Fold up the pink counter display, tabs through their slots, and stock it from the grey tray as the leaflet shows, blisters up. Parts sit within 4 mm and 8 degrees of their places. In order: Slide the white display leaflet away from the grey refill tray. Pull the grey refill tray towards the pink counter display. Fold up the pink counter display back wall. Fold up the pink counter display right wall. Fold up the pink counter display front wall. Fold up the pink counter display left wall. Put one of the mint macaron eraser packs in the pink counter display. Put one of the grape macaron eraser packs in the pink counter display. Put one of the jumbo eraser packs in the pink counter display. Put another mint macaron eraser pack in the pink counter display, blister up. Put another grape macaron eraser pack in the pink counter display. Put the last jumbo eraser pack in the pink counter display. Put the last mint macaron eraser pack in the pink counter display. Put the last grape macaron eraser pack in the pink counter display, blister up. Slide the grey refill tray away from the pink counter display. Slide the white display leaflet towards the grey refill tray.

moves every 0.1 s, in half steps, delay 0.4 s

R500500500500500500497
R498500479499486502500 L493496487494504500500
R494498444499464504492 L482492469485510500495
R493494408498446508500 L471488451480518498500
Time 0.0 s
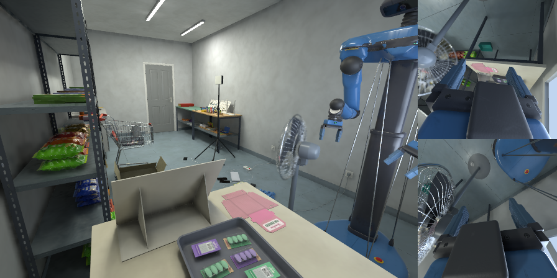C514 R697578546488599489599511494094e765538601 L703580438441579516498518402094e793551485

R495490379495434509488 L461482436472524496497
R498486365495432511500 L457476428468526496500
R497478361492438512495 L455470430468528496497
R492470364492446512500 L457464435470528495500
R482462369492454512495 L458460439470528495497
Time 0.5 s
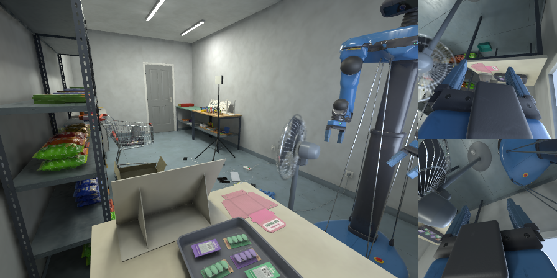C514 R696577531487598484596516524081e754543601 L699578430443581512488506401086e788551480

R465454376491462514500 L455456442470528495500
R448450383491470514495 L454452446470528495500
R429446397491476514500 L453450450471528493500
R415442411493482515495 L452446454471528493495
R402440424493488515500 L452442460471528493500
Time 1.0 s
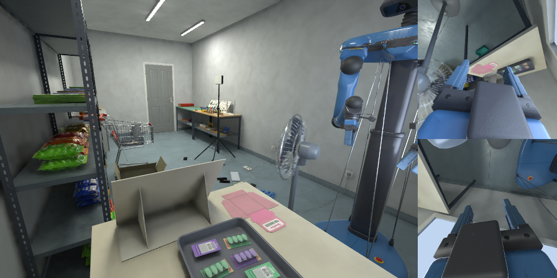C514 R692570494487595472568529567071e731551578 L686569412448585502462478410080e772546465

R394440438496492513495 L452440464473528492497
R387438453498494514500 L453436469473528492500
R382436461498496514495 L451434474473528492497
R379436471498498514500 L452432481475528492500
R378436481500498515495 L452430485475528492497
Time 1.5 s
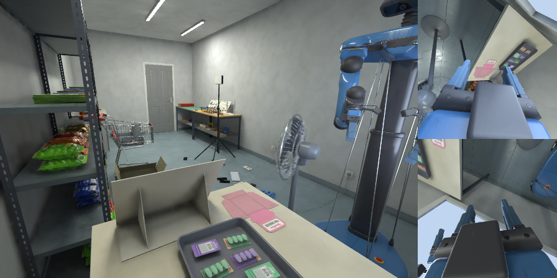C514 R670554469480591464550541577056e716547549 L672554399452587492438459433072e757537453

R378436487502496513500 L453430490476528490500
R379434492504496514495 L454428492478528491497
R381430492504496514500 L456426499478528491500
R383426491505492512495 L457426503478526491497
R392420483509488513500 L458426508480526492500
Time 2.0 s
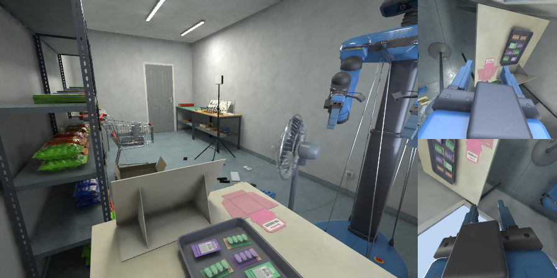C514 R637537460471588463541546579046e697536531 L659536393455588483420452464066e742525446

R401414474510482514500 L459426510480526492500
R432434475508484509500 L472446508485518495500
R470470489503494505500 L489476503
hold
L504498501500500500500
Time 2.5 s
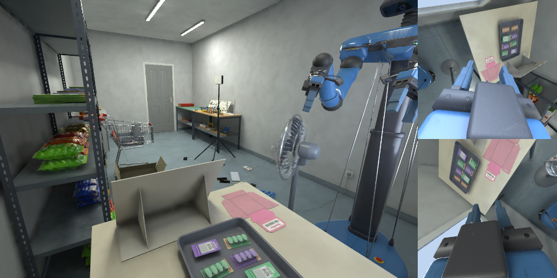C514 R606517456464587466528545585036e676515521 L646516394458587476411456497060e729510444

hold
hold
hold
hold
R499500502
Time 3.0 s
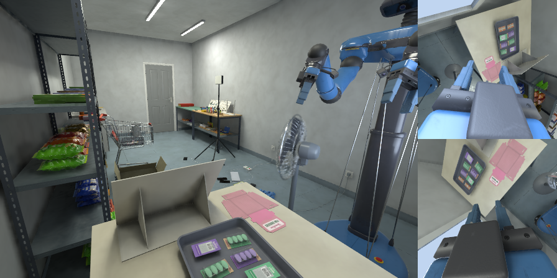C514 R599511454463587466522543587036e670505518 L644511394458587474410457504060e725505444

R499500502
hold
hold
L500498500
B500499501
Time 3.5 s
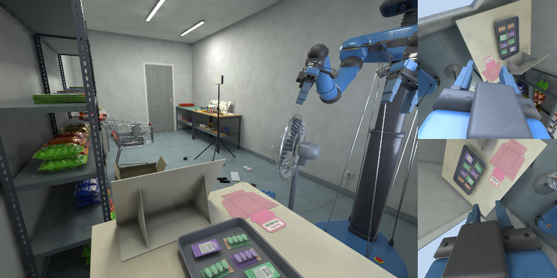C514 R599511454463587466522543587036e670505518 L644511394458587474410457504060e725505444

B498493504
B494483509
B490473514
B488464519
B486458522
B485456524
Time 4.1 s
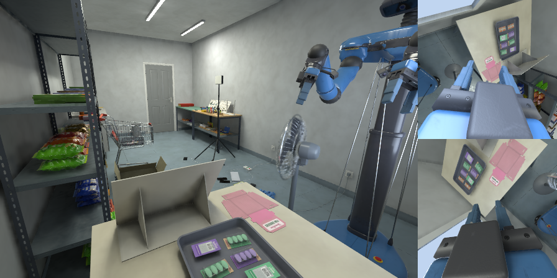C514 R599511453463587466521543588036e669505519 L645511394458587474410457503060e725505445

B485457523
B487460522
B489467519
B492476514
B496486507
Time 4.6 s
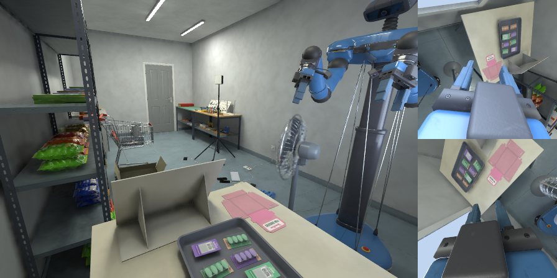C514 R599511463466586463514544589036e665505531 L649510407460587470410457496060e726505461

hold
hold
B499499501
B499498502
B499497502
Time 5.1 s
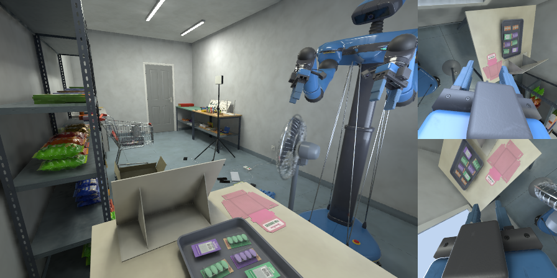C514 R598511467468586461510544589036e659505540 L651510415462587468410457491060e725505474

B498496502
B498494502
B498494503
B498494504
B497493504
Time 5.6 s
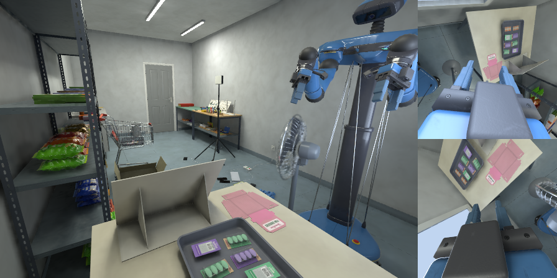C514 R599511466468587461509543590036e659505540 L652511414462587468410457490060e725505475

B497492504
B497492504
B497492504
B497491505
B497490505
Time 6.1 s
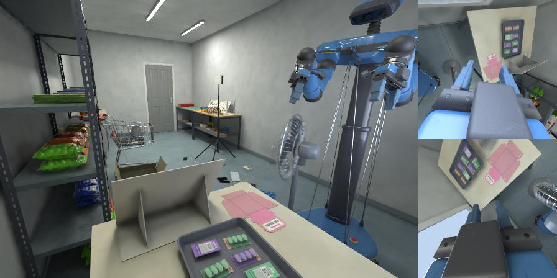C514 R599511468469587461508543590036e658505543 L652511416462587468410457489060e725505478

B497490505
B497490506
B497490506
B496490505
B496490505
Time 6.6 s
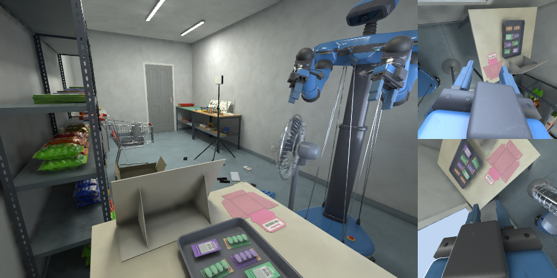C514 R598511470469587460506543590036e656505546 L653511419463587467411457488060e724505482

B496490505
B497491505
B497491505
B497491505
B497491505
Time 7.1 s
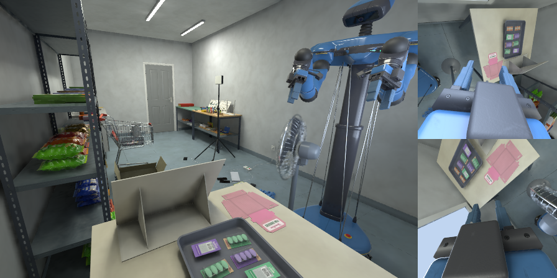C514 R598511472470587460504543590036e655505548 L654511422464587466411457486060e724505486

B497492505
B497493504
B498493504
B498493503
B498494503
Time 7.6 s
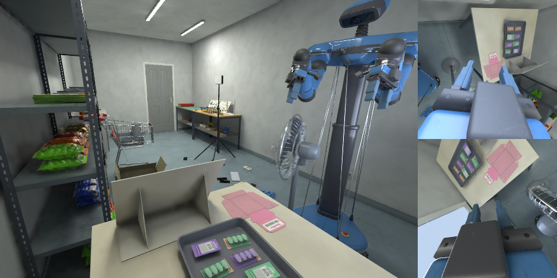C514 R598511473471587459503543590036e653505551 L654511424464587465411457484060e723505490

B498496503
B499496502
B499497501
B499498502
B499498501
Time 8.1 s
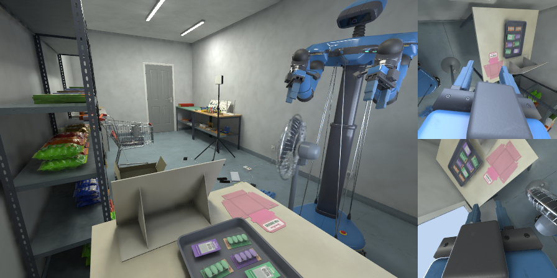C514 R597511474472587459501543590036e652505553 L655511427465587465411457483060e723505493

hold
hold
hold
hold
hold
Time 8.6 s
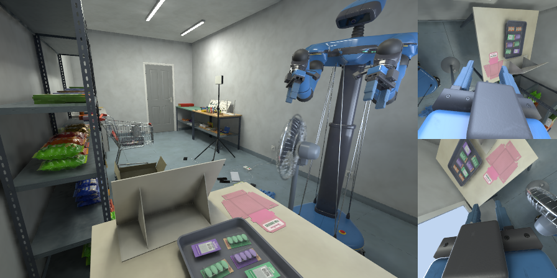C514 R597511475472587459501543590036e651505554 L655511427465587465411457482060e722505495

hold
hold
hold
hold
hold
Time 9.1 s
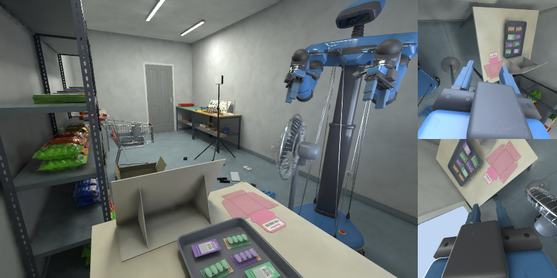C514 R597511475472587459501543590036e651505554 L655511427465587465411457482060e722505495

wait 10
B501499497
B504497484
B509494467
B512492454
B513491449
B512491454
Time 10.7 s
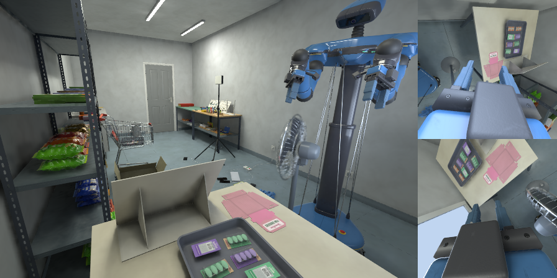C514 R597511475472587459501543590036e651505554 L654511428465587465411457483060e722505495

B509494467
B504497485
B500496497
B500489502
B500481502
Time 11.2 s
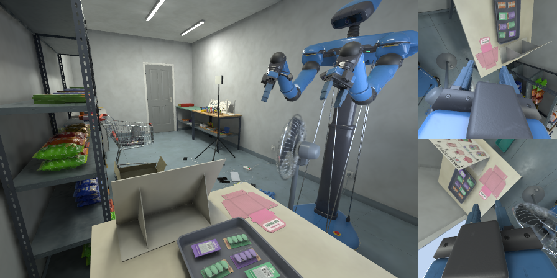C514 R570511500466587464516543589036e638505569 L619511444460587471410457497060e698505499

B501473503
B501465502
B502458502
B501452503
B501448505
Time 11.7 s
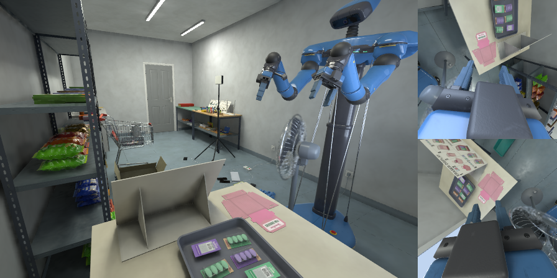C514 R568510506464586465517543589036e633505575 L615510448458587472410456499060e692505503

B501444505
B502442505
B502440505
B501438504
B501438504
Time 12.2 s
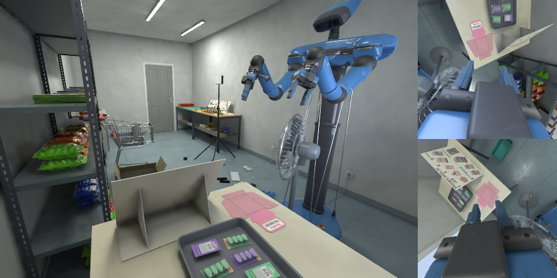C514 R550511524465587464517543589036e617505592 L598511467459587471410457498060e677505521

B502440504
B502442504
B501446504
B501451504
B501456504
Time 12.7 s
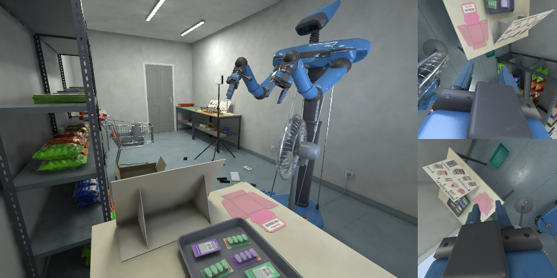C514 R530511545466587464515543589036e595505615 L579511489460587471410457497060e656505545

B503459507
B502466505
B500476500
B499485498
B498498493
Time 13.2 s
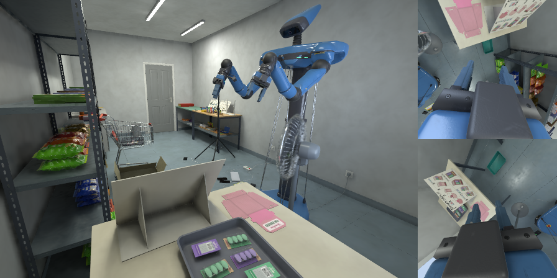C514 R508512563467587463514543589036e574507637 L558512508461587470410458495060e637507569

hold
B501521479
B506513489
B510499501
B513497498
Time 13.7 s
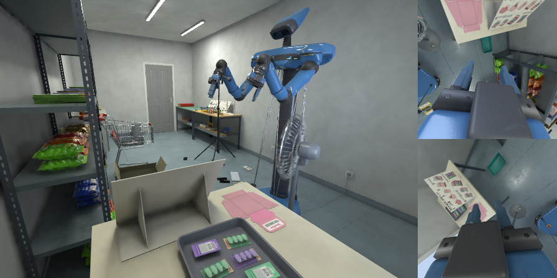C514 R506509572467586461510544589036e567508643 L558509519461586468410457492060e631508577

B513494497
B512491498
B511489499
B511490500
B513491500
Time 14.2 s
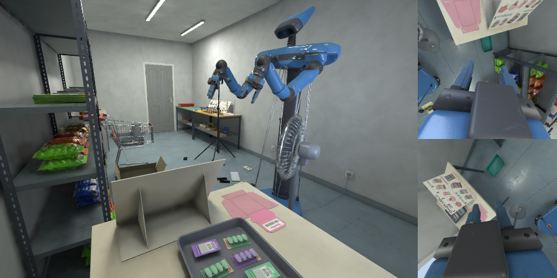C514 R502513566466587464514542590036e566505641 L552513511461587471410457494060e629505573

B517490499
B520490498
B521489498
B520489497
B520488496
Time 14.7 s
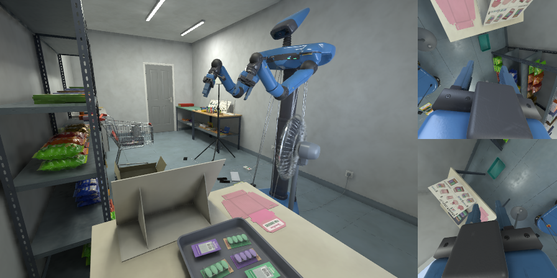C514 R494509572465586463514544589036e556505640 L544509517459586470410456496060e617505571

B521488496
B522488496
B523489496
B524489496
B525488496
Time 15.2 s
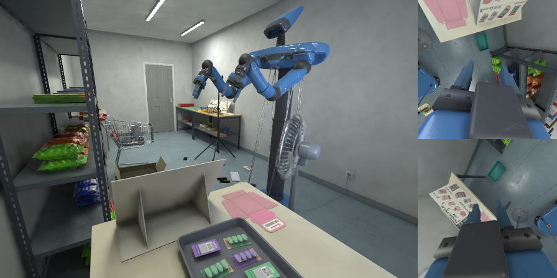C514 R477511570466587464516543589036e542505639 L526511514460587471410457497060e603505569

B525487496
B524487496
B524487496
B524487496
B524488496
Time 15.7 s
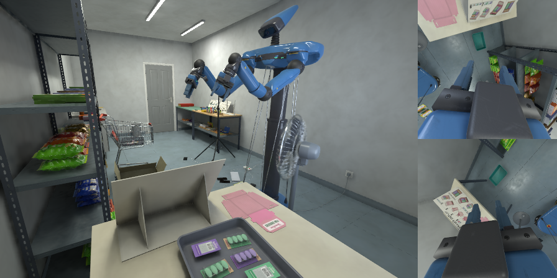C514 R464511568465587464517543589036e531505637 L512511511459587472410457498060e591505566

B523489496
B523489496
B522488496
B521489496
B520489497
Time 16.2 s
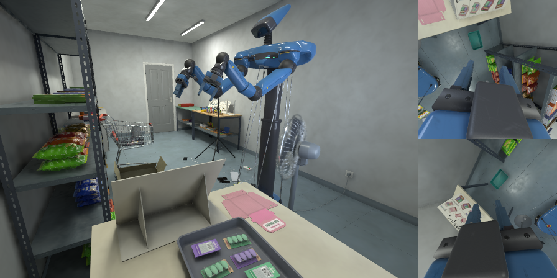C514 R448510569464586465518544588036e515505635 L495510511459587472410457500060e574505564

B520490497
B518491497
B517492497
B516492497
B514493497
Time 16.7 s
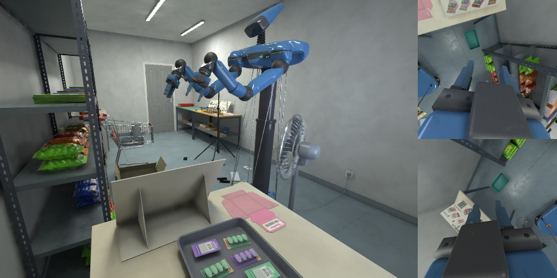C514 R433511568464587465520543588036e502505634 L479511510458587473410457501060e559505562

B512493498
B511494498
B510495498
B508496499
B506497500
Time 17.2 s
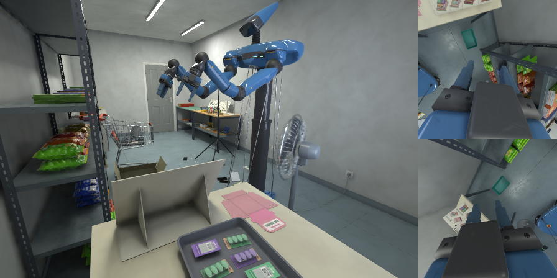C514 R422511568464587466521543588036e491505633 L467511509458587473410457502060e548505560

B504498499
hold
B501499501
B502498505
B504494512
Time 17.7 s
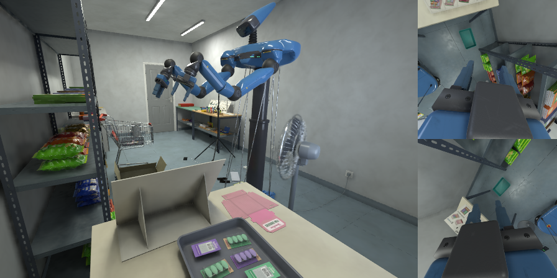C514 R415511568463587466521543588036e485505633 L461511509458587473410457502060e542505559

B507491519
B510488525
B513485531
B515481538
B517478545
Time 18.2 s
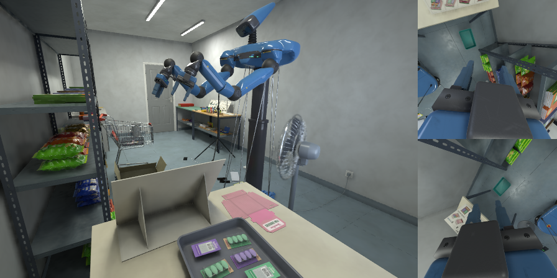C514 R416510565464586465519544588036e484505631 L462510507458587473410457501060e542505559

B519476550
B521474555
B524472559
B526470564
B527469568
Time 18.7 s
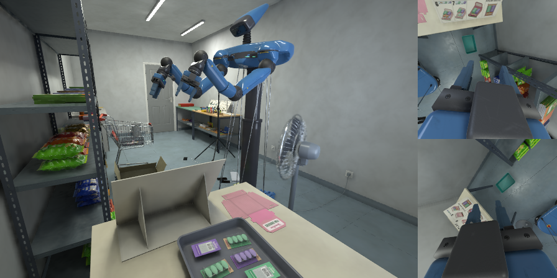C514 R417511545469587461508543590036e477505620 L471511493462587467410457489060e543505556

B528467571
B530466574
B531465576
B531464576
B531463578
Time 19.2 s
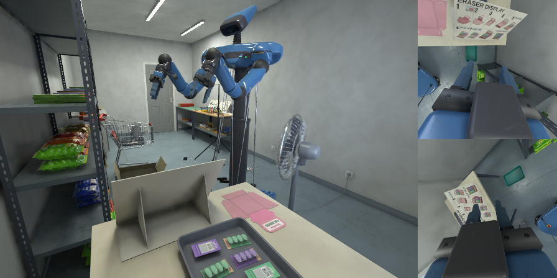C514 R428511511479587455486543589036e468505597 L492511473471587459415457468060e548505550

B531464579
B531464577
B531464576
B531465575
B529467573
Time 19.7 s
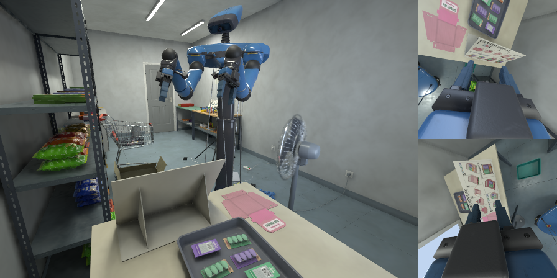C514 R451511473493587450461543581036e465505567 L524511455484587453428457445060e555505545

B528468570
B526469566
B525470563
B523472559
B521475553
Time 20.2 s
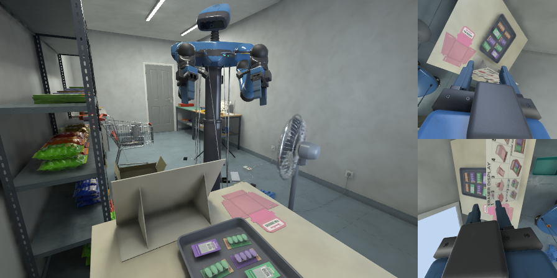C514 R485511443508587451439543567036e471505537 L559511447498587450447457427060e563505542

B519478548
B516480542
B514482536
B511485530
B509489523
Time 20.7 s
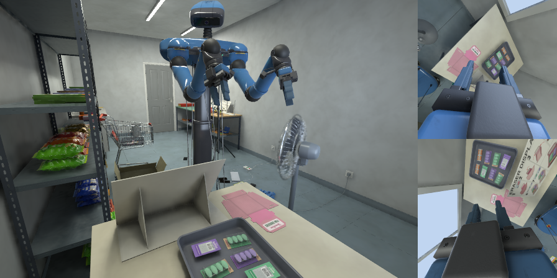C514 R517511427519587454425543550036e481505515 L589511449510587451466457416060e570505542

B506492517
B504495510
hold
hold
hold
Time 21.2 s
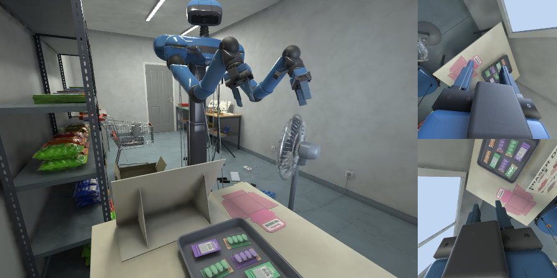C514 R537511421525587457419543540036e489505504 L605511452516587453477457413060e574505543

hold
hold
hold
R457530490501508512500 L476548502498504498497
R415558483502518524500 L449594503496508496500
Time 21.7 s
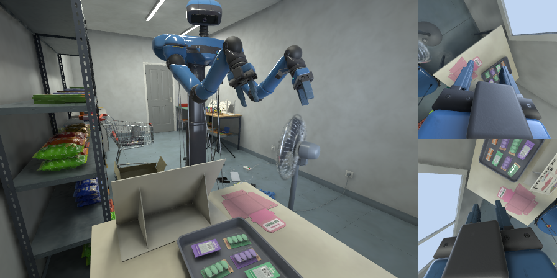C514 R540511421526587457419543539036e491505503 L607511453517587453479457412060e574505543

R397566484503522528500 L439610510497510494500
R395560487503522528500 L438602516497510494500
R396560493503520528500 L437600524495510493500
R398556500503520528500 L439598530495510493496
R399550506503520528500 L442592536496510496500
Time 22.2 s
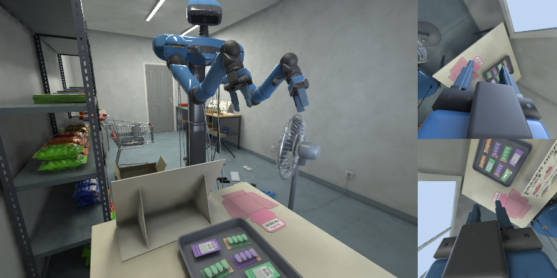C514 R531517419515589456418536544036e488508503 L602521453517586452475456414057e570513546

R400546510505520529500 L442588540496510496500
R400544514505520531500 L441582546495510493500
R400540518505518531500 L442578552495510493496
R399536522507518529500 L444572557495510493500
R403532526507520529500 L446568561497512494500
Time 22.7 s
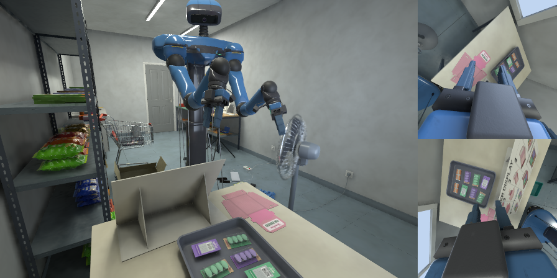C514 R502533418483590460422512561036e481516506 L585549460517583447465455418053e559532563

R406528531507520529500 L447562565496512496500
R408526535507518529500 L451558569494512495497
R412522537507516529500 L452552574495512493500
R414518539507518529500 L454546576495512493500
R417514544507518529500 L456540578494512495500
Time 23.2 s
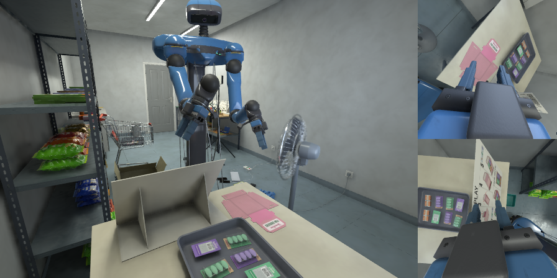C514 R472545425449582473436485576036e473524511 L568571477516579441453453425049e550547591

R425512543509516527500 L462532575496512496500
R457506526506510517500 L479518546498508498500
L493506513498504500497
R500500500 L500502498500500500497
L502502496502500500497
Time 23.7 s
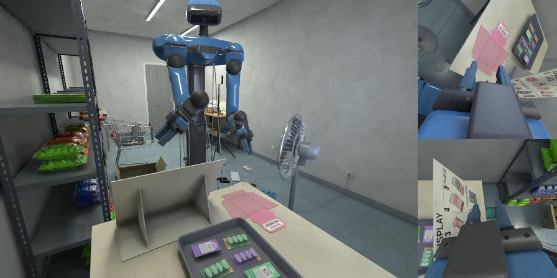C514 R450550435428568487454466582036e468530516 L556584496513575435443452433046e547551613

hold
R500500500
hold
hold
hold
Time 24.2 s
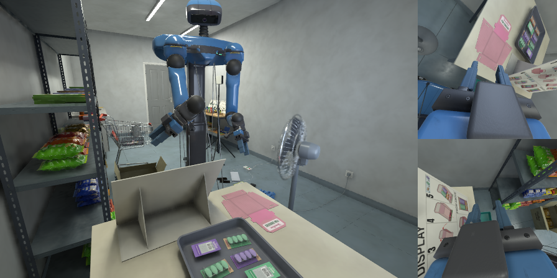C514 R444551438423563493460461583036e467532517 L554586502512574434440453436043e547551620

hold
hold
hold
R500498502
hold
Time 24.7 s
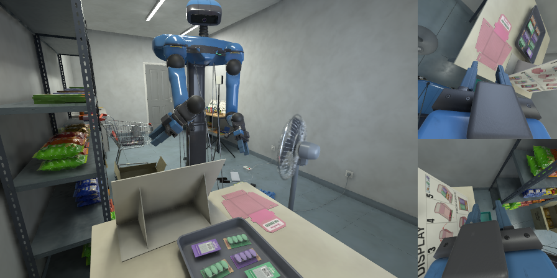C514 R444551438423563493460461583036e467531517 L554586502512575434440453436043e547551620

hold
hold
hold
B503499500
B507496501
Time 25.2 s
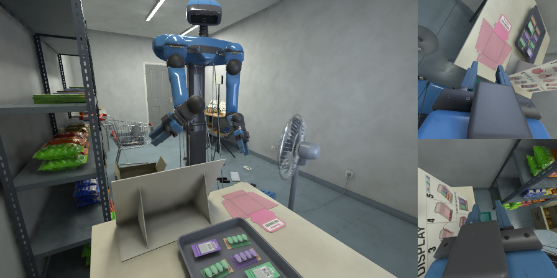C514 R444551438423563493460461583036e467531517 L554586502512575434440453436043e547551620

L500500500 B512493501
B517490502
B522488502
R501504494 B526486502
B529484502
B532483503
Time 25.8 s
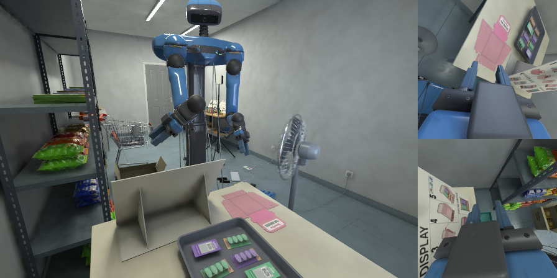C514 R445550436423563492460461583036e467531514 L554586499512574434440453436043e547551617

B533482503
B534482503
B534481503
B534482503
B532482503
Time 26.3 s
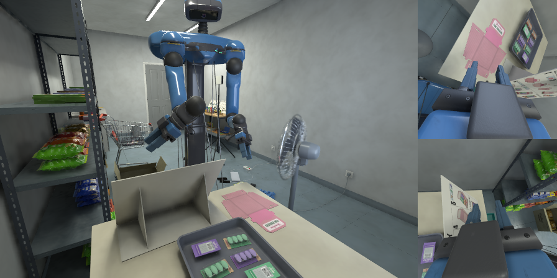C514 R445551418423563492459461583036e467531496 L554586483513575434441453435043e546551600

B530484503
B527485502
B523487502
B519489502
B515492501
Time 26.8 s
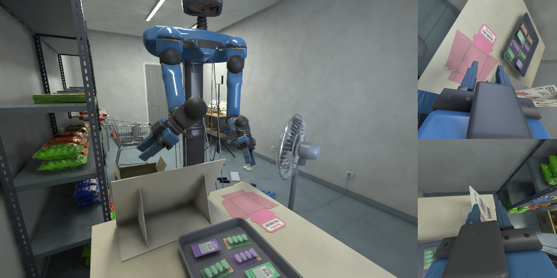C514 R447551395423563491458461582036e467531475 L554586462513575435441453434043e545551580

B510495500
B505498501
hold
hold
hold
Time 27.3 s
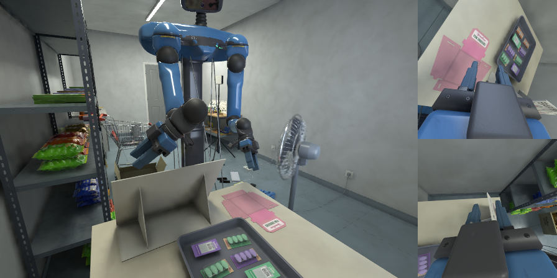C514 R447551381423563490458461582036e467531461 L555586448514575435442453434043e545551566

hold
hold
R488534513508500501500
R480564530516500500500
R477574539518500500500
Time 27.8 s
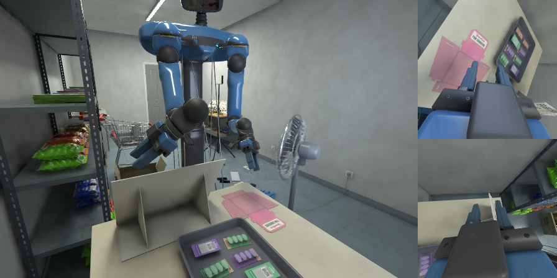C514 R448551381423563490458461582036e468531460 L555586448514574435442453434043e545551565

R477568537516498500464
R484544526
R494520511502500500500
R500506502
hold
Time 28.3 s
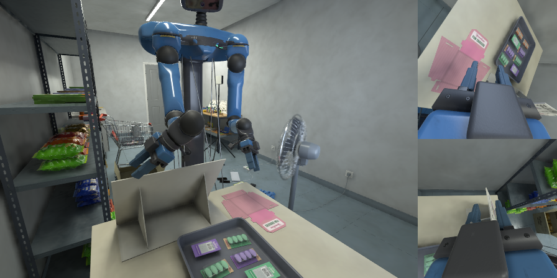C514 R444562386423563496458453578036e465535463 L555586447514575435442453434043e545551565

hold
hold
hold
hold
hold
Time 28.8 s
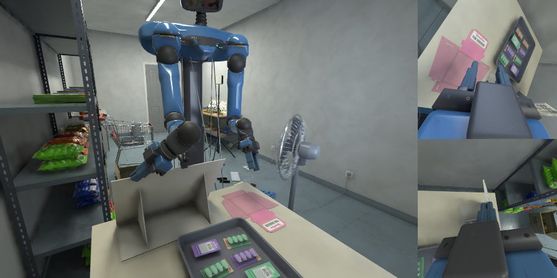C514 R442569389423563498458450575002e464537466 L555586447514575435442453434043e545551565

hold
R500496502
hold
hold
hold
R495498489502490500500
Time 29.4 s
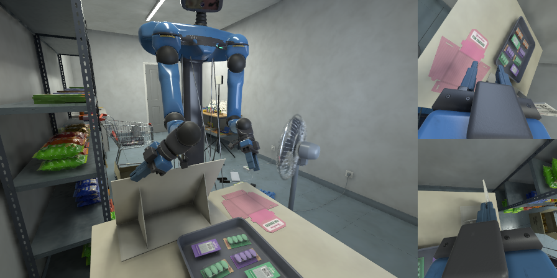C514 R442569389423563498458450576002e464537466 L555586447514575435442453434043e545551565

R491498475502478500500
R487500458500468498500
R487500448500460498500
R491498444500456500500
R499498447500454500500
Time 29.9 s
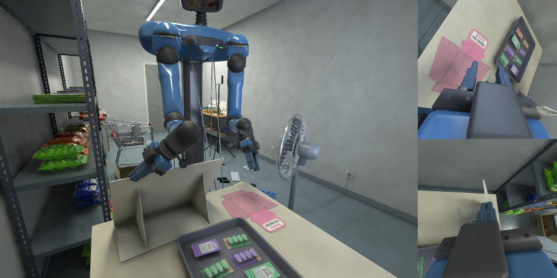C514 R441569387423563494454450573002e463537467 L555586447514575435442453434043e545551565

R505498450500454500500
R510498453500454500500
R516498458500456498500
R517498464500456498500
R516498468500454500500
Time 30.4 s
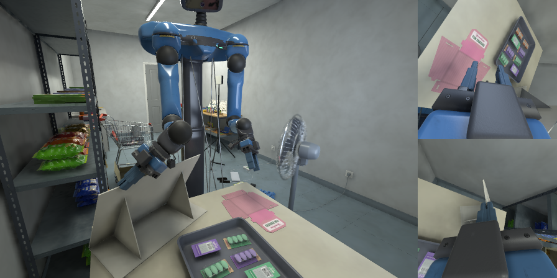C514 R439569372433563462427450546002e460540471 L555586447514575435442453434043e545551565

R518498472500454500500
R517498478500456500500
R517498482500456500500
R513500490500456500500
R513498494500456500500
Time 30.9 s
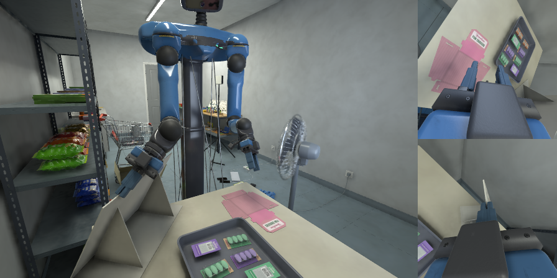C514 R444569361456563437414450511002e456543476 L555586447514575435442453434043e545551565

R510498499500456500500
R508498503500456500500
R503498504500464500500
R501498504500476500538
R500496502500488500500
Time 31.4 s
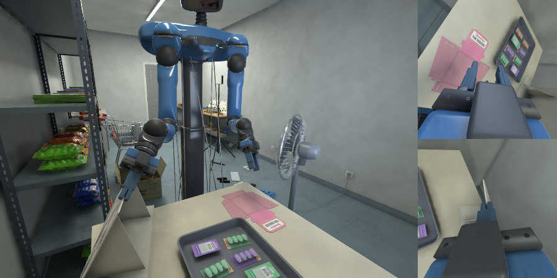C514 R447569358483563424416450477002e452545481 L555586447514575435442453434043e545551565

R500496502
hold
hold
hold
hold
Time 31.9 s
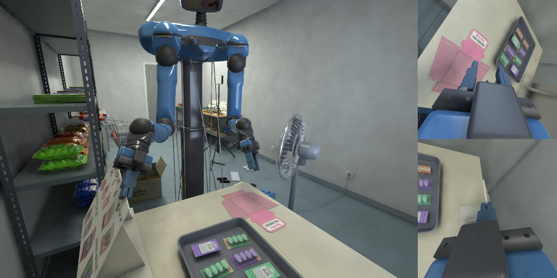C514 R448568359502563422424450458006e448546483 L555586447514575435442453434043e545551565

R500500500
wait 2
R513476508 L500498500500500500460
R532458518502500498495 L500496500500500500460
R566474533507500493500 L500498500500500500460
R599502547514502488500 L500504500
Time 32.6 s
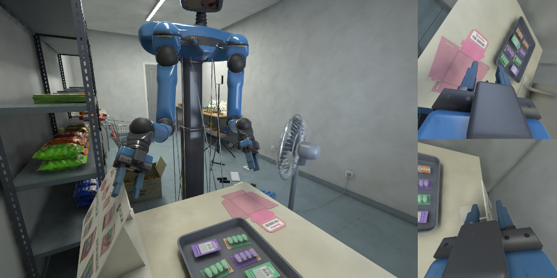C514 R448568359501563423424450458040e448546483 L555586447514575435442453434043e545551565

R614518554516502486500 L500508500500500500467
R616522552516502486500 L500508498
R614524552518504486500 L500508500
R612524551518504484500 L498508500
R612524551518504484500 L498508500
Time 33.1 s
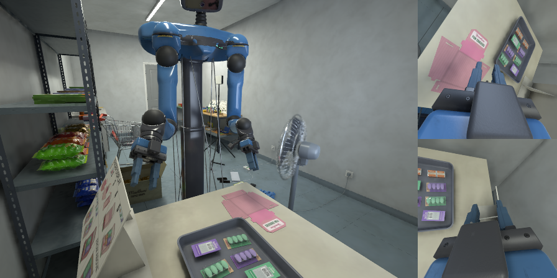C514 R465564367505568427421458456035e453547487 L555586447514575435442453434012e545551565

R612526551518504486500 L500508500
R614526553518504486500 L500508500
R612526553518504486500 L500506500
R612526551518504486500 L500504500
R612526551518504488500 L500504500
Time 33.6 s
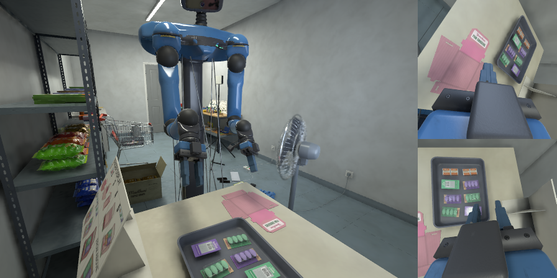C514 R494570380512577437415475454035e459547488 L555589447514575435442453434000e545551565

R612528551515504490500
R605528548513504492500
R574522534509502495500
R540512519
R515504508
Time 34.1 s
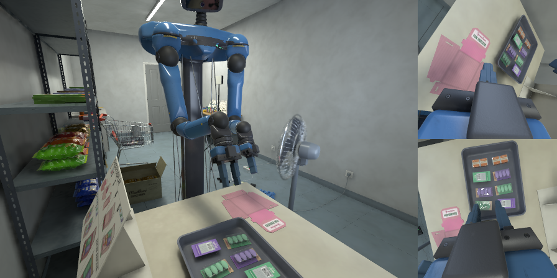C514 R526578394519584450411494456035e469545486 L555590447514575435442453434000e545551565

hold
hold
hold
hold
R500500500
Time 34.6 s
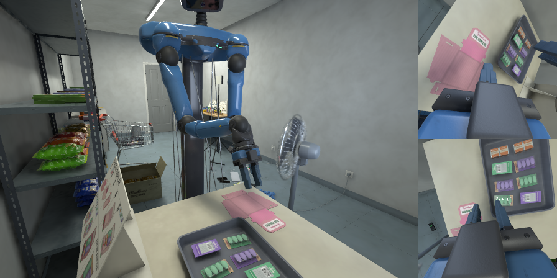C514 R543583402521587455410500457035e476542485 L555590447514575435442453434000e545551565

hold
R498502500
hold
R500500500
hold
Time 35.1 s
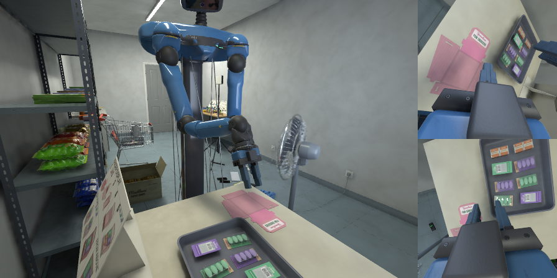C514 R543583401521587455410500457035e476542485 L555590447514575435442453434000e545551565

hold
R500502500 L500504500
R500512500e500514500 L500512500e500512502
R500526500e500528500 L500524500e500528502
R500538500e498540500 L500538500e500538502
R500546500e498542502 L500548500e500540502
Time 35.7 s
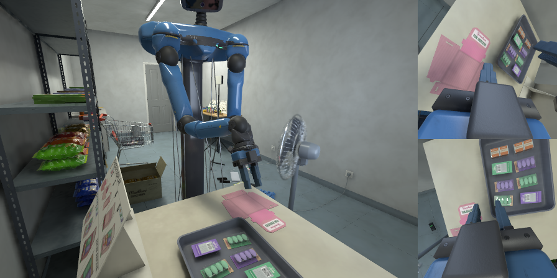C514 R543583401521587455410500457035e476542485 L555591447514575435442453434000e545551565

R500550500e498542502 L500550500e500540502
R500544500e498540502 L500542500e500540502
R500538502e498540500 L500538500e500540502
R500538502e498540500 L500538502e500540502
R500538500e500540500 L500538500e500540502
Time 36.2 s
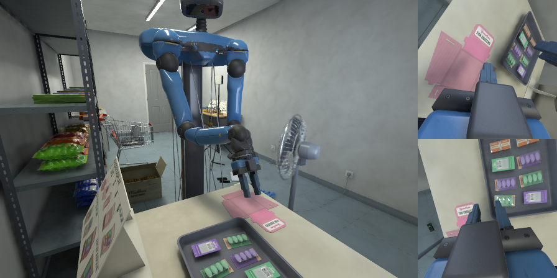C514 R543593401522587455410500457035e476550485 L555601447514575435442453434000e545559565

R500538500e500540500 L500538500e500540500
R500540500e498540500 L500540500e500540500
R500540500e498540500 L500540500e500540502
R500540500e498540500 L500540500e500540500
R500538500e498540500 L500538500e500540500
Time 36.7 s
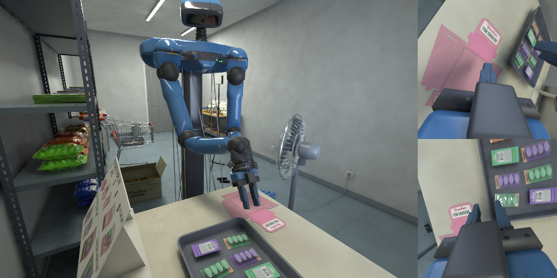C514 R543605401521587455410500457035e476563485 L555613447514575435442453434000e545572565

R498534500e500540500 L500534500e500540500
R500524500e500538500 L498524500e500538500
Re500522500 L498510500e500522500
hold
hold
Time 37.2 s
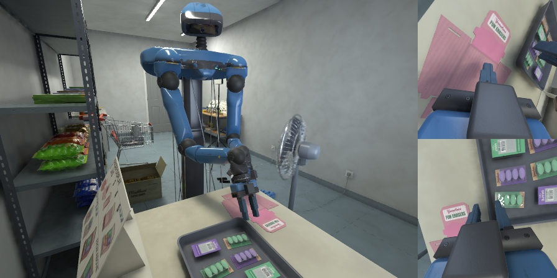C514 R543616401521587455410500457035e476575485 L555624447514575435442453434000e545583565

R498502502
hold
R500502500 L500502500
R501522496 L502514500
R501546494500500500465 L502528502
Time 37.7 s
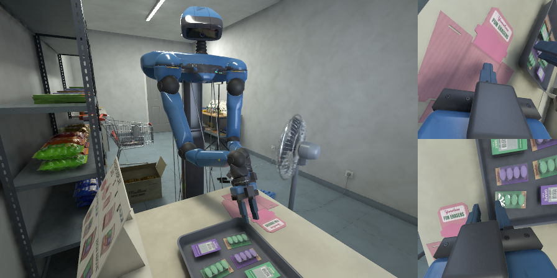C514 R543618401521587455410500457035e476577485 L555625447514575435442453434000e545586565

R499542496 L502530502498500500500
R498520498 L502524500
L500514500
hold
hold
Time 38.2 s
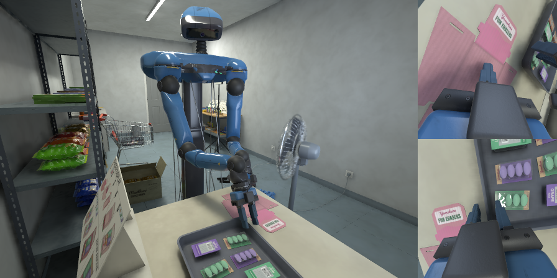C514 R543624401521587455410500457035e476577485 L555629447514575435442453434000e545586565

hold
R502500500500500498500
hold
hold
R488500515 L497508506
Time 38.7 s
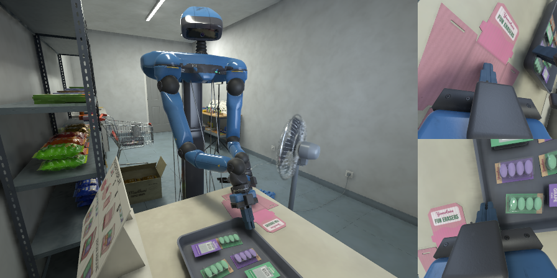C514 R543625401521587455410499457004e476577485 L555631447514573434442452434000e545586566

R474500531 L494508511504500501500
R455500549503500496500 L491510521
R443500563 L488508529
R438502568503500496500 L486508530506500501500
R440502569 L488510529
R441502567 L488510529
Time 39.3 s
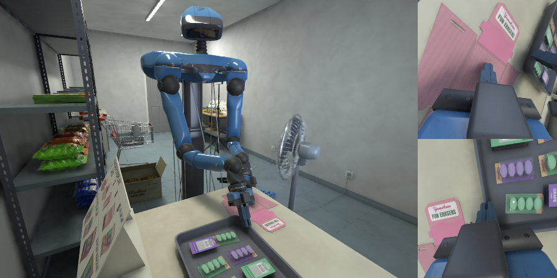C514 R538625407521587455411499455004e470581491 L554631448514574434442452434000e545586567

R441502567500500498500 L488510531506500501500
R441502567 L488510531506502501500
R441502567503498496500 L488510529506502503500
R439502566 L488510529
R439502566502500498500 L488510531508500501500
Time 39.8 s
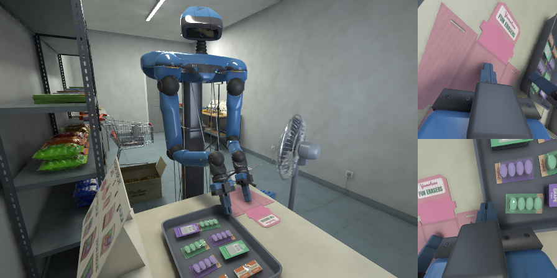C514 R522625424522587455411499454004e456585505 L552631454514575435442453433000e545586572

R441502565502500498500 L488510531
R443502563503498496500 L488510531506500501500
R453502552 L488510531
R467502538502500498526 L488510531504502501500
R483500520 L489510523506502501500
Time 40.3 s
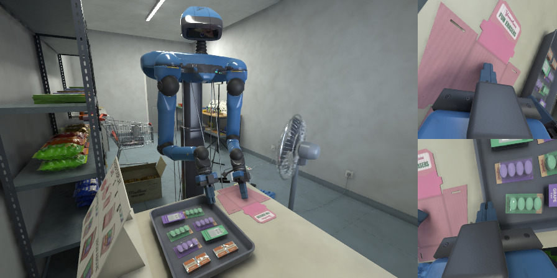C514 R506625443523586455412499452004e438585524 L549631461513577437442455432000e545585577

R497498506 L494510517
R502498498 L496510512
hold
hold
hold
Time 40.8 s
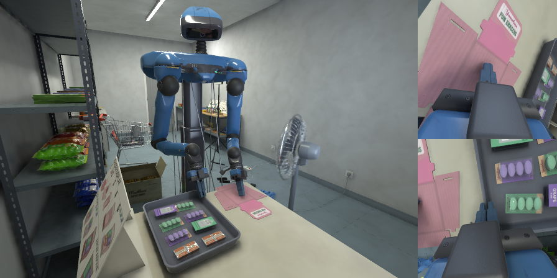C514 R496625454524586455413499451013e426580536 L546631467513577438441455432000e547584583

hold
hold
R500472500
R508446497502494500514
R546458486507468509500
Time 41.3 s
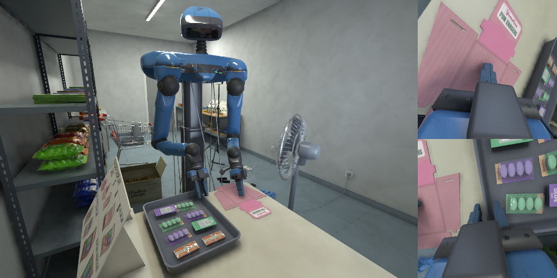C514 R497625454524586456413500451030e426580536 L546631467513577438441455432000e547584583

R586486473510440517500
R607500468512428518500
R609502466512424516500
R607504468511422511500
R607504470511422506500
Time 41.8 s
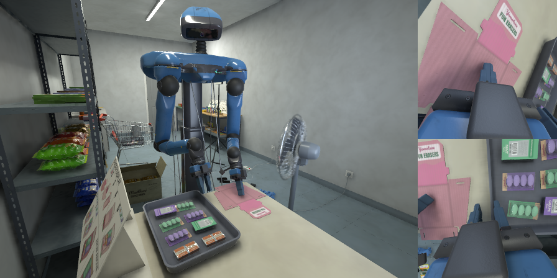C514 R503617452527589463422498437030e431582531 L546631468513577438441456432000e547584583

R607504470510424499500
R605506468509424495500
R603508469507424491500
R601506469508430487500
R591510472506448489500
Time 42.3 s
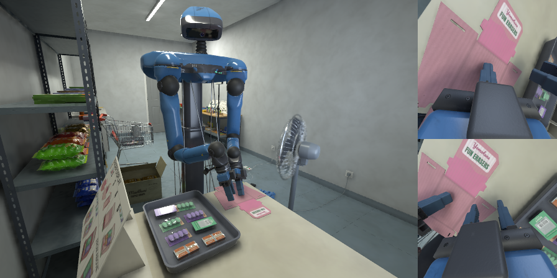C514 R533619442533594496485501401044e459585503 L546631468513578438442456432000e547584583

R578514474503470492500
R547524484501486494500
R515532494
R500528500
R500516500
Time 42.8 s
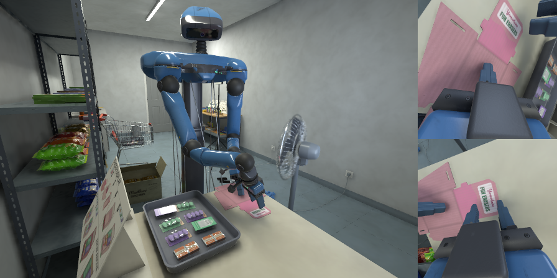C514 R560621434534591523544506411044e482572478 L546631468512578438442456432000e547584583

hold
hold
hold
R498516502500502500500
R494530503
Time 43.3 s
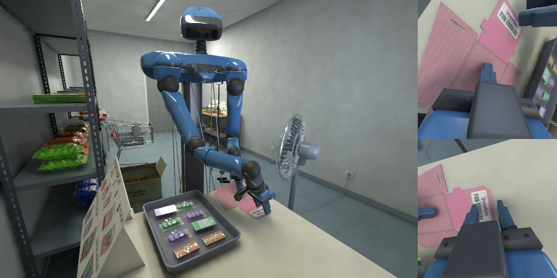C514 R564627432535590525548505412044e487568474 L546631468513578438441456432000e547584583

R493528505
R495516505500502502500
R495508509
R492502515500500500500
R492500513
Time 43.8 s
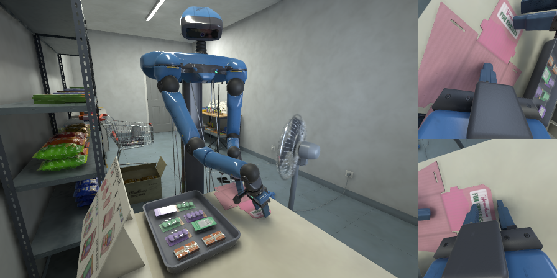C514 R563631433535590524547505412044e487568475 L546631468513578438442456432000e547584583

R495498507
R497492508
R497482510
R494466513 L502508502502500500500
R491452519
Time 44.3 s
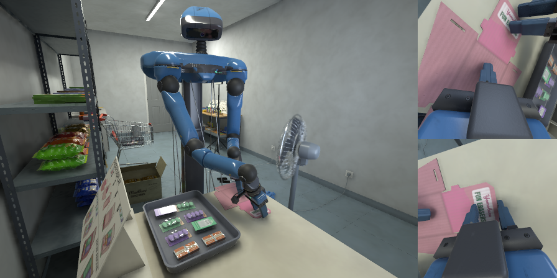C514 R562632435536591523546504411045e485570477 L546631468512578439442456432000e547584583

R486444526
R481442534
R476444541504498503500
R473448549504498503500
R468454558502498500500
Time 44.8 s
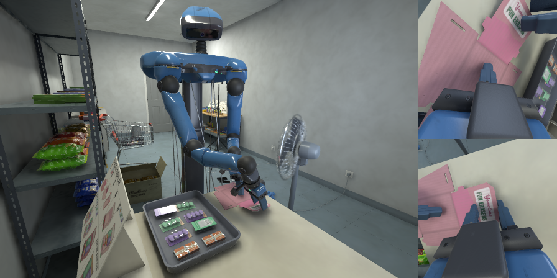C514 R561620437536591522546503411046e483573480 L546631468512578439442456432000e547583584

R466460562500498500460
R466476560498498498460
R469492554496496497460
R481500536498498500461
hold
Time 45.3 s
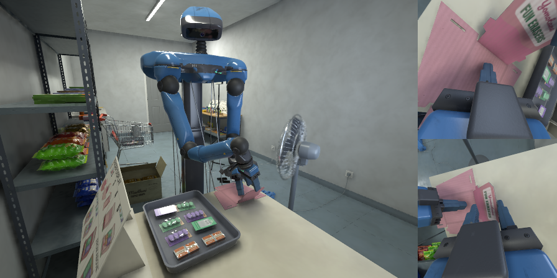C514 R554606448536591521547502412044e478577486 L546631468512578439442456432000e547584584

hold
R500502498
hold
hold
L511494506502500500540
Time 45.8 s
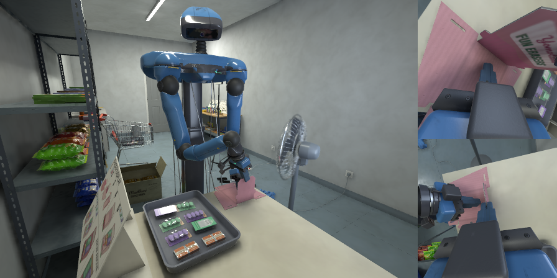C514 R549604458537591520548500412001e471581494 L546631468512578439442456432000e547584583

L526478514504502497540
L552466531515508480540
L575466546527514463540
L578488549532516458540
L571512544531516464529
L543528526521510479500
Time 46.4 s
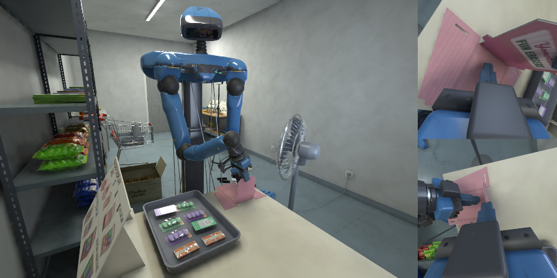C514 R549604458537591520548500412001e471581494 L550628470514579441439459432000e545583585

L513532508
L500524500
L496514497
L489508492
L483504490
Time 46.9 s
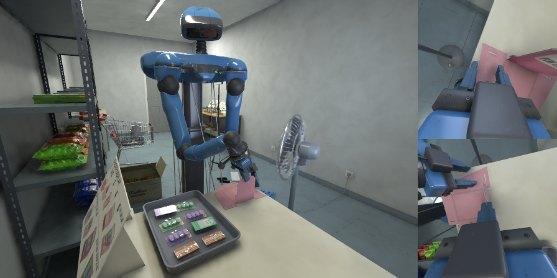C514 R549604458537591520548500412001e471581494 L566628480530585456424494435044e543583585

L485502490
L491500493
L493492495
L493484495498502502500
L489474492498504502500
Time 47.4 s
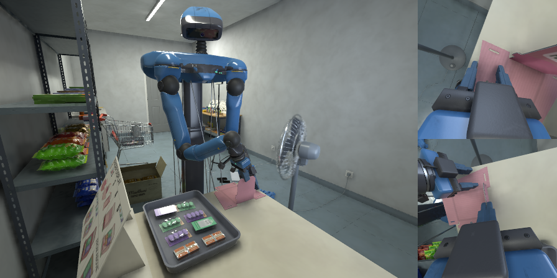C514 R549604458537591520548500412001e471581494 L565631480532584457424496435045e544583584

L483466490498506502500
L476462487500508502500
L468466484500512500460
R506504503503502496500 L462480481503524496460
L460496481504530497460
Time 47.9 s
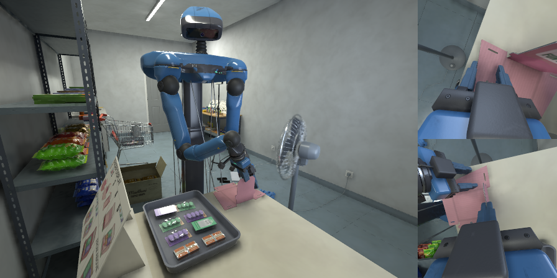C514 R549604457536591520549500413001e472581494 L563628479532585457424496435045e545583584

L476502487502522498500
L493502495500508500470
hold
L496500499
R504502503
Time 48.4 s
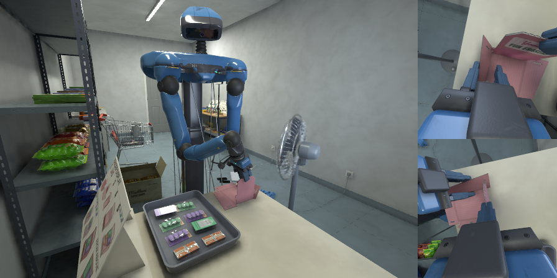C514 R549604458536591520549500413001e472581494 L555621475527585454414500449030e546584581

hold
L496500499500502500500
hold
hold
R504502503500502498525
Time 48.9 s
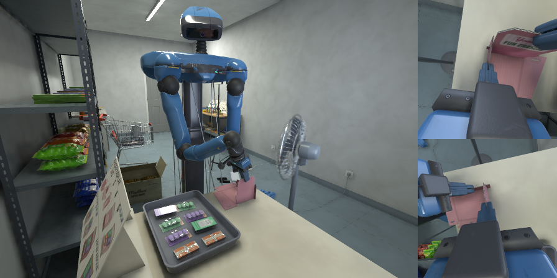C514 R549604458536591520549500413001e471581494 L555622475526585453413500451001e546584581

hold
hold
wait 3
R483484488499500496500
R452460469493500491500
R429470460485504492500
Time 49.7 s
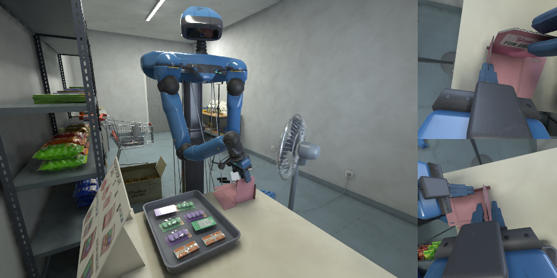C514 R549604458537591520548500412026e471581494 L554622475526585453412500452001e546584581

R418512461478510499500 L500498500500500502500
R417552469476516511500 L502496500497500504500
R422572482479518519500 L504496503497500504500
R430578493488518529500 L504496503497500504500
R438578498497518538500 L502496500497500506500
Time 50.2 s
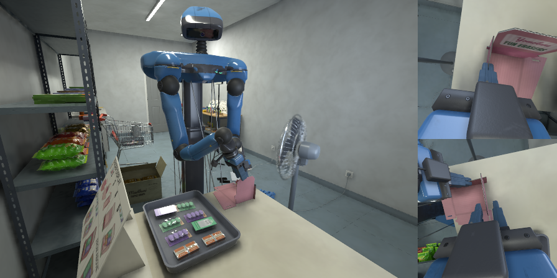C514 R540599452541590514547492412026e466583495 L554622475525585453412500452001e546584581

R445572501503514539500 L502496500
R457560502508510533500 L500496500498500502500
R473554504507506523500
R489550505 L500498500
R503536504
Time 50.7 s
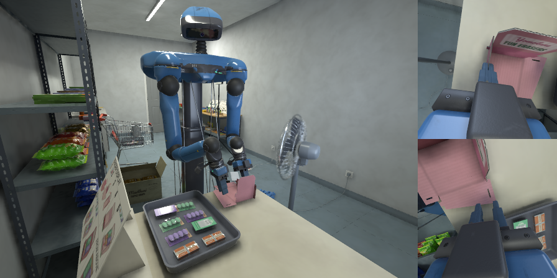C514 R519617448522598496535489407026e456585506 L555621475522585451412495452001e546584583

R513512508
R517492510
R515478508500498500500
R515472508502496498500 L498500498
R517474508503496496500 L495502495500500500500
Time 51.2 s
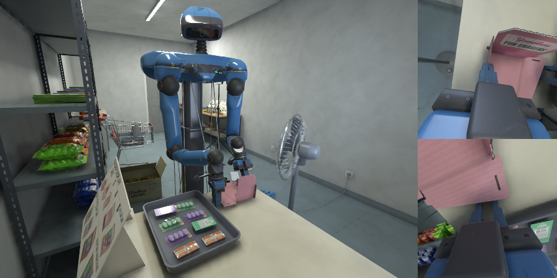C514 R514632449505600500531499405026e456585506 L555620475521584451412494452001e545584583

R520476513505492491500 L493502495500500498500
R526480516511490481500 L495502495500502498500
R525488527514488474500 L495502495500502498500
R518496547517486466500 L494504497503500496500
R519500551517486466500
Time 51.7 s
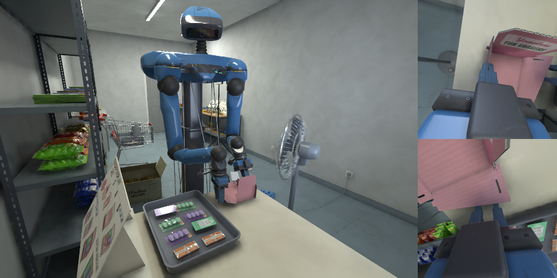C514 R518626451506600501534499406026e458585504 L555621476523585452413497451001e546584582

R529500536516486470500
R516502530511488479500
R479502538505494491500
R456498555498498486500
R454490575492500469500
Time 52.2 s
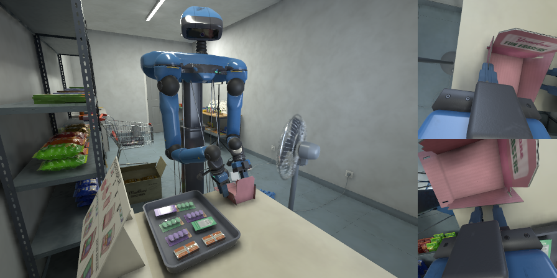C514 R524624460529595514544500410026e453586508 L554622475526585453412500452001e546584581

R462476592492500457500
R468460601492498455500
R482444603497498465500
R501432599502498482500
R517464581508496501500
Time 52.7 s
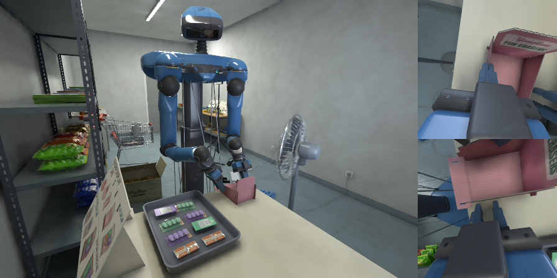C514 R519624473547587518549492413026e440585523 L554622475526585453412500452001e546584581

R529532554513496520500
R527578528514496530500
R513584512514498534500
R501564504508500527500
R498536502504500513500
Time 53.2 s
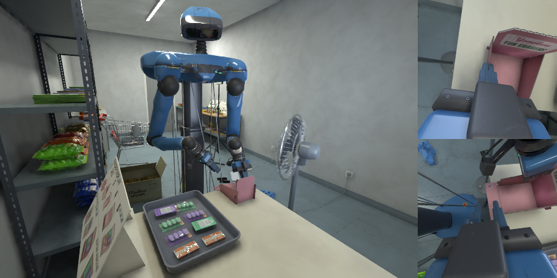C514 R516611500565574518547480414026e417576539 L554621475526585453412500452001e546584581

R496516499
R498508500
hold
hold
hold
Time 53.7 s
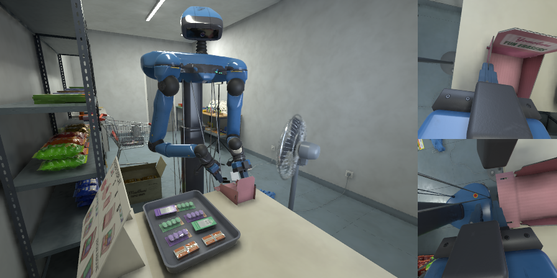C514 R520628504546585527550500414026e423581528 L554622475525585453412500452001e546584581

R500518502
R500534502
R503522496
R508500487
R508484485
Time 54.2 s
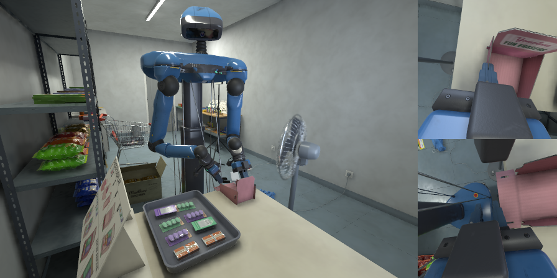C514 R520630504546585527550500414026e423581528 L554622475525585453412500452001e546584581

R508474487
R510466485498502500500
R513464481
R516466474
R520474468500502500500
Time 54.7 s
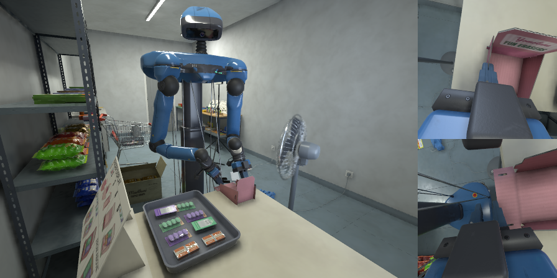C514 R521633502546585527550500414025e425582527 L554621475526584453412500452001e546584581

R523486463
R523496463500502500500
R515500478
R503500494
R492500513
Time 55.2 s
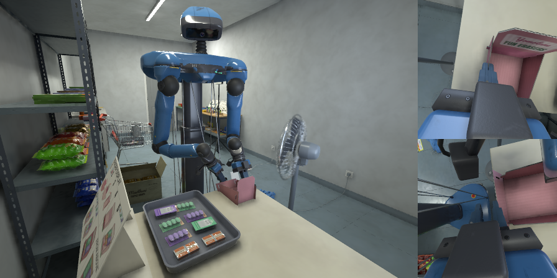C514 R524624497546585526549500413025e431583525 L555621475526584453413500451001e546584581

R486500526
R489500523
R495500509 L500500500
hold
hold
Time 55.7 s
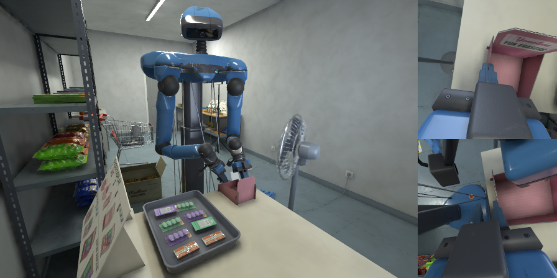C514 R525624494546585526548500412026e433584524 L554622475526585453413500451001e546584581

R483462490
R465428475498504502540
R450444439497526508540
R438476405496548516540 L500500498
R432494388496558518540 L506500483
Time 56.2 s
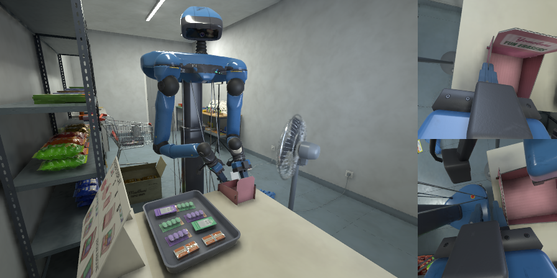C514 R524624496546585526548500412026e431584525 L554622475526585453412500452001e546584581

R431500384496562518540 L513500463
R429502384498564516540 L522500442
R428502386498566514534 L528500427
R428502386500568514500 L529500419
R426502385502568514500 L529500419
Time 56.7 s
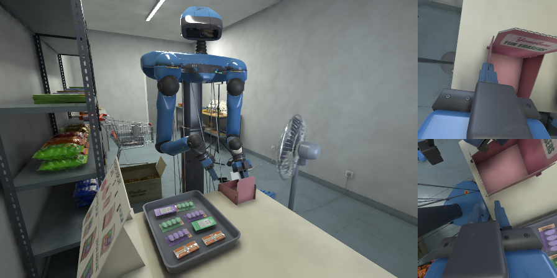C514 R510612477544589510520501402040e435583530 L555622473526585453412500452001e546584580

R426502387504568517500 L531500419
R426504389504568517500 L528500423500498500500
R426506389504568517500 L522500438
R427506393504564519500 L516500456500500500529
R436506407506544517500 L509498477
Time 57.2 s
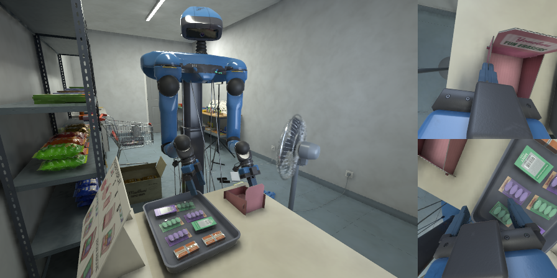C514 R488613443528595485453500412088e446586520 L563622452526585454412500452001e545586555

R447510426506522513500 L503496494
R469520460503510506500
R489528489
R498522500
R500512500
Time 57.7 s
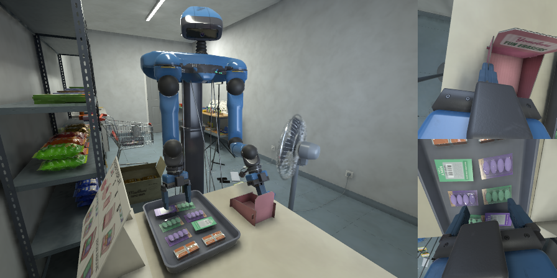C514 R469615416505598482416494446088e452585498 L567621439526585454413500451013e546584545

hold
R500502500
hold
hold
hold
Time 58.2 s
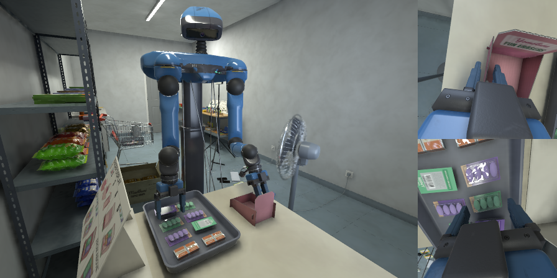C514 R466620413503598482415493448088e451585498 L567621439526585454413500451030e546584545

hold
R499518504514498502500 L492470515
R497534508526498505500 L483446536497496504540
R497530506524500505500 L481452568491476523540
R499522506518500502500 L481470598486456543540
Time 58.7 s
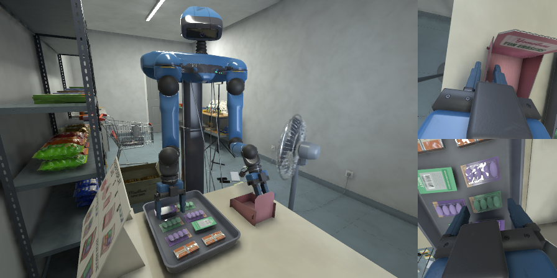C514 R466620413503598482415493448088e451585498 L567621439526585454413500451030e546584545

R499522504 L483482615485448550540
R499522504502498500480 L484486617487446553540
R500516502 L482490617489444555540
R500508500 L480492616493444556527
L481494614497444556500
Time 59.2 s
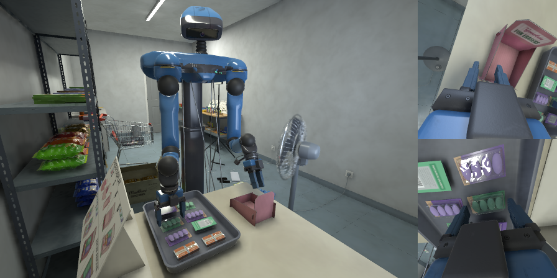C514 R466628414500600500415500447088e452583492 L563611456518586452428478434045e545586557

L483496611499448552500
L486500591499464536500
L490504563500482516500
L496504534501494506500
hold
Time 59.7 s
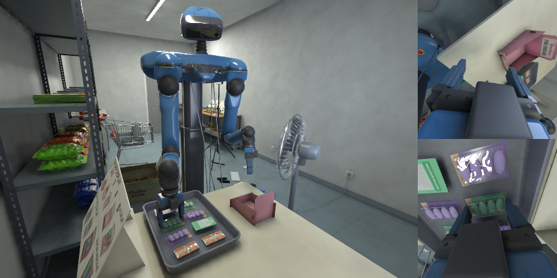C514 R466631414500600500416500446077e452583492 L559609488498587451489451414094e537582587

hold
hold
R500464500
R508430503500506500500
R547438512495526495500
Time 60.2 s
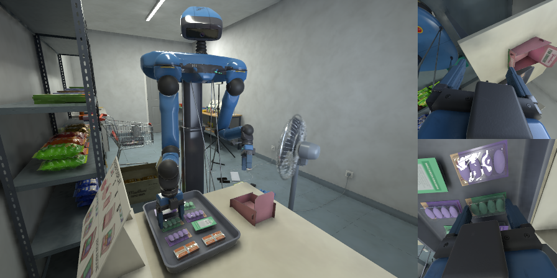C514 R466631414500600500416500446077e452583492 L557609500493586450506450413094e526576599

R588464524489548490500
R607476530490558487500
R611480533492560485500
R611482533494558485500
R611484531498558486500
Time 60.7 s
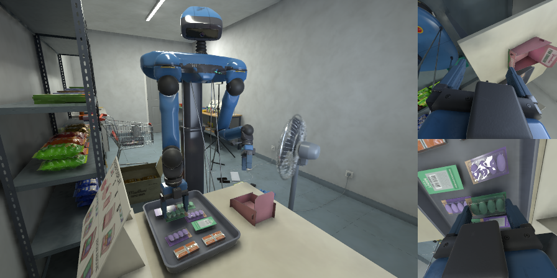C514 R473620416502600497409501458077e453583492 L557609500493587450506451413094e526576599

R611484531502558486500
R611484533504560486500
R608484535506560489500
R608484535509558491500
R608486535513558496500
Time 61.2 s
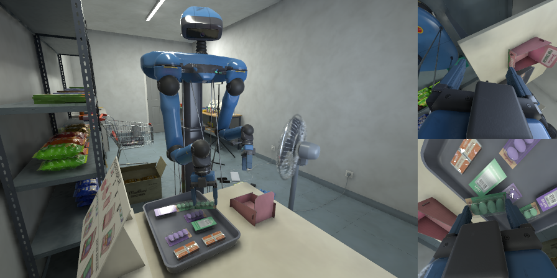C514 R506614425510599486402512518077e460584496 L557609500493587450506451413094e527576599

R608486535514558498500
R608486535514558500500
R604488534514556502500
R593490529514536504500
R576496522511514506500
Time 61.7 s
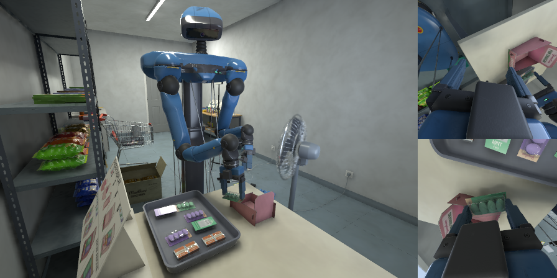C514 R533610433509599489425514565077e471581491 L557609500493587450506451413094e527576599

R543512512506504503500
R514526504
R498524500
R496512499
R498504500
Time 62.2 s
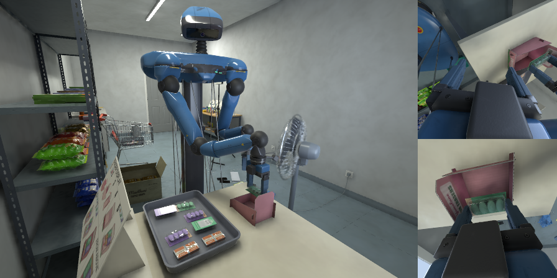C514 R558608440502600498451503587077e491570484 L557609500493587450506451413094e527576599

hold
hold
hold
R500530498501502504500
R501562496503502506500
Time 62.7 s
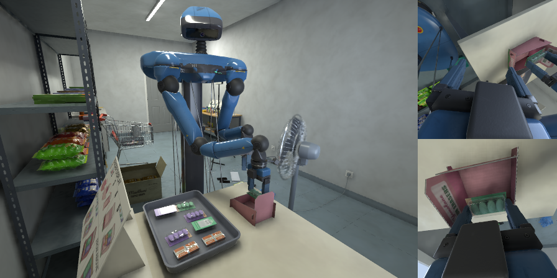C514 R558613440503600498451503587077e492570485 L557609500493587450506451413094e526576599

R500574498503500504500
R500570500
R500546500
R498520500498500498510
R498508500500500500507
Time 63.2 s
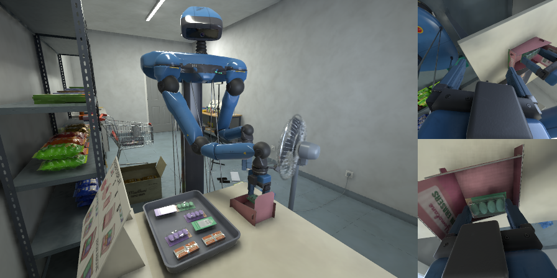C514 R558622440500600500452500588077e492569484 L557609500493587450506451413094e527576599

R500506500500500500500
hold
hold
hold
hold
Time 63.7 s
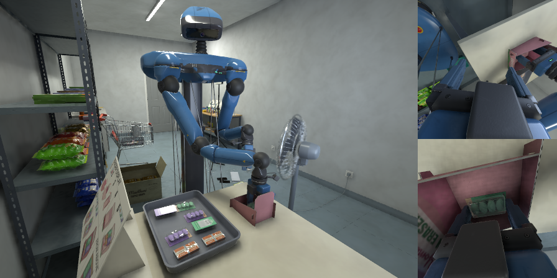C514 R558631440499600500451499587087e492569484 L557609500493587450506451413094e527576599

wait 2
R503494496483500492500
R505486493468500482500
R503484490463500477500
R505484491461500477500
R505486491462500479500
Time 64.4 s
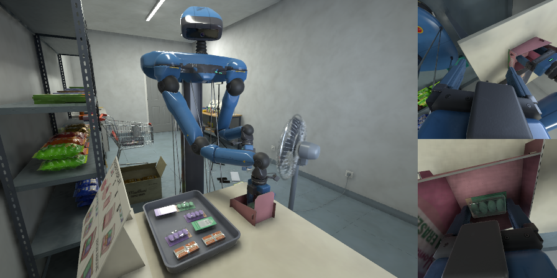C514 R559631439502600495451506587084e491571486 L557609500493587450506451413094e527576599

R505488493468500482500
R503492492481500489500
R503494496
R497480506
R488458513498496502504
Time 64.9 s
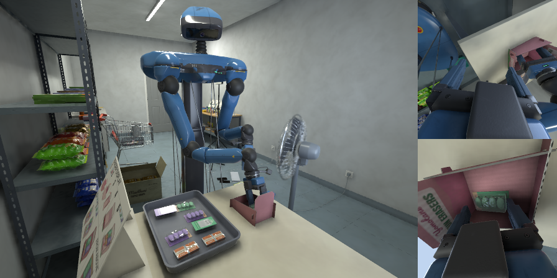C514 R560627437520591464456541580084e480579496 L557609500493586450506451413094e526576599

R463434503490472511500
R437422490483446520500
R410440480481434524500
R390468475482432528500
R380488474486432532500
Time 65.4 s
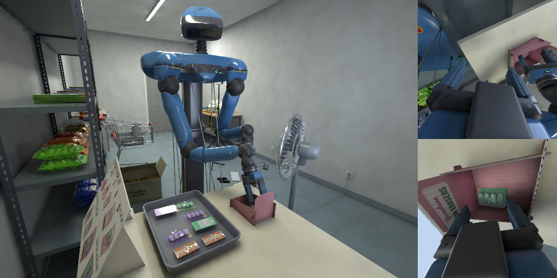C514 R558620438523588459453547574084e476581499 L557609500493587450506451413094e527576599

R378498476489432535500
R376508477495432538500
R376514477501430540500
R378518478507430541500
R382522480511434540500
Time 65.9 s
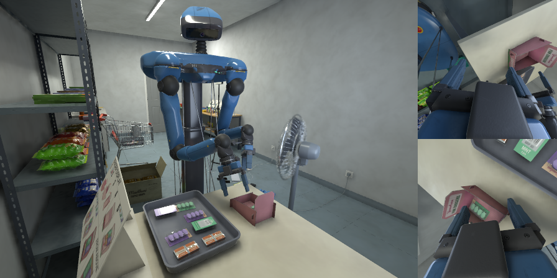C514 R531608432526588461410537523088e461585504 L557609500493586450506451413094e526576599

R397526484514452532500
R417528487513474522500
R451532491509488511500
R484532498
R498524502
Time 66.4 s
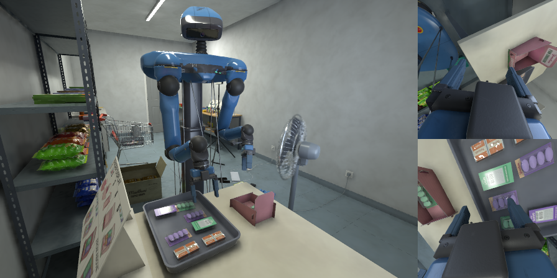C514 R498612427513597478407504463088e454586505 L557609500493586450506451413094e526576599

R500514500500502502500
hold
hold
hold
R497518504511500506500
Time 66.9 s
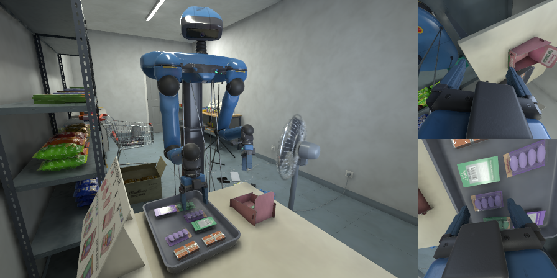C514 R489620426507598484410499456088e453586505 L557609500493587450506451413094e527576599

R497534506523500511500
R499530504521500509500
R499522504515500506500
R497522504
R498524502502500502480
R500518502
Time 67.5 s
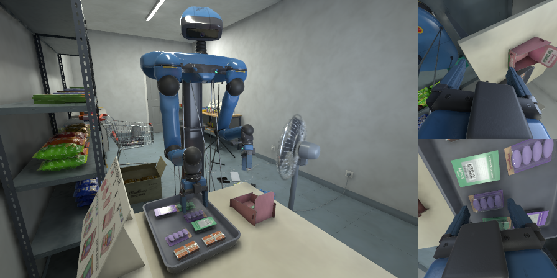C514 R489625427502600495410500456088e455585500 L557609500493586450506451413094e527576599

R500508500
hold
hold
hold
hold
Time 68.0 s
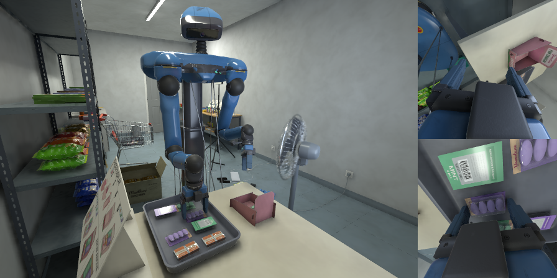C514 R488630428500600500410500456088e455585499 L557609500493587450506451413094e527576599

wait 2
R502464498498500498500
R510428499495508495500
R547428508493540493500
R588446518495572491500
R608456520497588490500
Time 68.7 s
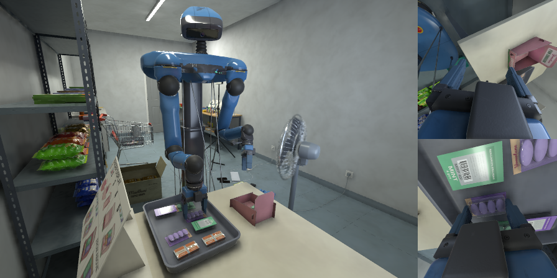C514 R488630428500600500410500456077e455585499 L557609500493587450506451413094e527576599

R614462521500592486500
R616466520504590484500
R616468520506590487500
R615472517508590489500
R613480513511586493500
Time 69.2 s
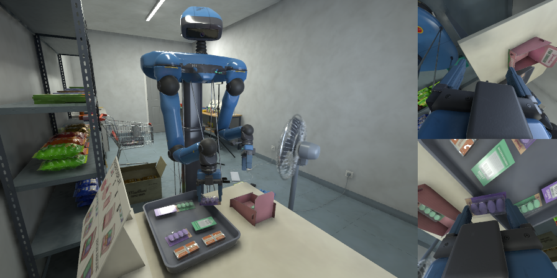C514 R508614431505600492401506510077e460584496 L557609500493587450506451413094e527576599

R601494501509566495500
R580508490504540497500
R545522492502518498500
R514528498
R500524500
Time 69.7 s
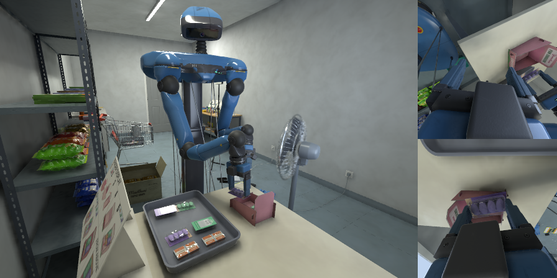C514 R539607434508599493441510580077e477578488 L557609500493587450506451413094e527576599

R498514500
hold
hold
hold
R496532501507502509500
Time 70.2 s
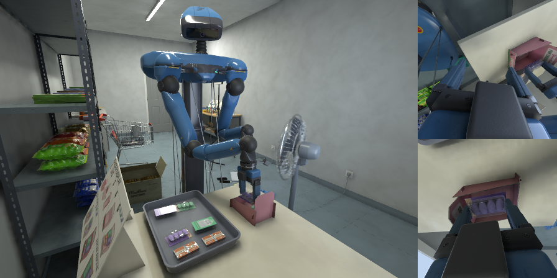C514 R547612433508599494451509587077e483575485 L557609500493587450506451413094e527576599

R494562501514502516500
R496574501511500511500
R500568500
R500546500
R498522502498500500510
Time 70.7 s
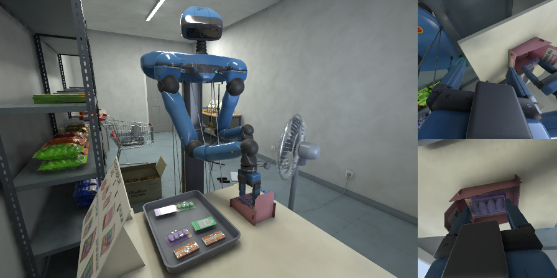C514 R547618433503600497452504588077e484574485 L557609500493586450506451413094e527576599

R498508502498500500507
R500504500
hold
hold
R500500500
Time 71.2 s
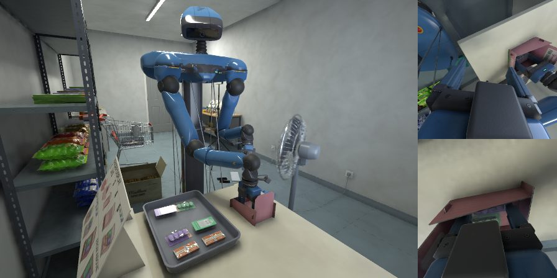C514 R547631433500600500452500587077e485573484 L557609500493587450506451413094e527576599

hold
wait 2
R503494496485500490500
R505486491468500482500
R505484491460500479500
R505484491461500477500
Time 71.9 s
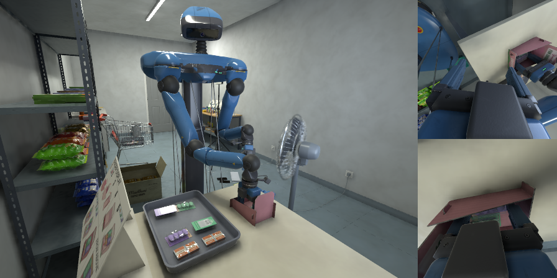C514 R547631433500600500451500587084e485573484 L557609500493587450506451413094e527576599

R505484493464500479500
R505486493468500482500
R505494493481500489500
R501496496
R497478506498500500500
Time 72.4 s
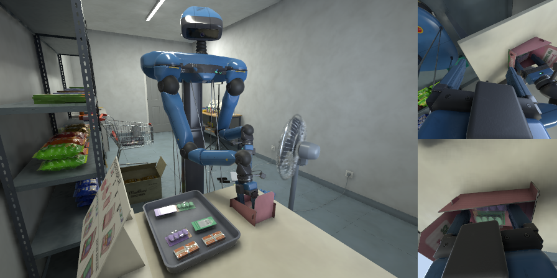C514 R548628431515595473454531583084e475580494 L557609500493587450506451413094e527576599

R490454511496500497510
R490418501485500488500
R488390484474498480500
R474384468472490486500
R456392454474478499500
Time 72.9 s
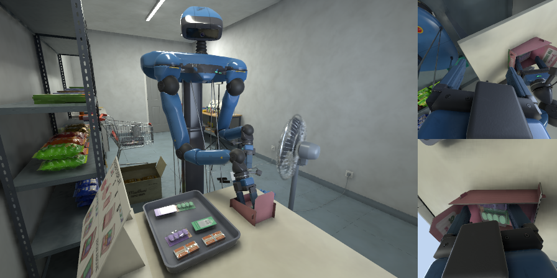C514 R548624430523588459457547577084e470582499 L557609500493587450506451413094e526576599

R441414442477458521500
R430438432479442540500
R423464429485434549500
R416488430495434554500
R420510435501436553500
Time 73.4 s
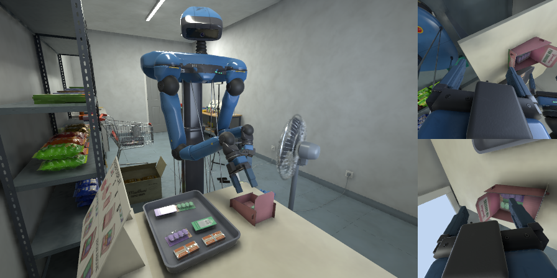C514 R542597425535576445456565562094e463584502 L557609500493586450506451413094e526576599

R427532444508438549500
R439550456514440544500
R450560467519442541500
R460566479523444539500
R471570488526448536500
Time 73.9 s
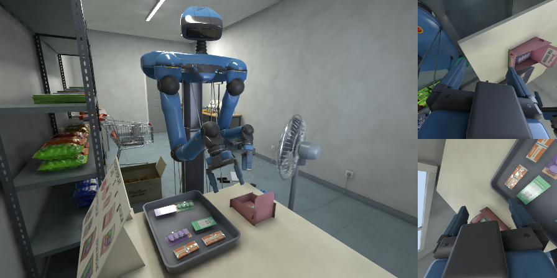C514 R520589407529586458409538514094e466581488 L557609500493586450506451413094e526576599

R480570495525458527500
R486568500523472521500
R492554501515488512500
R498540500
R500524500
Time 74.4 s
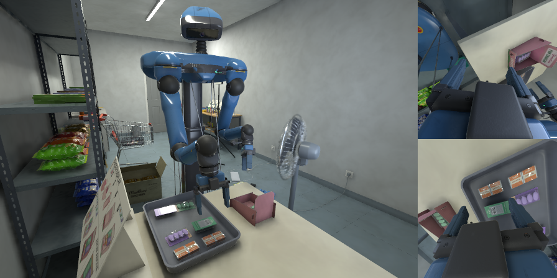C514 R507608399507599491408503461094e469573471 L557609500493587450506451413094e526576599

R500512502498500500500
hold
R500502500
hold
R500500500
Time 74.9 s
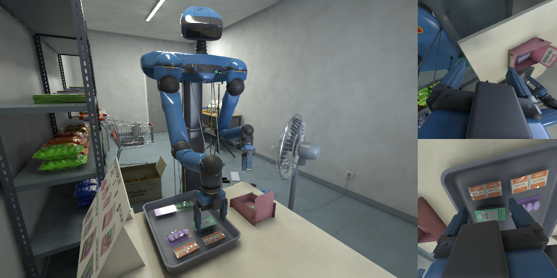C514 R505620399500600501412500453094e470572469 L557609500493587450506451413094e527576599

R500500500
R500516500500498500500
R500536502
R500536502500498500500
R500528502500498500500
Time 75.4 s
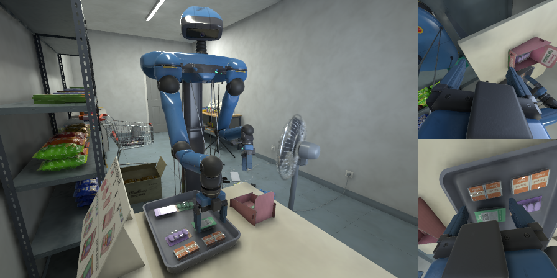C514 R505621399500600500412500453094e470572470 L557609500493587450506451413094e527576599

R500520500500498500500
R500514500500498500480
R500508500500500500500
R500506500
hold
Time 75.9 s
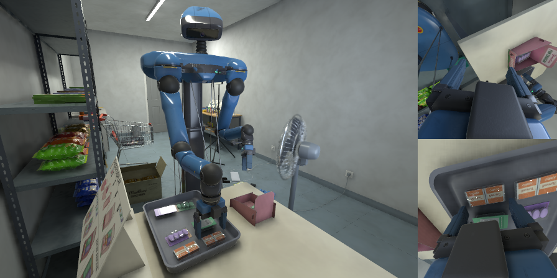C514 R505629399500600500413500451094e470573470 L557609500493587450506451413094e527576599

hold
hold
hold
hold
R500462500
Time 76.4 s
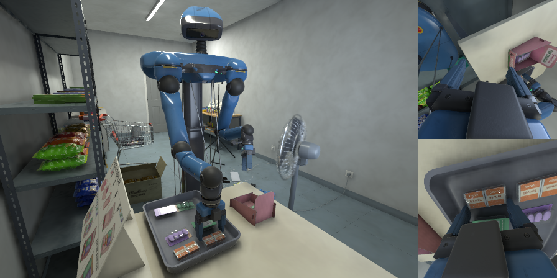C514 R505631399500600500413500451083e470573470 L557609500493587450506451413094e527576599

R504430503498494500500
R516440518494462497500
R528468534490430497500
R535482541486416496500
R537486541482414498500
R537488541482412500500
R535488541481414504500
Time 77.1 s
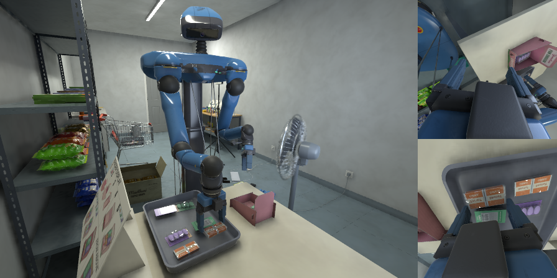C514 R507620400501600498420500441083e470573472 L557609500493587450506451413094e527576599

R535488541479414505500
R537490541479416507500
R537490541477416509500
R537490541476416511500
R537490541476416513500
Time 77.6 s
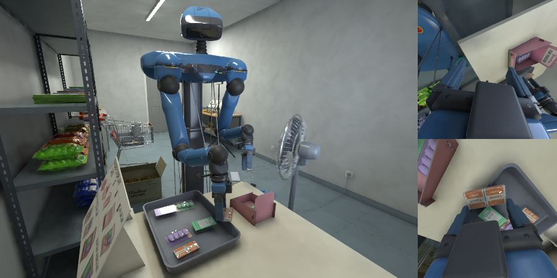C514 R517616411508599485489486402083e469579484 L557609500493587450506451413094e527576599

R537490543474418515500
R537488541471418518500
R537488541471420520500
R537490541471420522500
R537490541469422524500
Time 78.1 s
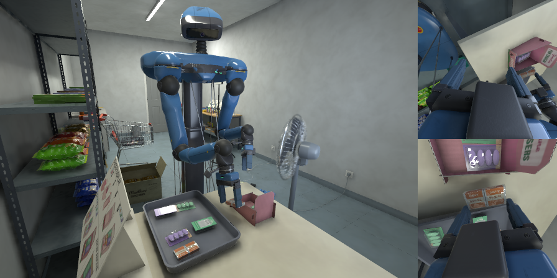C514 R527613423515595473565470430083e467582494 L557609500493587450506451413094e527576599

R537490541466422526500
R539492541468426526500
R541494542477446519500
R539498541486468512500
R525512526493486505500
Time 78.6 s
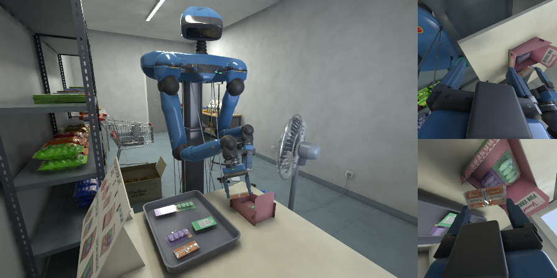C514 R538610434521589460598479505083e464584502 L557609500493587450506451413094e527576599

R509526507498496502500
R500524500
R498512500
hold
R500500500
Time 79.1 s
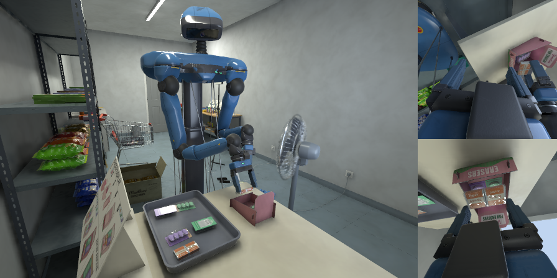C514 R548610444525585454588500548083e465584505 L557609500493587450506451413094e527576599

hold
hold
R503516494
R505534491
R505542493
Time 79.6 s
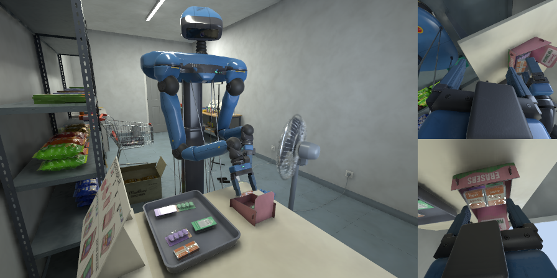C514 R548614444525585454587500548083e464584506 L557609500493587450506451413094e526576599

R502542498
R497530506
R495516509500500498510
R497508506500500498504
R498506502
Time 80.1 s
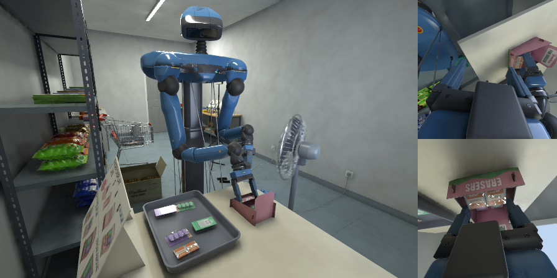C514 R549621443525585454588500548083e464584506 L557609500493587450506451413094e527576599

hold
hold
hold
hold
hold
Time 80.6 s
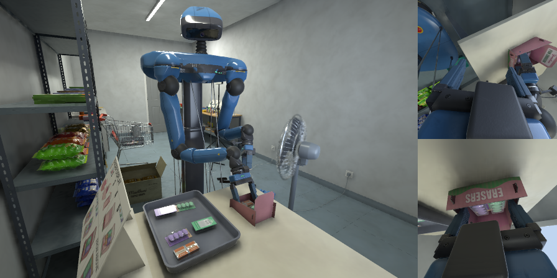C514 R548625444526585454588500548087e462585507 L557609500493587450506451413094e527576599

R500480500
R500458500
R502444500
R498442498502506498507
R482458485511534481500
R465480471521564464500
R458492466526576457500
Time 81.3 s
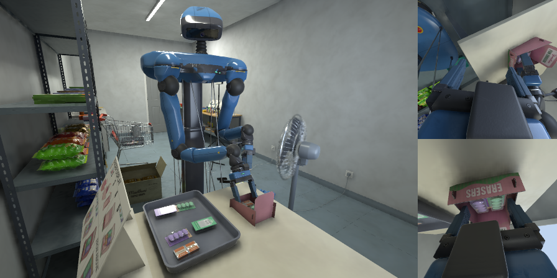C514 R548619444526585454588499548087e463585506 L557609500493587450506451413094e527576599

R456496466528578457500
R456500466528578457500
R458500466530580460500
R458500466531580464500
R458502468531578466500
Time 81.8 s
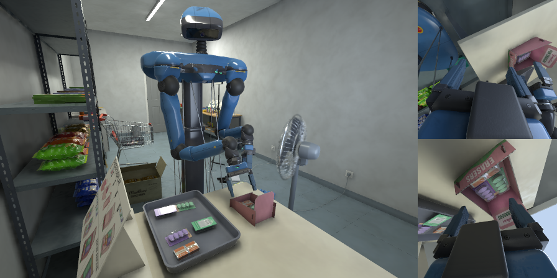C514 R542612439527585454596474509094e461585506 L557609500493586450506451413094e526576599

R456502468533580466500
R456502468532580470500
R456502468532580474500
R456504470533580476500
R458502470533580480500
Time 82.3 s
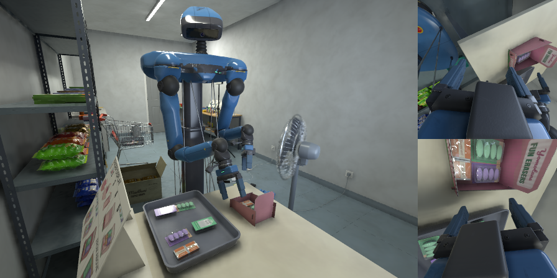C514 R528612429526587459551451429094e457585505 L557609500493586450506451413094e526576599

R457502472532578484500
R457504472532578488500
R457504472531580492500
R459504472529580496500
R459506474526576499500
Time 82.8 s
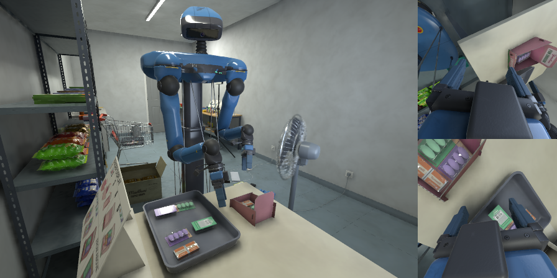C514 R517613421521592468480472406094e459585500 L557609500493586450506451413094e526576599

R455508472524558503500
R455512472517536506500
R472522482509518505500
R491528495
R500522500
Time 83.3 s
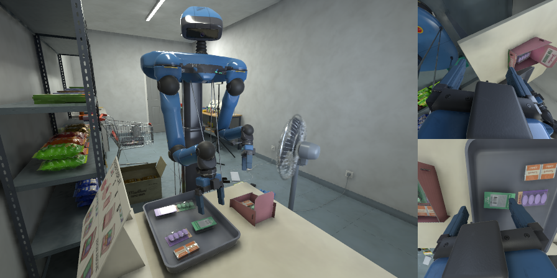C514 R504615413509599485415500447094e463581487 L557609500493586450506451413094e527576599

R500512502
hold
R500502500
hold
hold
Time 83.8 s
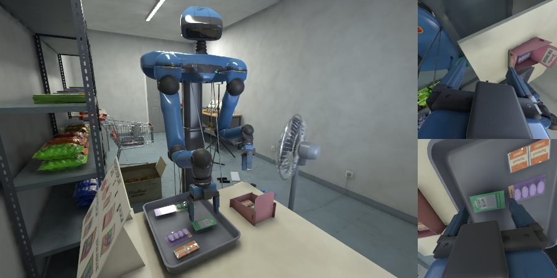C514 R499620410505599491410501457094e462580485 L557609500493587450506451413094e526576599

R500516502508500503500
R497530504513500508500
R497530504511500508500
R500522502507500505500
R500516502506500503500
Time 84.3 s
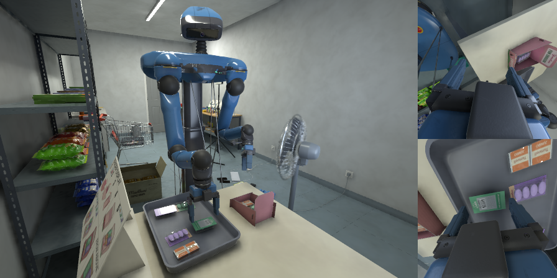C514 R499621410505599491410500457094e462581485 L557609500493587450506451413094e527576599

R500514502502500500486
R500510500
R498506500
hold
hold
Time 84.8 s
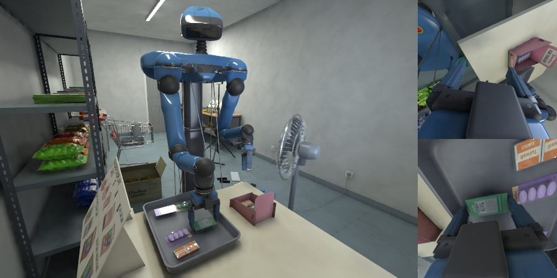C514 R499628411500600500410500457094e464579482 L557609500493587450506451413094e527576599

hold
hold
R500464500 L490482487493536491500
R501430504503502496500 L477464473484572482500
R512430520511512475500 L474460468479582479500
R521446539522526455500 L474462468477580479500
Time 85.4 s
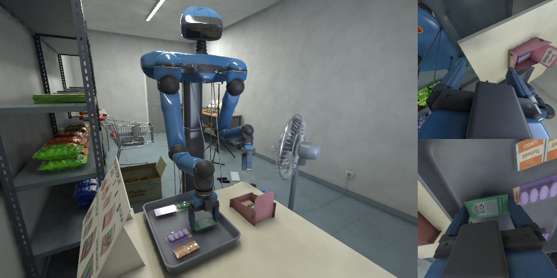C514 R499629411500600500410500457089e464579482 L557609500493587450506451413094e527576599

R524452548527532447500 L472462466473580478500
R526454550531534446500 L472462466469578478500
R525452552537532446500 L474462468465576477500
R525450554543530449500 L474462468461574477500
R523450554551526452500 L472462466457572478500
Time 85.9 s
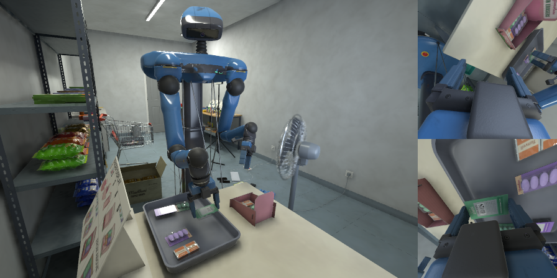C514 R501616415518598507408519467089e461580482 L552601494476581447452442434094e529580591

R523450554557520453500 L472462466453570478500
R521448553558514457500 L474464468449568477500
R517446555560508460500 L474462468447564477500
R515446552562502460500 L474462466442560478500
R515446552562496462500 L472462468440558480500
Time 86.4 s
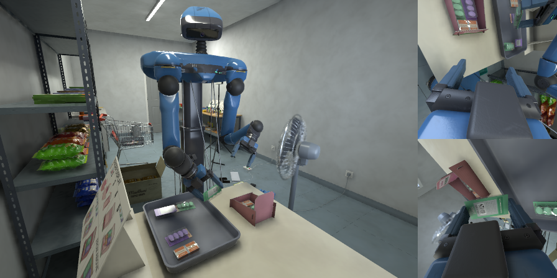C514 R508602429566571525425566510089e454583490 L544591484452569446416447507094e535584579

R515444550562496462500 L472462468436556479500
R514444548560500462500 L474462468432552479500
R512446548560498462500 L474462468430548481500
R512448546555496465500 L472464468434544483500
R513456542537496477500 L474468468455528490500
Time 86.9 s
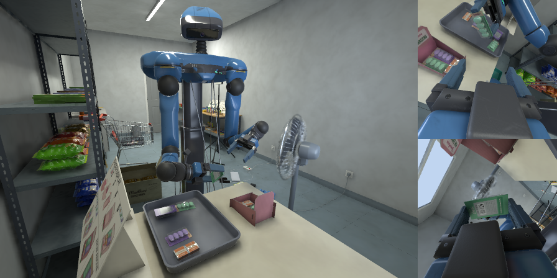C514 R513588444586520547454571554089e451584495 L536580475432553449434487574094e542586568

R513466536518498488500 L476474471478512495500
R509480521507498495500 L484484482492504499500
R503494508 L495494495498500500500
hold
hold
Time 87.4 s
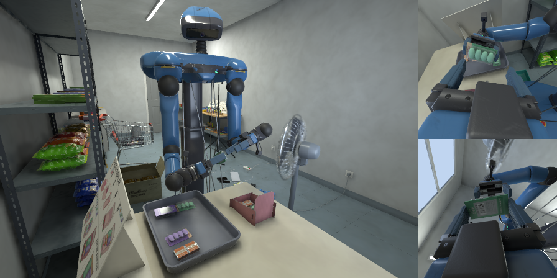C514 R517574456583469546472549583089e450586507 L529570466418535454471544585094e547586558

hold
hold
L483508488
L465514477
L466512479
L480508487500498500474
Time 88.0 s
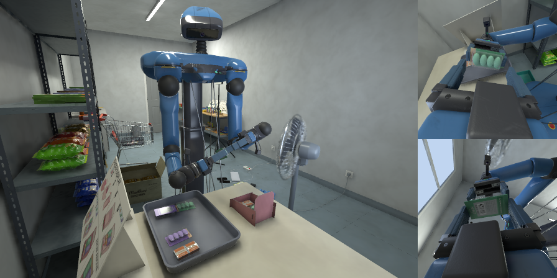C514 R519571459582466546472547584089e450586509 L527568464418534454473547584094e547586556

L489506494
hold
L498500500
hold
hold
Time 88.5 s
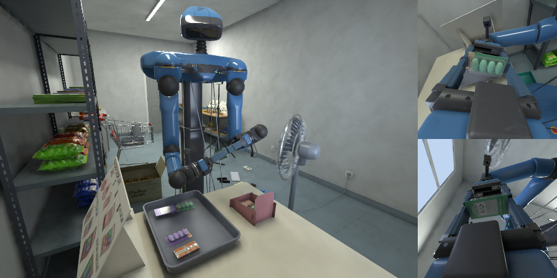C514 R518571459582466546472547584089e450586509 L520571460418534454473547584094e547586556

hold
hold
hold
R502498500500500500510
hold
hold
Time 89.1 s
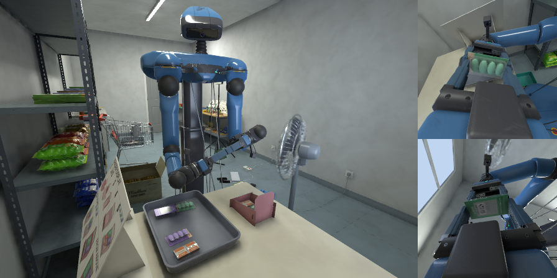C514 R518571459582466546472547584089e450586509 L520571460418534454472547584077e547586556

R500500500
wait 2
R491502495 L507496505
R478510487 L519492511
R469520474483504506494 L534508503511496489500
R467534459453510518500 L555542479533488468500
R469542447432514525500 L568566463548482454500
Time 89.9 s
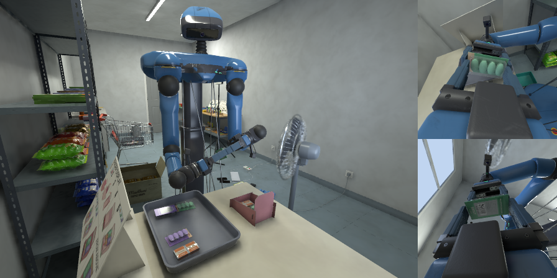C514 R519571459582466546472547584094e450586509 L519572460418534454472547584077e547586556

R470546439426518528500 L570574457551478450500
R470546437428518529500 L568574457547474448500
R468544437427514531500 L570570459545470448500
R466542437427508535500 L570568459542468445500
R464544437430502537500 L568568459538468444500
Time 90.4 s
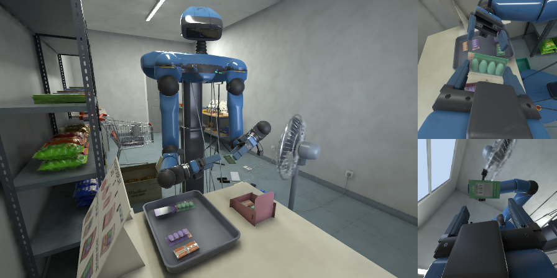C514 R511579451588490547471567568088e450585502 L531579457431559458474534590077e550585547

R464546435434496542500 L564562460531472450500
R462544434440492544500 L556556461523480463500
R460542436445488547500 L538548471515488478500
R458542438451484552500 L518542488
R458540438456480555500 L504530499
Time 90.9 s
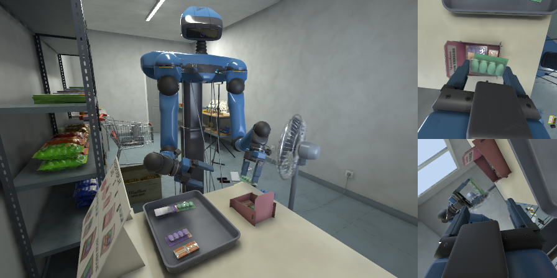C514 R500592431584550523447584511088e449584494 L552601444486597481457511590077e550578525

R456538440464476558500 L500518502
R456538440472474561500 L498508502500500500500
R456538440475472563500
R457538442485476554500
R463538447495484536500
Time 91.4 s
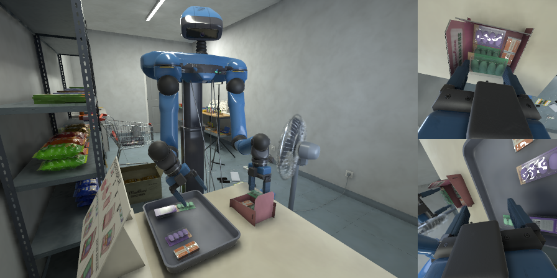C514 R489603415552586502419550471088e451582488 L559612438501599489452510587077e549576521

R475538460501492520500
R488538482
R498530498
R500518502
R502508502
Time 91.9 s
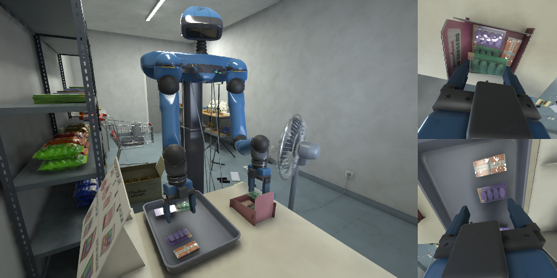C514 R477614399505600493416500446088e457578478 L558613439501599489452510587077e549576521

hold
hold
R500500500
hold
R500510502502500500500 L500510502506500501500
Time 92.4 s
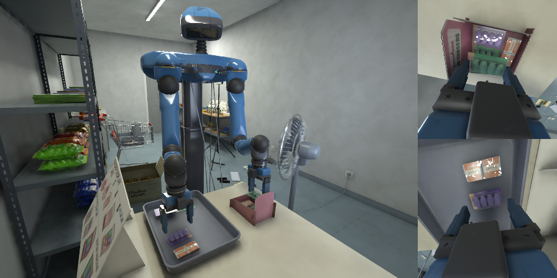C514 R475620396502600493416498445088e457578477 L558613439501599489452510587077e549576521

R499526504508500503500 L499530508516498502500
R497532504510500503500 L499546508518498502500
R498526502508500501500 L500552502
R500522502504500501500 L500544500502500498500
R500524502 L500526502
R500520502500500500480 L500512502500500500510
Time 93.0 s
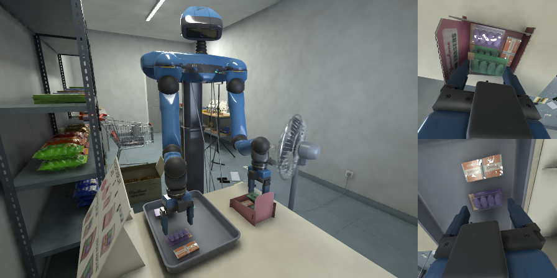C514 R475623397501600496416498445088e457578476 L558616439500600495451504587077e549575520

R500512502 L500506502500500500507
hold
hold
hold
R500500500
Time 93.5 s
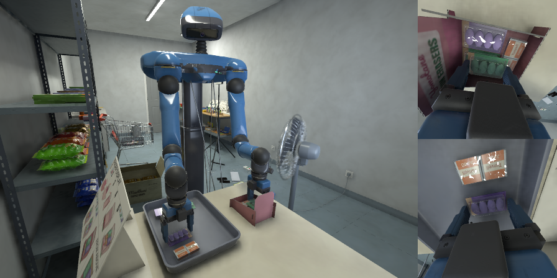C514 R475630397500600500416500445088e458577475 L558626440500600500451500587077e549575519

hold
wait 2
R500482500 L503494494483500492500
R500464500 L505488491466500481500
R500454502 L505484493461500477500
R502450502498506500500 L505482493463500477500
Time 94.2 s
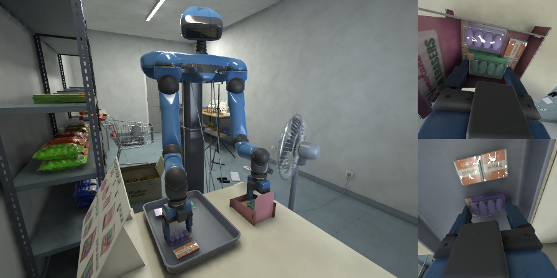C514 R475631397500600500416500445077e458577475 L558626440501600500451500587084e549575519

R512430504495532493500 L505484491464500479500
R525412507490560487500 L505486491468500482500
R546416518486574482500 L503492494481500489500
R566428531487578480500 L502494498492500497500
R583446541491578479500 L497480506
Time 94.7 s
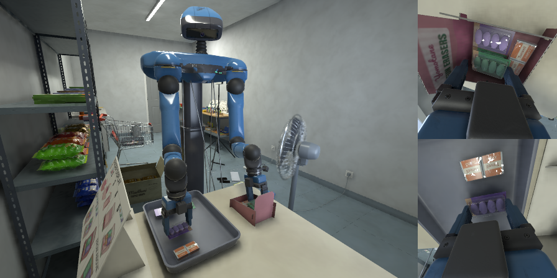C514 R475622397500600499415500447077e458577474 L559623438516595473453531583084e546581532

R593466547499576478500 L494462517499496504510
R596482549505576478500 L494456531491470519500
R598492553509578481500 L494460544483440536500
R598500553513578481500 L497470554480428544500
R598506553512574483500 L498480560482428546500
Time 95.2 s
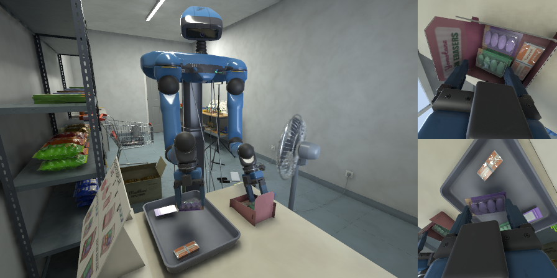C514 R490601403511598483401513511077e460579481 L560619437523588459457547577084e545583540

R596514553513558490500 L498488564484428546500
R594518553513538496500 L496490564484426546500
R594522553514518502500 L496494562486426547500
R592526551513506506500 L498496564488428547500
R579526543511502506500 L498496564489428549500
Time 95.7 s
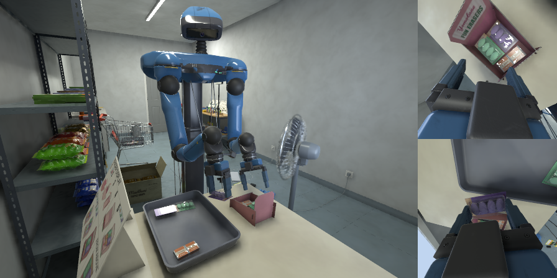C514 R520600419514597481442524578077e470579486 L558609451515589456409530530094e545586554

R564526533509500505500 L496496564491428549500
R536530517 L496496564493428550500
R509530505502500500500 L498498564493428550500
R498524500 L496500564496426548500
R498512500 L495500566497428550500
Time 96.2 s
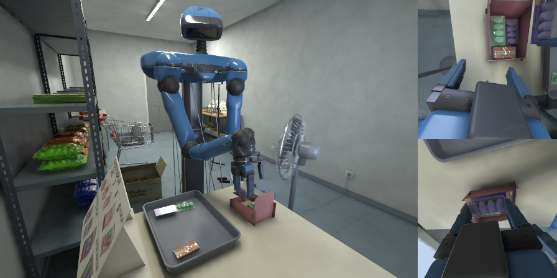C514 R543606431509599490452513587077e481576486 L558608467507588454406490467094e544586568

R498504500 L495502566499428550500
L498502564500432548500
R500500500 L498506558500456532500
L499508550500482514500
L498506530501494504500
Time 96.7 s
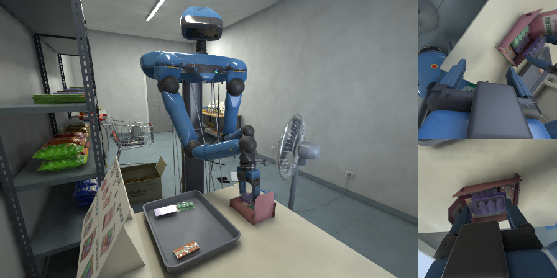C514 R547613433508599493452510587077e483575486 L557607486498587451463454419094e538582587

hold
hold
hold
R500520500507498509500
R500540502514498516500
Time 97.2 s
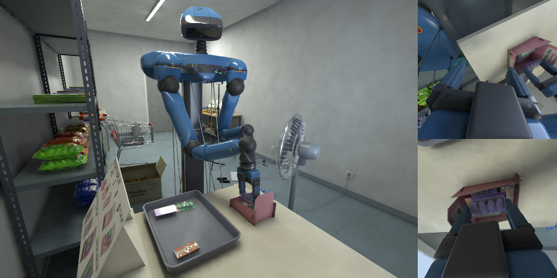C514 R547613433508599493452510587077e483575486 L557609500493586450506451413094e527576599

R500550502511498511500
R498550500
R498536500500500500500
R500518502500500500510
R500508502500500500507
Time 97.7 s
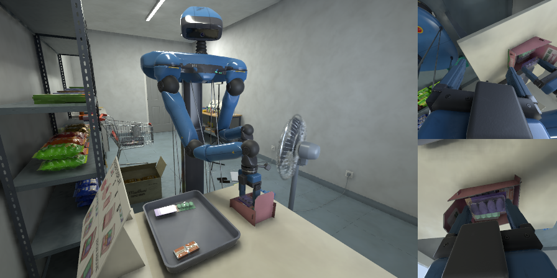C514 R547618433502600498451502587077e485573484 L557609500493587450506451413094e527577599

R500504500
hold
hold
R500500500
hold
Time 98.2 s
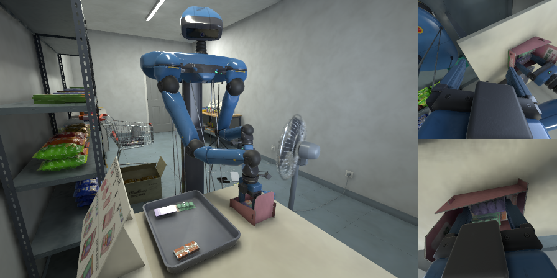C514 R547626433500600500450500587077e485573483 L557609500493587450506451413094e527577599

hold
hold
R503494496483500492500
R505486491466500481500
R505484491463500477500
R505484491463500477500
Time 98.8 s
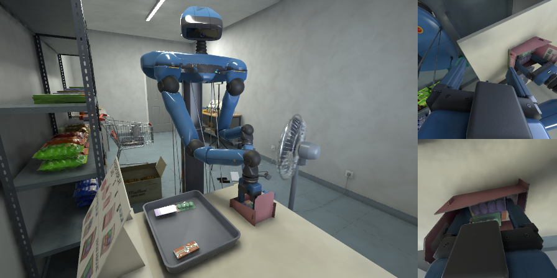C514 R547626433500600500450500587084e485573483 L557609500493587450506451413094e527577599

R505484491462500479500
R505486491468500482500
R505494495481500487500
R503496496
R495480505
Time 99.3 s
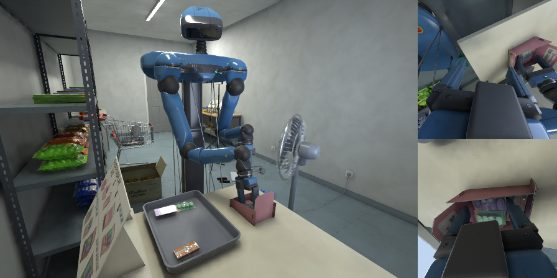C514 R548622431519593467454538580084e473581496 L557609500493587450506451413094e527577599

R490456511500500500510
R486422500494500497500
R480398483489500494500
R464398465489500492500
R449410447489496494500
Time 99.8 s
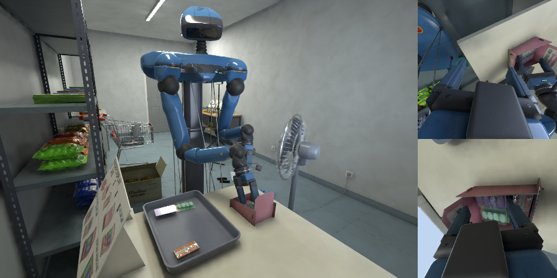C514 R548618431524588459456547577084e470582498 L557609500493587450506451413094e527577599

R436428435489478509500
R427446430491460525500
R419462427494448533500
R415476424495442538500
R413490424497440540500
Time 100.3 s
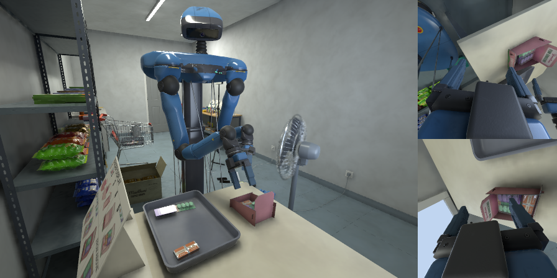C514 R536591420529583452452556568094e468582495 L557609500493587450506451413094e527577599

R413502424501438538500
R413516426505436537500
R413528428509434536500
R418542433512434534500
R423556439516434532500
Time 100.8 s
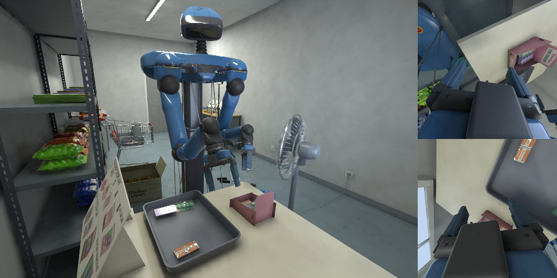C514 R515586402523590462412536532094e468579483 L557609500493587450506451413094e527577599

R434574451520434529500
R448584463521436525500
R466584479518454518500
R483578492513474512500
R494560497505488507500
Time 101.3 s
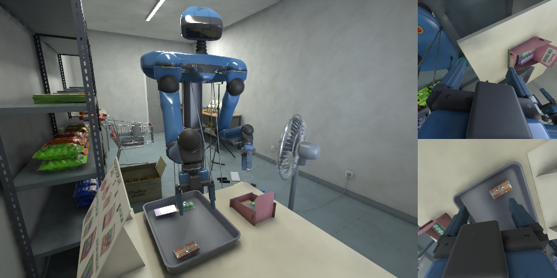C514 R492598384510598486404505473094e465570465 L557609500493587450506451413094e527577599

R500540502
R502524502
R502514500
hold
R500500500
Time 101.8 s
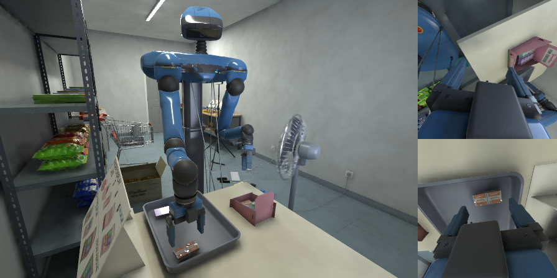C514 R485618380500600501416500445094e464564456 L557609500493587450506451413094e527577599

hold
hold
R500520502
R498540502
R498540502
R500528500500498500500
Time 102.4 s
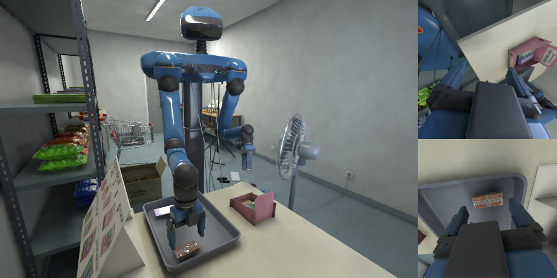C514 R486620380500600500416500445094e464565457 L557609500493587450506451413094e527577599

R500518500
R500512500500500498480
R500510500
R500506500
hold
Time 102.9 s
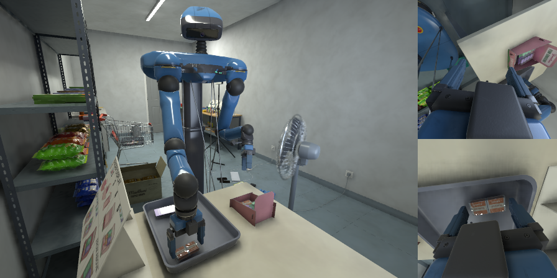C514 R485629380500600500417500445094e464565457 L557609500493587450506451413094e527577599

hold
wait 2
R500464500
R503432504500494500500
R527440528498458500500
R549464553498420498500
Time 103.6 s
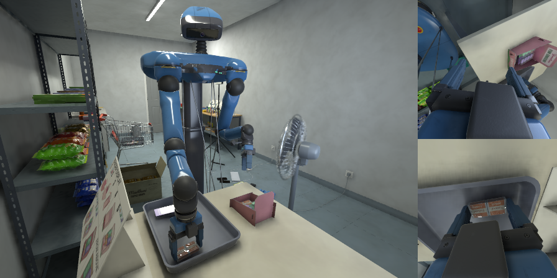C514 R485631380500600500417501445083e464565456 L557609500493587450506451413094e527577599

R562478565496404497500
R564484567496404497500
R564488565496404497500
R564488565494402497500
R562488565494402499500
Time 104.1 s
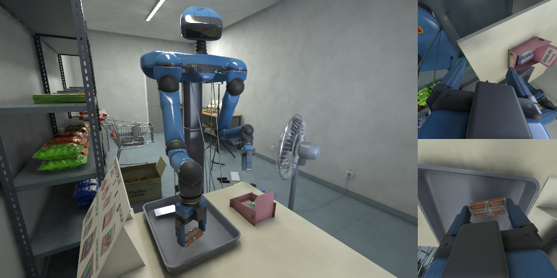C514 R493619387502600499445500416083e466570464 L557609500493587450506451413094e527577599

R562488567494404499500
R564488567494404499500
R564488565492402499500
R562490565492402499500
R562490565490404501500
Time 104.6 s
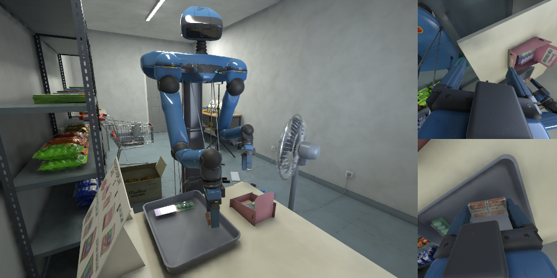C514 R509616403504600497526496404083e470575474 L557609500493587450506451413094e527577599

R564490565490404501500
R564490563490404501500
R564490563490404503500
R564492563490410503500
R563494561492436501500
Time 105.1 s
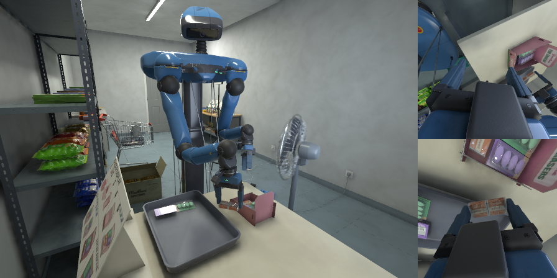C514 R527613421508600494593490465083e473578484 L557609500493587450506451413094e527577599

R556498552496468499500
R534512531498488500500
R511526510
R500524500
R498512500
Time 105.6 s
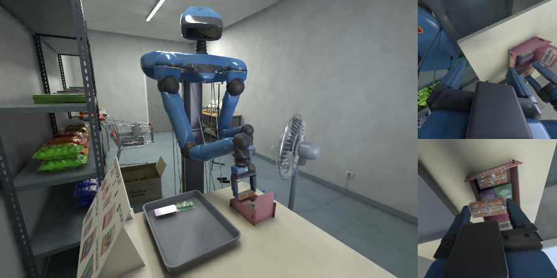C514 R545610439511599492589494545083e479578490 L557609500493587450506451413094e527577599

R498504500
hold
hold
R485510520509500511500
R473522537515500522500
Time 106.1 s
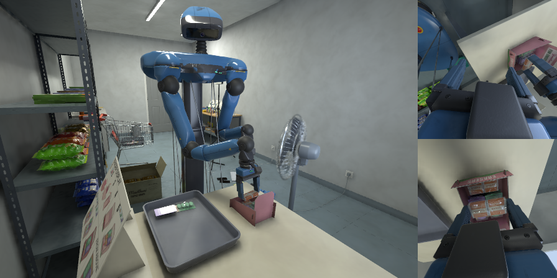C514 R549615443511599492587494550083e480578491 L557609500493587450506451413094e527577599

R480544528512500518500
R492558513
R497546504502500502500
R500522500500500500510
R500508500500500500504
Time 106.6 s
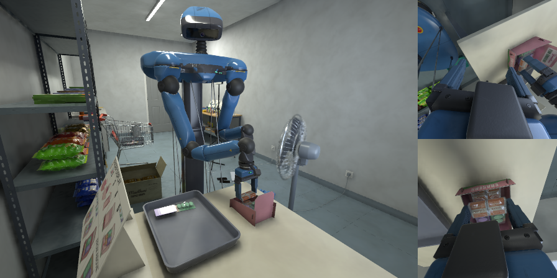C514 R546618447503600498587498549083e480578492 L557609500493587450506451413094e527577599

R500504500
R500502500
hold
hold
hold
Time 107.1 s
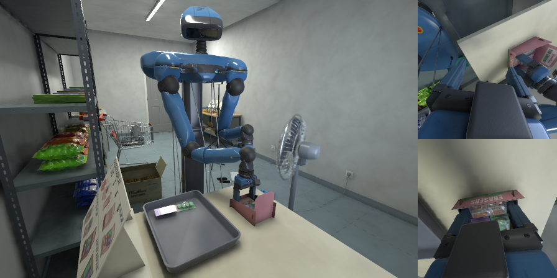C514 R545628448500600500587500550085e480578492 L557609500493587450506451413094e527577599

hold
R500482500
R500460500
R502444500
R496440499498506498500
R476456497495538493500
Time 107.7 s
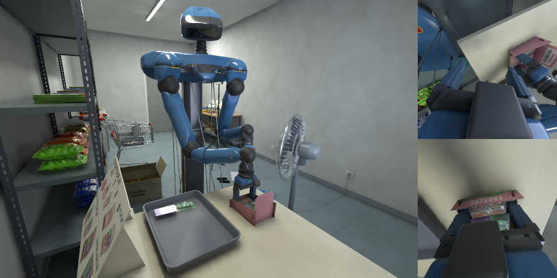C514 R545627448500600501587500550087e480578492 L557609500493587450506451413094e527577599

R454480494491572491500
R444494493492586487500
R441496492492588485500
R440498494494590483500
R442498494498590482500
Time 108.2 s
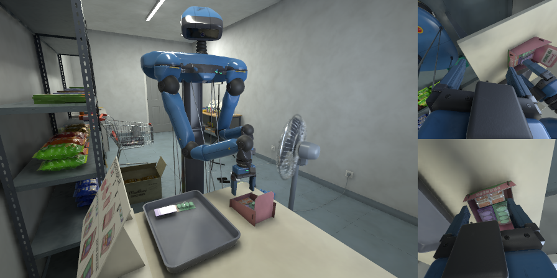C514 R542615448503600497595498531087e479578492 L557609500493587450506451413094e527577599

R440498494500590482500
R441498492502590482500
R440500494505590480500
R438500494507590479500
R436500494509590481500
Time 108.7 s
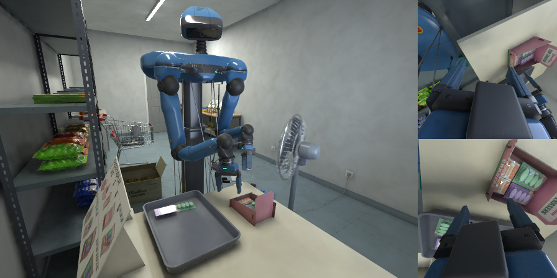C514 R526613446512598485584482449087e463584502 L557609500493587450506451413094e527577599

R436500496511592481500
R438502496511592481500
R436502496512592483500
R436502496514592484500
R436502498514590486500
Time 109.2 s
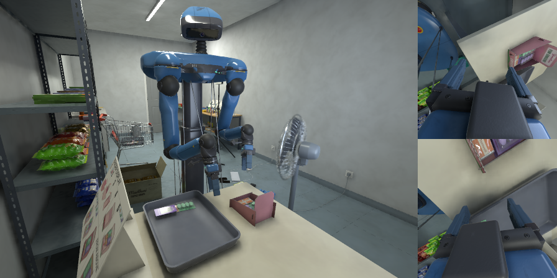C514 R507613445515597479502478402087e449586513 L557609500493587450506451413094e527577599

R436502498516590488500
R436502498515586490500
R434508497513564496500
R438512498510538501500
R462522499508516503500
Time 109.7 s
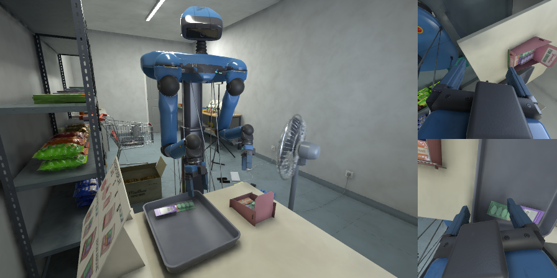C514 R489614444512597479423496436087e445586520 L557609500493587450506451413094e527577599

R486530500
R498524500500500502500
R500512500
hold
hold
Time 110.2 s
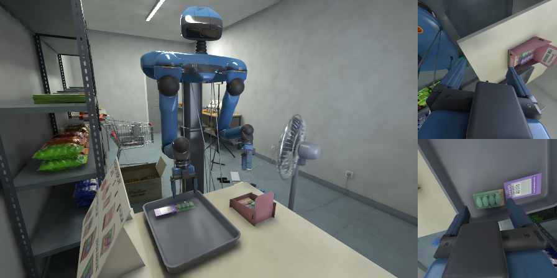C514 R476618444507599485406501465087e445585523 L557609500493587450506451413094e527577599

R500500500
hold
R500502502502500500500
R499516504511500506500
R499530508521500509500
R499532508521500509500
R497524504515500506500
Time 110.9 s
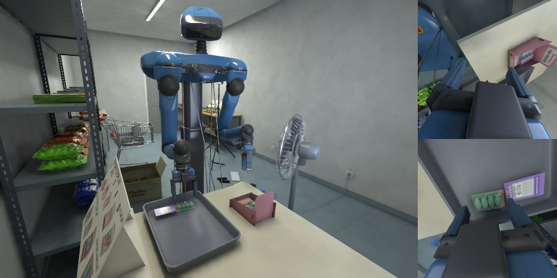C514 R476620444506599484406501465087e444585524 L557609500493587450506451413094e527577599

R498522502508500503500
R500524502502500502481
R500520502
R498520502502500498500
hold
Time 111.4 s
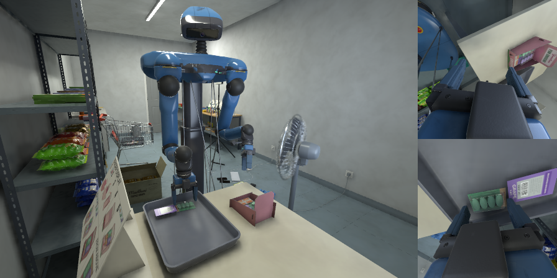C514 R476627445501600499406500465087e447586518 L557609500493587450506451413094e527577599

hold
hold
hold
hold
hold
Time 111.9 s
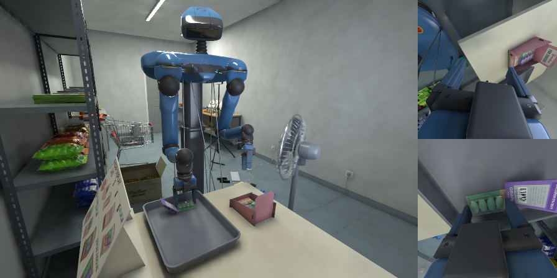C514 R476629446499600499406499465077e447586518 L557609500493586450506451413094e527576599

R498474498499500496500
R506442497495494493500
R547440494489468492500
R592458494485440492500
R610470494485430494500
R614476493485428494500
R614480491484428496500
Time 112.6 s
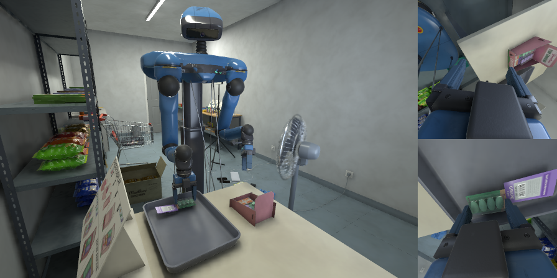C514 R476623445502600497407500464077e447586518 L557609500493587450506451413094e527577599

R612480491486428500500
R612480493487426504500
R612482495491426509500
R611482497494428511500
R612482495498428514500
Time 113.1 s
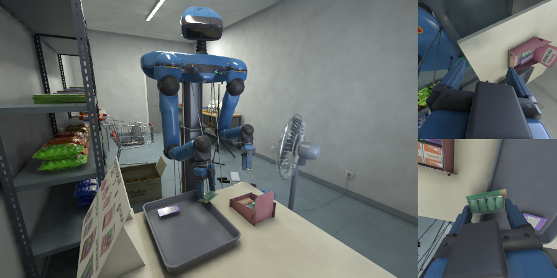C514 R505615443511598487446495416077e452586509 L557609500493587450506451413094e527577599

R610484494502428514500
R605484496506432515500
R591488496508454513500
R573494494509478509500
R543510496
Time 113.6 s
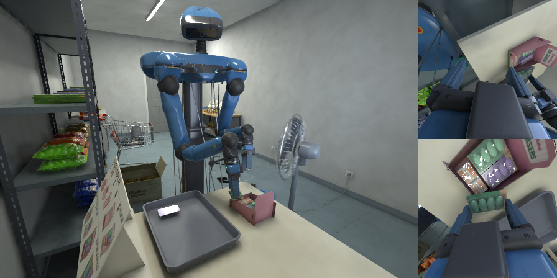C514 R535610441511599489514487402077e472581494 L557609500493587450506451413094e527577599

R512524500
R498524502
R498514500500500500500
hold
hold
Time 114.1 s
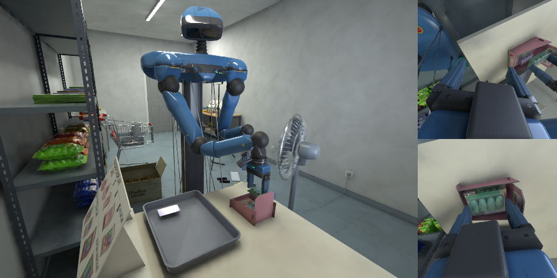C514 R558609439502600498550497413077e492570484 L557609500493587450506451413094e527577599

R500500500
hold
hold
hold
R498522500502500502500
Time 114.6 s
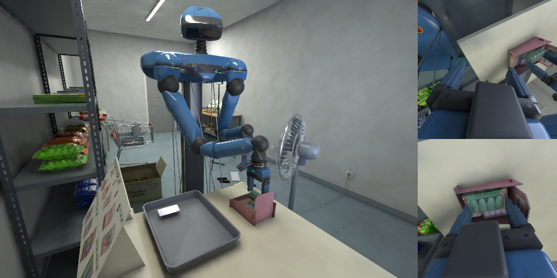C514 R558613439503600498550497413077e491570484 L557609500493587450506451413094e527577599

R496540499503500504500
R496534499503500504500
R498518500502500502510
R500508502500500500507
R500504502
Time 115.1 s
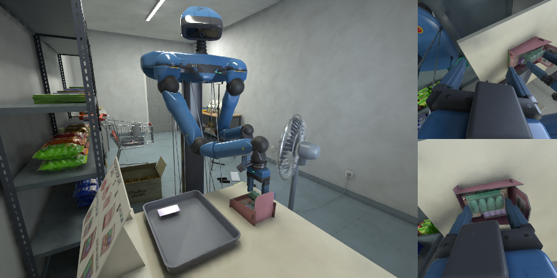C514 R557616439501600499550499413077e491570484 L557609500493587450506451413094e527577599

R500502500
hold
hold
hold
hold
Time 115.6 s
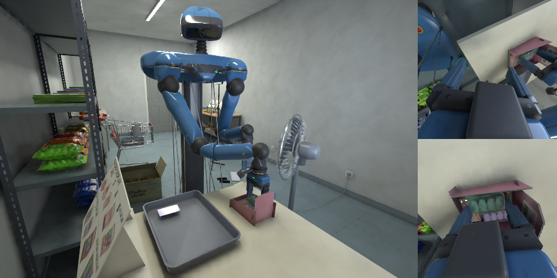C514 R557620439500600500550500413077e491570484 L557609500493587450506451413094e527577599

R503496496483500490500
R505492493466500479500
R505488491463500477500
R505484491463500477500
R505486491464500479500
R503488490468500482500
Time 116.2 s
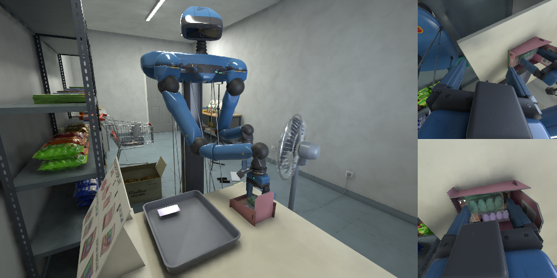C514 R557620438503600495550494413084e490572486 L557609500493587450506451413094e527577599

R503494494481500489500
R502496498
R497478506498500500500
R484462512500504498510
R445470505504522488500
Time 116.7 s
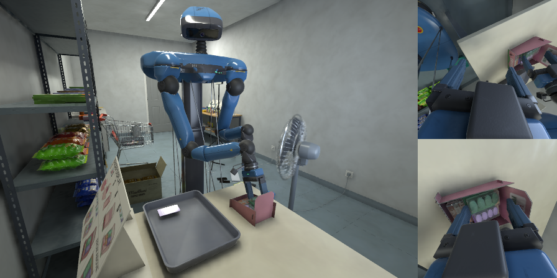C514 R559616436522590462545456422084e478580497 L557609500493587450506451413094e527577599

R406486492509542479500
R387496487511552475500
R385500487512554473500
R387504487513554476500
R387504487517552478500
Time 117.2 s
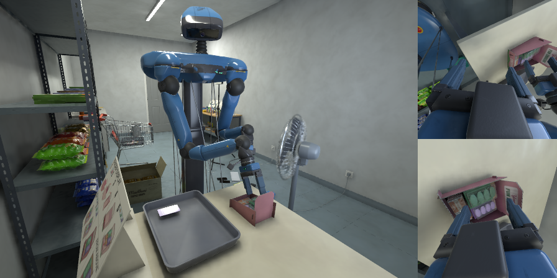C514 R553611437524588459537452420084e473582499 L557609500493587450506451413094e527577599

R387504487519552480500
R386506489520554483500
R384508489522554487500
R384508491523554491500
R384508491525554493500
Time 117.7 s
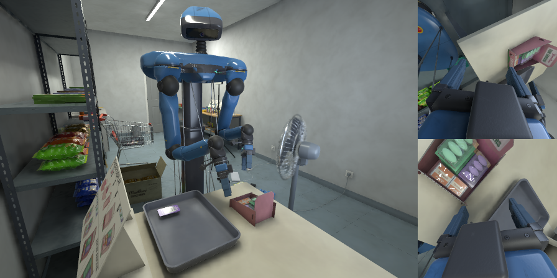C514 R522610434524587458482461410094e452586510 L557609500493587450506451413094e527577599

R384510491527556497500
R384510491528558502500
R386510493526554503500
R398514492519536507500
R416516493513516508500
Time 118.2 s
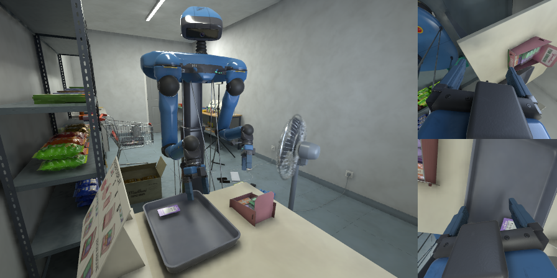C514 R490612432516593466434485426094e446586518 L557609500493587450506451413094e527577599

R452524496507504507500
R484530498
R500524500
R502512500
hold
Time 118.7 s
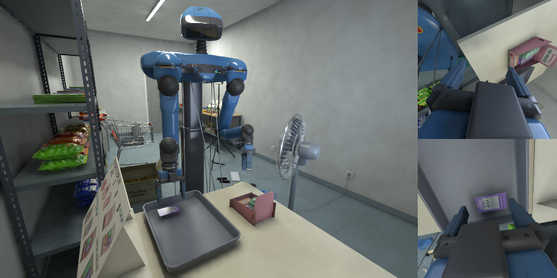C514 R461615430504598482411495455094e449586515 L557609500493587450506451413094e527577599

R500502500
hold
hold
R500516502514500502500
R501532506526500503500
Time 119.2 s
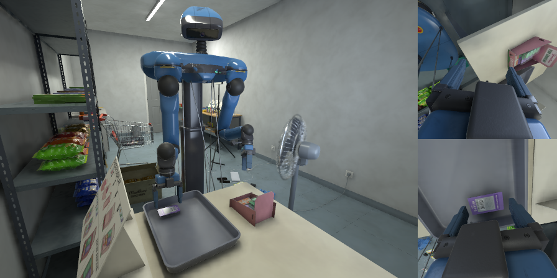C514 R460620430502598482411494455094e448586516 L557609500493587450506451413094e527577599

R501530504524500503500
R499522504516500502500
R500516502508500501500
R500514502504500501486
R500510502
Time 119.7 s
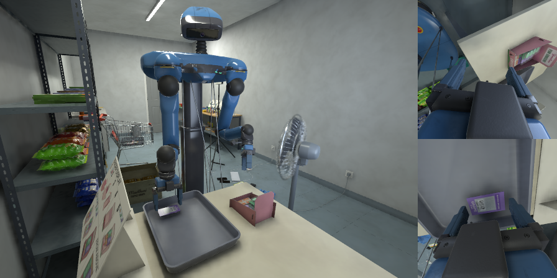C514 R460624431501600492411497454094e449586512 L557609500493587450506451413094e527577599

R500506500
hold
hold
hold
hold
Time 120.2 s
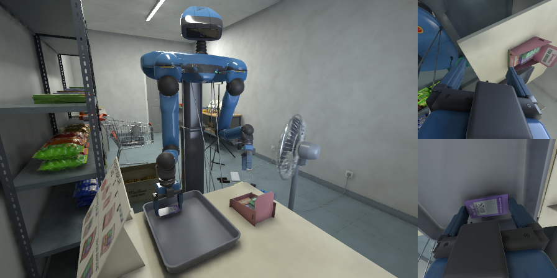C514 R460629432500600501411500454094e449586509 L557609500493587450506451413094e527577599

hold
R500464498492500499500 L490482487493536491500
R504430499485504494500 L479466473484572482500
R527430510492516473500 L476460469479582479500
R552446519503528450500 L474460468477580479500
R563452525512534439500 L472462466473580478500
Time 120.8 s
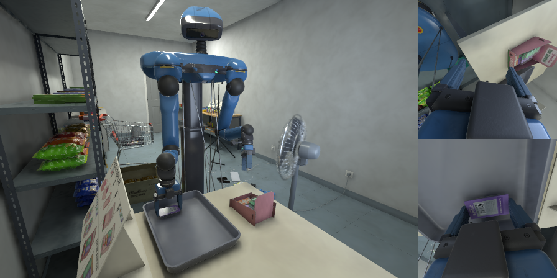C514 R460626431501600498411500454089e449586509 L556607499490586450495449414094e527577597

R567452525519538436500 L472464466469578478500
R569452527529536437500 L472462468464576479500
R568450531539534437500 L474462468460574479500
R566448531549528438500 L474462466457572476500
R565448531556522441500 L472462466453570476500
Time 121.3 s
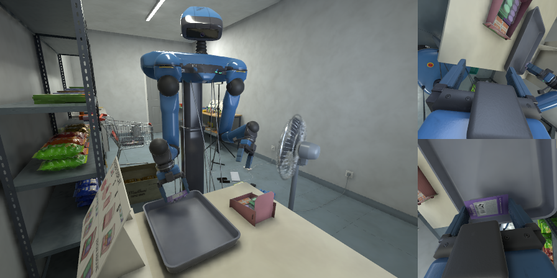C514 R471612435536593494409534475089e449586512 L549598491468578446435441453094e530581588

R562446532564514444500 L472464468451568477500
R560446534568504446500 L474462468446564479500
R560446534569494451500 L474462466442560478500
R556444536570486457500 L474462468440558480500
R554444535568476459500 L474462468436556479500
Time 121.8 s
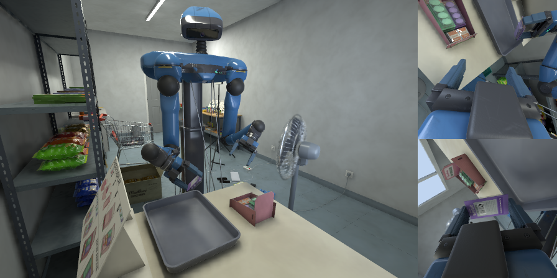C514 R490598443581558510442578523089e449586514 L541587481446565446416455531094e537585576

R552444533566470460500 L474462468432552479500
R550444531562474460500 L472462468430548481500
R549448527557484463500 L472464468434544483500
R545458524537492477500 L474468468455528490500
R540468521515498490500 L475474473478512495500
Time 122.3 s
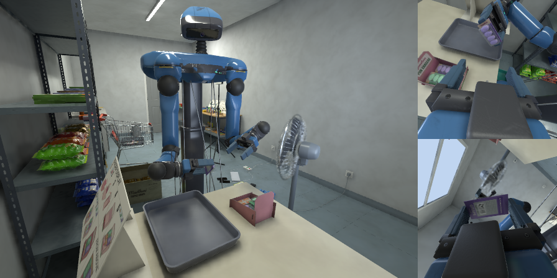C514 R506583453591501542468567567089e449586509 L534577473427547450446506584094e543586566

R522480513 L486484484490504499500
hold
R500500500500500500500 L500500500
hold
L496502497
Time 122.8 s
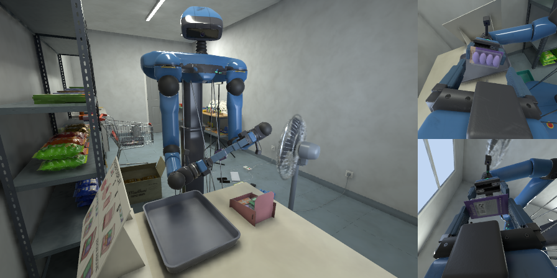C514 R518572459582466546473547584089e450586509 L527568464418534454473547584094e547586556

L481508487
L466514479502500498500
L468512482
L478508487500500500474
L489504492
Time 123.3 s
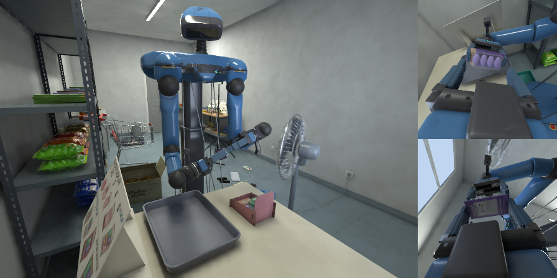C514 R518571459582466546473547584089e450586509 L525569463418534454473547584094e547586556

L494502497
hold
hold
hold
hold
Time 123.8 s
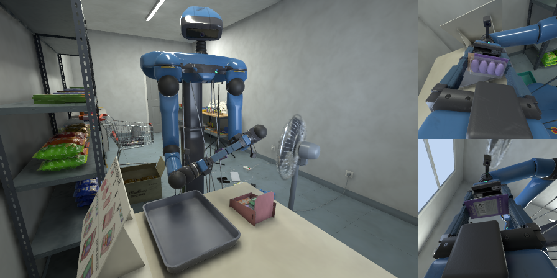C514 R518571459582466546473547584089e450586509 L519571460418535455473547584094e547586555

hold
hold
R500498500500500500510
hold
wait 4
R492504497 L508496503
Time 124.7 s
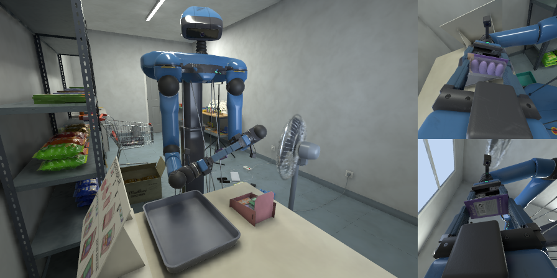C514 R518571459582466546473547584089e450586509 L519571460418534455473547584077e547586555

R476510487 L519492511
R485514480493508505460 L541496511505496491500
R513516480478526517460 L570508505518488472500
R526522485464536526460 L580530488526480459500
R519532492458536529460 L570556463530476456500
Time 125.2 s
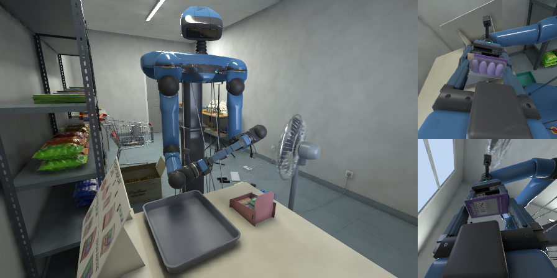C514 R518572459582466546473547584094e450586509 L520571460418535455473547584077e547586555

R506540497452532530462 L550570444534472458500
R496542501449528532500 L536572438538468459500
R490542503447522535500 L528572441540468457500
R485540504444516539500 L524568445540470459500
R483540504444510541500 L521564448541470461500
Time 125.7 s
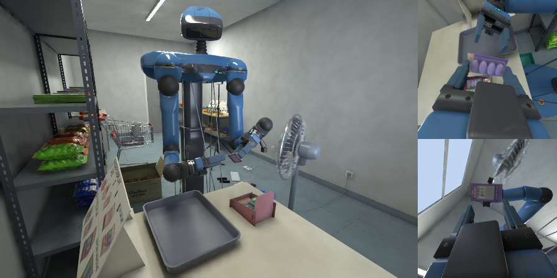C514 R519578454595490530482562576058e449586515 L536578457437562453473539588077e550585548

R481540504444504543500 L520560452544470459500
R479538503442500545500 L516554456539476465500
R477538503441496547500 L510548457531484476500
R475538505441490549500 L506542469520492487500
R473536504443486551500 L502538486
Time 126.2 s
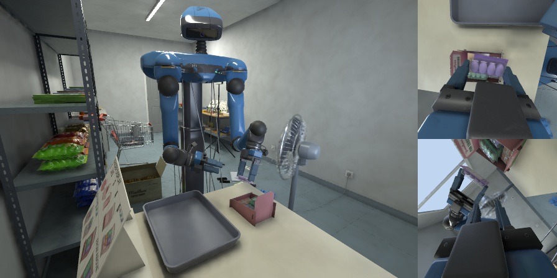C514 R516589455594534506467585541035e446585528 L544597442478593471459518589077e549580529

R471536504445484551500 L500530498500500498500
R471534502445482553500 L500516502
R470534500448480556500 L498506502
R468534498450478558500 L498504500
R466540496453482550500
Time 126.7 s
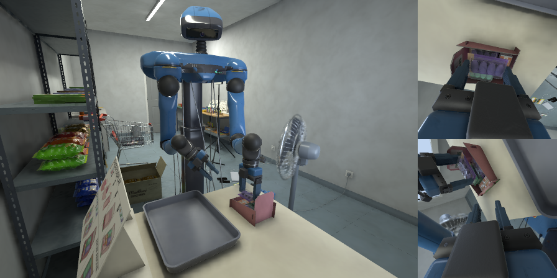C514 R510600456570569481428569492035e438582537 L547610432500600494450506586077e546572514

R463548493455488532500
R467546492464494513500 L500498500
R477532493478498499500
R489520494489500492500
hold
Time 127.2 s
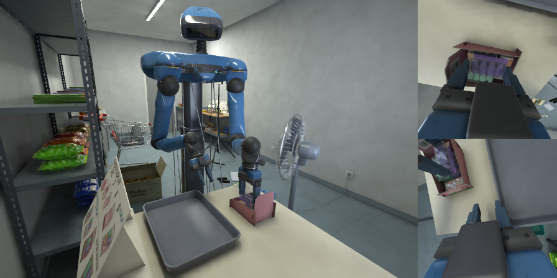C514 R502610456535581454412512454035e424579536 L547613433500600493450506586077e545572515

R498502498
hold
hold
L500524502508498501500
L499546504514496502500
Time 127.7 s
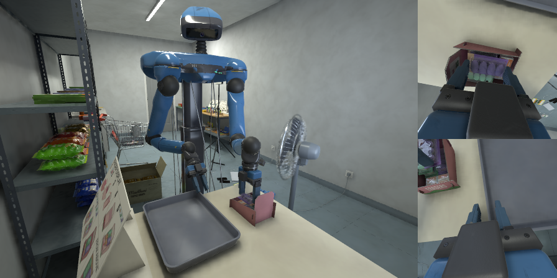C514 R497618454535572440413500450035e415575541 L547613433500600493450506586077e545572515

L502538502510498499500
L502520500502500500510
L500510500500500500507
hold
hold
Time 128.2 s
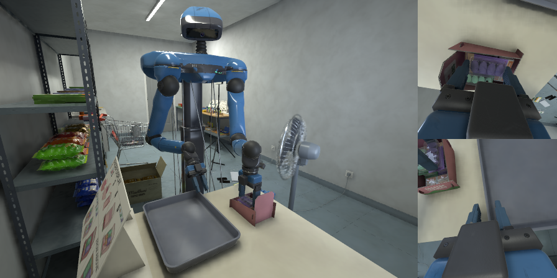C514 R496618454534572440413500451035e416575542 L547618433500600499449501586077e545571513

L500502500
hold
L500500500
hold
hold
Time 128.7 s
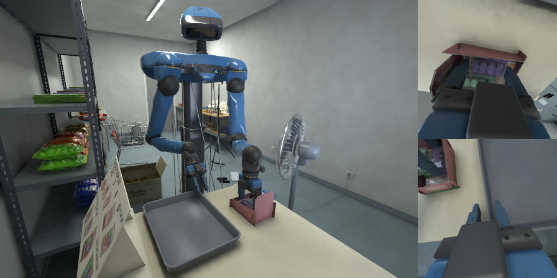C514 R496618454534572440413500451035e416575542 L547621433500600500449500586084e545571512

hold
hold
R500530500 L503494496483500490500
R500556500500500500465 L505486491468500480500
R500540502 L505484493463500477500
R498516502 L505482491461500477500
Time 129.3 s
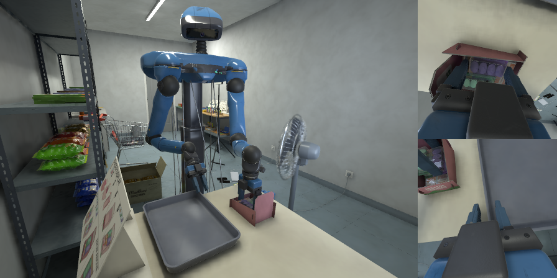C514 R496618454534572440413500451035e416575542 L547621433500600500449500586084e545571512

L505484493464500479500
L505488493468500482500
L505494493481500487500
L503494496
L497478506
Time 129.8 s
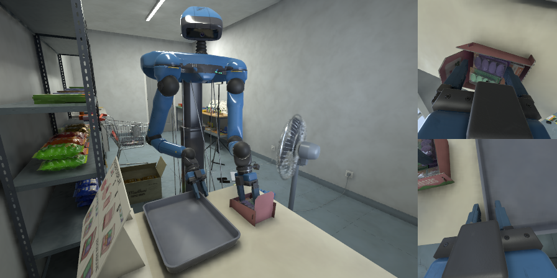C514 R496626454535572440413500451032e416575541 L548618431518594470452535581084e543578525

L492464513
L493474509
R502500502 L497490504
hold
hold
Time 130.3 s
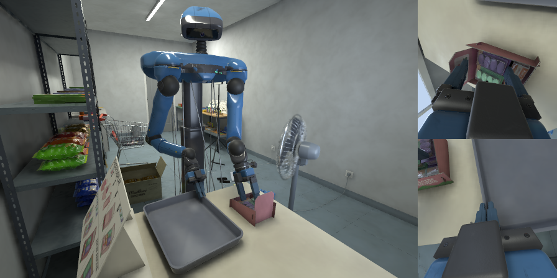C514 R496626454534572439413499451006e416575541 L548613431524588460455547576084e542580531

R514500484 L504496529489468519466
R529500465 L506490557479438538500
R545500448502498498500 L509490570478428543500
R557500433 L509494570480428546500
R563500424501496496500 L509496570482428546500
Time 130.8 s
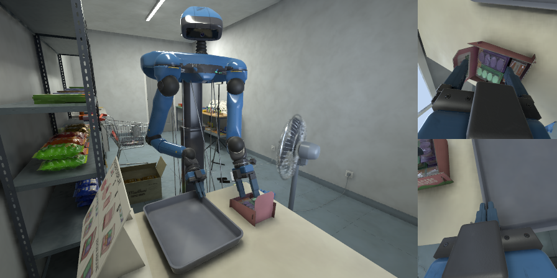C514 R497626453533572439413499451006e417576540 L548610434523589460445546569084e542581534

R563500424501496496500 L509498568484426546500
R561500423 L507498568486426547500
R559500423501498496500 L507498570488428547500
R558500425501496496500 L509498570489428549500
R560500425501496496500 L509498570489428549500
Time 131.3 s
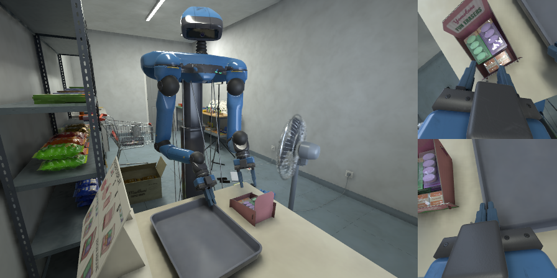C514 R510626436534572440414499449006e432583530 L550608452514589456403522513050e544585550

R559500423501496496500 L509498568492428547500
R556500425501496496500 L507500568493428550500
R546498440501496496500 L507500570495428550500
R532498458501496496524 L509500570497428550500
R515496480 L509500570499428550500
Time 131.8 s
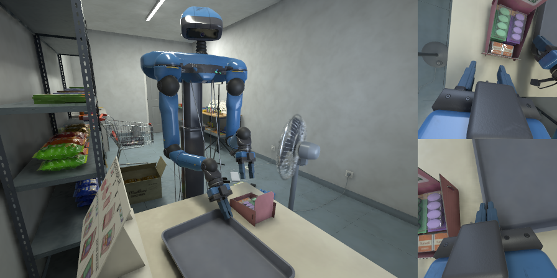C514 R526626414535573441415498447006e451586511 L553608471505588453419476447050e544586571

R505496495 L507500570500434548500
L506504563500458530500
R500498502 L507506553500482512500
L504506531
R500500500
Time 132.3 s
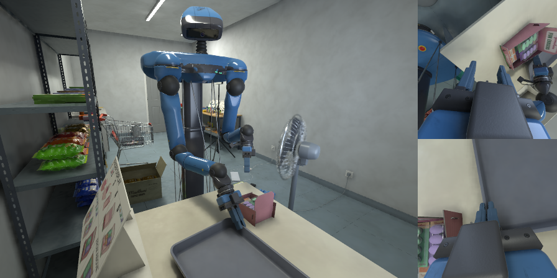C514 R535626402537572442416499445021e462584497 L556608492494587451496450413050e534580593

hold
hold
L500498500
R500492500e500492500 L500492500e500494500
R500480500e500480500 L500480500e500480500
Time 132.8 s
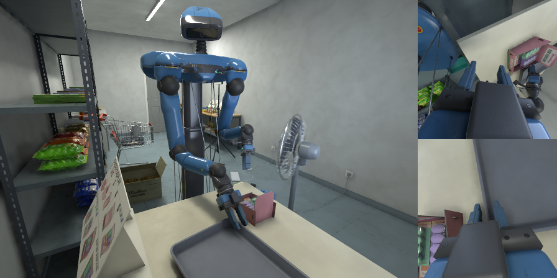C514 R535626402538572442417500445030e462584497 L557609500493587450506451413050e527577599

R500466500e500466500 L500468500e500466500
R500456500e500460500 L500456500e500460500
R500448502e500458500 L500448500e501460496
R500450500e500460500 L500450500e500460498
R500458500e500460500 L500456502e500460500
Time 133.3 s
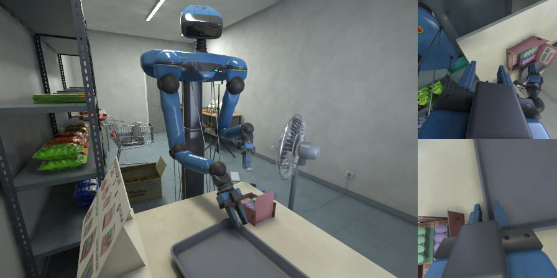C514 R535623402538572442417500445030e462582497 L557606499493587450506451413050e528575599

R500460500e500460500 L500460500e500460500
R500460500e500460500 L500460500e500460500
R500462500e500460500 L500462500e500460500
R500460500e500460500 L500460500e500460500
R500460500e500460500 L500462500e500460500
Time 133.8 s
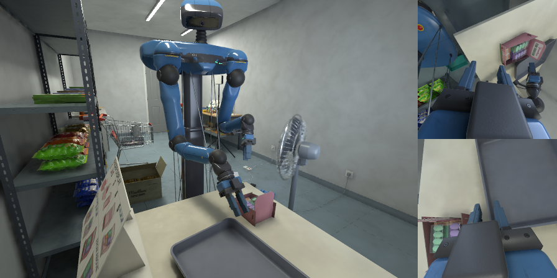C514 R535610402538572442417500445030e462570497 L557592500493587450506451413050e528564598

R500460500e500460500 L500460500e500460500
R500462500e500460500 L500460500e500460500
R500462500e500460500 L500462500e500458502
R500470500e500460500 L500472500e497458504
R500482500e500472500 L500484502e497470504
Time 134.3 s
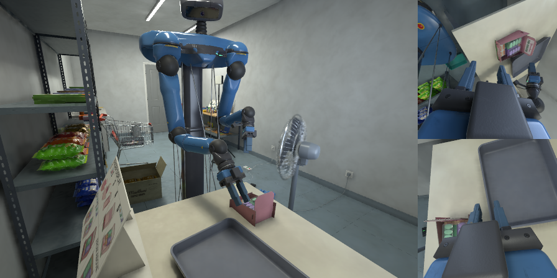C514 R535598402538572442417500445030e462559497 L557582499493587451506451413050e528552598

hold
L500498500
hold
hold
hold
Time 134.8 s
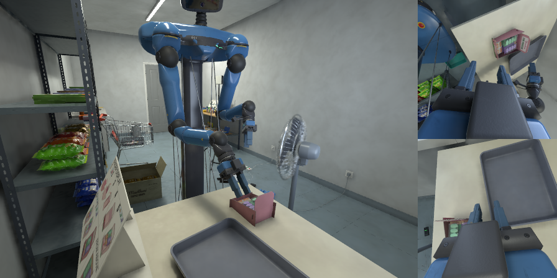C514 R535591402538572442417500445030e462549497 L557574500493587451506451413050e527542599

R458478480495500507506
R415458456490502513500
R400454448488502515500
R398458446488502517500
R398460446487504519500
R400460446487504519500
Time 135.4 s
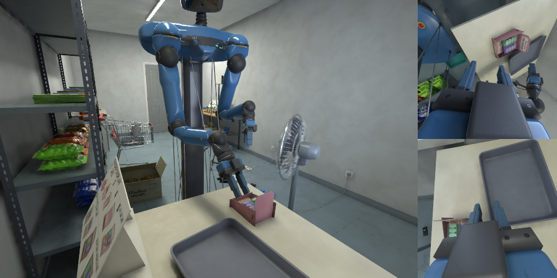C514 R529588399535572440417495445030e460549498 L557574500493587450506451413050e527542599

R400460446489504519500
R398460446489504519500
R398460446490504517500
R398462446490504517500
R398462446489504519500
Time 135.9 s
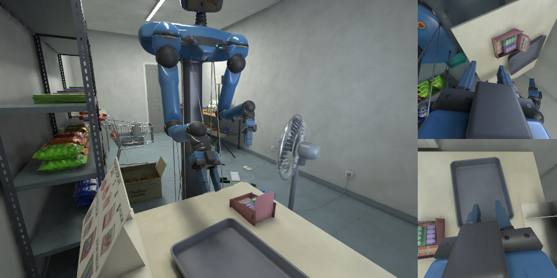C514 R503578386524570433417478448036e456550497 L557574500493587450506451413050e527542599

R398464448489504519500
R398464446492504517500
R404468449494504513500
R432480465497502508500
R462490481
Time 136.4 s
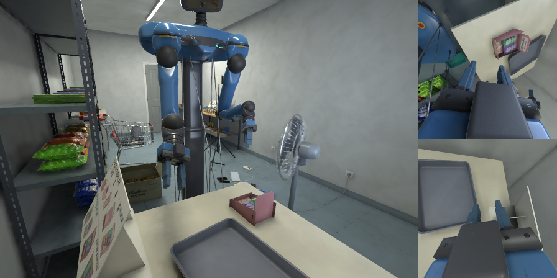C514 R472566370509566425422458454036e453548489 L557574500493587450506451413050e527542599

R485496494
R498498500
hold
hold
R486528496500502500500
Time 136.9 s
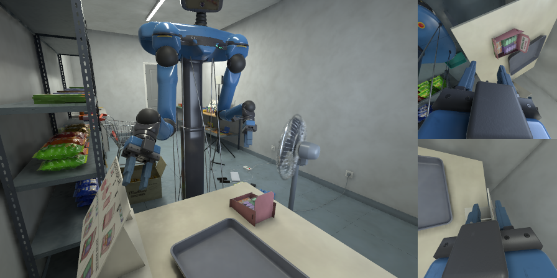C514 R454561361502564423425450457036e450546483 L557574499493587450506451413050e527542599

R473554490500502500464
R477544491
R488520496
hold
R500500502
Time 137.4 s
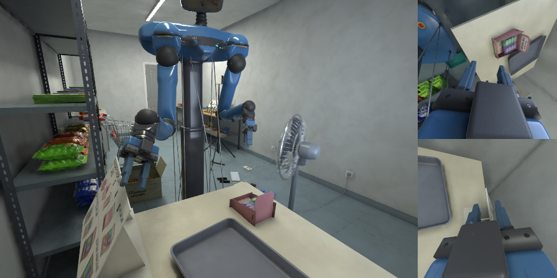C514 R452563361502564423425450457036e449546483 L557574500493587450506451413050e527542599

hold
hold
hold
hold
R499498496500510500500
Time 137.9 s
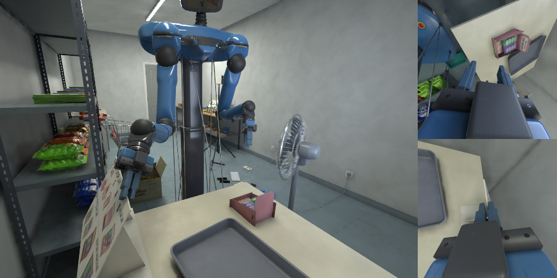C514 R449569359501563423425450458003e449546483 L557574500493587450506451413050e527542599

R499498494500522500500
R497500496500534500500
R494500497500540500500
R492500499500544500500
R490500503500544500500
R489500509500544500500
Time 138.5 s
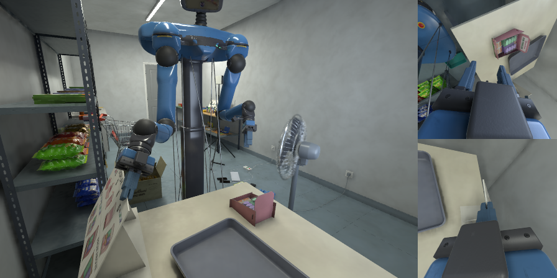C514 R449569359495563423421450464002e450546483 L557574500493587450506451413050e527542599

R488500513500544500500
R487500519500546500500
R487500524500546500500
R488500529500544500500
R489500535500544500500
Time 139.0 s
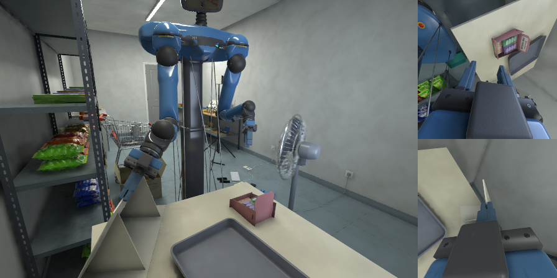C514 R446569359464563431413450499002e455544478 L557574500493587450506451413050e527542599

R489500541500544500500
R492500545500544500500
R493500550500546500500
R497500554500546500500
R500500559500544500500
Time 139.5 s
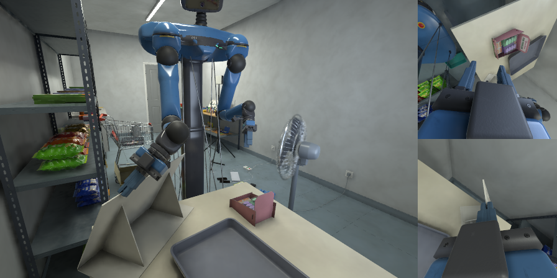C514 R443569368437563455423450539002e460540471 L557574500493587450506451413050e527542599

R502498561500542500500
R501498551500536500500
R501498536500526500538
R501498520500514500500
R501496506
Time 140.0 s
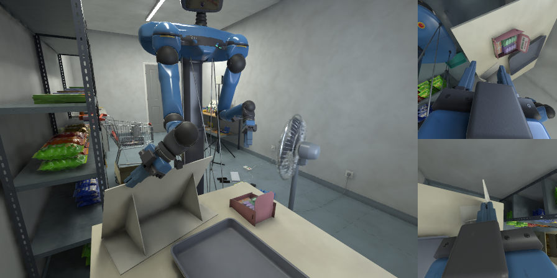C514 R442569381424563483443450565002e463538467 L557574500493587450506451413050e527542599

hold
hold
hold
hold
hold
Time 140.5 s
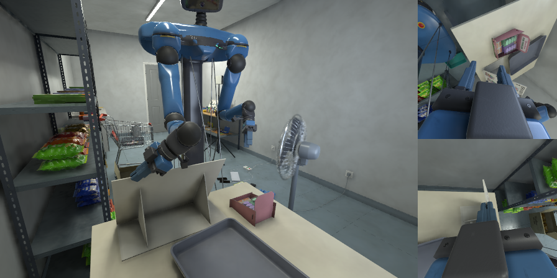C514 R442569389422563498458450576008e464537466 L557574500493587451506451413050e527542599

hold
R510466489
R519434480
R520428487488500498500
R516438504478500499500
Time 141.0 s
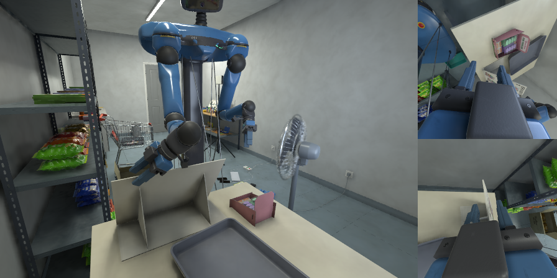C514 R442569389423563498458450576040e464537466 L557574500493587450506451413050e527542599

R509448521470500498500
R503460535468500500500
R501472536476500501500
R500484532486500500500
R500494518
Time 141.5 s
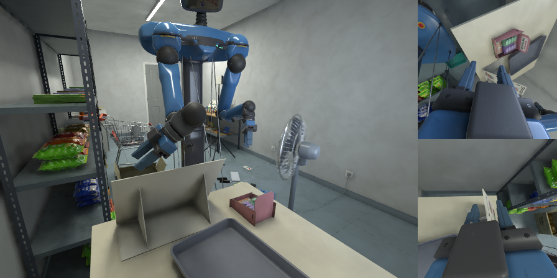C514 R447553388423563491457460581040e466536465 L557574499493587451506451413050e527542599

hold
hold
hold
hold
hold
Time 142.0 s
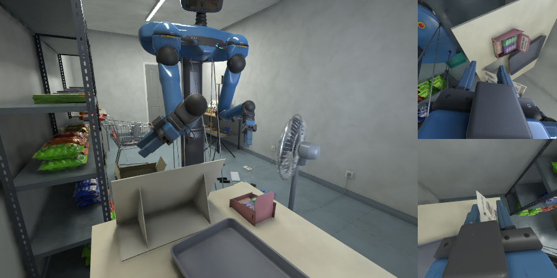C514 R447548395423561480457473586040e464542475 L557574500493587450506451413050e527542599

hold
hold
hold
hold
hold
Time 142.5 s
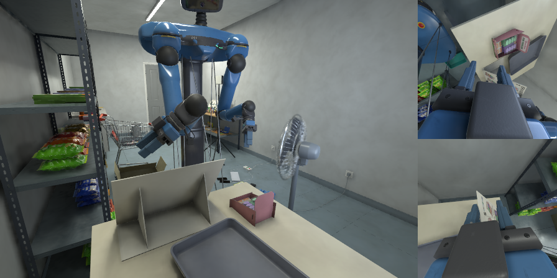C514 R447548395423561481457473586040e464542475 L557574500493587450506451413050e527542599

hold
hold
hold
hold
hold
hold
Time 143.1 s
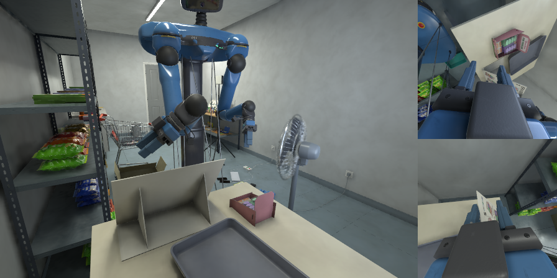C514 R447548395423561481457473586040e464542475 L557574500493587451506451413050e527542599

hold
hold
hold
hold
hold
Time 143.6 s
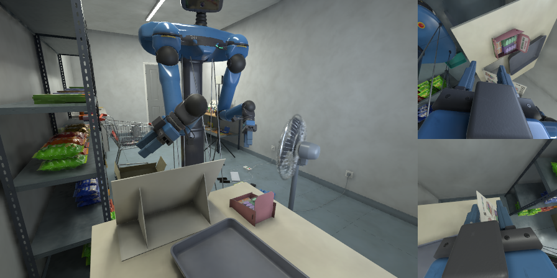C514 R447548395423561481457473586040e464542475 L557574500493587450506451413050e527542599

done
